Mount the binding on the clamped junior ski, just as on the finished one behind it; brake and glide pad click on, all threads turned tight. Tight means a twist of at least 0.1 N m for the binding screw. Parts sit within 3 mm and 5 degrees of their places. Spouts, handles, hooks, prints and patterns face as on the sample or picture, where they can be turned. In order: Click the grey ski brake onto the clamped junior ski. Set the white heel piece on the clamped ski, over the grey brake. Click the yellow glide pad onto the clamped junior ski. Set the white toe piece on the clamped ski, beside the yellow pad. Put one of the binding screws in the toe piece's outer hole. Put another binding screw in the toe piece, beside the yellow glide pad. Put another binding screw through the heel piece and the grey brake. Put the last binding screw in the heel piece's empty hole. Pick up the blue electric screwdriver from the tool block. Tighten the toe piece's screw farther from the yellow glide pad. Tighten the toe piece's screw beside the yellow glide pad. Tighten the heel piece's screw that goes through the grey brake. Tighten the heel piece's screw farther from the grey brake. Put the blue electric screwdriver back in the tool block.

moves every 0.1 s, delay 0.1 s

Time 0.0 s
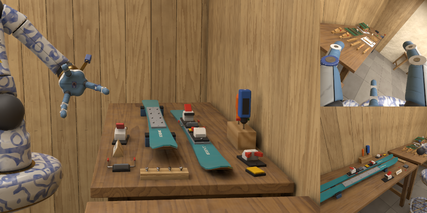C511 R441549572532511406406494467142t500418647i571541647m429541647e365489605

hold
R500498500
R500492500e500492500
R500484500e500483501
R500477500e500477499
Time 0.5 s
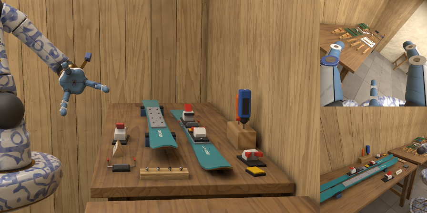C511 R441546572532511406406494467142t500418647i571541647m429541647e365488604

R500472500e499476494
R500474499e499477496
R500476499e499478499
R500479500e500479502
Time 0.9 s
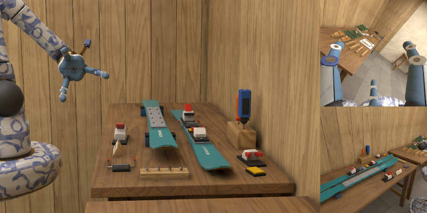C511 R441536572532511406406494467142t500418647i571541647m429541647e365478603

R500479500e500479501
R500479500e500479500
R500480500e500479501
R500482500e501480503
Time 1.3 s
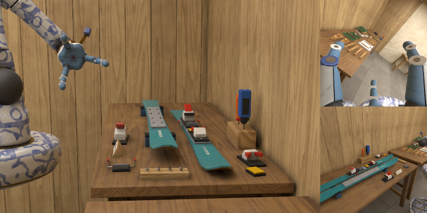C511 R441527572532511406406494467142t500418647i571541647m429541647e365469603

R500487500e501482506
R500494500e501490505
hold
hold
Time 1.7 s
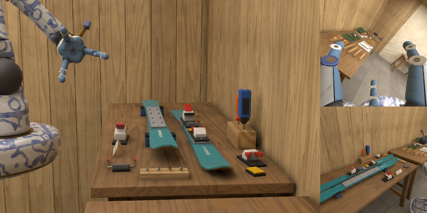C511 R441522572532511406406494467142t500418647i571541647m429541647e366462605

hold
hold
R500499500
B501503499
B501507497
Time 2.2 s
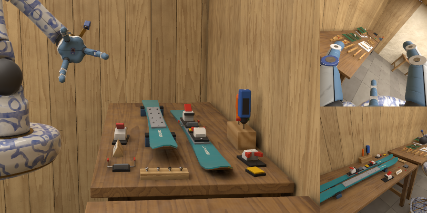C511 R441522572532511406406494467142t500418647i571541647m429541647e366462605

B502512495
B504517494
B505523492
B506527490
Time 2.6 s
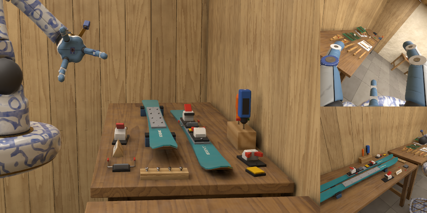C511 R440522576531511405405494469142t500418647i571541647m429541647e365462609

B507531488
B508535487
B508540485
B509543484
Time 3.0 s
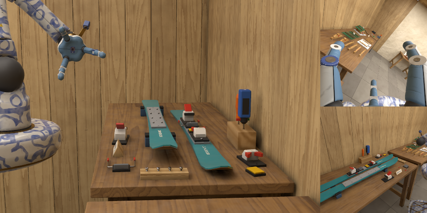C511 R437522587527511404404494472142t500418647i571541647m429541647e363462622

B510546483
B512549482
B512553480
B512555479
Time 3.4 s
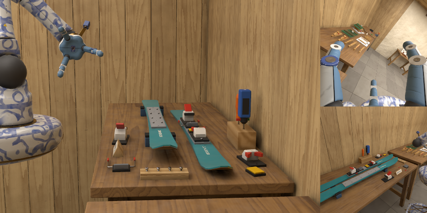C511 R433522604522511403403494477142t500418647i571541647m429541647e361462641

B513557479
B513558479
B514559478
B514560477
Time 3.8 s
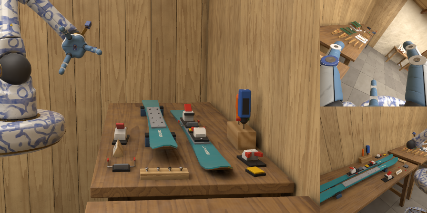C511 R429522624516511402402494483142t500418647i571541647m429541647e360462665

B514560477
B513560478
B513559478
B513559478
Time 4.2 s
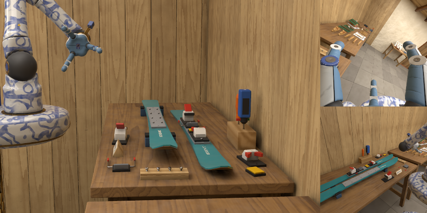C511 R427522645510511401401494490142t500418647i571541647m429541647e360462690

B513557478
B513555479
B512553480
B511551481
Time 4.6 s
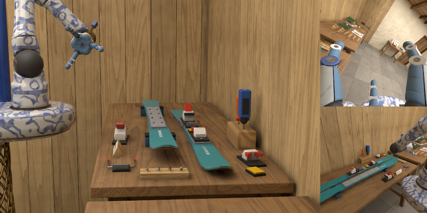C511 R426522665504511401400494496142t500418647i571541647m429541647e363462715

B510548482
B510545484
B509541485
B508537486
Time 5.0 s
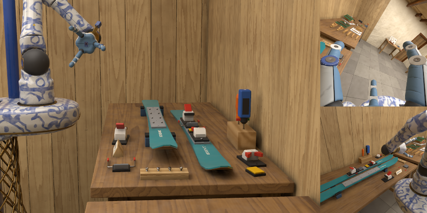C511 R426522682499511401400494501142t500418647i571541647m429541647e365462735

B507533487
B507529489
B506524491
B504519493
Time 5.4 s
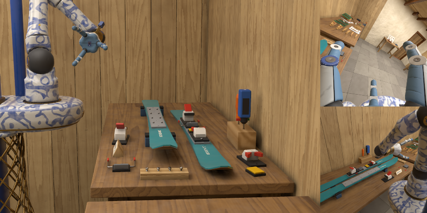C511 R427522693495511401400494504142t500418647i571541647m429541647e368462749

B503514495
B502509497
B501505499
hold
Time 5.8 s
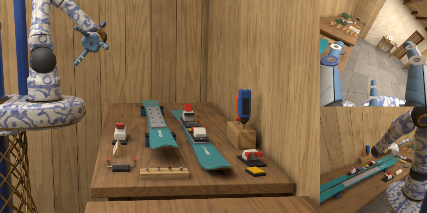C511 R427522697494511401400494506142t500418647i571541647m429541647e369462756

hold
hold
hold
R500501500501500499500
R501504498503501495500
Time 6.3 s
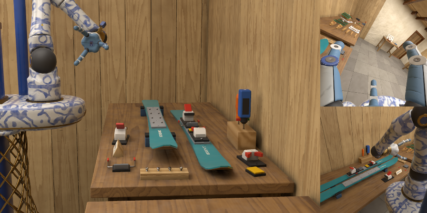C511 R427522697494511401400494506142t500418647i571541647m429541647e369462756

R503508496507504489500
R505512494511507482500e505494487
R508518492515509476500e507491480
R511523491519513470500e508490476
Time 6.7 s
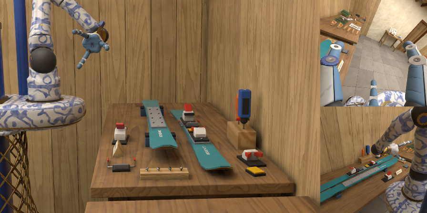C511 R428526696491521403401508511142t500418647i571541647m429541647e371461754

R514526492521519464500e510490473
R518527492523525459500e511491469
R522529491524532456500e513492466
R526529490524539454500e515493463
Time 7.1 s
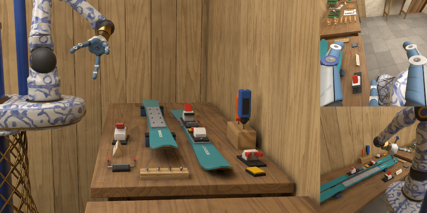C511 R433537693486554417423546543142t500418647i571541647m429541647e375457743

R531528488523547454500e516495461
R535526484523554454500e517497460
R538524478522560456500
R539522470520565460500
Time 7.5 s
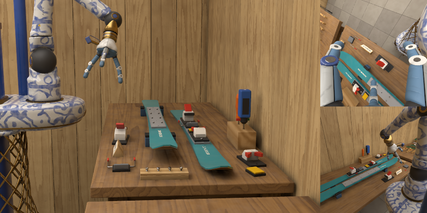C511 R446550689489586451504550587142t500418647i571541647m429541647e382455726

R538520460519569464500
R534520450518571467500e519508463
R528521442516572470500e519509467
R521521436513570474500e519511468
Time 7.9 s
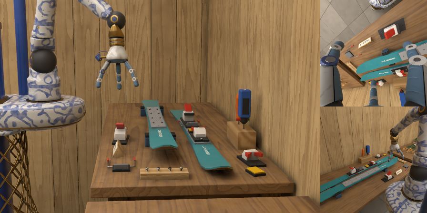C511 R462560674506598481591503542142t500418647i571541647m429541647e391457708

R513521431511567477500e517512468
R505521429509563480500e516513472
R498520432506558482500
R492517437504551484500
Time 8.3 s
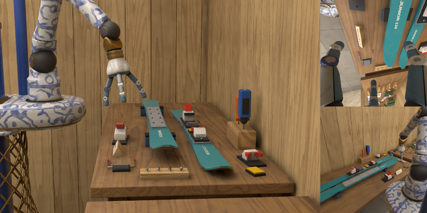C511 R469569646522596484580473447142t500418647i571541647m429541647e399462694

R489514443502544486500
R487512451501536488500
R488509462500528491500
R489506473500520494500
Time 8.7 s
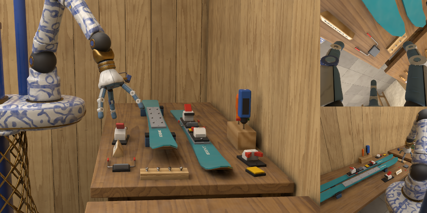C511 R465576622527592473525466409142t500418647i571541647m429541647e404468686

R494502484499512496500
R497501493499506498500
hold
hold
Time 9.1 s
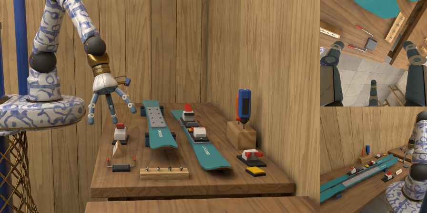C511 R462577613526591467503465406142t500418647i571541647m429541647e406469684

hold
R502503498501499502500t500502500i499499500m501499500
R504508495502500504500t500507500i494496500m506496500
R508517491504500507500t500512500i490494500m510494500
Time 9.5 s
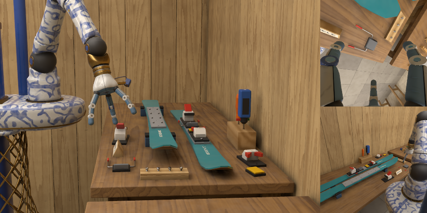C511 R462578613525591468504466406142t500419647i570540647m430540647e406470684

R510525488506500509500t500511500i490495500m510495500
R512534484507501511500t500509500i491495500m509495500
R513540482508501512500t500506500i491495500m509495500
R512540484507500510500t500505500i491495500m509495500
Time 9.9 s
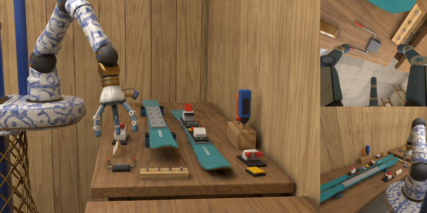C511 R466590608512596476507475403119t500433647i558534647m442534647e416480676

R508536487505500507500t500505500i491495500m509495500
R505526492502500504500t500506500i491495500m509495500
R503517495500500502500t500507500i491495500m509495500
R501508498t500508500i497498500m504498500
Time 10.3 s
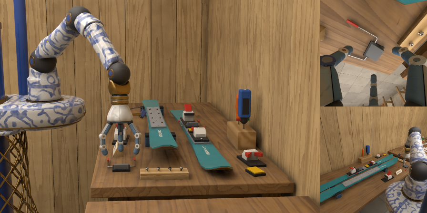C511 R469603603502598483509483402098t500439647i547528647m452528647e426496668

R500502499500500500500t500508500i496498500m504498500
Rt500508500
Rt500507500i484491498m515491498
Rt500498500i499499500m501499500
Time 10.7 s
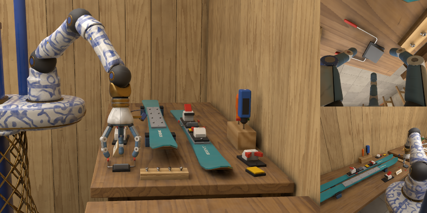C511 R469605603501598483509483402084t500449647i543525647m457525647e426498667

Rt500501500
hold
hold
hold
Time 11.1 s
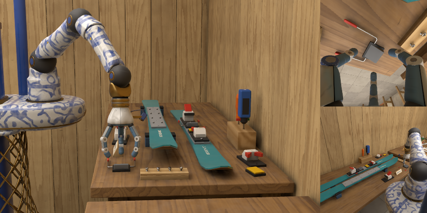C511 R469605603502598483509483402081t500451647i542524647m458524647e426498667

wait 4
R500503500t500505500i496498500m504498500
R500506500
R500510500t500505500i496498500m504498500
R499514500t500505500i495497500m505497500
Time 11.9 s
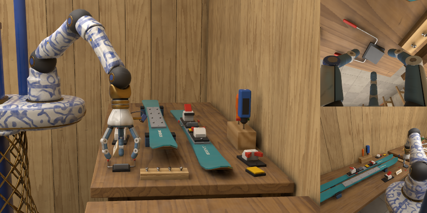C511 R469606603502598483509483402075t500455647i539523647m461523647e427499667

R499516499t500505500
R500515498t500506500i495497500m505497500
R500512498t500506500i495497500m505497500
R500508499t500506500i495497500m505497500
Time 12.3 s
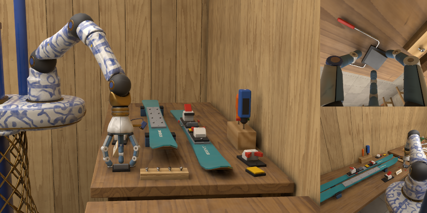C511 R469613602502598483509483402064t500461647i535520647m465520647e428502666

R500504500t500506500i495497500m505497500
Rt500506500i495497500m505497500
R500502499t500506500i499499500m501499500
Rt500506499
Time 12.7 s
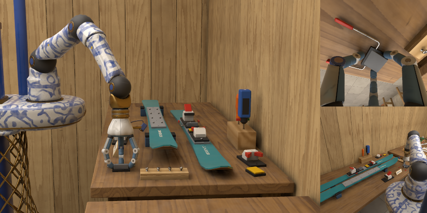C511 R469614602502599483509483402052t500468647i531517647m469517647e428504665

Rt500506500m501500499
Rt500501500i496498499m504498499
Rt500503499i491495498m509495498
Ri491495497m509495498
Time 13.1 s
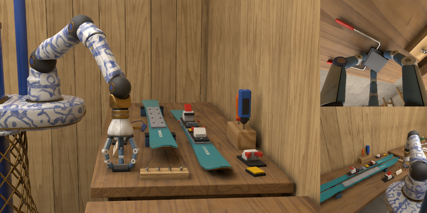C511 R469614602502599483509483402049t500472647i531517647m470517647e428504665

Rm508496498
Rt500503499i492497498m507497498
R500498500i492498498
R500495500
R500489500
R500485501
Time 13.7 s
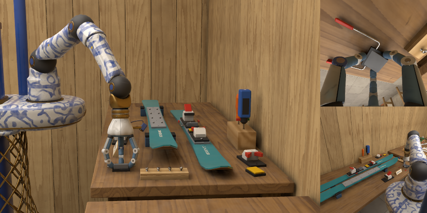C511 R469613602502598483509483402048t500472646i530516647m470516647e428503665

R499487501m508499498
R500491500i493497498m507498498
R500495499
hold
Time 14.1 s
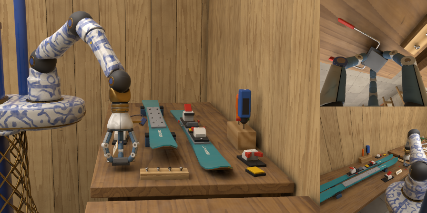C511 R469609602502598483509483402046t500474646i530516647m470515647e427500666

hold
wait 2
R500494502
R500487504
R501476509499500499500
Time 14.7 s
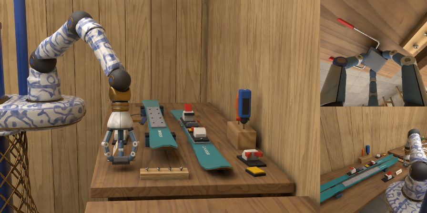C511 R469607602502598483509483402046t500474646i530515647m470515646e427500667

R503469514499500498500
R504463523499500497500
R505461531499500497500
R506464540499500496500e486464529
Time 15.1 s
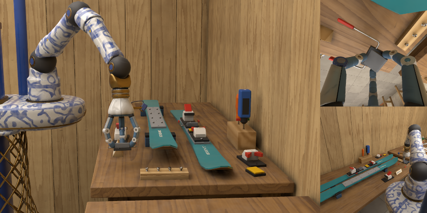C511 R470596608504598481509481402046t500474646i530515647m470515646e424490673

R507470546499500496500
R508476549500500495500
R509481552500500495500
R509485554500500495500
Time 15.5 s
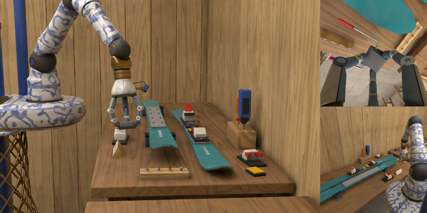C511 R473583626511597479508478403046t500474646i530515647m470515646e419475686

R509488555501499495500
R509491555502499495500
R509494555502499496500
R510495555503500497500
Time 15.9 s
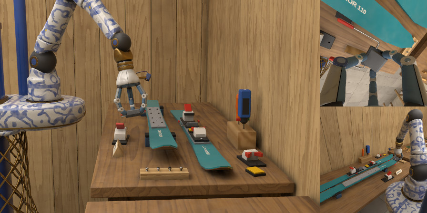C511 R477577648518596480507478403046t500474646i530515647m470515646e414467699

R510497555503500497500
R509499555504499497500
R509500555504499498500
R510501555504500499500
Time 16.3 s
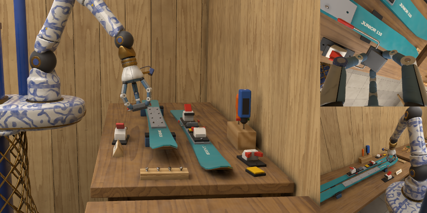C511 R481576672523596483506481402046t500474646i530515647m470515646e411463709

R510502556504500500500
R510503556505499501500
R510504555505499501500
R510506554504500502500e509503513
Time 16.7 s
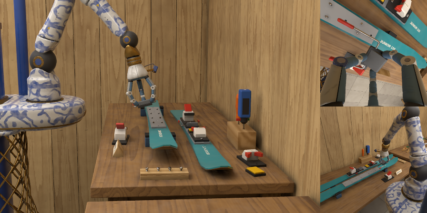C511 R485577695523596488507486401046t500474646i530515647m470515646e411462717

R510507555503500503500e512505514
R510507555503500504500
R510508555503500505500
R510510554502500506500
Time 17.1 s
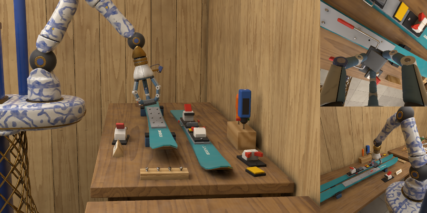C511 R489580718519598493507491401046t500474646i530515647m470515646e416464723

R510512554501500507500
R510514553500500508500
R510515551499500508500
R509516545499500507500
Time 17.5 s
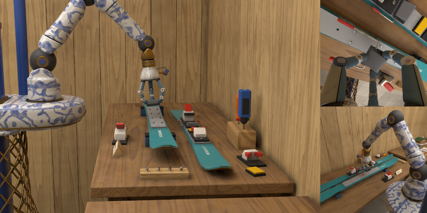C511 R493585741509599493507493401046t500474646i530515647m470515646e425471733

R507516536499500506500
R505514524499500504500
R503510515500500502500
R501505507
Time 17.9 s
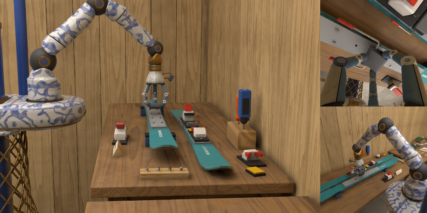C511 R495592756500600491508491401046t500474646i530515647m470515646e433480742

hold
hold
hold
hold
hold
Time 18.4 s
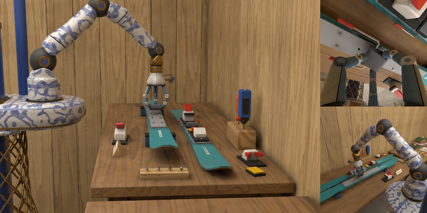C511 R496593758500600492508492401046t500474646i530515647m470515646e434481743

R499500499
R498502499
R498504499
R497506500500499500500
R498507500
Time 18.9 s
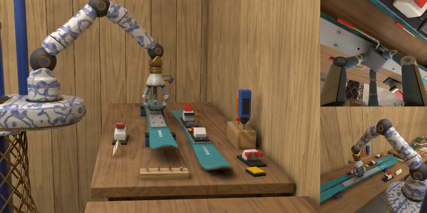C511 R495594758500600492508492401046t500474646i530515647m470515646e434481743

R498507500
R499506499
R500505500
R500504500
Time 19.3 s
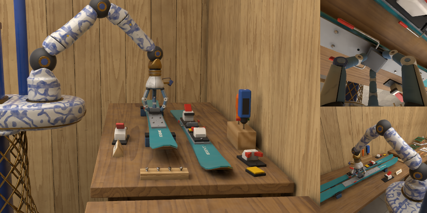C511 R494597758500600492509492401046t500474646i530515647m470515646e435482743

hold
R500501499
hold
hold
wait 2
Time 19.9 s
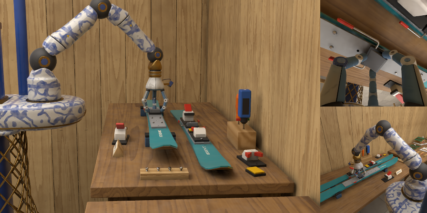C511 R494598758500600492509492401046t500474646i530514646m470514646e435483743

R500500500i494499499
Rt500496500i497501499m504501499
Rt500491501i500503500m500503500
Rt500490501i501503500m499504500
Ri501503500
Ri501503500m500503500
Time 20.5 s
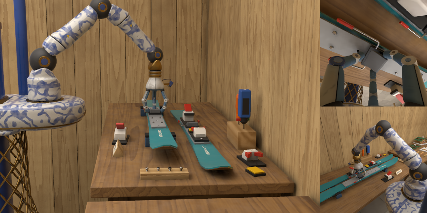C511 R494598758500600492509492401054t500466646i531516647m468517646e435483743

R500498500i500502500
R500496500i500501500
R500493500m501501500
R500490500i500499500m501500500
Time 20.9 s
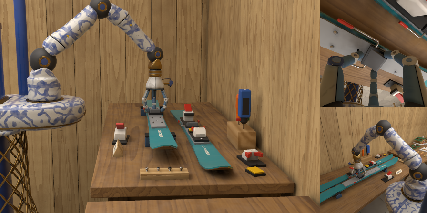C511 R494597758500600492509492401057t500464646i532518647m468519647e435483743

R500489500
R500491500m500499500
R500494500m500499500
hold
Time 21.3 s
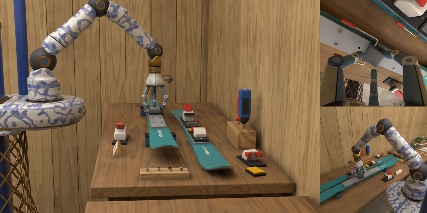C511 R494593758500600492509492401056t500464646i532518647m469518647e433481743

hold
hold
R500501500t500505500i495498500m504498500
hold
R500501500499500500500t500505500m504498500
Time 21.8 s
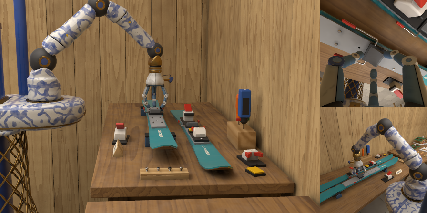C511 R495593758500600492509492401052t500466646i530517647m470517647e433481743

R500500500498500500500t500505500i496498500m504498500
R499500500497500499500t500505500i496497500m504498500
R499501500496500499500t500505500i496497500m504497500
R499501501495500499500t500505500i496497500m504497500
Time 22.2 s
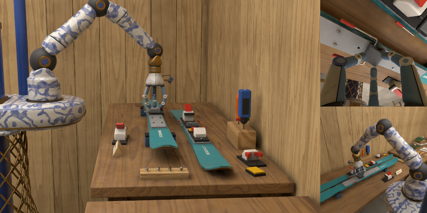C511 R494593758500599488509488401041t500473646i525514647m475515646e433481744

R500501501495500500500t500505500i496498500m504497500
R500501501495500500500t500505500i496498500m504498500
R500501500495500499500t500505500i496498500m504498500
R500501501495500499500t500505500i496498500m504498500
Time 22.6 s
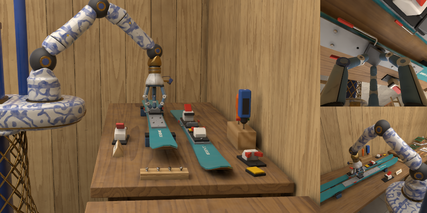C511 R494594758501598481508481402030t500479646i521512647m479512647e433482748

R500501501495500499500t500505500i496498500m504498500
R500501501496500500500t500505500i496498500m504498500
R499501500497500500500t500505500i496498500m504498500
R499501499498500500500t500505500i496497500m504497500
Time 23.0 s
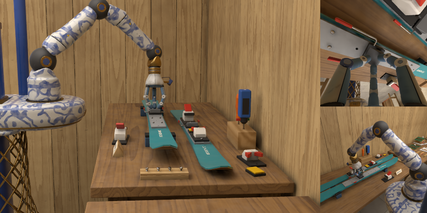C511 R494594758501597475508475403019t500485646i516509647m484510647e432484751

R500502500t500505500i496497500m504497500
R500504500t500505500i495497500m504497500
R500506500t500505500i495498500m505498500e503502498
R500509500t500505500i496498500m505498500
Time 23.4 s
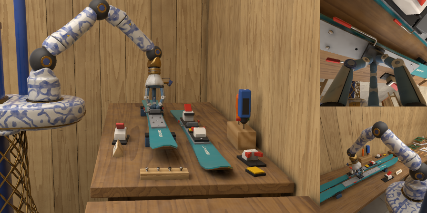C511 R494595758502597474508474404008t500491647i511506646m488507646e433484752

R500512499t500504500i496498500m504498500
R500514499t500503500i497498501m503498501
R499516498m502498501
R499517498i498497501m503498501
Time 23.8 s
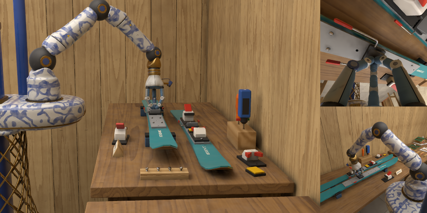C511 R494596758503596474508474404000t500494647i507506646m492505646e433485752

R499518497500500501500
R500518497i498497501
Ri497497501
hold
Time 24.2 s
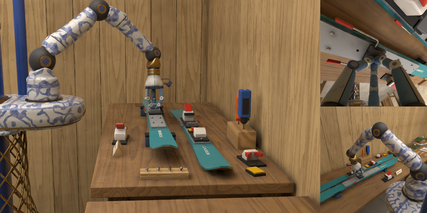C511 R494596759503596473508472404000t500494648i506505646m493505646e433485753

Rm503497501
Rt500497499i503500501m499499501
R500516496t500491499i509503500m493502500
R500511496t500486499i515507500m487506500
R500502496502500501500t500483500i522511501m479510501
R499491494502500500500t500477500i530515501m471515502
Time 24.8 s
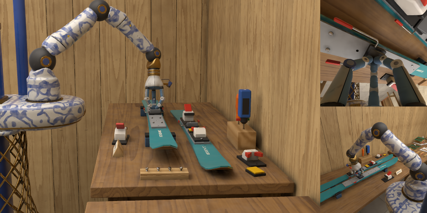C511 R494597758503596473508472404004t500488646i507505643m492506643e433486753

R495479488503500498500t500478500i534519500m466518501
R491472483505500496500t500481500i526515499m472516499
R486471475507500494500t500484500i513508501m486509500
R482475466509501493500t500487500i505504502m495504501
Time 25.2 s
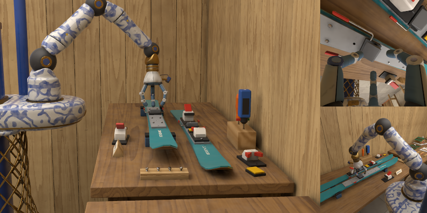C511 R493590754505597477508477403072t500462646i541523644m459522645e428478748

R479482458509501492500i500501502m501500502
R476488454508502493500i499500501
R475493453506502495500
R475497452504502497500
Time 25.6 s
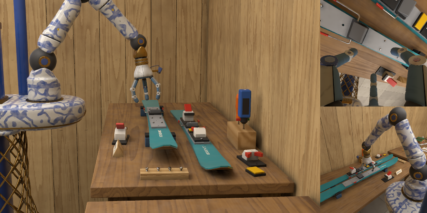C511 R485582739516598489504488401088t500449646i546526646m455526646e415465734

R475501452502502499500
R475504452501503502500
R476508452501503505500
R477512453502503507500
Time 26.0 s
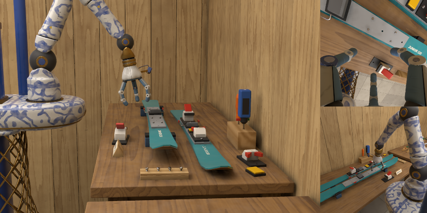C511 R474581719518598493501493400087t500449646i545526646m455526647e407460725

R479518456502502508500
R480523461503502509500
R484525469503502508500
R489524476503501507500
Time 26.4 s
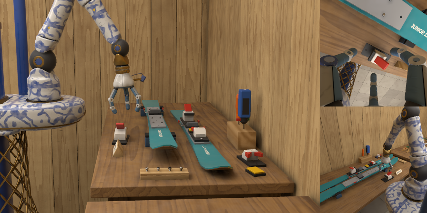C511 R465589701507600496499497400087t500449646i545526646m455526647e411462716

R493519485
R496514492501500503500
R498507497
R500503499
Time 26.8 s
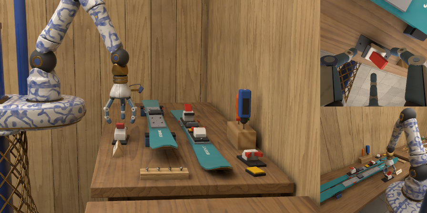C511 R461597693500600500498500400087t500449646i545526646m455526647e418467711

hold
hold
hold
R500502500t500505500i495497500m504498500
R499505500
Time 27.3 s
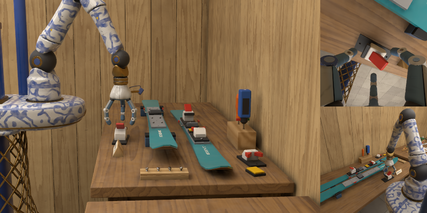C511 R461598693500600500498500400087t500449646i545526646m455526647e419467710

R499510501499500499500t500505500m504498500
R499513501499499499500t500505500i495498500m504498500
R499515501t500505500i496498500m504498500
R499515500t500505500i496498500m504498500
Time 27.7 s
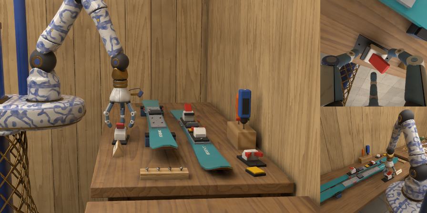C511 R461601694500600499498499400077t500454646i540523646m459523647e421469710

R500512500t500505500i496497500m504497500
R500507500t500505500i496497500m504497500
R500503500t500505500i496498500m504497500
Rt500505500i496498500m505498500
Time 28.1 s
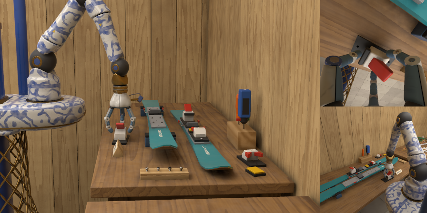C511 R461606694500600499499499400066t500460646i536520646m464521647e425471709

Rt500499500i496498500m505498500
R500500500t500498500i496498500m505498500
Ri496498500m505497500
Ri496498500m504497500
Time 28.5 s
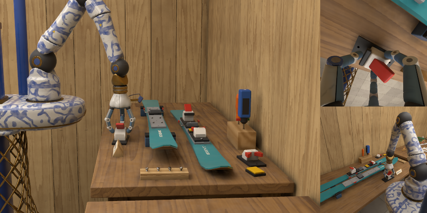C511 R461607694501600499499499400058t500462647i531518646m469518647e425471709

R500500500i496498500m500499500
Rt500502500i498499500m503498499
Rt500506499i494497498m508496497
Rt500507499i492496498m510495497
R500497500t500507498i491495497m510495497
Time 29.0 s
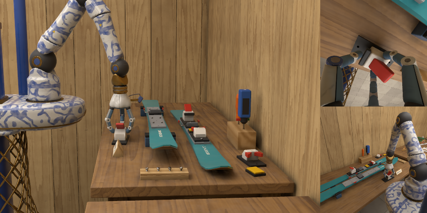C511 R461607694501600499499499400054t500463646i529517647m470516647e425471709

R500494500t500506499
R500489500
R500485500e488492500
R500485500
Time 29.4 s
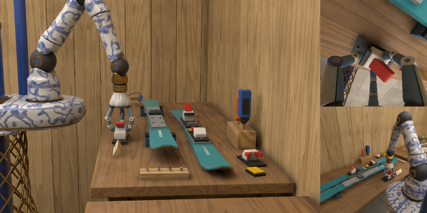C511 R461604694501600499499499400052t500464646i529516646m471516646e424470709

R500489500
hold
R500498500
hold
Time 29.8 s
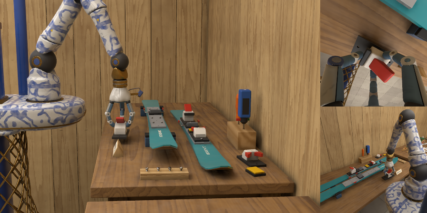C511 R461600694501600499499499400052t500464646i529516646m471516646e420468709

hold
hold
R501495503500497499500i490497497
R502491507500493498500
R504487512499487497500
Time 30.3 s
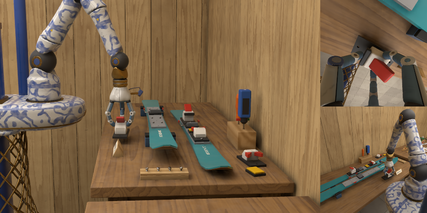C511 R461599694501600499501499400052t500464646i529516646m471516646e420468709

R506485518498480495500
R508483524497474494500
R509482528497471493500m510496497
R510483530497469493500
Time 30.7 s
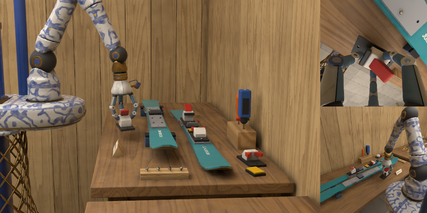C511 R464593702509600498531495405052t500464646i528517646m471516646e414464713

R510486530496468494500
R510487530495467495500
R510488531496468495500
R510488531496468495500
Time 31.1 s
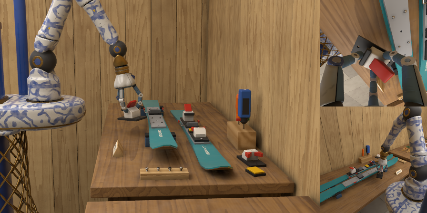C511 R469588715519598498570485430052t500464646i528517646m471516646e408461716

R511489530495468496500m511497497
R511490530495468497500
R511490531495468497500
R511490530495468498500
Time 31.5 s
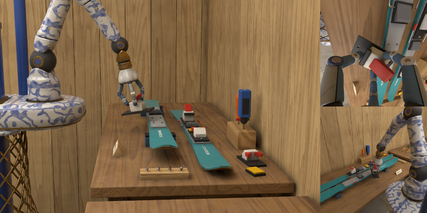C511 R473583728524597501593478470052t500464646i529516646m471516646e406460719

R511491531494468498500
R512492531494468499500
R511493531494468499500
R511493530494468500500
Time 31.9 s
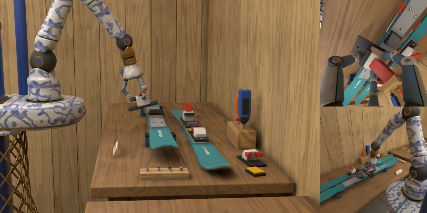C511 R478580741524597504595475517052t500464646i529516646m471516646e408461720

R511493531494468501500
R512494531494468501500
R511495530494468502500e520511497
R511496530495468503500
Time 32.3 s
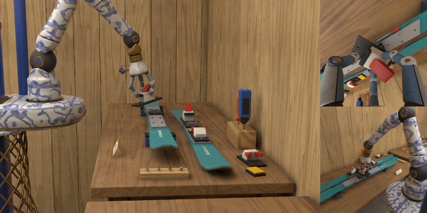C511 R482578754521598506577480560052t500464646i529516646m471516646e414463721

R512497530495468503500
R512499531495468503500
R511501531494468504500
R511505530495468505500
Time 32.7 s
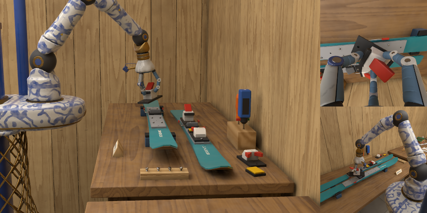C511 R487577767513599506543490590052t500464646i529516646m471516646e424469720

R511509529495470506500
R510513525496474505500
R508514521497478504500
R505513514499485503500
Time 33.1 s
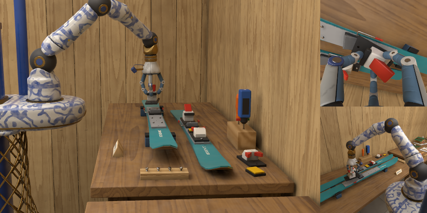C511 R491582778503600502503498600052t500465646i529516646m471516646e437480725

R502510508500491502500
R501505503500496501500
R500501501
hold
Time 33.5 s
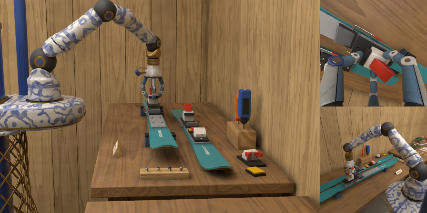C511 R492586781499600501491499600052t500465646i529516646m471516646e442487727

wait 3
R500500500
R500502499
R501504499i490498498
R501506499500501500500
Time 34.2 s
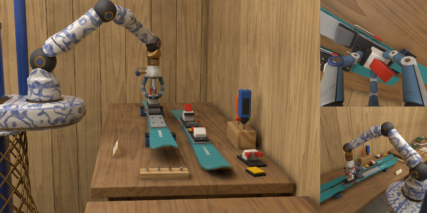C511 R492586781500600501492499600052t500465646i529516646m471516646e442487728

R501507499
R500507500i489497497
R500506500
R499506500
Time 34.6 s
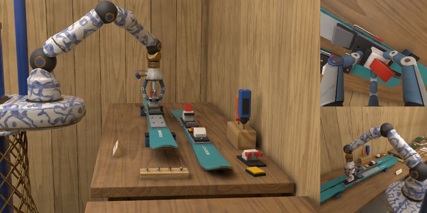C511 R493589780500600501492499600052t500465646i529517647m471517646e443488728

R500504500
R500502500
hold
hold
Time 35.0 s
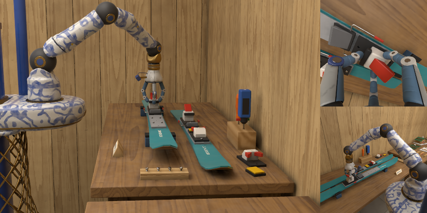C511 R493591781500600501492499600052t500465646i529517647m471517647e444489728

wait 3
Rt500502499i495499499m505498499
Rt500499500i500500501m501500500
Ri501500500m499500500
Rt500498500i501501500m499501500
Rt500498500i502501500m498501500
Rt500497500i502502500m498502500
Rt500492500i508505500m492505500
Rt500497500i504502500m496503500
R500498499t500497500i505502500m496503500
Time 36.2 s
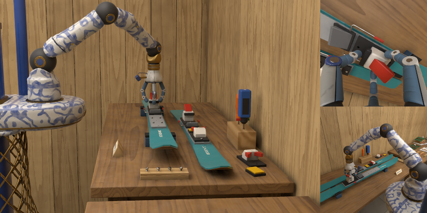C511 R493591781500600501492499600065t500458646i534520647m465520647e444489728

R500495499t500497500i505502500m496503500
R500490500t500496500m496502500
R500484500
R500479500
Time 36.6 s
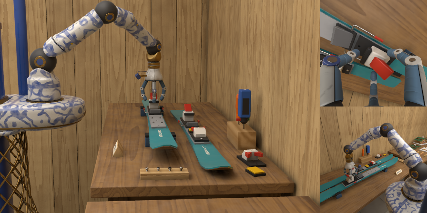C511 R493589780500600501492499600074t500455646i539522647m461523647e443488728

R500477500
R500477500
R500478500
R500481499
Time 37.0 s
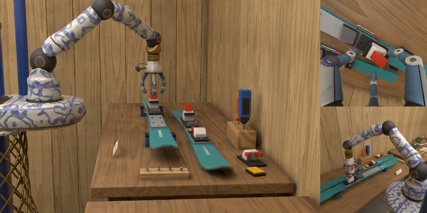C511 R493579780500600501492499600076t500454646i540523647m460523647e440484727

R500484499
R500488500
R500492501
R500496500
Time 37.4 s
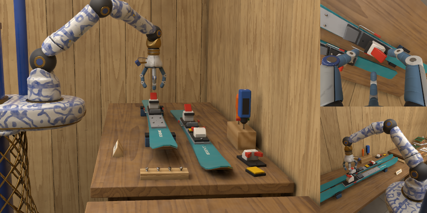C511 R493573780500600501492499600076t500454646i540523647m460523647e438482727

hold
hold
hold
B502498500
B506493500
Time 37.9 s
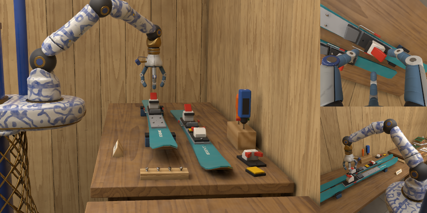C511 R493573780500600501492499600076t500454646i540523647m460523647e438482727

B513485500
R501500499 B520477500
B526470500
B530464500
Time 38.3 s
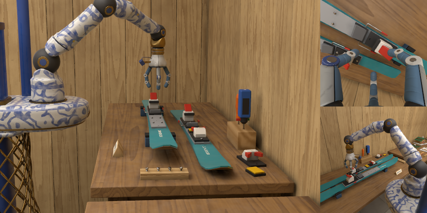C511 R499573774500600501492499600076t500454646i540523647m460523647e443482721

B535459500
B539455500
B542452500
B544449501
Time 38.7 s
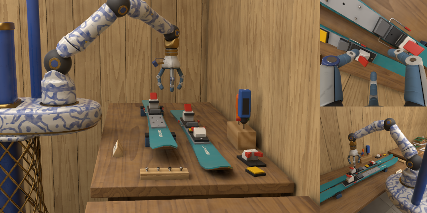C511 R516573758500600501492499600076t500454646i540523647m460523647e458482706

B544448501
B544449500
B542451500
B540454500
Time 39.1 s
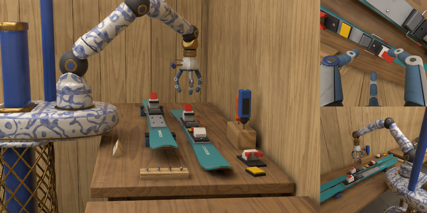C511 R535573738500600501492499600076t500454646i540523647m460523647e478482686

B536458500
B532462500
B527468500
B522475500
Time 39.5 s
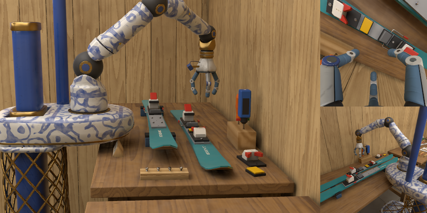C511 R551573722499600501492499600076t500454646i540523647m460523647e495482670

B515483500
B509490500
hold
hold
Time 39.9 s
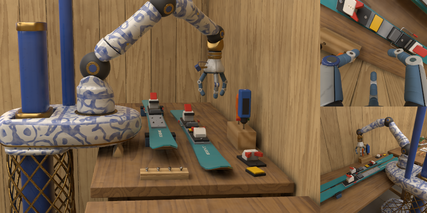C511 R558573716500600501492499600076t500454646i540523647m460523647e503482662

hold
R497499494501500498500
R495499486501499496500
R491497475502499494500
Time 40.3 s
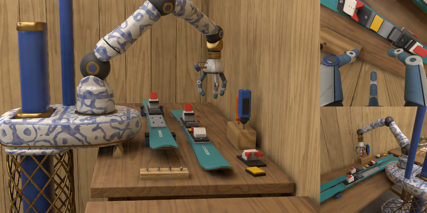C511 R557573715501600502492498600076t500454646i540523647m460523647e502481661

R488496465503499492500
R485496454503498489500
R483496448502497487500
R485496445500498488500
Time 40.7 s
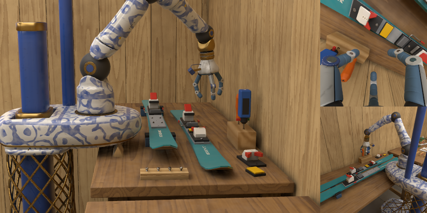C511 R552571699515599506489496599076t500454646i540523647m460523647e490470653

R488497444499498489500
R491499443498498490500
R493499443497498491500
R496499443495498493500
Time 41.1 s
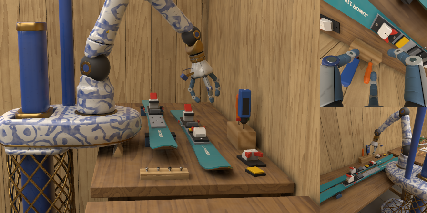C511 R548570676531595505485499599076t500454646i540523647m460523647e472461647

R499500444494498495500
R503502444494498497500
R506503444494498499500
R510504444494498501500
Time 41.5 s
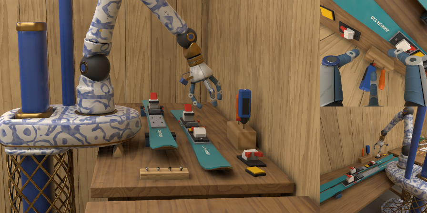C511 R549571652537593500482507598076t500454646i540523647m460523647e464459643

R513505445494499502500
R516507446495499504500e515514468
R519509447496498506500
R522512448497498507500
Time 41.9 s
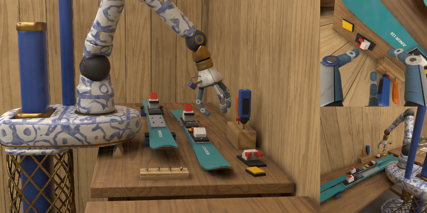C511 R554573629533594494479513597076t500454646i540523647m460523647e468463632

R524514450497498508500
R526516453499498509500
R528520455500498510500
R529525458501498511500
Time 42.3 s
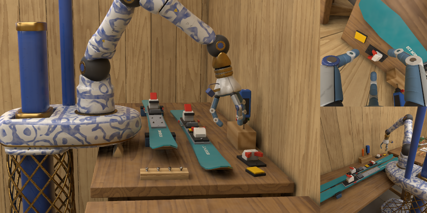C511 R564580608521598494474512596076t500454646i540523647m460523647e479475617

R529530461501498510500
R526535467502498509500
R523539472502498508500
R518540480502499506500
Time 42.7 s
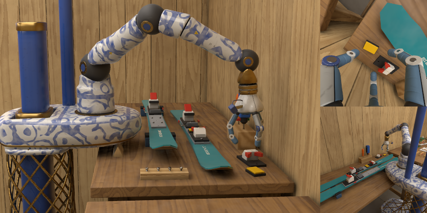C511 R574593593506600498470504595076t500454646i540523647m460523647e494496607

R514537487501499504500
R508528493
R505518497500500501500
R502508499500500500500
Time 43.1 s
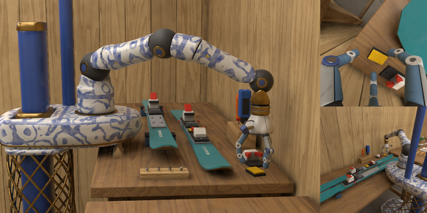C511 R579607587500600500469500595076t500454646i540523647m460523647e504515606

R501503500
hold
hold
hold
hold
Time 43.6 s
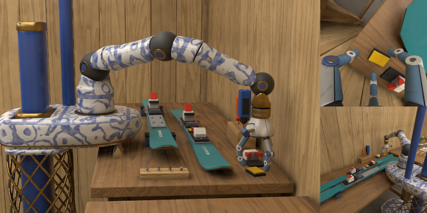C511 R579608587500600500469500595076t500454646i540523647m460523647e505517606

R500501501t500503500i497499500m503499500
R500504503t500508500i492496500m507496500
R499507504500499500500t500512500i489494500m511494500
R499509505t500512500i489494500m511494500
R499510504t500512500i489494500m511494500
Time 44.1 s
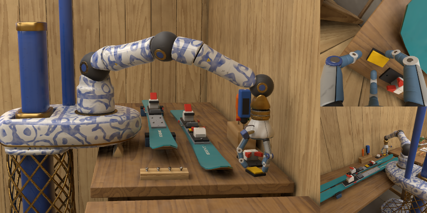C511 R579610588500600500468500595059t500463647i532519647m468519647e505518606

R500511503t500503500i498499499m502499499
R500509501t500504499i493496498m506496498
R500506500t500502500i498498500m502498500
Rt500504500i497498500m503498500
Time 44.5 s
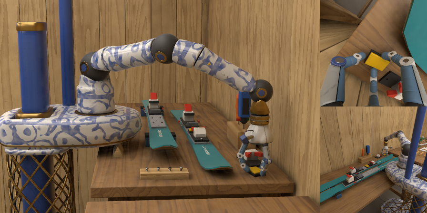C511 R579614589500600500468500595043t500470646i525515646m474515646e506519606

Rt500504501i502501501m498501501
Rt500501499i497499499m503499499
Rt500502499i494497498m506497498
hold
hold
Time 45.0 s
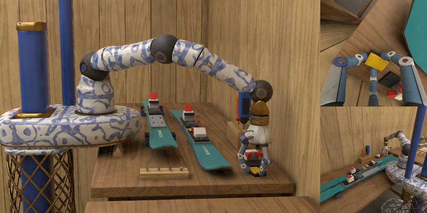C511 R579614589500600500468500595039t500474646i524514646m475514646e506520606

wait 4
R500498500
R500495500
R500490500t500503499i493498498m507498498
R500486500
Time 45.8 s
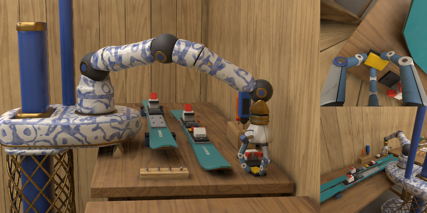C511 R579613589500600500468500595038t500474646i524512646m475513646e506519606

R500487500
R500490500
hold
hold
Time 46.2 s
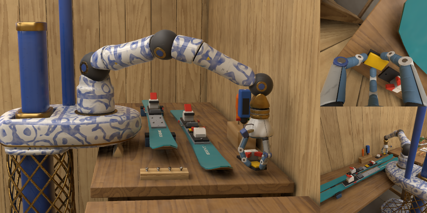C511 R579609589500600500468500595038t500475646i524513646m475513646e505516607

hold
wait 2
R499494502
R497487504499501500500
R493478510499504499500
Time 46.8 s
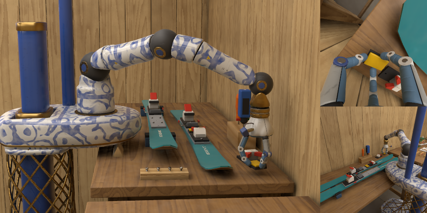C511 R579608589500600500468500595038t500475646i524513646m475513646e505515607

R489472517499507498500
R484468527499510497500e479457505
R479468535500512496500e476453510
R475472540500514496500m507499498e475452516
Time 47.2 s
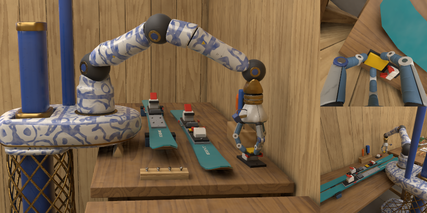C511 R575597596503600498477503597038t500475646i524513646m475513646e499501608

R473476544500516496500
R472482547501517496500
R471486549502518496500
R471488549503518496500
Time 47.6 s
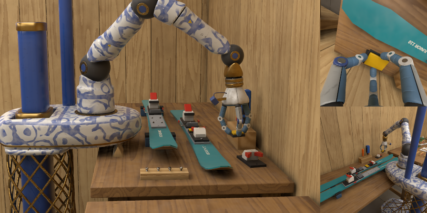C511 R564587614510599496499505600038t500475645i524513646m475513646e489482617

R471490549504518496500
R471492550504517497500
R471494550504517498500
R471496550505518498500i492499498
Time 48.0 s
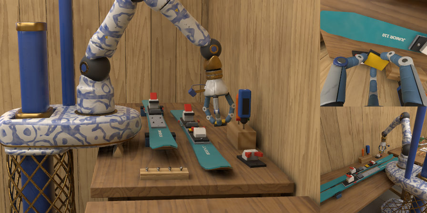C511 R552583634515599496524500597038t500475645i524513646m475513646e480469631

R471497550506518498500
R471497550506517499500
R472498550506517500500t500501500
R472500550507518501500
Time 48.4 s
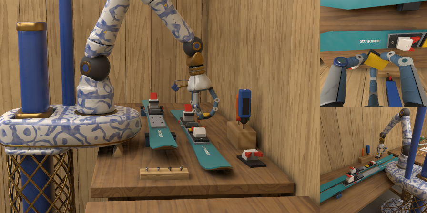C511 R540581655518598499548493588038t500475645i524513646m475513646e473462644

R472501550507518502500
R472501550506517502500
R472502550506517503500
R472503550506517504500
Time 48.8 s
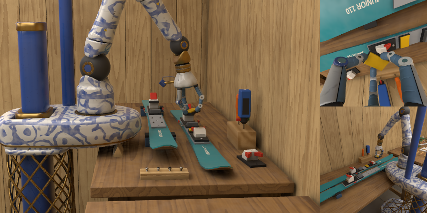C511 R528582675517599502568487572038t500475646i524513646m475513646e467459653

R472504550505517504500
R472505550504517505500
R472506550503518505500
R472507550502518506500
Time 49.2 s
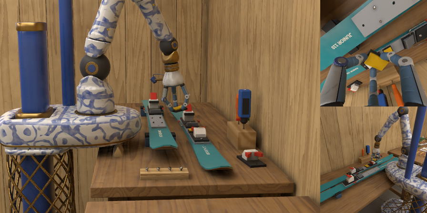C511 R516583696512599505585487551038t500475646i524513646m475513646e466459661

R472508550502517506500
R472510549500517505500
R474512547499517505500e516512529
R477514542499515504500e516513529
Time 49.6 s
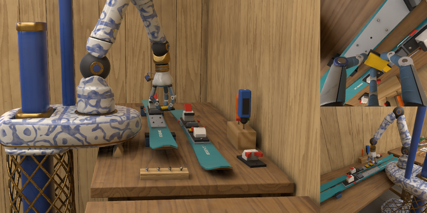C511 R504587716506600503596493528038t500475646i524513646m475513646e471461671

R481514534499512503500e513513527
R486512523499509502500
R492509515499505501500
R497505506
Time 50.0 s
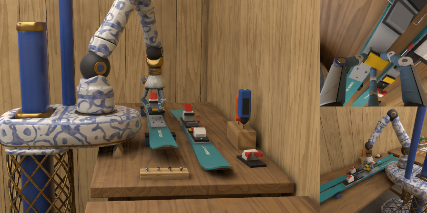C511 R496592731502600499599498510038t500475646i524513646m475513646e476466682

R499501502501501500500
hold
hold
hold
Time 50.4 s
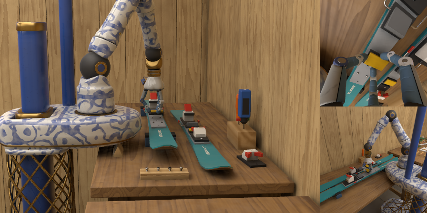C511 R495594732502600499600498508038t500475646i524513646m475513646e476467684

hold
hold
hold
R501499499
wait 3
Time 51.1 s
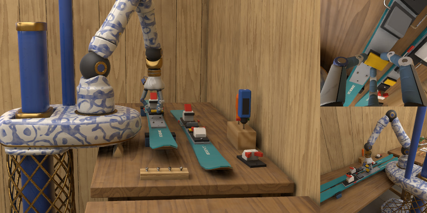C511 R495593732502600500600498508038t500475646i524513646m475513646e476467684

R499501500
R499503500
R498505501499499501500
R498507501
R499507501
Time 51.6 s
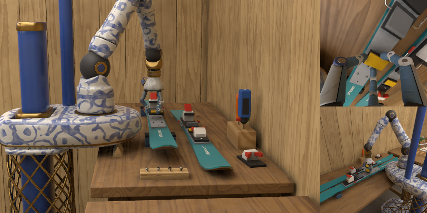C511 R494595732501600499600499508038t500475646i524513646m475513646e477468685

R499507500
R500507500
R500506500
R500504500
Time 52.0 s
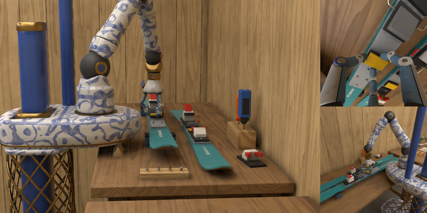C511 R494598732501600499600499509038t500475646i524513646m475513646e479470687

R500502499
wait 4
R500501500
hold
hold
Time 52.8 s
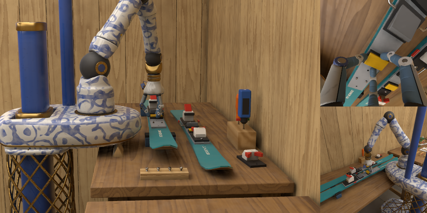C511 R494599732501600499600499509038t500475646i524513646m475513646e479470687

Rt500501500i496499499m504500499
Rt500501500i500500501m501500500
Rt500499500i501501500m499501500
Rt500498500i502501500m498501500
Rt500497500i502502500m498501500
Rt500497500i503502500m497502500
Rt500497500i504503500m497502500
hold
Rt500497500i501501500m500501500
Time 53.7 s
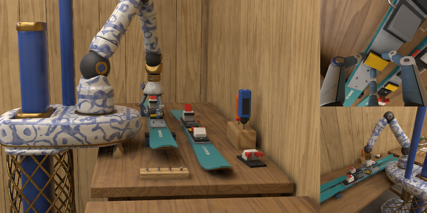C511 R494599732501600499600499509046t500471646i528515646m471515646e479470688

hold
R500499500t500497500
R500498500
R500495500i500501501
R500493500m500501501
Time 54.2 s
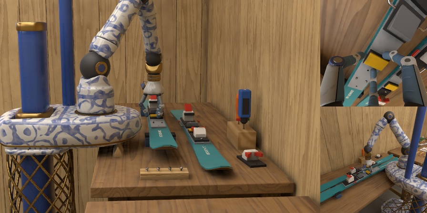C511 R494599732501600499600499509049t500467646i528516646m471516646e479470687

R500493499
R500494499
hold
hold
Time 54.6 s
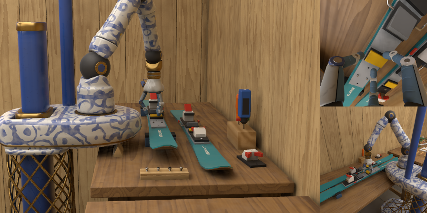C511 R494596732501600499600499509050t500467646i529517647m471517647e478469686

hold
R501499500t500504501i495497500m505497500
hold
R501500500i495497500m505497500
Rt500506500i495497500m505497500
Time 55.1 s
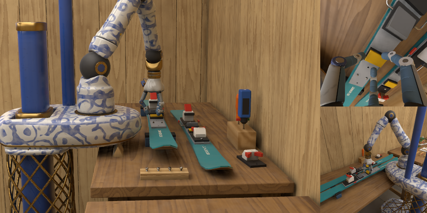C511 R494596732501600499600499509042t500470647i525515647m475515647e478468686

R501500500t500506500i495497500m505497500
R501500500t500506500i495497500m505497500
R502500500t500506500i495497500m505497500
R503500500501500501500t500506500i495497500m505497500
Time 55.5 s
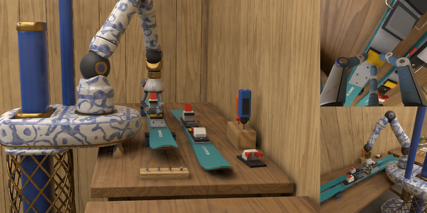C511 R495596732501600499600499509030t500477647i520512647m480512647e478469686

Rt500506500i495497500m505497500
R502499500t500506500i495497500m505497500
R502499501t500506500i495497500m505497500
Rt500506499i495497499m505497499
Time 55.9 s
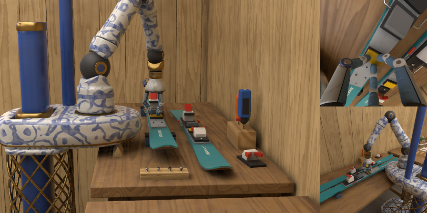C511 R496596733500600500600500509017t500484647i514508647m486508647e479469685

R501501500t500506499i494497499m505497499
Rt500505500i495497500m505497500
R500503500t500504500i496497500m504497500
R500505500t500504500i496497500m504497500
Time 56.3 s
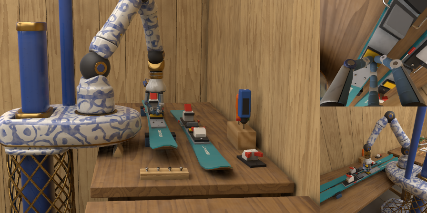C511 R496596733500600500600500509004t500491647i508505647m491505647e479469685

R500508500
R500511499t500512494i484491490m516491490
R500514499t500527480i467481469m533481469
R500517499t500538466i458475446m542476446
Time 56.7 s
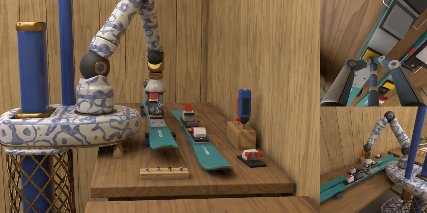C511 R496597733500600500600500509000t500493646i506504646m494503646e479469686

R501517499t500537466i458475446m542476446
R502518499t500536468i459476448m541476448
hold
Rt500497502i501500502m499500502
Rt500500502i499498502m501499502
hold
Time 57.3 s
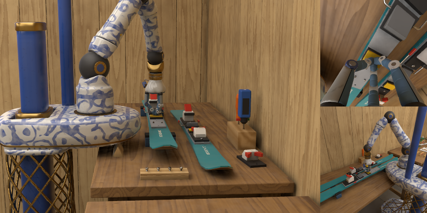C511 R496597733500600500600500509000t500495644i505503645m495503645e480470686

R501501501t500501502i498499502
Rt500502499i495497498m505497498
Rt500522486i474485478m527485478
R500504500t500536471i460477454m541477454
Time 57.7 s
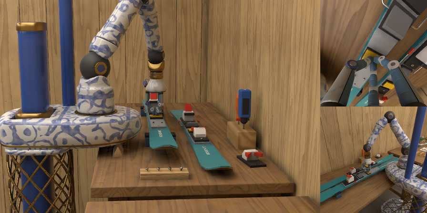C511 R496596733500600500600500509000t500492647i506504647m493503647e479470686

Rt500539464i457475443m544475443
R501502500t500538465i458475444m543476444
R500501500i459476445m542476445
R500499500t500536468i459476448m542476448
R501497499t500518484i473483472m528484472
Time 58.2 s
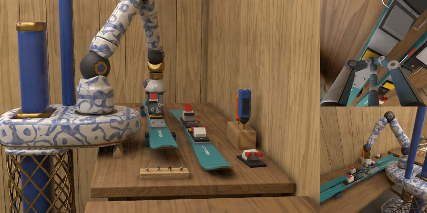C511 R496597733500600500600500509000t500495645i504504646m495503646e479470686

R502493497501499499500t500486499i503501495m498502495
R506488492501496499500t500458502i536520501m465520501
R511486485500493498500i538522502m463523502
R518486476500489496500t500469501
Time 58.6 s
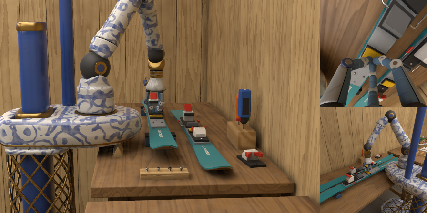C511 R497594732501600501599499511010t500482645i509505643m490505643e478468683

R523488469500486495500t500488499i516509500
R527491464499483494500
R529495461498482494500
R530497460497482494500
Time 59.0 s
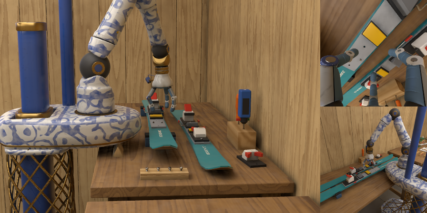C511 R506589720507600501595493530081t500451646i542524647m458524646e475464674

R530498459496482494500
R531499460494482495500
R530500460493482495500
R530500460493482496500
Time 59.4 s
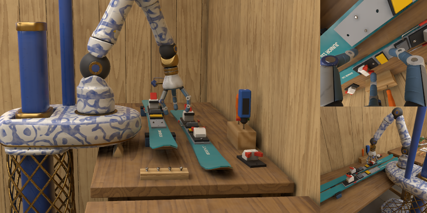C511 R519588703515599499583488554082t500451646i542524647m457524646e475462667

R530500459492482497500
R531500459491483498500
R532501460491483498500
R531501460490483499500
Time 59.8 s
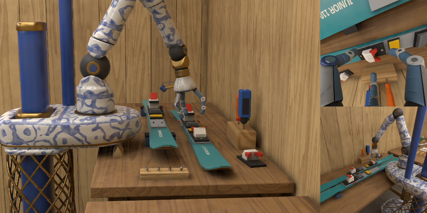C511 R532588686520598493566492575082t500451646i542524647m457524646e478463661

R531502460490483501500e516508483
R531502460489483502500
R531503459489483503500
R530503460489483503500
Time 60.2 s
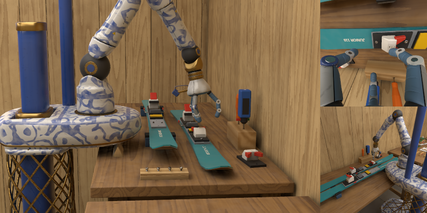C511 R546589669521597485545504589082t500451646i542524647m457524646e485467654

R530504460489484504500
R531504460489484505500
R531505461488484507500
R531506461488485507500
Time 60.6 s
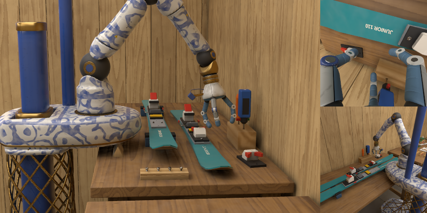C511 R558591652519595476521520596082t500451646i542524647m457524646e492473648

R530507461488486508500
R530509461489486508500
R529512461489486509500
R525513465490488508500
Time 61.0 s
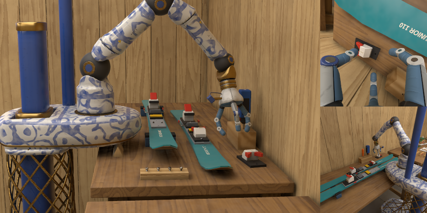C511 R571593635514592464498537593082t500451646i542524647m457524646e502482642

R521513471492491506500
R514511480494494504500
R509508488496496502500
R504504496
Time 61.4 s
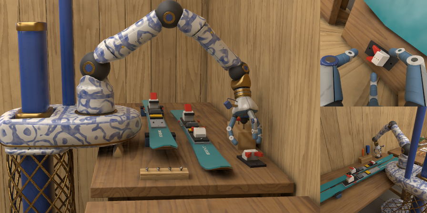C511 R579599622510589456481545587082t500451646i542524647m457524646e509493639

R501501499
hold
hold
hold
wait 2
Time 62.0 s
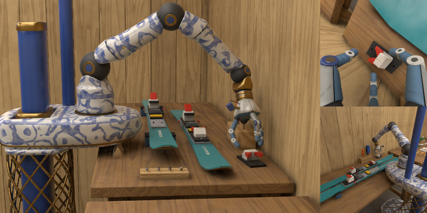C511 R580600621511588454479547586082t500451646i542524647m457524646e510494639

hold
R499500501
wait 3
R500498502
R500497506
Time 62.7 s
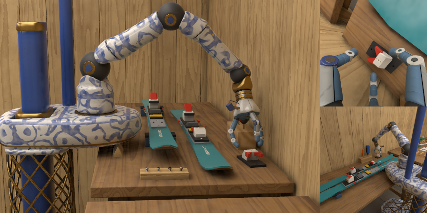C511 R580600621511588454479547586082t500451646i542524647m457524646e510494640

R499497509
R498498510
R499500509e501501501
R499501508
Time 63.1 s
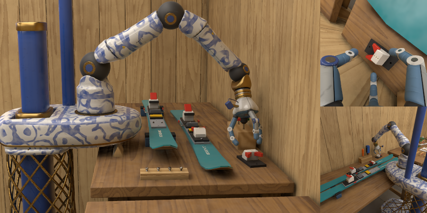C511 R580599624511588454479547586082t500451646i542524647m457524646e510493641

R500501505
hold
hold
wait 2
R500504500t500505500i496498500m504498500
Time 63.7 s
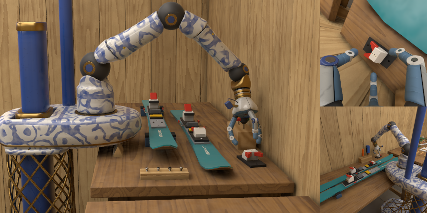C511 R580599626511588454479547586082t500451646i542524647m457524646e510493641

R500508499
R500514499t500505500i496498500m504498500
R500517498t500505500i496498500m504498500
R501519496t500505500i496498500m504498500
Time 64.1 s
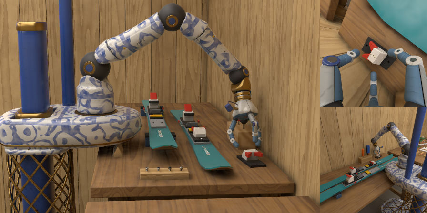C511 R580602626511588454479547586074t500456646i539522647m461523646e511495641

R502518494t500505500i496498500m504498500
R501514494t500505500i496497500m504498500
R500509495t500505500i495497500m504498500
Rt500505500m504497500
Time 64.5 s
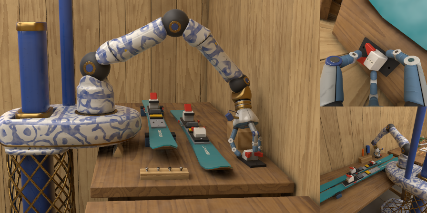C511 R580610624510588454479547586064t500461646i535520647m465521647e514500641

Rt500505500i495498500m504497500
Rt500505500i495498500m504497500
Rt500505500i495497500m504498500
R500500500t500504500i495497500m501500500
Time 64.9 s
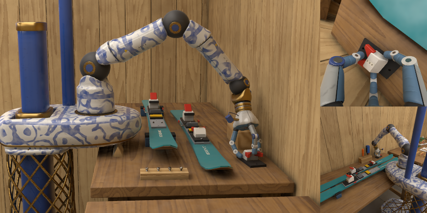C511 R580611623511588454479547586053t500468646i530517647m469518647e514500641

Rt500504500i500500499
Rt500504500i500500499
Rt500504500
Rt500504500
Rt500505500
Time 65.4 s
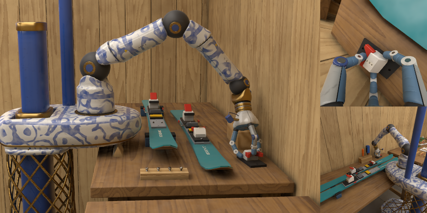C511 R580611623511588454479547586048t500474646i530517646m469518647e514500641

Rt500502499i496498499m505498499
Rt500504498i492496498m509495498
hold
R500499500t500504499i491496498
R500494500t500504499
R500487500
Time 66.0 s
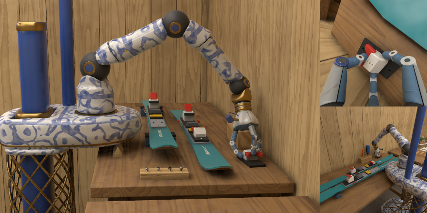C511 R580611623511588454479547586044t500476646i528516646m470516647e514500641

R500477500m508497498
R500469500
R500465500
R500466500
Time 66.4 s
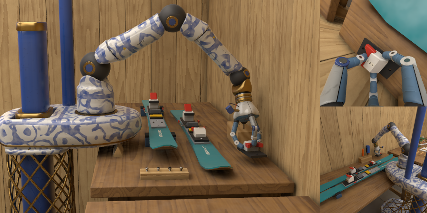C511 R580601623511588454479547586044t500477646i528516646m470517647e511495640

R500473500
R500482500
R500491500
hold
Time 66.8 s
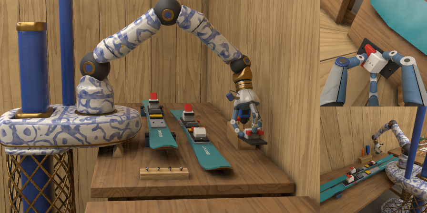C511 R580591623511588454479547586044t500477646i528516646m470517647e507490640

hold
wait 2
B496500500
B485499500
Ri491497498m509497498 B469497500
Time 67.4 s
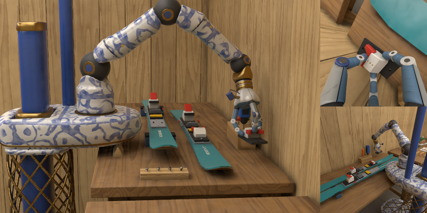C511 R580591623511588454479547586044t500477646i528516646m470517647e507489640

B455495501
B446494501
B444494501
B448495501
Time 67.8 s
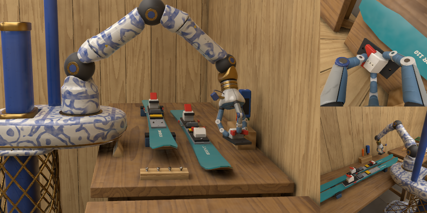C511 R564591621511588454479547586044t500477646i528516647m470517647e490489638

B458496501
B472498500
hold
hold
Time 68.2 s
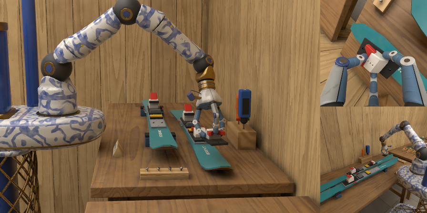C511 R545590618511588454479547586044t500477646i528516647m470517647e473489635

hold
hold
hold
hold
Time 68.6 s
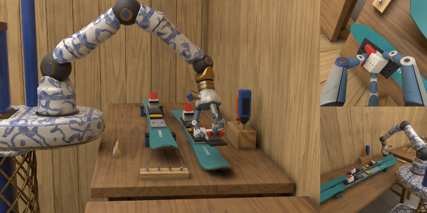C511 R546591618511588454479547586044t500477646i528516647m470517647e472489635

R500499501
R498495502502502498500
R496492505504505496500
R494488510508509493500
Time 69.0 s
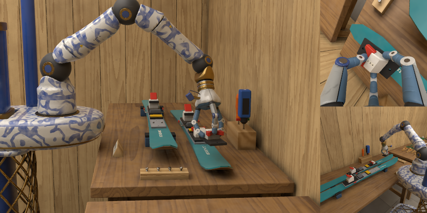C511 R546590618511589455480546586044t500477646i528516647m470517647e472489635

R492485516512514490500
R488485521515519487500
R485486524517523486500
R484488526518525486500
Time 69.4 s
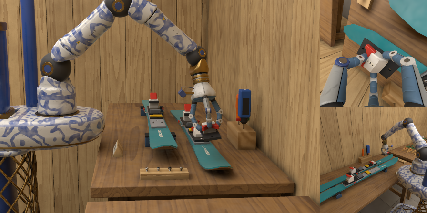C511 R542585624516593467503533594044t500477646i528516647m470517647e465481634

R484490527519526487500t500502499i491497497m510497497
R484493528519527488500
R484494528518528490500
R484495528517528492500
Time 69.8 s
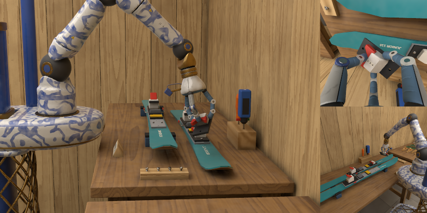C511 R536581636526595483542504591044t500477646i528516647m471517647e456472635

R484495529517528493500
R484496530517529494500
R484497529517529495500
R484498530517529497500
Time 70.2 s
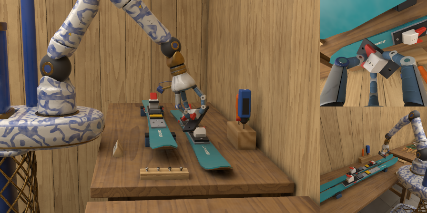C511 R529580649532595494574479564044t500477646i528516647m471517647e449467641

R484498530516529499500
R484498531516529500500i491498497
R484499530516530502500m509498498
R484499530516530503500
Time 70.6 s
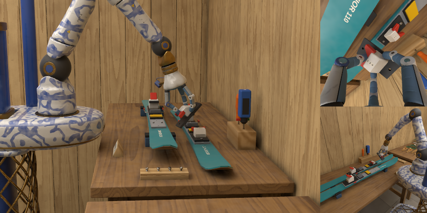C511 R523579661534594502592466521044t500477646i528516646m471517647e444464647

R484500530516529504500
R485500530515529506500t500502500
R485501529515529508500
R485502529515528509500
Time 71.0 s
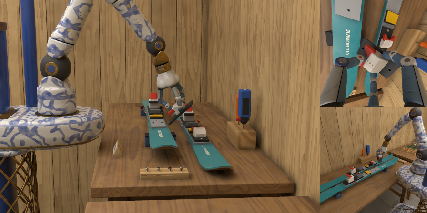C511 R516579674531595509592472474044t500476646i528516646m471517647e441462652

R485502529515528511500t500502499
R486503529515528513500
R486504528515527514500
R486505527514527515500e510505497
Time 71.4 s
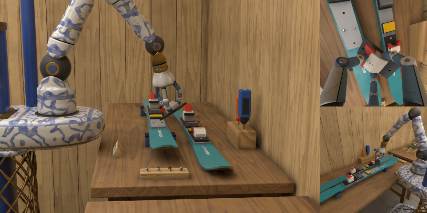C511 R510580687522596518575495434044t500476646i528516646m471517647e442463654

R486505527514526517500e513506496
R487508526514525518500
R488510526514524519500
R489513522512521518500i491498498
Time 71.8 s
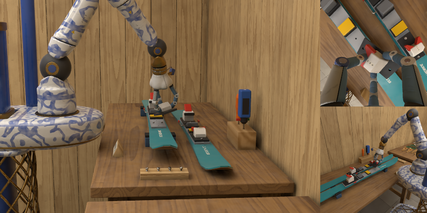C511 R503583699508595531543525413044t500476646i528516646m471517647e447465654

R491513518509517516500
R494512512507511511500
R495509507505506507500
R498505502502503504500
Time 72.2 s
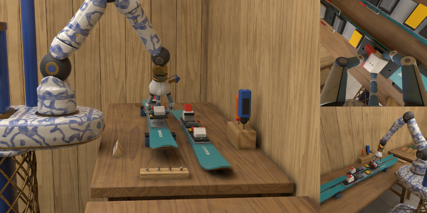C511 R499589707497590543513543411044t500477646i528516646m471517647e455470653

R499501501
hold
hold
hold
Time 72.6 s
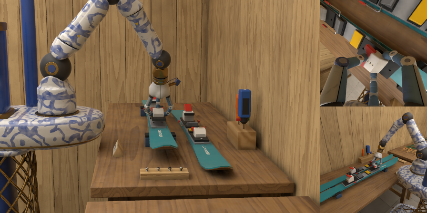C511 R499590708495589545509545411044t500477646i528516646m471517647e457471653

R500500500
R500502500
R499504500
R499506500
R499507500500500499500m509497497
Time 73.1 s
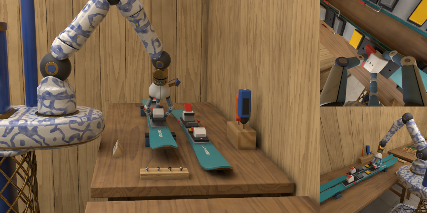C511 R499591708495589545509545411044t500477646i528516646m471517647e458472653

R499507500
R499506500
R500506500
R500504499
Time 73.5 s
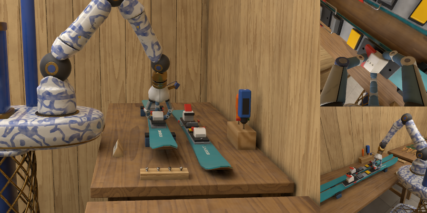C511 R498594708495589545509545411044t500477646i528516646m471517646e459473652

R500503499
hold
hold
hold
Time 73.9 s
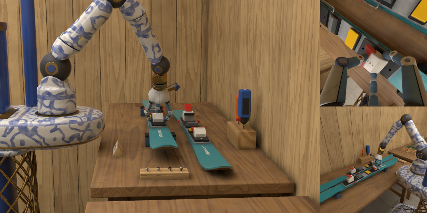C511 R498596708495589545509545411045t500476646i529516646m471517646e461474652

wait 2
Rt500501500i495499499m505499499
R500499500t500499500i499500500m501500500
Ri501501500m499500500
Rt500498500i501501500m499501500
Rt500497500i502501500m498501500
R500499499t500497500i502501500m498502500
R500496498t500487500i507504500m493504500
R500492496t500483500i510506500m490506500
R500485493i508505500m492504500
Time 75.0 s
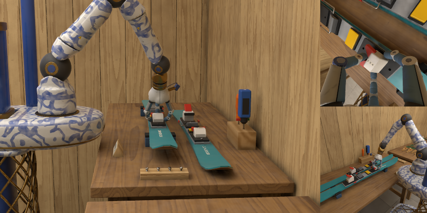C511 R498595707495589545509545411054t500471646i532518647m467519647e460474652

R501481491t500492500i504502500m497502500
R501483492i499500500m501499500
R501488494i499499500
hold
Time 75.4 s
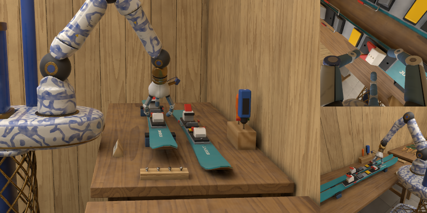C511 R499588704496589545509545411074t500456646i539523647m460523647e455470651

R500498499
hold
hold
R500498501t500505500i495498500m504497500
R500496503
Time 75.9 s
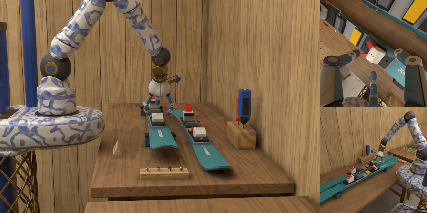C511 R499587704495589545509545411072t500456646i538522647m461522647e454469651

R500493505t500505500i495497500m505497500
R499491507t500505500i496497500m505498500
R499490510499498500500t500505500i495497500m505498500
R499491512498496499500t500505500i495497500m505497500
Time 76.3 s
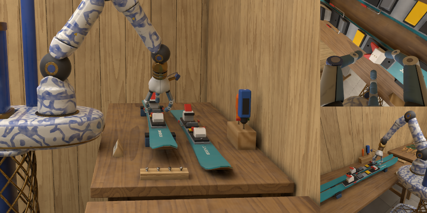C511 R498584706495589545509545411060t500463647i533519647m467519647e452468652

R499494514496492498500t500505500i495497500m505497500
R499496515495489497500t500505500i495497500m505497500
R499498516494486496500t500505500i495497500m505497500
R499500516493484495500t500505500i495497500m505497500
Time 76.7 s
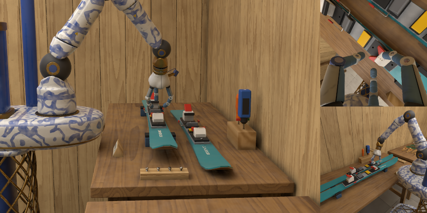C511 R498582712493592538522539411047t500469646i527516647m472516647e451468657

R498500516493484495500t500505500i495497500m505497500
R498500516493484495500t500505500i495497500m505497500
R499501516493484495500t500505500i495497500m505497500
R499501516492484496500t500505500i495497500m505497500
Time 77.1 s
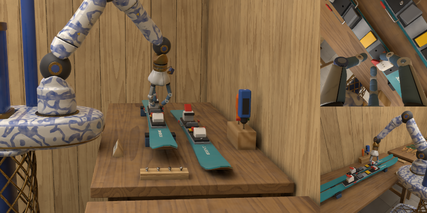C511 R497582718492596527545528415034t500475646i521512647m478513647e451469664

R498500516492483496500t500505500i495497500m505497500
R498500516493483495500t500505500i495497500m505497500
R498501516493484495500t500505500i495497499m505497499
R498501516493484495500t500505500i495497499m505497499
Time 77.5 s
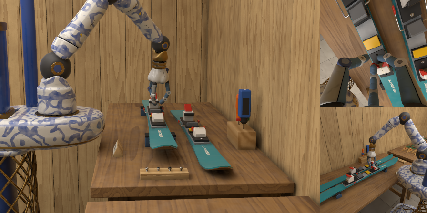C511 R497582724494599515566515426021t500481646i516509647m484509647e452471671

R498501515493485496500t500505500i495497500m505497500
R498503514494486496500t500505500
R499505512495489496500t500505500i496498500m504498500
R499507509496491497500t500505500i495497500m505497500
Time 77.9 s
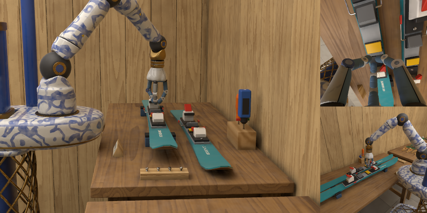C511 R496583730498600504581504441010t500487647i511506647m489507647e452473678

R499510506497493498500t500505500i495497500m505497500
R499512504498496499500t500505500i495497500m505497500
R499514502499498499500t500505500i496498500m505497500
R500514500t500506497i492495495m508495495
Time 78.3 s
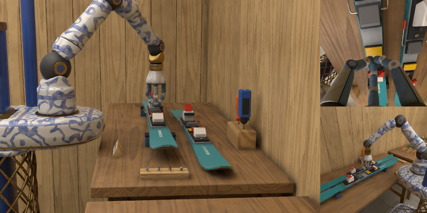C511 R496588732500600500585500448000t500492647i507504648m493504648e453476683

R500515500t500505497i493496496m507496496
R500515500t500505497i493496496m507496496
R500513500t500505498
R500511500
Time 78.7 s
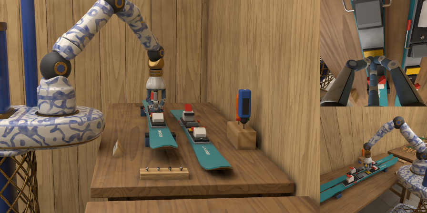C511 R496594732500600500585500448000t500493647i506504647m494504647e455479685

R500509500
R500508500
R500509500e506505499
R500512500t500520488i475486481m525486481e507506500
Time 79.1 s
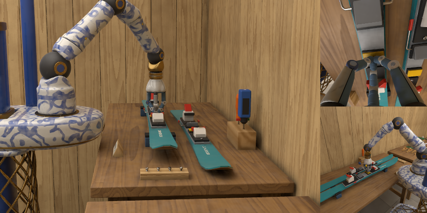C511 R496596732501600500585499448000t500493647i506503647m494503647e456480686

R500514500t500533474i461478459m539478459e505507502
R500515500t500540463i455474441m544475441
Rt500539465i456475443m544475443
Rm543475444
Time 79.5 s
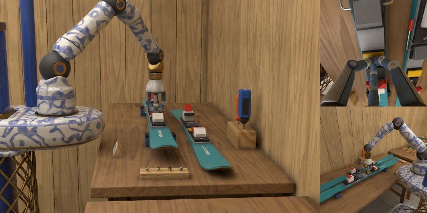C511 R496597732501600500585499448000t500495645i505503646m495503646e456481685

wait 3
R499515499
hold
R499517499
hold
R500518499
hold
hold
R499514499t500534470i459476451m541476451
R499509499t500518486i475485477m525485477
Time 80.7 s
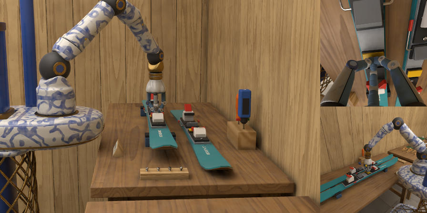C511 R496597732501600501585499448000t500495645i505503646m495503646e456481685

R499500498t500497498i499499496m501499496
R499488496500499501500t500489501i510505501m490506501
R499473489500497501500
R499464480500495500500
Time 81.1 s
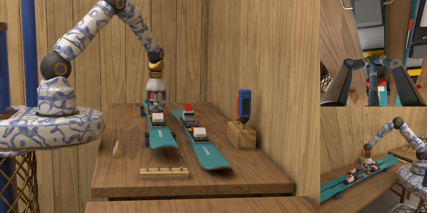C511 R496594731500600500586500449005t500489645i509505645m491505645e455480684

R499466468500493500500t500497501
R499471458500490500500
R499477450499488500500
R498483445499487501500
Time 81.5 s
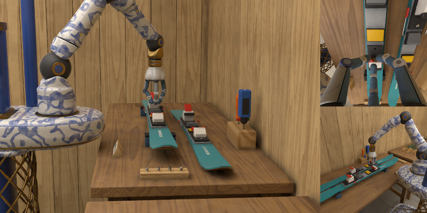C511 R496580717501600501591500460017t500484646i514508647m485509647e449470673

R498488443499486501500
R498492441500485500500
R498495441499486500500
R498497441499486501500
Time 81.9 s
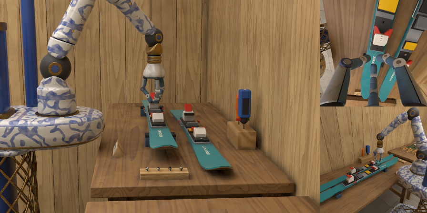C511 R495576693501600501598499479017t500484647i514508647m485509647e441463661

R499498441499486501500
R499500441499486500500
R498501441499485500500
R498503441499485500500
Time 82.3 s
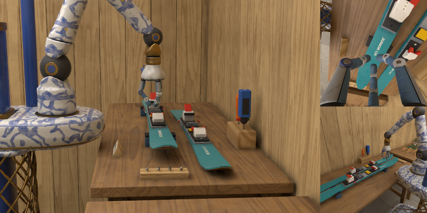C511 R494575669500600501600500499017t500484647i514508647m485509647e435460652

R498504441499486500500
R498505441499486500500
R498506442499485500500
R498508442499485500500
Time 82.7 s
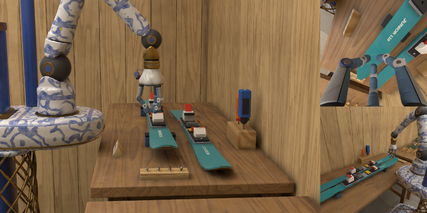C511 R493577644500600501598500520017t500484647i514508647m485509647e433459645

R498510442499486500500
R498511442499486500500e508507473
R499512443499486500500
R498514443499486500500
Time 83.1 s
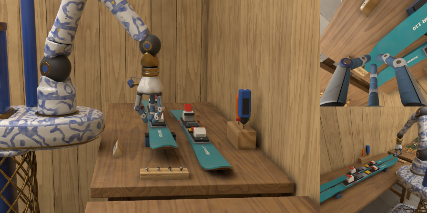C511 R493581620500600501592500540017t500484647i514508647m485509647e435461636

R498517444499486500500
R498520445499486500500
R499524448499487500500
R499528452499488500500
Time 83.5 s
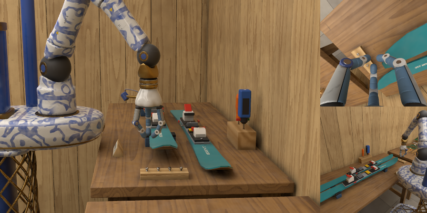C511 R492589597500600501582500557017t500484647i515508647m485509647e440467623

R499530461499490499500
R500529470499493499500
R500523482499496500500
R500517491499497500500
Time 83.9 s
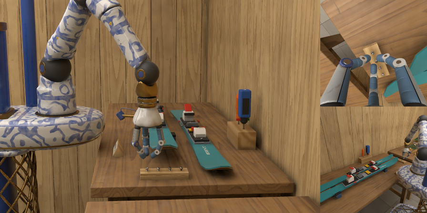C511 R492601581500600501574499567017t500484647i515508647m485509647e444476609

R500509496
hold
hold
hold
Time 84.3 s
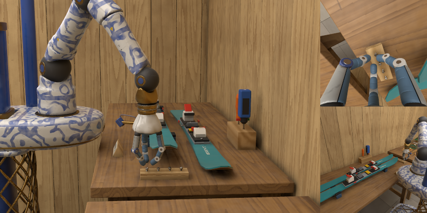C511 R492604580500600500573500568017t500484647i515508647m485509647e446479607

hold
R500502502
R500504503
R499508504
R499511504
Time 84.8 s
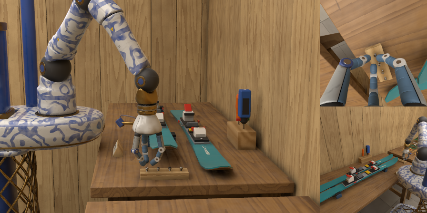C511 R492605580500600500573500568017t500484647i515508647m485509647e446479607

R499511503
R500509502
R500506501
R500503501
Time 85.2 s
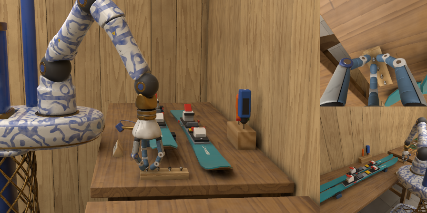C511 R491609582500600500573500568017t500484647i515508647m485509647e448481606

R500501500
hold
hold
Rt500505500i495498500m504497500
hold
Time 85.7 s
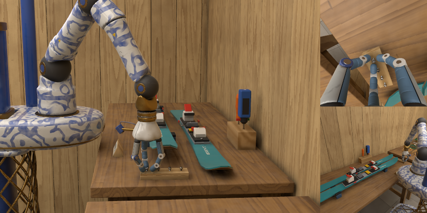C511 R491610582500600500573500568018t500484647i515508647m485509647e449482606

Rt500505500i495498500m504497500
Rt500505500i495497500m505497500
Rt500501500i499500500m505498500
Rt500501499i497498498m503499498
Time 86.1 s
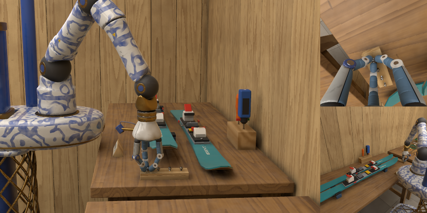C511 R491610582500600500573500568008t500489647i510506647m489506647e449482606

R500500500
R499498501m501499498
R500491502t500502499i498499499
R500483503
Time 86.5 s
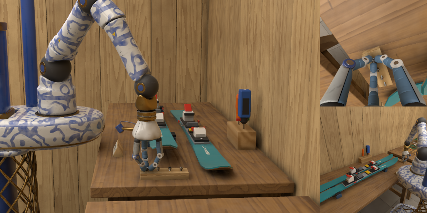C511 R491609582500600500573500568008t500488647i510505646m489506647e448481606

R500474508499498499500
R501466515499496498500
R502462524498494497500
R502463533498493496500
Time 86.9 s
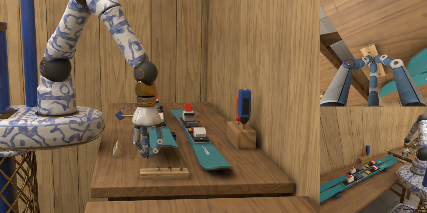C511 R491597586502600499570499571008t500488647i510506647m489506647e444475611

R503467541498491496500
R503473547499489496500
R504479550499488496500
R504484552499488496500
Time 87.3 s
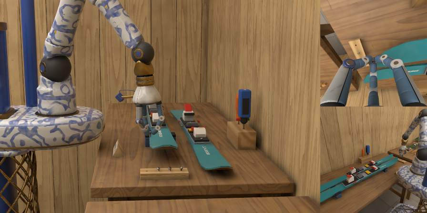C511 R493584604509600496560498580008t500488647i510506647m489506647e435464625

R504488554500488496500
R504491555501487496500
R504493555502487497500
R504495555502487499500
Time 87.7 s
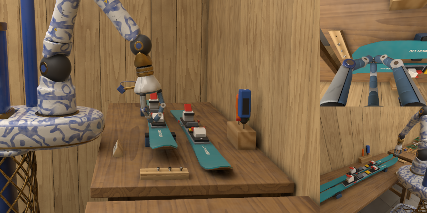C511 R494580626516599497544495590008t500488647i510506647m489506647e429459636

R505498555502487500500
R505500555503487500500
R505502555503487501500
R505503555503487502500
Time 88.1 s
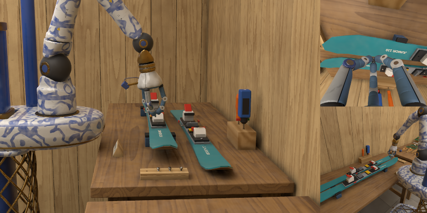C511 R496579649516599503527493596008t500488647i510506647m489506647e429458642

R505506555503486504500
R505508554502486504500
R505510554502487505500
R505514552502488505500
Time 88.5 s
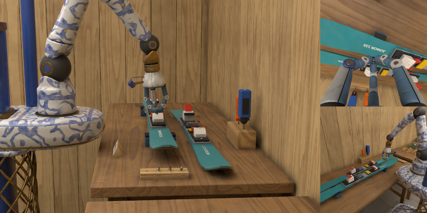C511 R498581672510599507508492599008t500488647i510506647m489506647e437461644

R505517547502489505500
R504518539501491504500
R502516528501493504500
R501513518501495502500
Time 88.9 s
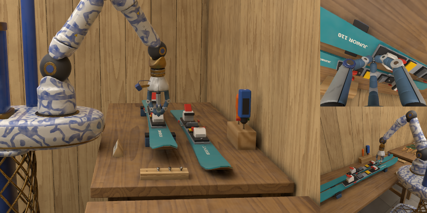C511 R499588691501600509494491599008t500488647i510506647m489506647e451468649

R501508509
R500503503
R500500501500500500500
hold
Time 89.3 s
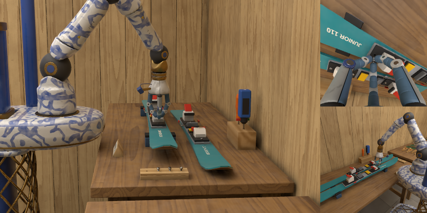C511 R499591694499599510491490599008t500488647i510506647m489506647e456471651

R500500500
hold
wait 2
R500502500
R499505501
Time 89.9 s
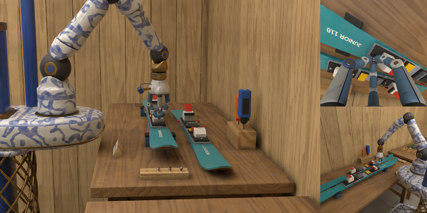C511 R499591695499599510491490599008t500488647i510506647m489506647e456471651

R499508503
R499510503
R499510502
R499508501
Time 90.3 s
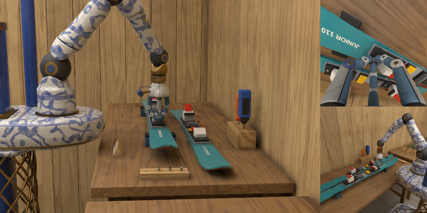C511 R499595696499599510491490599008t500488647i510506647m489506647e458473652

R499506501
R500504500
R500502500
hold
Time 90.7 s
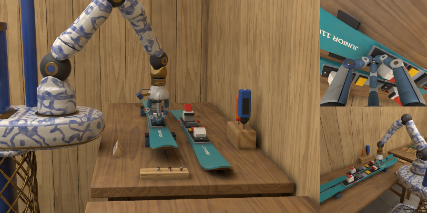C511 R499597696499599510491490599008t500488647i510506647m489506647e460474653

hold
hold
R500499500
R500498500
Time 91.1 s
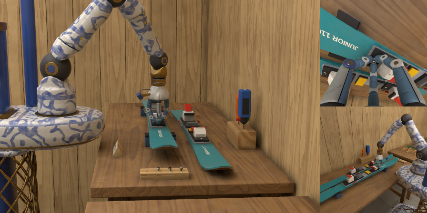C511 R499597696499599510491490599008t500488647i510506647m489506647e460474653

R500497500499500500500
R501497501497500500500
R501498502496500500500
R501499502496500500500i498500499m502498499
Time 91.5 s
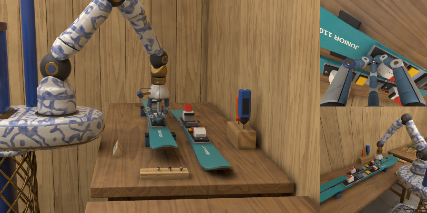C511 R499596696499600507491493599008t500488647i510506647m489506647e459473654

R501500501497500499500
hold
hold
Rm502499499
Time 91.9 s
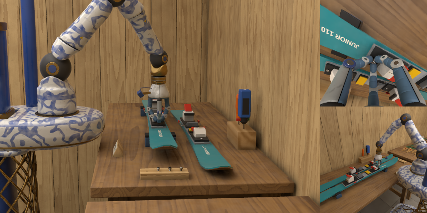C511 R499596696500600504491496600008t500489646i509506646m489505647e459473656

hold
Ri499499500
hold
hold
hold
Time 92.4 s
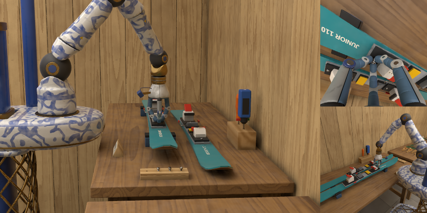C511 R499596696500600504491496600008t500489646i510506647m489505646e459473656

R499500500500500498500
R499500500499500496500
R499500500498500494500
R500501500498500493500
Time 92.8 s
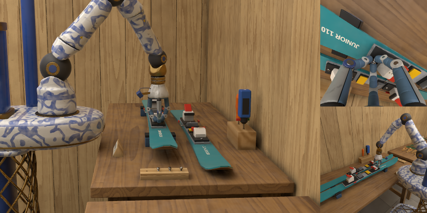C511 R499596696503600504491497600008t500489646i510506647m489505646e458473657

R500501500498500493500
R499501500498500495500
R500500500499500496500
hold
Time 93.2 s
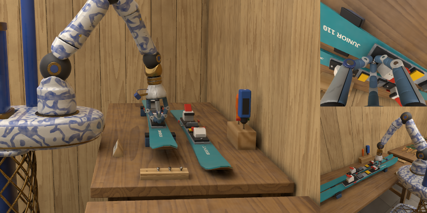C511 R500597696512599501491500600008t500489646i510506647m489505646e454471662

hold
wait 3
R499500500
R499501500
R499502500
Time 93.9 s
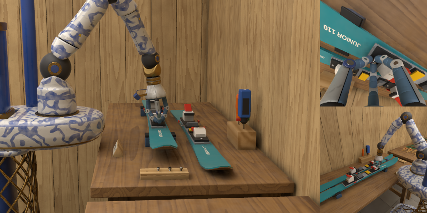C511 R500597696514599501491501600008t500489646i510506647m489505646e454470663

hold
R500501500i499498499m502500499
hold
hold
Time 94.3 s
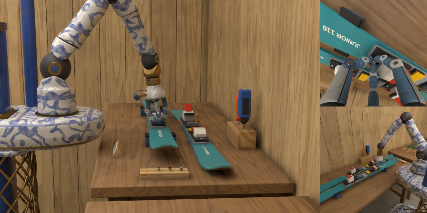C511 R499598696514599501491501600007t500489646i510505647m489506646e454471663

hold
hold
Rt500499500i501501500m499500500
hold
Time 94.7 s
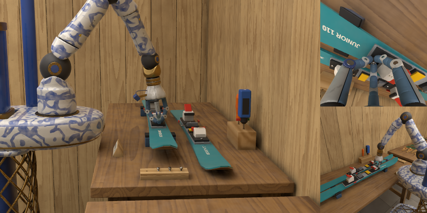C511 R499598696514599501491501600006t500489646i510504646m490506646e454471663

hold
Rt500499500m499501500
Rt500499500i501501500
hold
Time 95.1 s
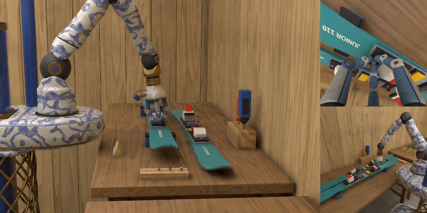C511 R499598696514599501491501600008t500488646i510505646m489506646e454471663

hold
Ri501501501
hold
Ri501501501
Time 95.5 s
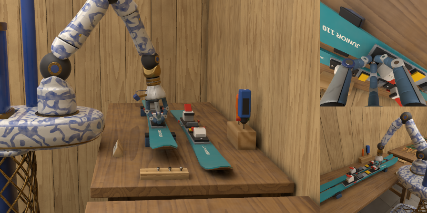C511 R499598696514599501491501600010t500487646i511505646m488507646e454471663

hold
hold
R499500500
R498499501
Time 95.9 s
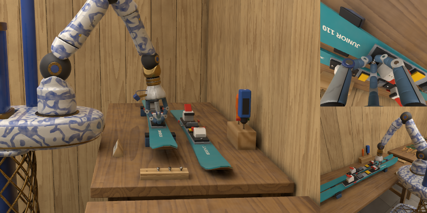C511 R499598696514599501491501600010t500487646i511505647m488507646e454471663

R498499501
R498500501
hold
hold
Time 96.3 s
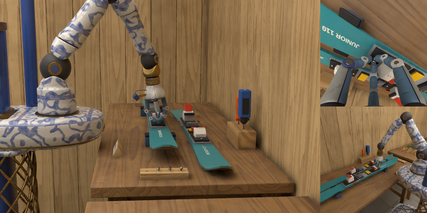C511 R499598697514599501491501600010t500487646i511505647m488507646e454470663

Ri500501500
hold
hold
hold
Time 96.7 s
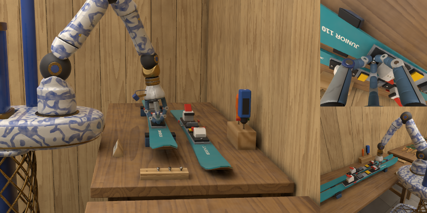C511 R499598697514599501491501600010t500487646i511505646m488507646e454470663

hold
R501500499
hold
hold
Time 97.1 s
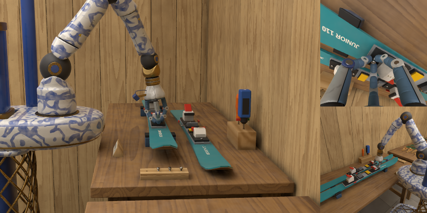C511 R499598696514599501491501600010t500487646i511505647m488507646e454470663

hold
Rt500499500i500502500m499501501
hold
hold
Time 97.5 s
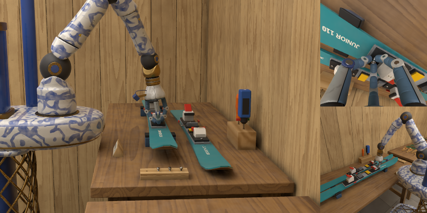C511 R499598696514599501491501600011t500487646i511506646m488507647e454470663

Rt500498500m499500500
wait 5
Rt500499500i504503500m499501500
hold
R500498500i505504501
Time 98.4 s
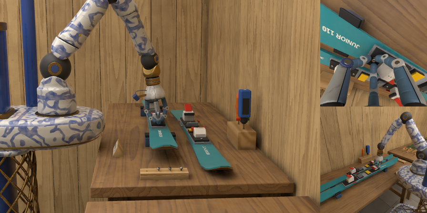C511 R499598696514599501491501600014t500484646i512506646m486508647e454470663

R500495499
R500491495500501500500
R501487490500502500500
R503484482501504499500i499499500
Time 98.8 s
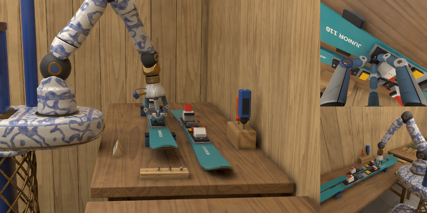C511 R499595695514599501492501600018t500484646i516510647m486508647e452469662

R504483472503508498500
R506484463504512497500
R507486454504515497500i499499500
R508489449503518497500
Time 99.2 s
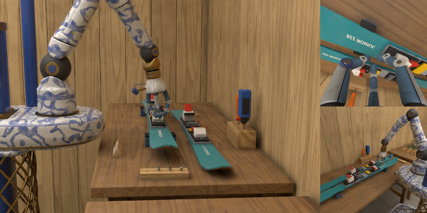C511 R501588683517598503505496600018t500484646i515509647m486508647e446465655

R509490446503519497500
R509491446502519497500
R509492446502519497500
R509493447502519498500
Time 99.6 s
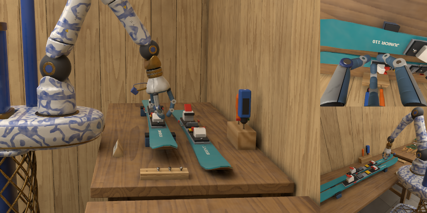C511 R505584660522598502531491595017t500484646i515508647m486508647e440462647

R509494446501520499500
R509495446501520500500
R509496447501519501500
R509497446502519502500
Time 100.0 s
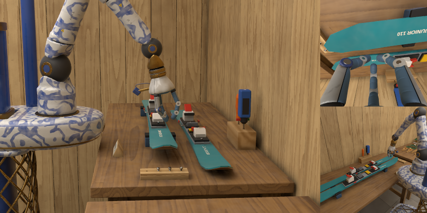C511 R509582638523597498556488582017t500484646i515508647m486508647e438462640

R510499446502519503500
R510502447502519504500
R509504448502519504500
R509507449502519505500
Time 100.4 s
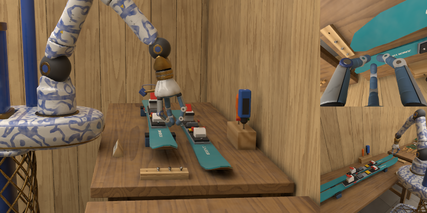C511 R513582616517598496577489563017t500484646i515508647m486508647e442465632

R509511449503518506500e521521473
R510518452503517507500e524526471
R509526455503516507500
R507531463502514506500
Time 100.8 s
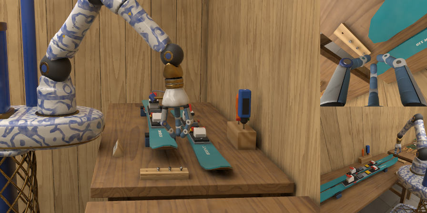C511 R516588595507600498591495541017t500484646i515508647m486508647e451474622

R505533471502510504500
R503529481501507503500
R502522489
R501513496
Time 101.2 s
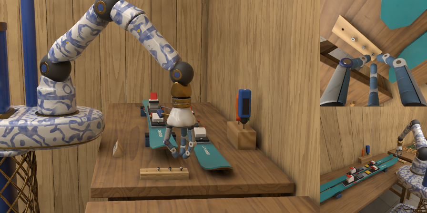C511 R518601584500600501596500528017t500484646i515508647m486508647e460486613

hold
R499501500500501500500
hold
hold
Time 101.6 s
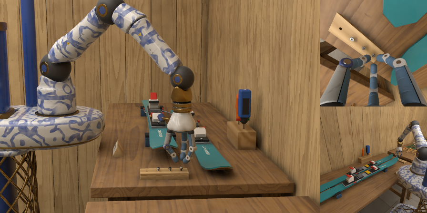C511 R518603583500600500596500527017t500484646i515508647m486508647e462489612

R500499500
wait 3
R500502500
R500505501
R500509501
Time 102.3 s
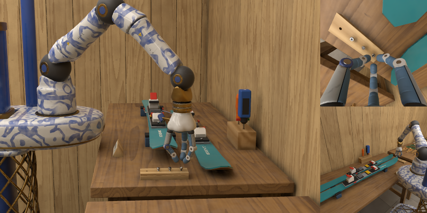C511 R518603583500600500596500527017t500484646i515508647m486508647e462489612

R499512501499500500500
R499512500
R500510500
R500506500
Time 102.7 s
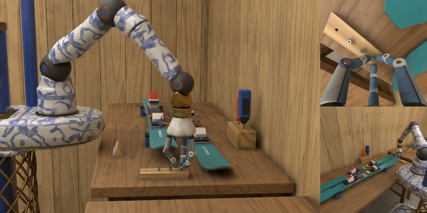C511 R518608584500600500596500527017t500484646i515508647m486508647e463491611

R500503500
hold
hold
hold
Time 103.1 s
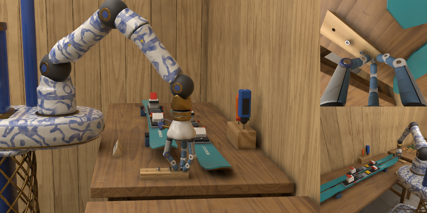C511 R518610584500600500596500527017t500484646i515508647m486508647e464492611

Rt500504500i495497500m505497500
hold
Rt500504501i495497500
Rt500505500i494497499m505497499
Rt500501500i498499499m502499499
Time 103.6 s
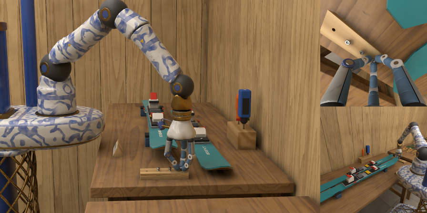C511 R518610584500600500596500527009t500487647i511506647m489506647e464492611

Rt500501498i497498498m503498498
R500499500
R500497500i497499498
R499490502500499500500m502499499
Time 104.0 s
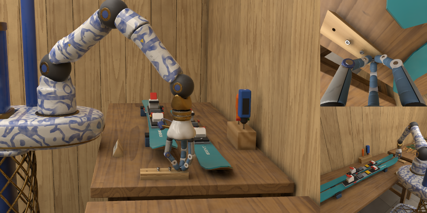C511 R518609584500600500596500527008t500487646i510505647m490506647e464492611

R499482504
R499472508499498499500
R498463515499496498500
R496458523498493497500
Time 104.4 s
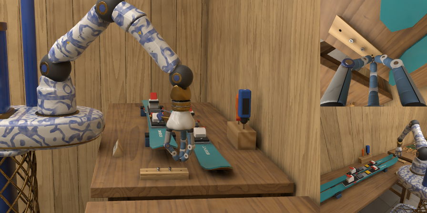C511 R518601586501600499596499529008t500487646i510506647m490506647e461487613

R494457530498491497500
R494459537497490497500
R494463541497489497500
R493467545497487496500
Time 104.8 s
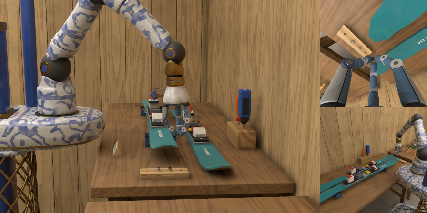C511 R515583599507600495591496541008t500487646i510506647m490506647e451473623

R493469548498486497500
R492472549498486497500
R493475551498486497500
R492477551499485498500t500502500i498498499
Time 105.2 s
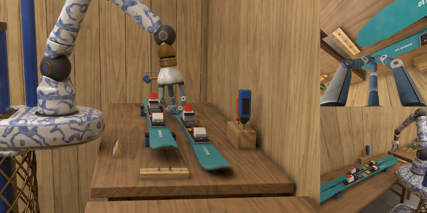C511 R512571619513599493581493559008t500487646i510506647m490506647e440463635

R492479552499485499500
R492482553499485499500
R492484554499485500500
R492485554500484500500
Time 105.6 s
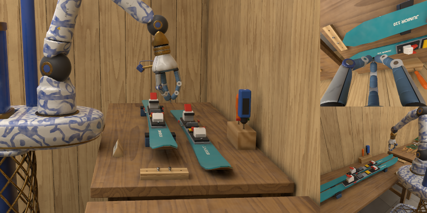C511 R509562641517598494566493575008t500487647i511505647m490506647e430458644

R492488555500484501500
R492490555499484502500
R493493556499484502500
R493496556499484503500
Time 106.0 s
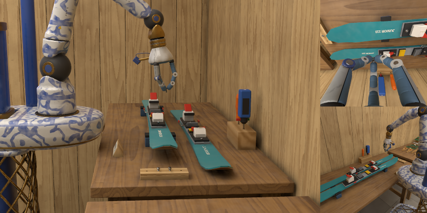C511 R506557664517598496547496588008t500487647i511505647m490506647e425457650

R492498556498484503500
R492502556498484504500
R492506556497485505500
R493512554496485505500
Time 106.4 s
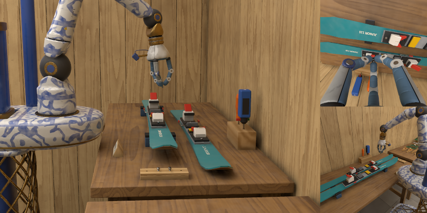C511 R502557687513599496526501597008t500487647i511505647m490506647e429458653

R493517553496485505500
R493523550496486506500
R494529546495487506500
R495537540495489505500i498500499m502498499
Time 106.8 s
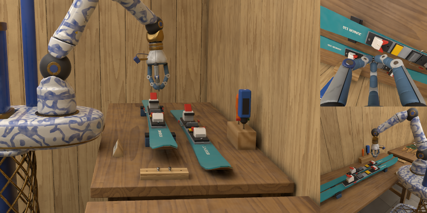C511 R499565709506599491505509599008t500487647i511505647m490506647e443464660

R496543533496491504500e534529525
R496544524497494503500e529528521
R498541516498496502500
R498534509499497501500
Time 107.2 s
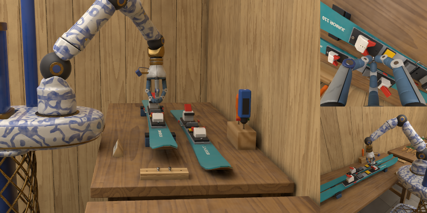C511 R497583721502599485493515599008t500488647i510506647m490505647e458476671

R499524505
R500513501
hold
R500500500
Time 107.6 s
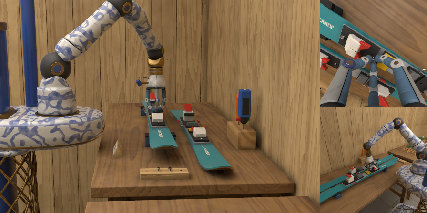C511 R497592723501599484491516598008t500488647i510506647m490505647e463482676

hold
R500500500
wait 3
R500502498
R501505497
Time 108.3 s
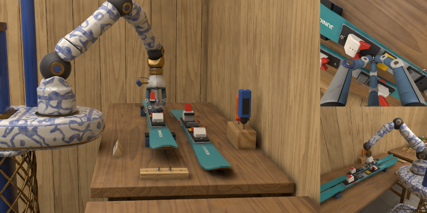C511 R497592723502599484491516598008t500488647i510506647m490505647e463482676

R502508496
R501510496
R501510497
R500508498
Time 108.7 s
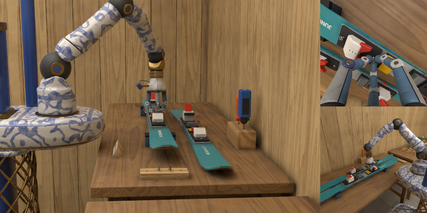C511 R497595722502599484491516598008t500488647i510506647m490505647e464483676

R500506499
R500504499
hold
hold
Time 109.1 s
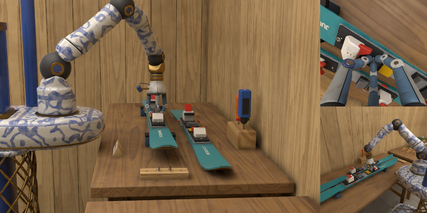C511 R497598721502599484491516598008t500488647i510506647m490505647e465484676

Rm502499499
Rt500501500i499500500m501500500
Rt500499500i501500500m499500500
Rt500498500i501501500m499501500
Rt500498500i502501500m498501500
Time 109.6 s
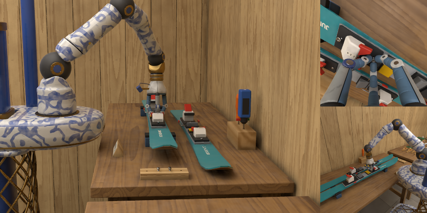C511 R497598721502599484491516598009t500487647i511506647m490506647e465484676

Rt500497500i503502500m497502500
Ri504502500m496502500
Ri504502500
Ri503502500
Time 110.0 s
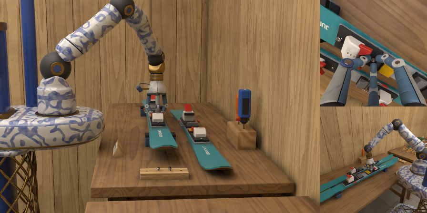C511 R497598721502599484491516598014t500484647i513507646m487507647e465484676

hold
hold
R500497501i500500501
R500494502
R499488503i499500500m499501500
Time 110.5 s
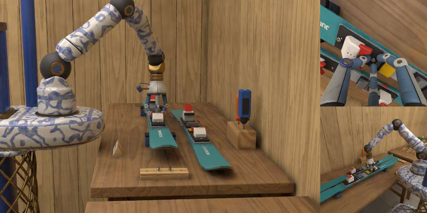C511 R497597721502599484491516598018t500483647i515509646m486508646e464484676

R499482501501501499500m500501500
R500475494502503498500
R500471484503505497500
R500471472505508496500
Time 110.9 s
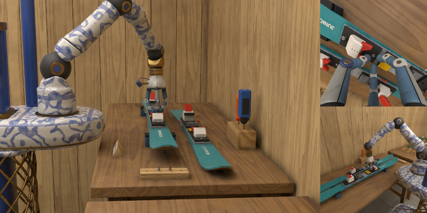C511 R497590721503599486493514599018t500483647i515509647m485509647e461480674

R499473461506511495500
R500478452506513494500
R500483447506515494500
R501487445505515495500
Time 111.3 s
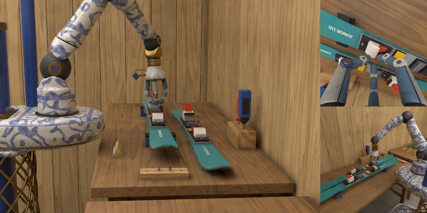C511 R498579707509599493508506599018t500483647i514509646m485509647e449467662

R501490444504515495500
R500492444504516495500
R500494445503516496500
R500496444502516497500
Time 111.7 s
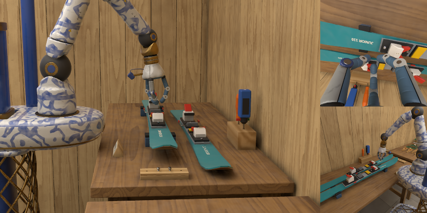C511 R498575684516599498530497595018t500483647i514509646m485509647e435460653

R501497444501516497500
R501498444501516498500
R500499444501516499500
R501501444501516500500
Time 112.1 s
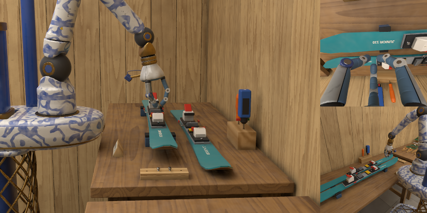C511 R498574660519598497551493586018t500483647i514509646m485509647e427457649

R501503444500516500500
R501505444500516501500
R501505445500515502500
R502507445501515502500
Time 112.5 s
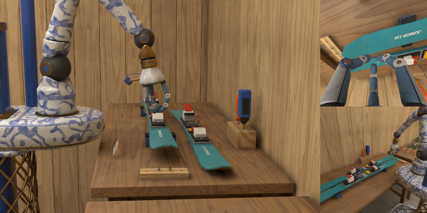C511 R499575637518598494569491572018t500483647i514509646m485509647e428458644

R502509445501516503500
R501512445502516504500
R501515446502515504500
R501519448502515504500e521516468
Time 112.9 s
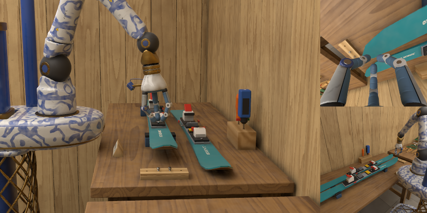C511 R499579614512599494584493554018t500483647i514509646m485509647e434461635

R501522450503515504500
R502528454503513504500
R502533460503511504500
R501534469502509504500
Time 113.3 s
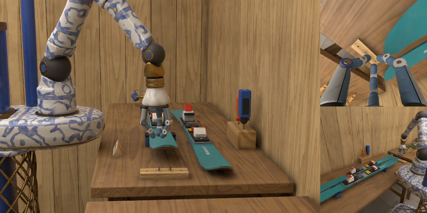C511 R500588593505600497593497536018t500483647i514509646m485509647e444469621

R500531477502506503500
R500523486501504501500
R500516493
R500508499
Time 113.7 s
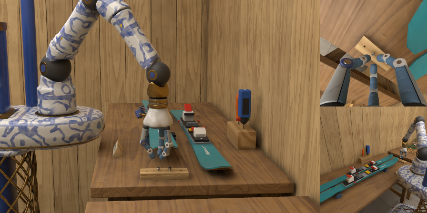C511 R500601582500600500597500526018t500483647i514509646m485509647e451479611

hold
hold
hold
R500500500
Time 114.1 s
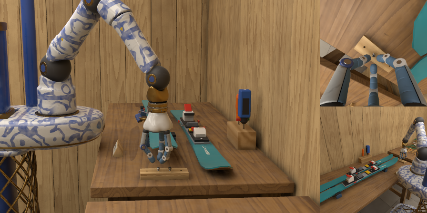C511 R500603582500600500597500526018t500483647i514509646m485509647e452480611

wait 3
R500503499
R501507499
R501513498500500501500
R500517497
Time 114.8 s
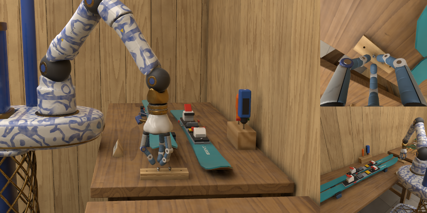C511 R500605582500600500597500526018t500483647i514509646m485509647e453481610

R500516498
R500513499
R500508500
R500507500
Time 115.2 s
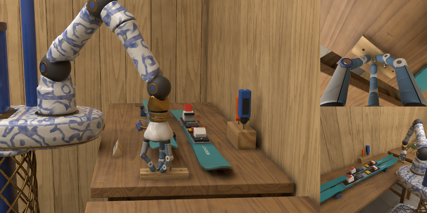C511 R500610581500600500597500526018t500484646i514509646m485509646e455485608

Rm500499500
hold
hold
R500507500t500504500i497498500m503498500
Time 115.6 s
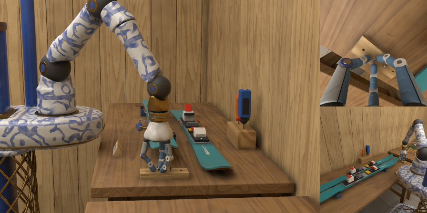C511 R500610581499600500597501526017t500484646i514509646m486509646e456485608

hold
hold
R501507500t500504501i497498501m503498501
Rt500504501i501500501m503498501
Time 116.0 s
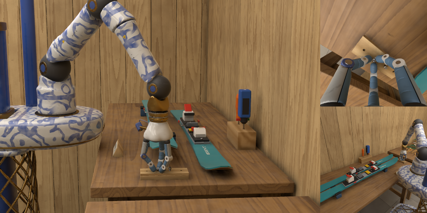C511 R500610581499600500597501526012t500487646i512507646m488507646e456485608

Rt500499500
Rt500502499i498498499m502498499
hold
R499506501m501500499
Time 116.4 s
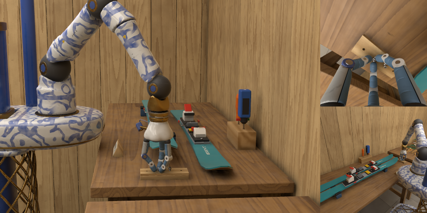C511 R500610581500600500597501526011t500487647i513506646m490506647e455485608

R500504501
R500497502
R500487504
R500474509499498499500
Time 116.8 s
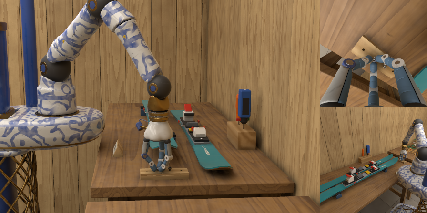C511 R500609581499600500597501526009t500488647i512507647m490506646e455485608

R499463515499496498500
R499459524499495498500
R499460533500493498500
R499464541499491497500
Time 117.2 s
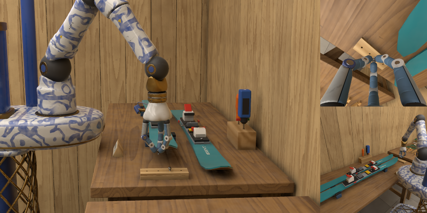C511 R500594589502600498595498531009t500488647i512507647m490506646e449475616

R498469546499490497500
R498474550500489497500
R498479552500489496500
R498483554500488496500
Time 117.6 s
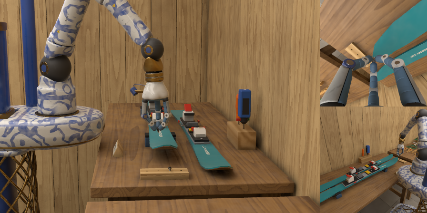C511 R499582608508600498589494545009t500488647i512507647m490506646e439465628

R498485555501488497500
R498488556501488497500
R498490556501488497500
R498492556502487498500
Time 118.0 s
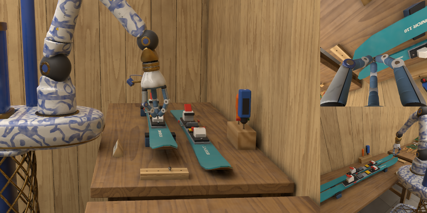C511 R498576631513599499580490559009t500488647i512507647m490506646e431459639

R498493556502487498500
R499494556502488498500
R499496557503488499500
R499497557503487499500
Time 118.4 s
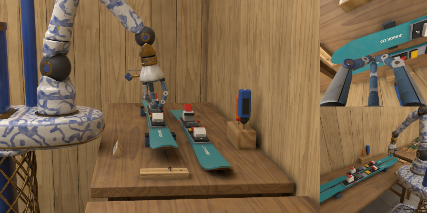C511 R497573655516599503568487572009t500488647i512507647m490506646e427457646

R499498556503487499500i499498499
R498499557502487500500
R498500557502487500500
R499501557502487500500
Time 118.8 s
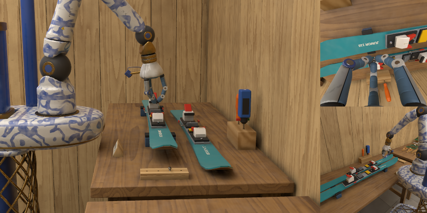C511 R497572679515598509553484583009t500488647i512506646m490506646e429457650

R499502556502488500500
R499503557502488501500
R499504557502487501500
R499505557502487501500
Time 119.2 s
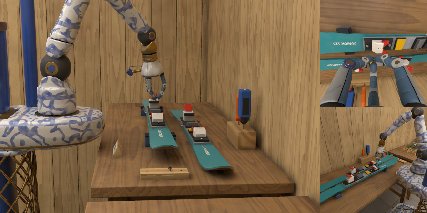C511 R496573703513598513537483591009t500488647i512506646m490506646e436460654

R499506556501488501500
R498507556501488502500
R498508556501487502500
R499510556500487501500e528524526
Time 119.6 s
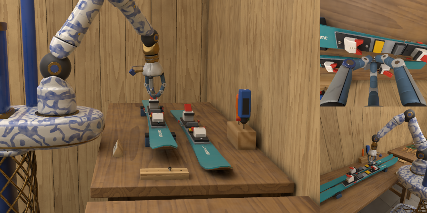C511 R495576727507599515521483596009t500488647i512506646m490506646e448466663

R499512556500488501500
R499515555500488501500
R499518552500488501500
R499521547500490501500
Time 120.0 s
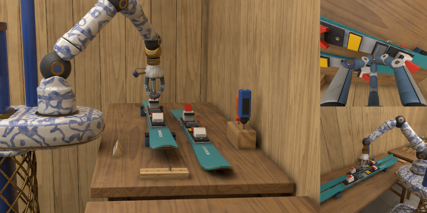C511 R494582750503599515503485599009t500488647i512506646m490506646e459478675

R499522539500492501500
R499519528501494501500
R500515517501496500500
R500509508
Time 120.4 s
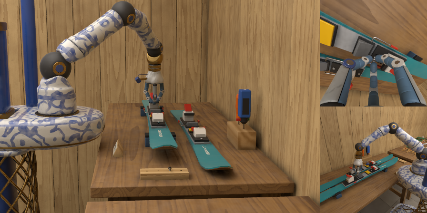C511 R494590765499599515493485599009t500488647i512506646m490506646e464490688

R500504503500499500500t500501499i498500499m500499500
hold
hold
hold
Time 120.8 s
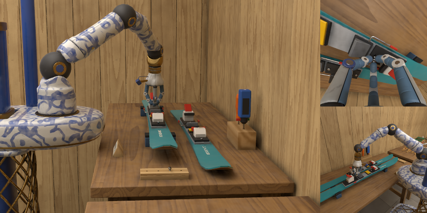C511 R494592766498599515492485599009t500488646i511507646m490505646e465493690

hold
R500502501
R501504502i499498500
R501507502
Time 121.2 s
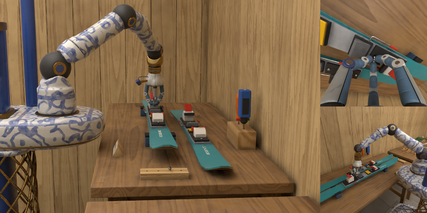C511 R494592766498599515492485599009t500488646i511507646m489505646e465493690

R501510502m501500500
R500510502i499498499
R500508502
R500505502m501500499
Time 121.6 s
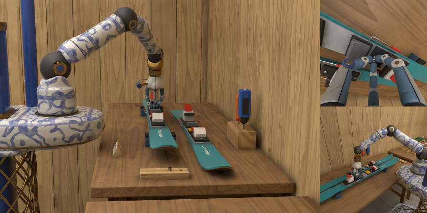C511 R494596767498599515492485599009t500488646i512506647m490506646e466496691

R500504501i499499499
hold
Ri499500499
hold
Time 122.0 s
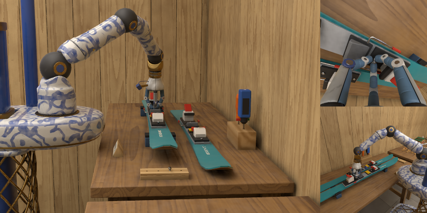C511 R494598768499599515492485599008t500488646i511505646m490506646e466497692

Ri499501500
hold
Rt500499500i500501500m499500500
Rt500496501i502501501m497502501
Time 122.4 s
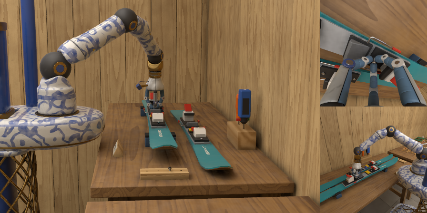C511 R494598767499599515492485599008t500489646i511506646m490506646e466497692

Rt500495501i503502501m496503501
Ri503502501
hold
Rt500499500
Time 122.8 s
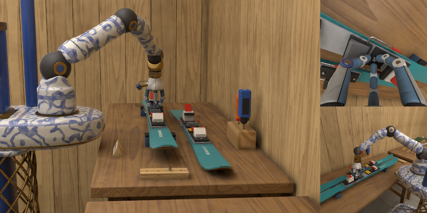C511 R494598767499599515492485599016t500484647i514508647m487508646e466497692

R500497499m499500500
R500493497
R500488493501501500500
R500484488501503500500
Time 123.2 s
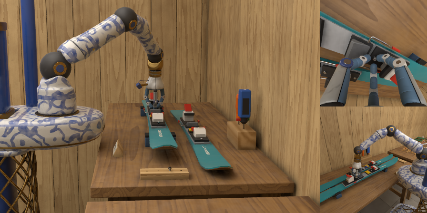C511 R494596767499599515492485599017t500483647i514508647m486508647e466496692

R501481480500506500500
R502479472500510499500
R503481464501514499500
R503484458501517500500
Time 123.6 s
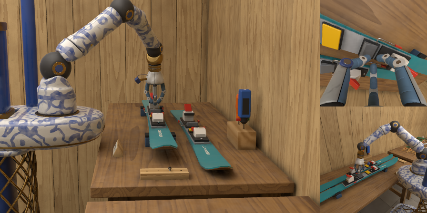C511 R495588758502599516503484599017t500483647i514508647m485508647e464487685

R503488455501519500500
R503490454501520500500
R503491453501520500500
R504491453501519501500
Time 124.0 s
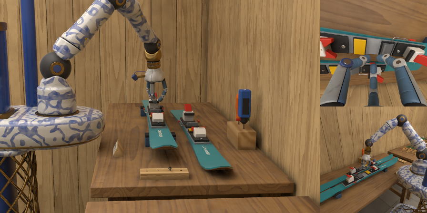C511 R496583739507598518529481594017t500483647i514508647m485508647e457475673

R504492453501519501500
R503493453501520500500
R503493454500520500500
R503493454500520501500
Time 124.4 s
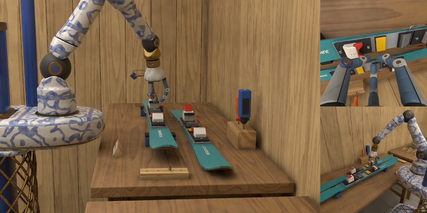C511 R498580719512598517554479581017t500483647i514508647m485508647e449467664

R504494453501520501500
R503495453501520500500
R503495454500519500500
R503496455500519501500
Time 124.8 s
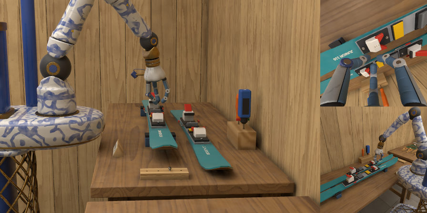C511 R499577700516598515575478562017t500483647i514508647m485508647e440462657

R504496454500520501500
R503496453500520501500
R503497454500520501500
R503498454500519501500
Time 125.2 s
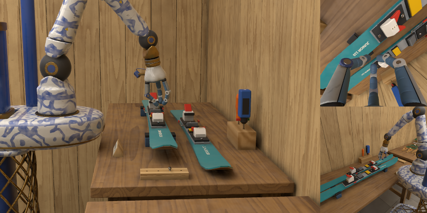C511 R501576681518598511590479538017t500483647i514508647m485508647e434459653

R504498454500519501500
R504498453500520502500
R503499454500520502500
R504500454500520502500
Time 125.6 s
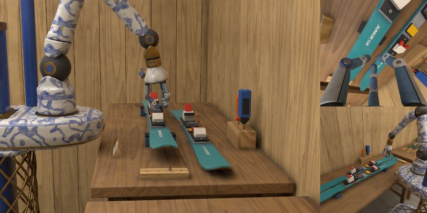C511 R503575661518598506598481511017t500483647i514508647m485508647e431458649

R504501454500520502500
R504501454500520502500
R504502454500520502500
R503503454500519502500
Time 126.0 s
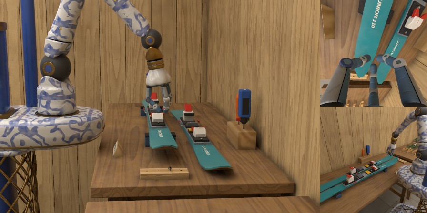C511 R504576642517599502597484483017t500483647i514508647m485508647e433459646

R504504454500519503500
R504505454500520503500
R504507454501520503500e515509483
R504509453501520503500e516511481
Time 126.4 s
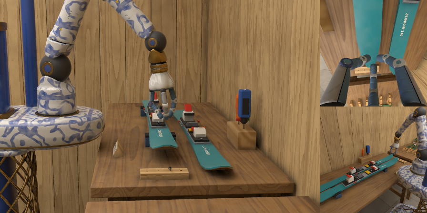C511 R506578622513599499589488456017t500483647i514508647m485508647e438461641

R504511453501519503500
R504513454501519504500
R503517455501519504500
R504522455501519503500
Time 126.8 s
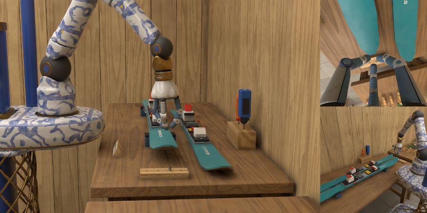C511 R507583603507600499574494433017t500483647i514508647m485508647e445467632

R504529458501518503500
R503534463501516503500
R502535471500513503500
R502533479500509502500
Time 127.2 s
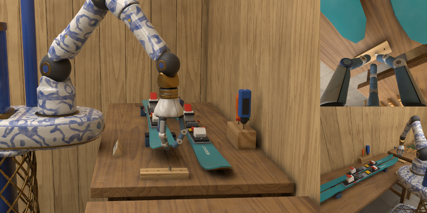C511 R508595586501600500555499416017t500483647i514508647m485508647e456477623

R501526488500505500500
R500518494499502500500
R500508498499501500500
hold
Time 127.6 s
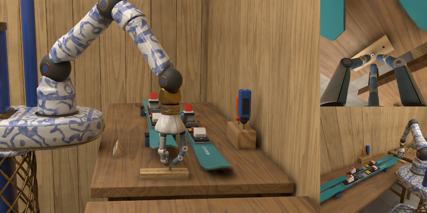C511 R509605582499600500549500413017t500483647i514508647m485508647e462485618

R500500500
hold
hold
R501501501
R501503503
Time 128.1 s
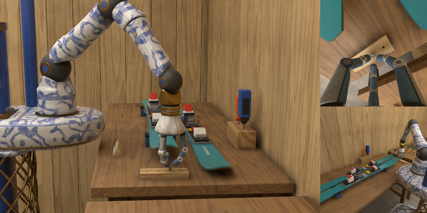C511 R509605582500600500549500413017t500483647i514508647m485508647e463486618

R501505504500500499500
R500507504
R500507503
R500507502
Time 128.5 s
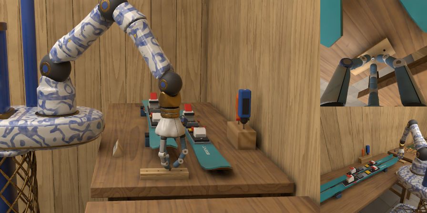C511 R509608583500600500549499413017t500483647i514508647m485508647e463487618

R500505500
R500503500
R500501500
hold
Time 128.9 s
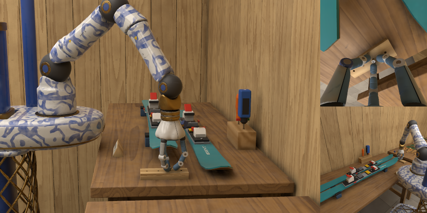C511 R509610583500600500549499413017t500483647i514508647m485508647e464488617

hold
Rt500505500i495497500m504498500
hold
Rt500505500m504498500
Rt500505500i495497500m505497500
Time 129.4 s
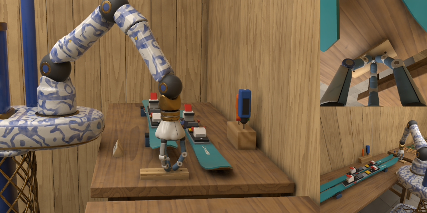C511 R509610583500600500549499413010t500487647i511506647m488507647e464488617

Ri497498500m502499500
Rt500502499i497498498m503498498
hold
R500500500
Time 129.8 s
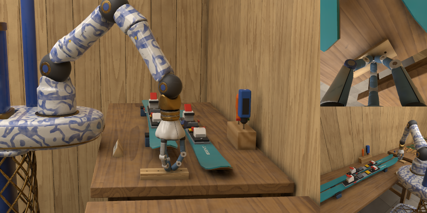C511 R509610583500600500549499413007t500489647i510506648m489506647e464488617

R500498500m502499499
R500495500
R500493500
R500490500
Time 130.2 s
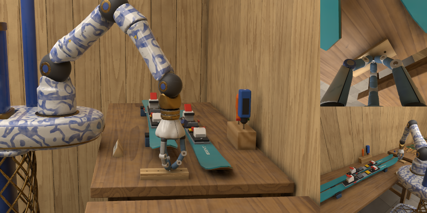C511 R509608583500600500549499413008t500488647i510505647m489506647e464487618

R500485500
R500480500
R500477500
R500476500
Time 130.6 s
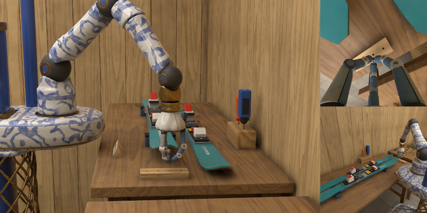C511 R509602583501600499549499413008t500488647i509505647m489506647e462484619

R500480500
R500487500
R500493500
hold
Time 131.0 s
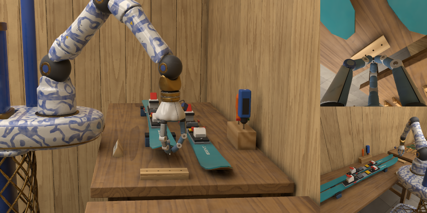C511 R509595583500600499549499413008t500488647i509505647m489506647e459480621

hold
hold
B502501500
B508503500
Ri498500499 B518506500
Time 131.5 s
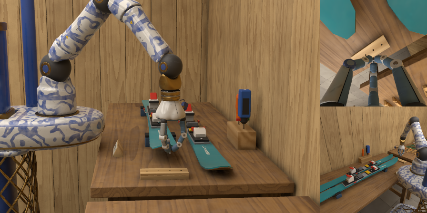C511 R509594583500600500549499413008t500488647i509505647m489506647e459480621

B527509499
B534512499
B538513499
B540514499
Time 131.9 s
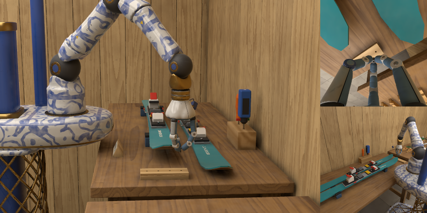C511 R519594587500600500549499413008t500489647i510506647m489506647e468480626

B540514499
B537514499
B533512500
B526509500
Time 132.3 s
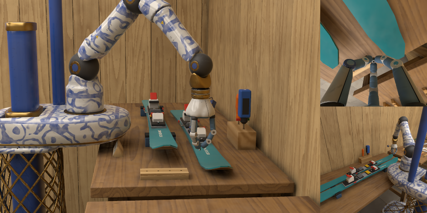C511 R535594594500600499548499412008t500489647i510506647m489506647e484480632

B517505500
B508502499
hold
Ri498498499
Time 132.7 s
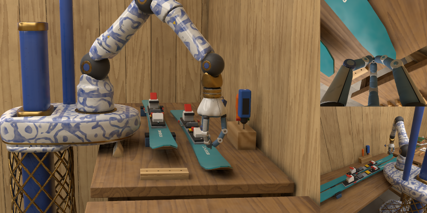C511 R543594597500600499548499412008t500489647i510506647m489506647e492480636

hold
hold
R499496505500499500500
R497491510499498499500
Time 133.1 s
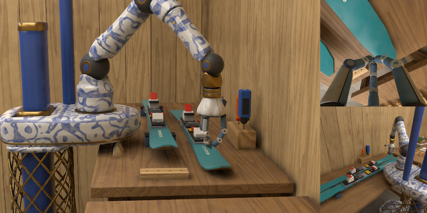C511 R542594597500600499548499412008t500489647i510506647m489506647e492480636

R494485520499495498500
R492479529498493498500
R490475538498491498500
R489473545498490497500
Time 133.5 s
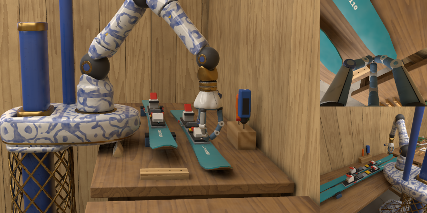C511 R540589605503600498554496416008t500489647i510506647m489506647e487473641

R488473548498489497500
R487473550498488498500
R487474550498488498500
R487475550499488498500
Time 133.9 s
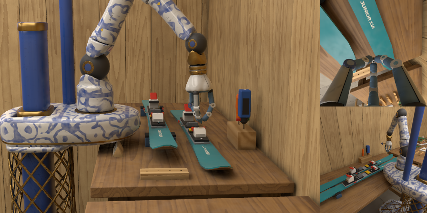C511 R535577624508600495566491425008t500489647i510506647m489506647e473463653

R487476551499488498500
R487477551500488498500
R487478551500488498500
R487479551500487499500
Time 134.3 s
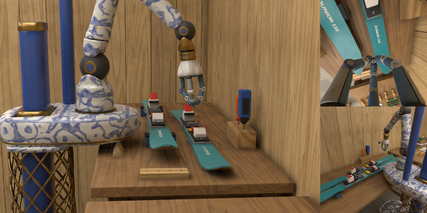C511 R530567645513599494577486438008t500489647i510506647m489506647e458457662

R487479551500487499500
R488479552501488499500
R487480552501488500500
R487481553502487500500
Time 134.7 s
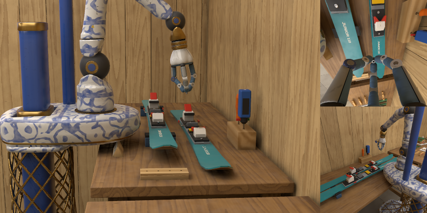C511 R525559666517599496587483453008t500489647i510506647m489506647e444455666

R487482553502487500500
R487483553501487501500
R488484554501487502500
R488485555501487502500
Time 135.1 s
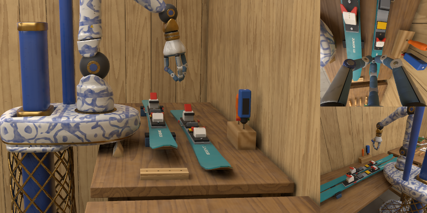C511 R519551688517598499594483470008t500489647i510506647m489506647e437455667

R487486555501487502500
R487487555501487502500
R488488555500487502500
R488490555500487502500
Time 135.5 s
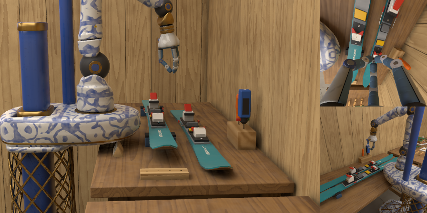C511 R513545711515599502598485488008t500489647i510506647m489506647e439455669

R487492556499487503500
R486494556499487503500
R487497556498486503500
R487499555498486503500
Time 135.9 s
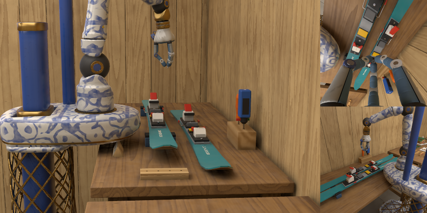C511 R507542734511599502599489506008t500489647i510506647m489506647e449456673

R487502555497487503500
R486505555497487502500
R486509555496487502500
R487513554496487503500
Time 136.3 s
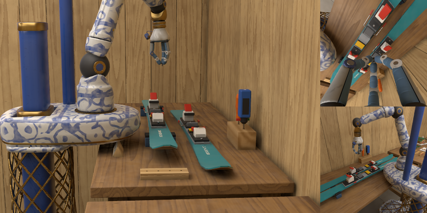C511 R502542757507600499596493526008t500489647i510506647m489506647e464461685

R488519552496488503500
R488525549496489503500
R488531545496489502500
R490537541496490502500
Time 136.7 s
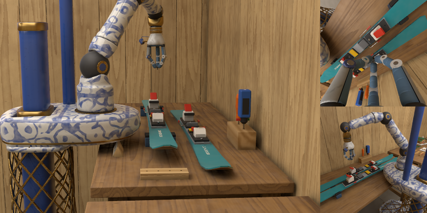C511 R496550778503600493591500542008t500489647i510506647m489506647e475473705

R492542534496492502500
R493547529497493501500
R495550522498495501500e506537528
R496552516499496501500
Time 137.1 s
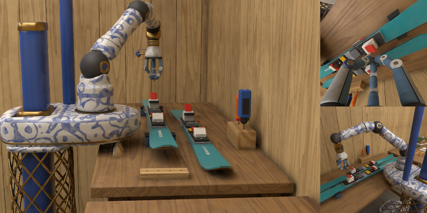C511 R492567793502599486585506553008t500489647i510506647m489506647e477490723

R499548510499497501500
R499541507
R499529504
R500519502
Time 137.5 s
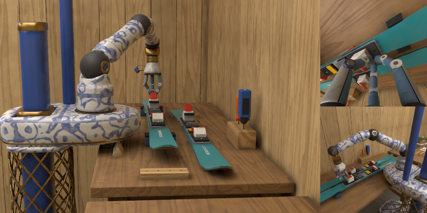C511 R491587798501599484582509556008t500489647i510506647m489506647e479503731

R501509500
hold
hold
hold
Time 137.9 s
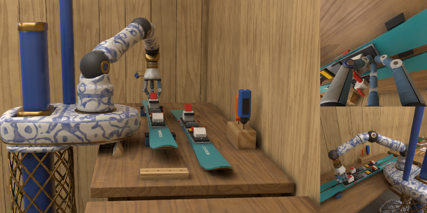C511 R491592799501599484582508556008t500489647i510506647m489506647e479505732

R500499500500499500500
R500500499
R500502498
R501504497
R502508496
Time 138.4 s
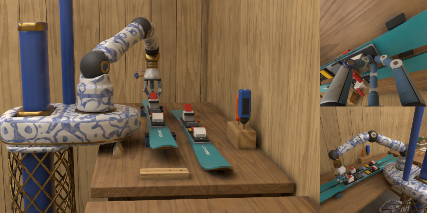C511 R491592799501599484582508557008t500489647i510506647m489506647e479505732

R502510495
R501510496
R500508498
R500506499
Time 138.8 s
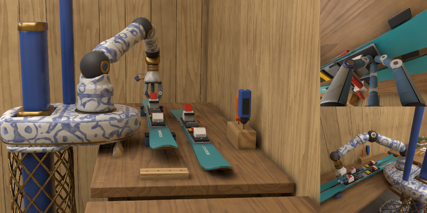C511 R492596797501599484582508557008t500489647i510506647m489506647e480505731

R500504499
hold
hold
Rt500501499
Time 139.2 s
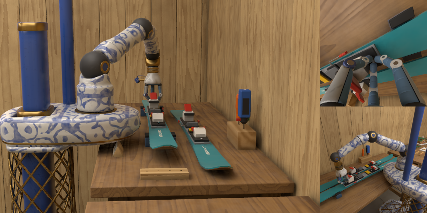C511 R492598797501599484582508557008t500489647i510506647m489506647e481506731

Ri499500500m501500500
Rt500499500i501500500m499500500
Rt500499500i501501500m499501500
Rt500498500i502501500m498501500
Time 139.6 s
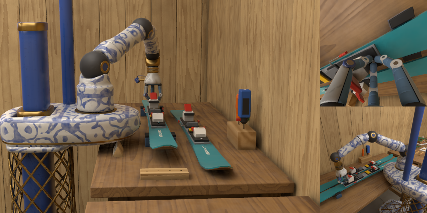C511 R492598797501599484582508557008t500488647i510506647m488507647e481506731

Rt500498500i503502500m498502500
Rt500496500i505503501m497502500
Rt500497500i505503501m498501500
Ri505503501
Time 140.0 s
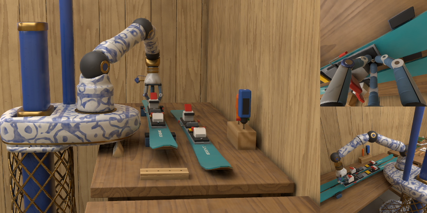C511 R492598797501599484582508557013t500485647i511507646m486508647e481506731

Ri505503501
R500499501i505502501
R500496502i501500500
R499491503i499499500
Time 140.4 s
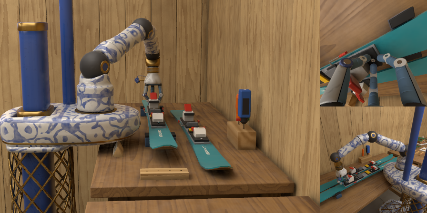C511 R492598797501599484582508557019t500483647i516510647m485509647e480506731

R499483506i498499500
R499478509
R499481508
R499487505
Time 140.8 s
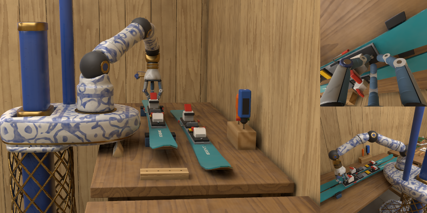C511 R491592799501599485582508557018t500483647i515509647m485509647e479505732

R500493502
hold
hold
hold
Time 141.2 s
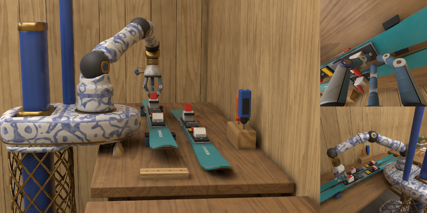C511 R491588800501599484582508557018t500483647i515508647m485509647e478505732

R500494499t500495500i504503500m496502500
R500486497501501500500t500489500i509505500m491505500
R501476494502501499500t500485500i513508500m487508500
R502467489504501498500t500483500i516509500m484509500
R503459482506501498500t500482500i517510500m483510500e504460469
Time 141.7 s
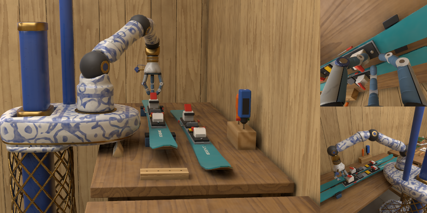C511 R491583799502599486582507557035t500474647i522513647m478512647e478501730

R504455474508502498500t500482500i517510500m483510500
R507456467510503497500t500486500i513507500m487508500
R508460461512503496500
R509466456513504495500m496502499
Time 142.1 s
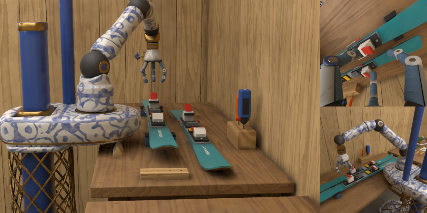C511 R493566790505600498584497555078t500452647i540523647m460523647e478482714

R511471452512504495500
R513476450511505494500
R515480449510505494500
R517483448509505494500
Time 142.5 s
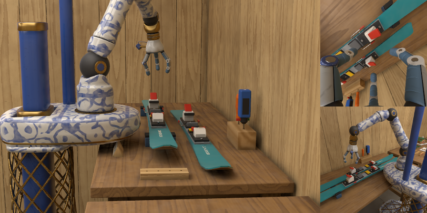C511 R498553772514598516586480548085t500449647i544525647m456525646e467463689

R519486448507505494500
R521489449505506494500
R523491450504506495500
R526492450503506495500
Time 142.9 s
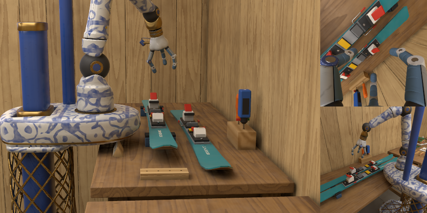C511 R506547750524594526586467538086t500449647i544525647m456525646e448455673

R527494451501506495500
R529496452499506496500
R530498453498506497500
R533499455497507499500
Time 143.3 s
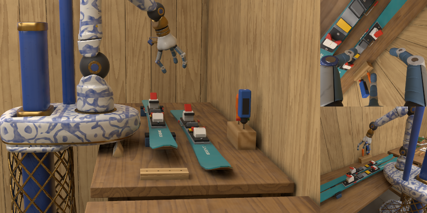C511 R518544730532591526587461530086t500449647i544525647m456525646e437455670

R534500456496507500500
R536502458495507501500
R538503459494506502500
R540504460494506503500
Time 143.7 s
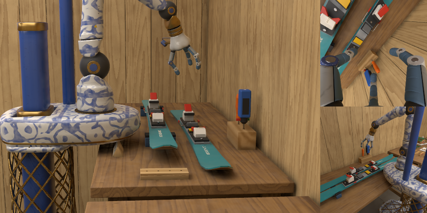C511 R532544712535592519589462523086t500449647i544525647m456525646e442455669

R541505462494506504500
R542505464495506506500
R543506465495506507500
R545508466495506509500
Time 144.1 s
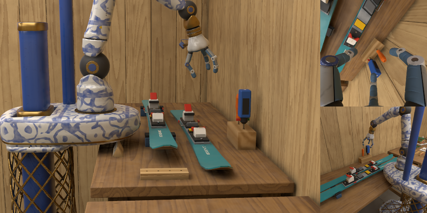C511 R549546695529595509593469518086t500449647i544525647m456525646e458457668

R546509468496506510500
R547511469497506511500
R546512472498505511500
R541512476498504510500
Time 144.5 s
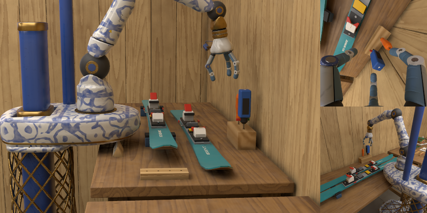C511 R567550681515599502598485512086t500449647i544525647m456525646e481466665

R535511481499504508500
R525509487499503506500
R516507492
R507503497500500501500
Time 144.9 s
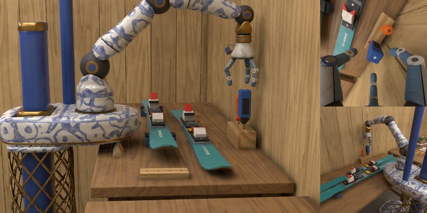C511 R581555673501600500600499506086t500449647i544525647m456525646e500481664

R502500499
hold
hold
hold
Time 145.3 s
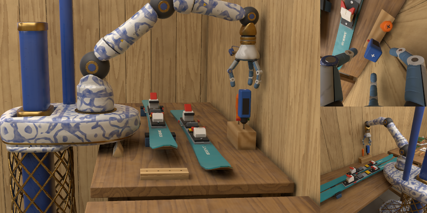C511 R583556672500600500600500506086t500449647i544525647m456525646e503483663

R499505500t500503500i498499500m503499501
R499512501t500505500i496498500m505497501
R498522501500500499500m504497500
R498530502t500505500i496498500m504497500e502502496
R498534501500499499500t500505500i496498500m504497500
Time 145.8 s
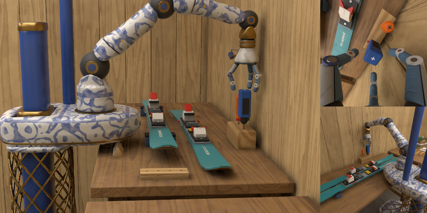C511 R583561672501600500600499506078t500453647i541524647m459523647e503483663

R499536501t500505500i496498500m505498500
R500535500t500506500i495497500m505498500
R500533500t500506500i495497500m505498500
R500526499t500506500i495497500m505497500
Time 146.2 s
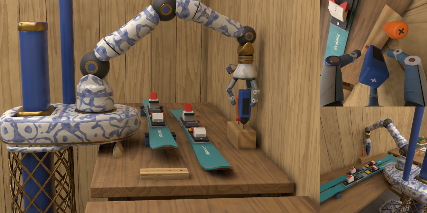C511 R583576673501600500600499507068t500459647i537521647m464521647e505486662

R500519500t500506500i495497500m505497500
R500511500t500506500i495497500m505497500
R500506500t500506500i495497500m505497500
Rt500506500i495497500m505497500
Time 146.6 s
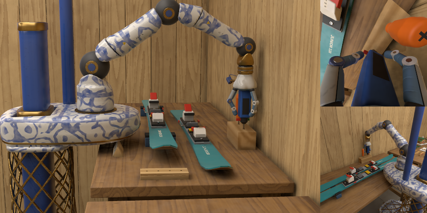C511 R583584673501600500600499507054t500466647i531518647m469518647e508489662

R500501500t500506500i495497500m505497500
Rt500506500i499499500m501499500
Rt500509497i489494496m511494496
Rt500525487i468482482m531482482
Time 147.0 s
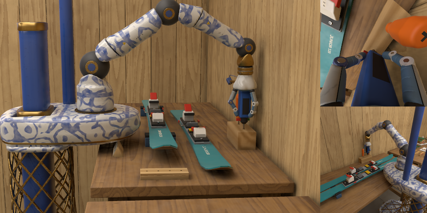C511 R583585673501600500600499507046t500472648i528516647m472516647e508489662

R500500500t500538475i454474463m546474463
R500496500t500541471i452473456m548473456
R500488500t500540472i452474457m548474457
R500476500i453474458
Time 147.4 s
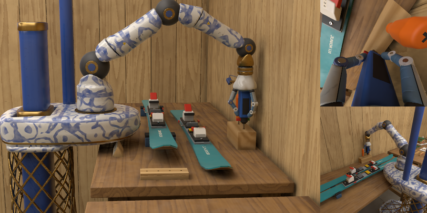C511 R583585673501600500600499507039t500475646i526514646m475514646e508489662

R500466500
R500462500t500539473
R500462500
R500470500
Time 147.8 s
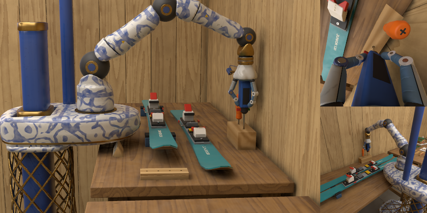C511 R582573673501600500600499507039t500475646i526513646m475514646e505485663

R500480500
R499490500
Ri452475458
hold
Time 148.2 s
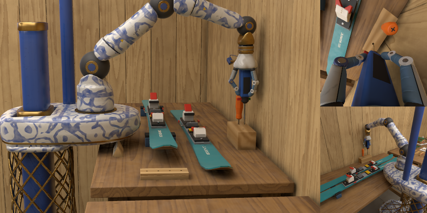C511 R582564673501600500600499507039t500475646i526513646m475514646e503483663

hold
hold
R495496501
R489493503500499500500
R480491506499497500500
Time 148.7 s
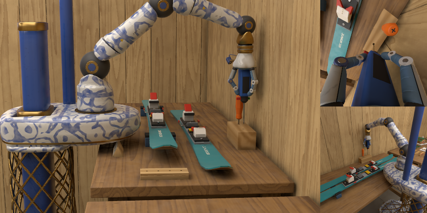C511 R581564673501600500600499507039t500475646i526514646m475514646e502482663

R471489508499495500500
R460489511500494500500
R453489513500494501500
R449491515500493501500
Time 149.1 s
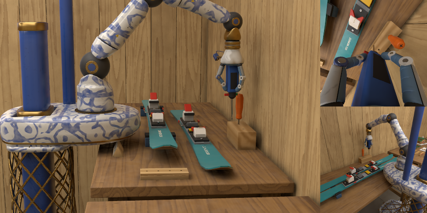C511 R568560677502600499599498514039t500475646i526514646m475514646e492473663

R448493516500492501500
R447495515500492501500
R447495515500493501500
R447497515500493501500
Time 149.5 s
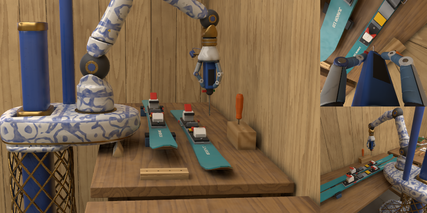C511 R546558683502600499597498525039t500475646i526514646m475514646e475462665

R447498516499492501500
R448499516499492502500i452476457m548475457
R448499516500493502500
R449502515500493501500
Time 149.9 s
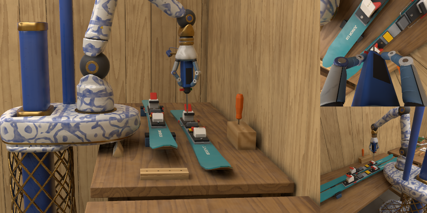C511 R525558689502600498594499535039t500475646i525514646m475514646e457457668

R450504514500493501500
R456505513500493502500
R464506511500495502500
R475506508500496501500
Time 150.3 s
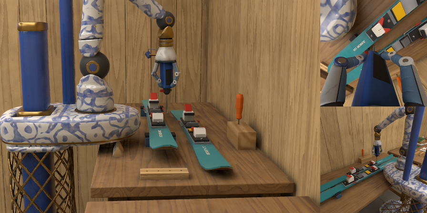C511 R505560695501600498590500544039t500475646i525514646m475514646e441455669

R485504505
R493502502
hold
hold
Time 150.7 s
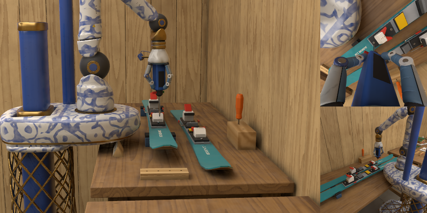C511 R499562696501600498589500546039t500475646i525514646m475514646e437455669

hold
hold
R499501500
R499505501
R498509501500499501500
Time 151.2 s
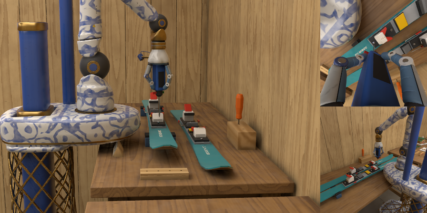C511 R499562696501600498589500546039t500475646i525514646m475514646e437455669

R498511501
R498510500
R500508500
R500508500t500538474i451476457m549476456
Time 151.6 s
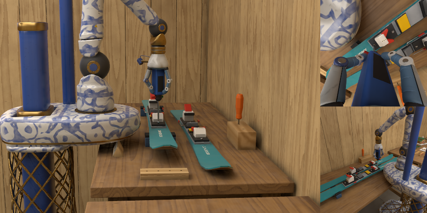C511 R499567697500600498588501547039t500475646i525514646m475514646e440455669

R500508500
R500510499
R500511499t500539473i453473458m547473458
hold
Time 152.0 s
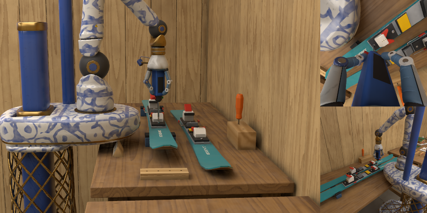C511 R499568697500600498588501547039t500476645i525514646m475514646e442454669

R500512500
hold
hold
R500511499
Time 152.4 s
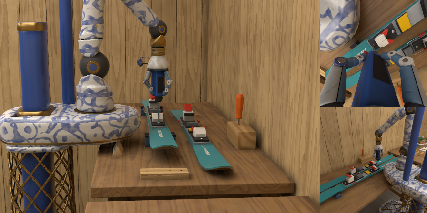C511 R499568697500600498588501547039t500475646i525513646m475514646e442455669

hold
hold
hold
R500511499
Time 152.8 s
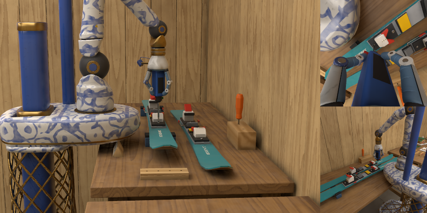C511 R499568697500600498588501547039t500475646i526513646m475514646e442455669

hold
hold
hold
hold
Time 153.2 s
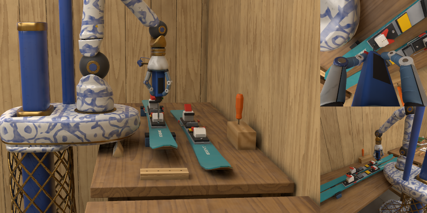C511 R499569697500600498588501547039t500475646i526513646m475514646e442455669

R499511499
hold
hold
hold
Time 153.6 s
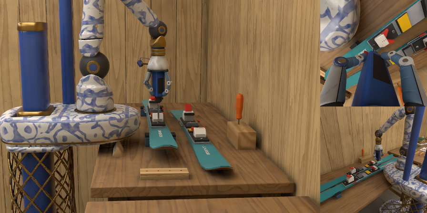C511 R499569697500600498588500547039t500475646i526513646m475514646e442455669

hold
R500510499
hold
R500510499
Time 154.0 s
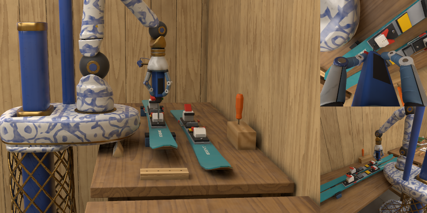C511 R499569697500600498588500547039t500475646i526513646m475514646e442455669

hold
R500510499
hold
hold
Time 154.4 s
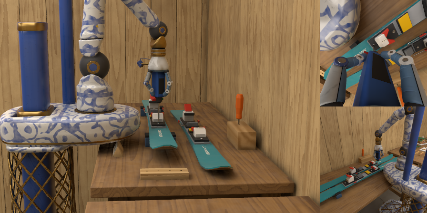C511 R499569697500600498588501548039t500475645i527511646m477515646e443455669

R499504500501498500500
R499498500501494501500
R499495500500491501500
R499493500500489500500
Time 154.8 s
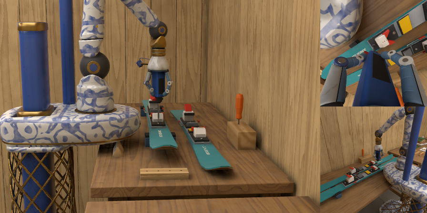C511 R499569697500600498584501554039t500476646i527512646m476515646e442455669

R499492500501488500500
R500492499501490500500
R501491500500494500500
R500489501
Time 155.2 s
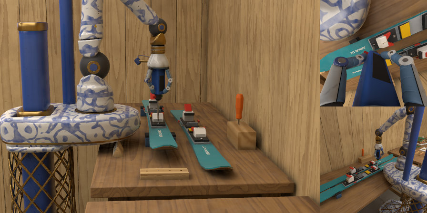C511 R499566697500600499575501566039t500475646i527512646m476515646e439455669

R500481504
R499473509
R498469518500499500500
R498472528500498501500
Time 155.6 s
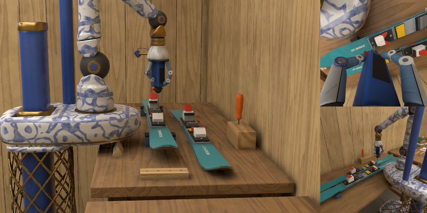C511 R498557699501600498575501567039t500475646i527512646m476515646e435455669

R498485536500498501500
R497501540500498500500
R497515535501498500500
R497522528501498500500
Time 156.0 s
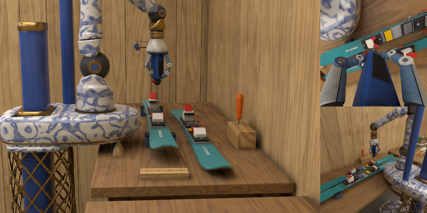C511 R497553714500600498573501569039t500475646i527512646m476515646e438455670

R498522517
R499516509
R500508503
Ri452474458m546474458
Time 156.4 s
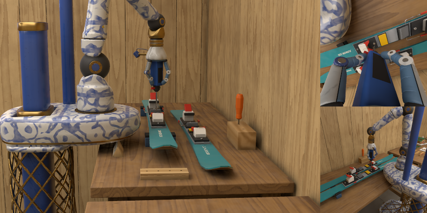C511 R497561721500600498572501570039t500475646i527512646m476515646e447455672

hold
hold
hold
R500502499500499500500
R500506499
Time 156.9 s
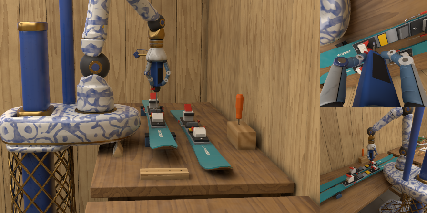C511 R497561721500600499572501570039t500475646i527512646m476515646e448455672

R500510499
R500512499
R500511499
R501508500
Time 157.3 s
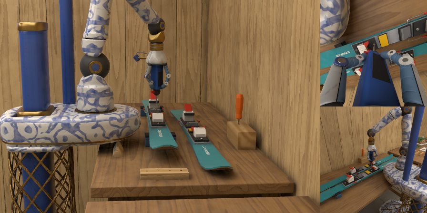C511 R497565720500600499571501570039t500475646i527512646m476515646e451456673

R500508500
R499508500
R499510500500500500500
R500512499i452476458m545472458
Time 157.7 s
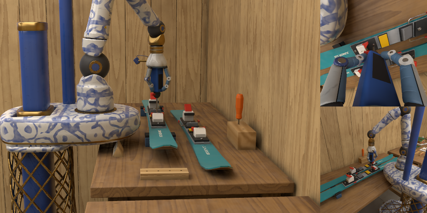C511 R497568720501600499571500570039t500476645i527512646m476515646e453456673

R500512499
hold
hold
hold
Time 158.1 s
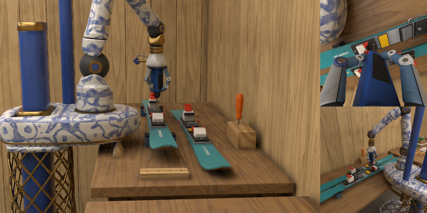C511 R497568721501600499571500570039t500475646i527512646m476515646e453456673

R500512499
hold
R500512499
hold
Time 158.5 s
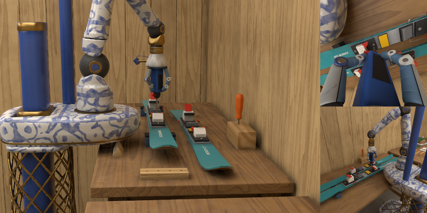C511 R497568721501600499571500570039t500475645i527512646m476515646e453456673

hold
hold
R500512499
hold
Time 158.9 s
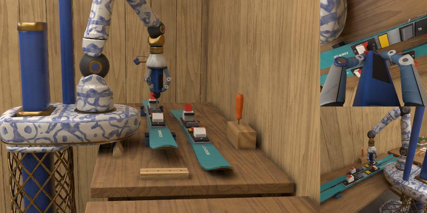C511 R497568721501600499571500570039t500475645i527512646m476515646e453456673

hold
hold
hold
R500512499
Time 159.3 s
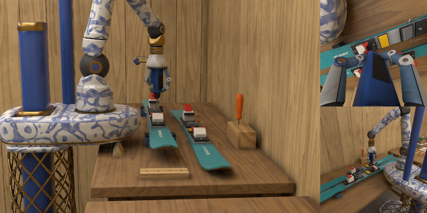C511 R497569721501600499571500570039t500475645i527512646m476515646e453456674

hold
hold
hold
hold
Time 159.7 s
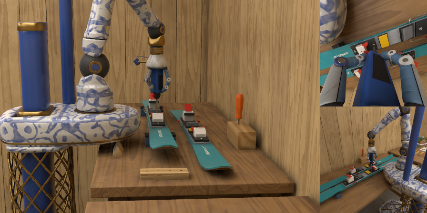C511 R497569721501600499571500570039t500475645i527512646m476515646e454456674

hold
R500511499
hold
hold
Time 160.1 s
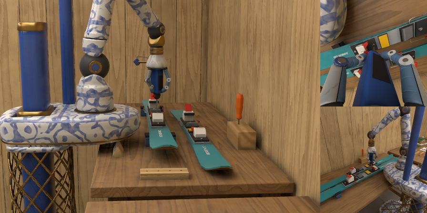C511 R497569721501600499571500571039t500475645i527512646m476515646e454456674

hold
R499505500500498500500
R499499500500494500500
R499496499500491500500
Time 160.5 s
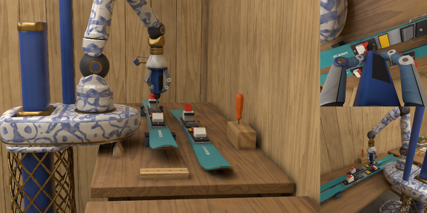C511 R497569720501600499569500572039t500476645i527511646m477515646e454456674

R500493499500489500500
R500492499500488500500
R500493500500489500500
R500493501
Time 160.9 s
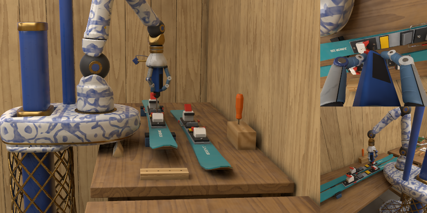C511 R497567720501600499557500582039t500475646i527512646m477515646e452456673

R500493504500498500500
R499492512500499500500
R498490522
R497489533500498500500
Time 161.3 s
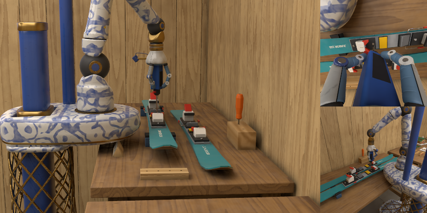C511 R497564722501600499552500585039t500475646i527512646m477515646e451456673

R496490542500498500500
R496491550501497500500e530509515
R496493553501497500500i452475458m546473458
R496495553501497500500
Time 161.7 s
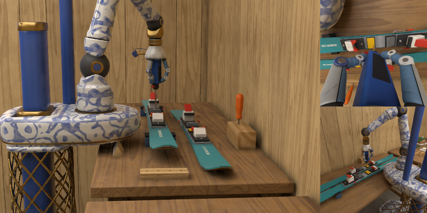C511 R495560739501600498549501587039t500475646i527512646m477515646e460458678

R495498553501497500500
R495501547501498500500
R496504537501498500500
R498505525
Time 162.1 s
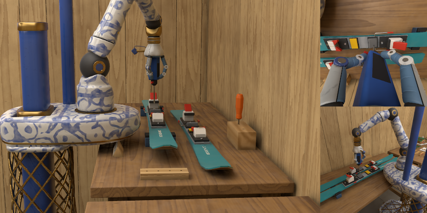C511 R493559760501600498546501589039t500475646i527511646m477515646e471465689

R499504516
R499502507
hold
hold
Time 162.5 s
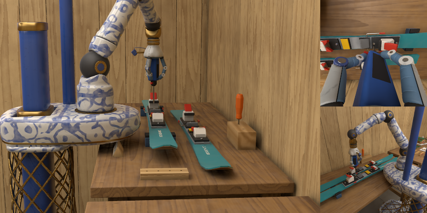C511 R493561768501600499545500589039t500475646i527511646m477515646e475468695

hold
hold
R501502500
R501505500
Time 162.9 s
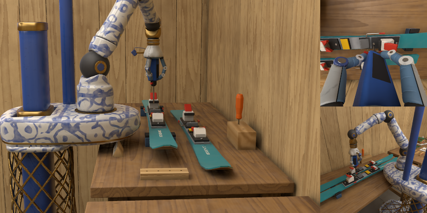C511 R493562768501600499545500589039t500475646i527511646m477515646e475468695

R501509500
R501510499
R501510499500500499500
R501509500
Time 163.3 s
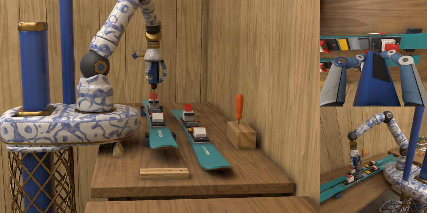C511 R493566768501600499545500589039t500475646i527511646m477515646e476469696

R500508500
R500508499
R500509499
R501511500
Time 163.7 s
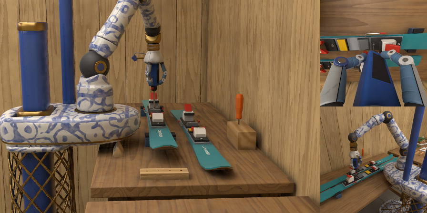C511 R493568768502600500545499589039t500475645i527511646m477515646e476470697

R501511500
hold
hold
R501511500
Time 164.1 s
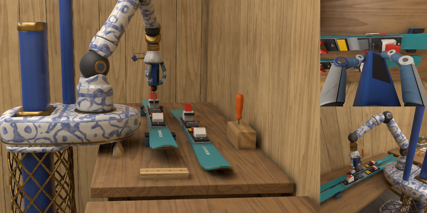C511 R493568768502600499545499589039t500475645i527511646m477515646e476470697

hold
R501511500
hold
hold
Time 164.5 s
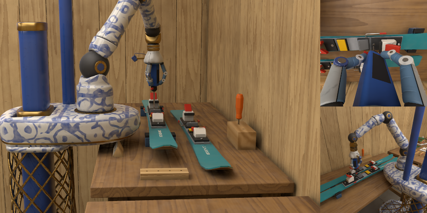C511 R493568768502600499545500589039t500475645i527511646m477515646e476470697

R501511500
hold
hold
hold
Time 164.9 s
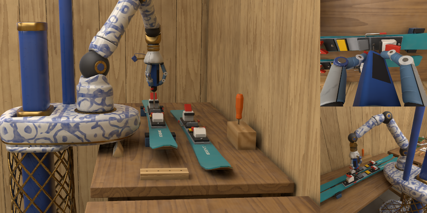C511 R493568768502600499545500589039t500475646i527511646m477515646e476470697

R500511499
hold
R501511500
R501511500
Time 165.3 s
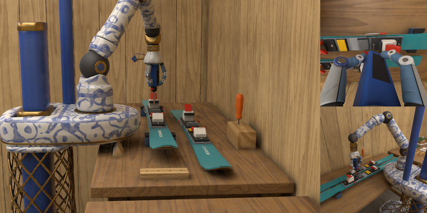C511 R493569768502600500545499589039t500475645i527511646m477515646e476470697

hold
hold
hold
hold
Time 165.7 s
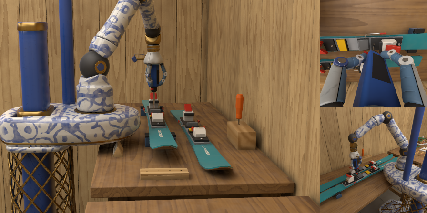C511 R493569768502600499545500589039t500475645i527511646m477515646e477470697

R501511500
hold
hold
hold
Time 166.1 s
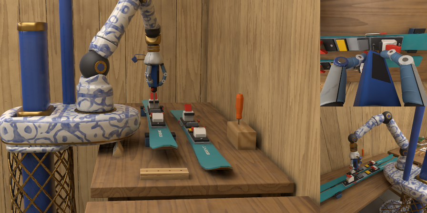C511 R493569768502600499544500590039t500476645i529509646m479517645e477470697

hold
R499504500500496501500
R500499500500490501500
R500495500501487500500
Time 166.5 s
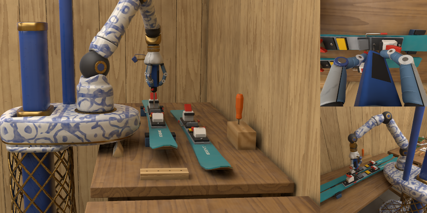C511 R494569768502600499540500592038t500476645i529509646m479517646e477470697

R499493499501487500500
R499491500500488500500
R501492500500490500500
R501492500500494500500
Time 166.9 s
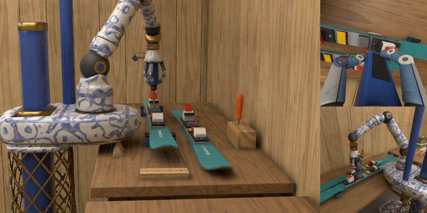C511 R493567768502600500523500597038t500476645i529509646m479517646e477470696

R500489500
R499481502
R499471503
R499460506500501501500
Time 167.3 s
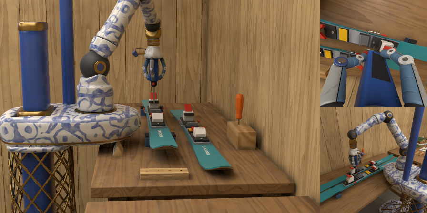C511 R493561769502600500519500598038t500476645i529509646m479517646e476469695

R499454511500502500500
R498452519500504500500
R498454526500505500500
R497465532500505500500
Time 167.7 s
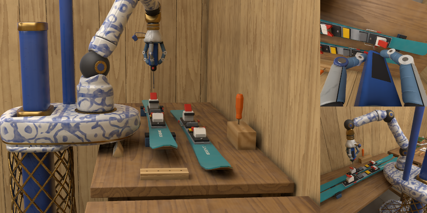C511 R493542774502600500523500597038t500476645i529509646m479517646e473468695

R497480536500506500500
R497501536500507500500
R497519533500506500500
R498536525500504500500
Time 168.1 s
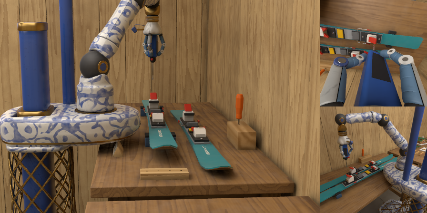C511 R492537789502600499532500595038t500476645i529509646m479517646e475475708

R499545518501503499500
R499545510e509513509
R499539505501501500500
R500529501
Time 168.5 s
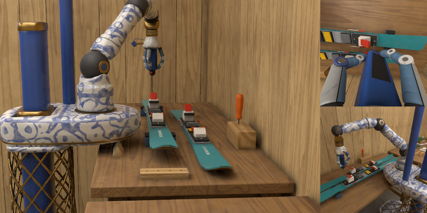C511 R491554796502600499535501594038t500476645i529509646m479517646e477483716

R500518500
R500508500
hold
hold
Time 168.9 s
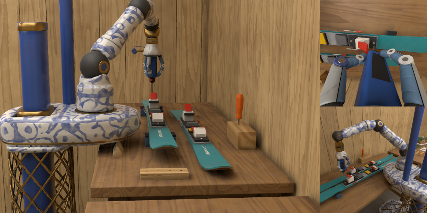C511 R491561796502600499535500593038t500476645i529509646m479517646e479485717

hold
hold
R500501499
R501505499
R501509499
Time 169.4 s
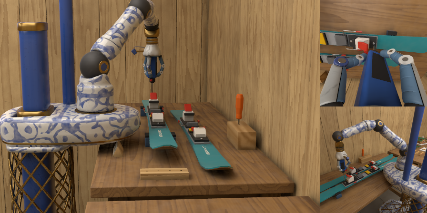C511 R491562796502600499535500594038t500476645i529509646m479517646e479485717

R501511499
R500511498
R500509499
R500508500
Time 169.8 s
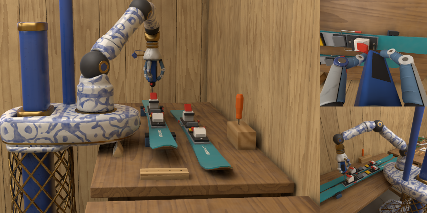C511 R491567796502600499535500594038t500476645i529509646m479517646e480486717

R500508500
R500509499
R500511500500500500500
hold
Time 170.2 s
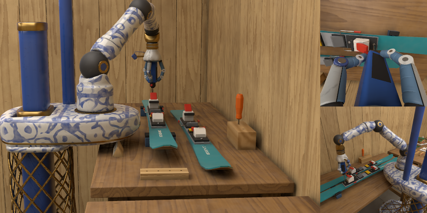C511 R491568796502600500535499594038t500476645i529509645m479517645e480486717

R500511500
hold
hold
R500511500
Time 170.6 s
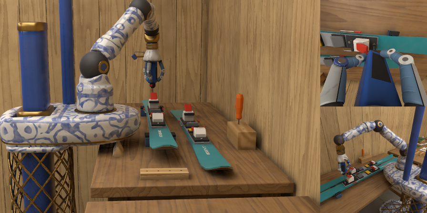C511 R491568796502600500535499594038t500476645i529509645m479517645e480486717

hold
R501511500
hold
R500511500
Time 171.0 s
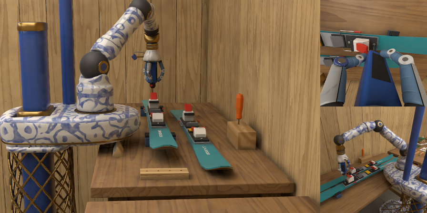C511 R491568796502600500535499594038t500476645i529509645m479517645e480486717

R500511500
hold
hold
R501511500
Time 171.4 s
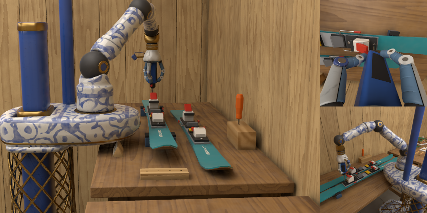C511 R491568796503600500535499594038t500476645i529509645m479517645e480486717

hold
hold
R500511500
hold
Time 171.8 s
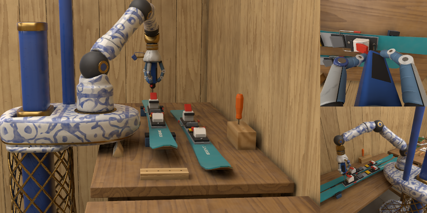C511 R491569796502600500535499594038t500476645i529509645m479517645e480486717

hold
hold
R501511500
hold
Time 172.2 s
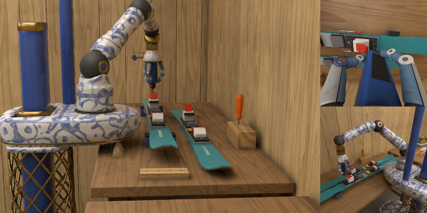C511 R491569796502600500535499594038t500476645i529509645m479517645e480486717

hold
hold
R500510500
hold
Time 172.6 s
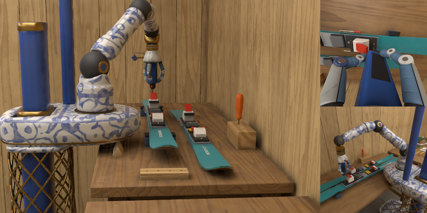C511 R491569796502600500535499594038t500476645i529508645m480518645e480487718

hold
R500504500500498500500
R500498500500494501500
R500495501500491501500
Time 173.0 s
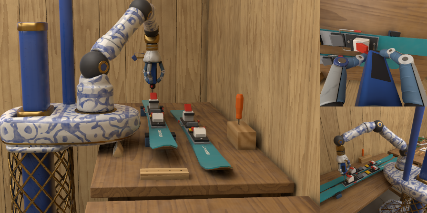C511 R491569796503600500531499595038t500476645i530507645m480518645e480486717

R500492500500488500500
R500491500500488500500
R500492499500490500500
R500492499500494500500
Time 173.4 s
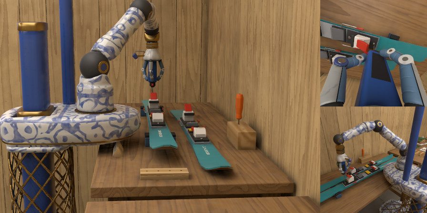C511 R492567796502600500516500599038t500476645i530507645m480518645e481486717

R500488499
R500480499
R502470498500501500500
R503459495500502500500
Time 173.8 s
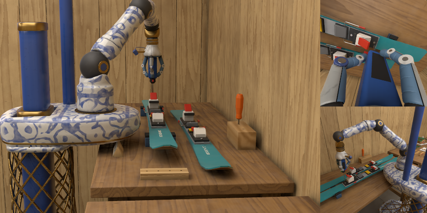C511 R492560796502600500512500599038t500476645i530507645m480518645e480485716

R506451492500503500500
R509448487500504500500
R512448483500506500500
R516451478500508501500
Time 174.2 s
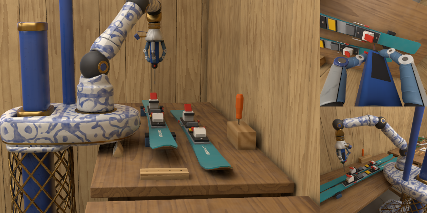C511 R495541792503600500517499599038t500476645i530507645m480518645e477480712

R520455473500510501500
R523460468499511500500
R526464465499512500500
R528470462500513500500
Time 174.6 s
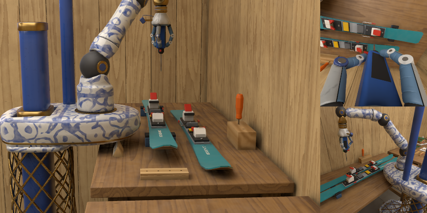C511 R503523780502600500531499595038t500476645i530507645m480518645e476474705

R531474459500515500500e504489474
R531479456499515500500
R532484456499516500500
R532489455499516500500
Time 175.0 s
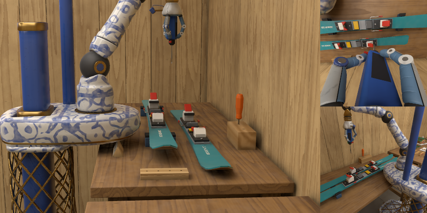C511 R516513763502600500550499587038t500476645i530507645m480518645e477469694

R533492454500516500500
R534495454500516500500
R534499454499516500500
R533502455499516500500
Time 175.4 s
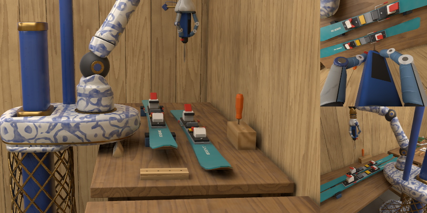C511 R530510744501600500569499573038t500476645i530507645m480518645e477466685

R533504454499516500500
R533507454500516500500
R533509455500516500500
R533512455499516499500
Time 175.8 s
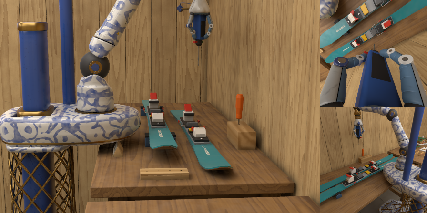C511 R544513725500600499584500555038t500476645i530508645m480518645e479466678

R532514456499516499500
R531517457500515500500
R531519458500515500500
R531522458499515499500
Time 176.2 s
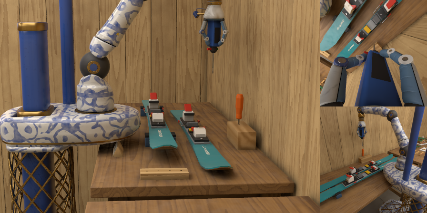C511 R557520707500600499594500535038t500476645i530508645m480518645e484467673

R529524459499514499500
R528528461500514499500
R527531463500513500500
R526534465499512500500m543472459e519516486
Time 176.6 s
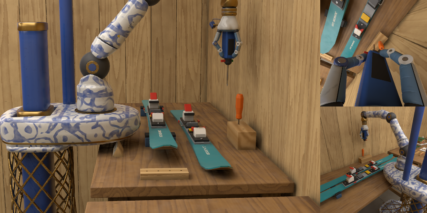C511 R570531690500600499599500514038t500476645i530508645m480518645e490472668

R523537468499511499500
R520541472500510499500
R517544476500508499500
R513542482500506499500
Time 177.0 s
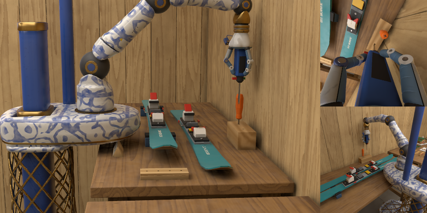C511 R579548677500600498600500499038t500476645i530508645m480518645e498479663

R509536488500504499500
R504526494500503499500
R502517497
R500508499
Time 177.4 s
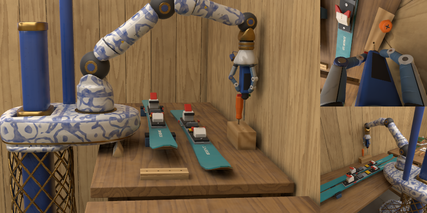C511 R583562673500600498600500493038t500476645i530508645m480518645e503484660

hold
hold
R500498500
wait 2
R499501500
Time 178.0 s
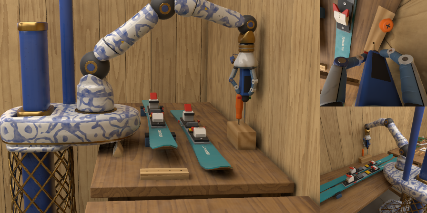C511 R583563672501600498600499493038t500476645i530508645m480518645e503484660

R499504500499501500500
R499508500499502500500
R499511500500502500500
R499513500
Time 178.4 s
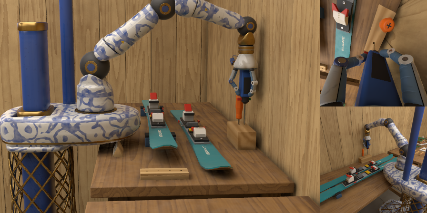C511 R583565672500600497600499492038t500476645i530508645m480518645e504485660

R499513500i450478459
R500516500
R500519500
R500521500
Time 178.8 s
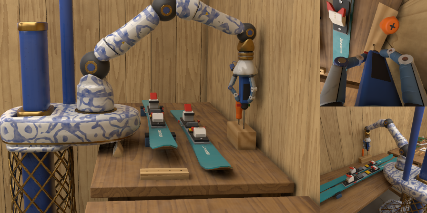C511 R582572672500600497600499491038t500476645i530507645m480518645e505486660

R499522500
R499519500500500500500
R500515500
R500509500
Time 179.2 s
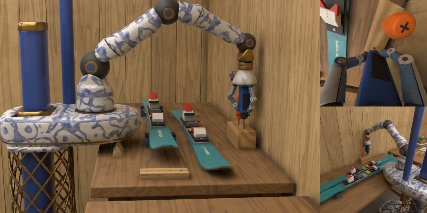C511 R582581672500600497600500491038t500476645i530507645m480518645e507489660

R500504500
hold
hold
hold
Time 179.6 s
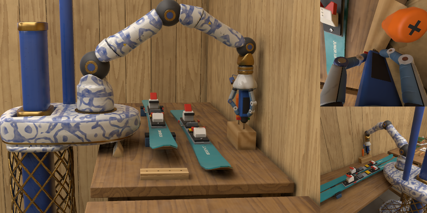C511 R582584672500600497600500491038t500476645i530507645m480518645e508490660

Rt500521489i470486484m526483484
Rt500501500i499500500m501500500
Rt500499500i500501500m499500500
Rt500499500i501501500m499501500
Rt500499499m499500499
R500498500t500498499i501501499m499501499
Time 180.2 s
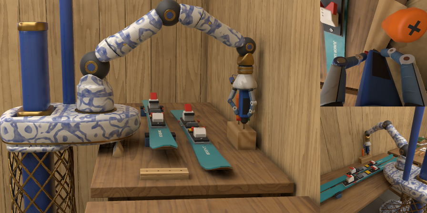C511 R582584672500600497600500491044t500474646i532509646m477519647e508490660

R500495500t500489500i505507500m492502499
R500490500t500484501i511511500m484505500
R499480500t500485501i508513501m485504501
R499471500i503508501m490502501
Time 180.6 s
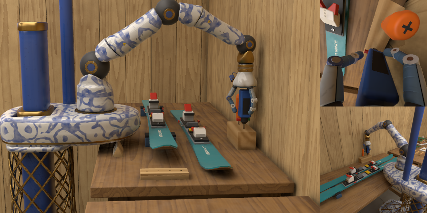C511 R582581672500600497600499491063t500462646i538516646m468522646e507489660

R500463500
R500460500
R499460500500500499500i499501500
R497462500500500498500
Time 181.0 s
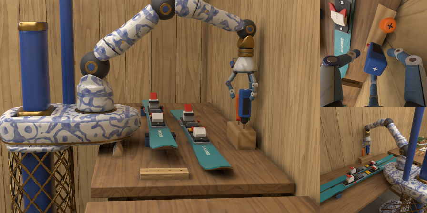C511 R582566672501600497600499491074t500456646i539522647m461523647e504485661

R494467500500500494500
R491473499500500491500
R489479499500500490500
R490484499501501490500
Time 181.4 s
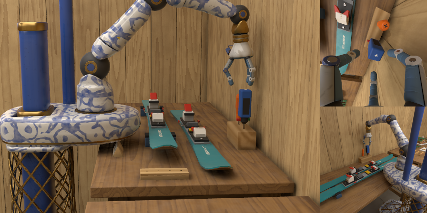C511 R580553672511599498599489491074t500456646i539523647m461523647e496476661

R493490500501501492500e478485496
R495494500500500495500
R497497499
hold
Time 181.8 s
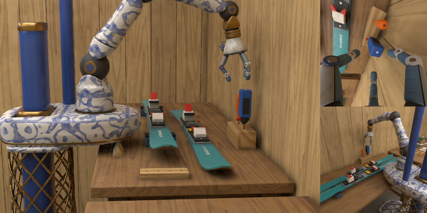C511 R577549672521598498597479490074t500456646i539523647m461523647e487469660

hold
hold
hold
hold
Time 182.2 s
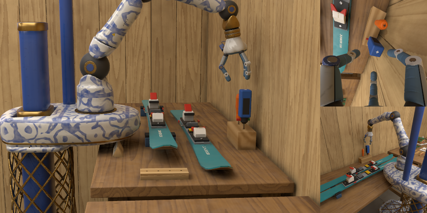C511 R577549672520598498597479490074t500456646i539523647m461523647e486469660

hold
hold
hold
hold
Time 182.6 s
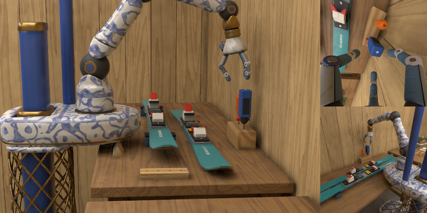C511 R577549672520598498597480490074t500456646i539523647m461523647e486469660

done
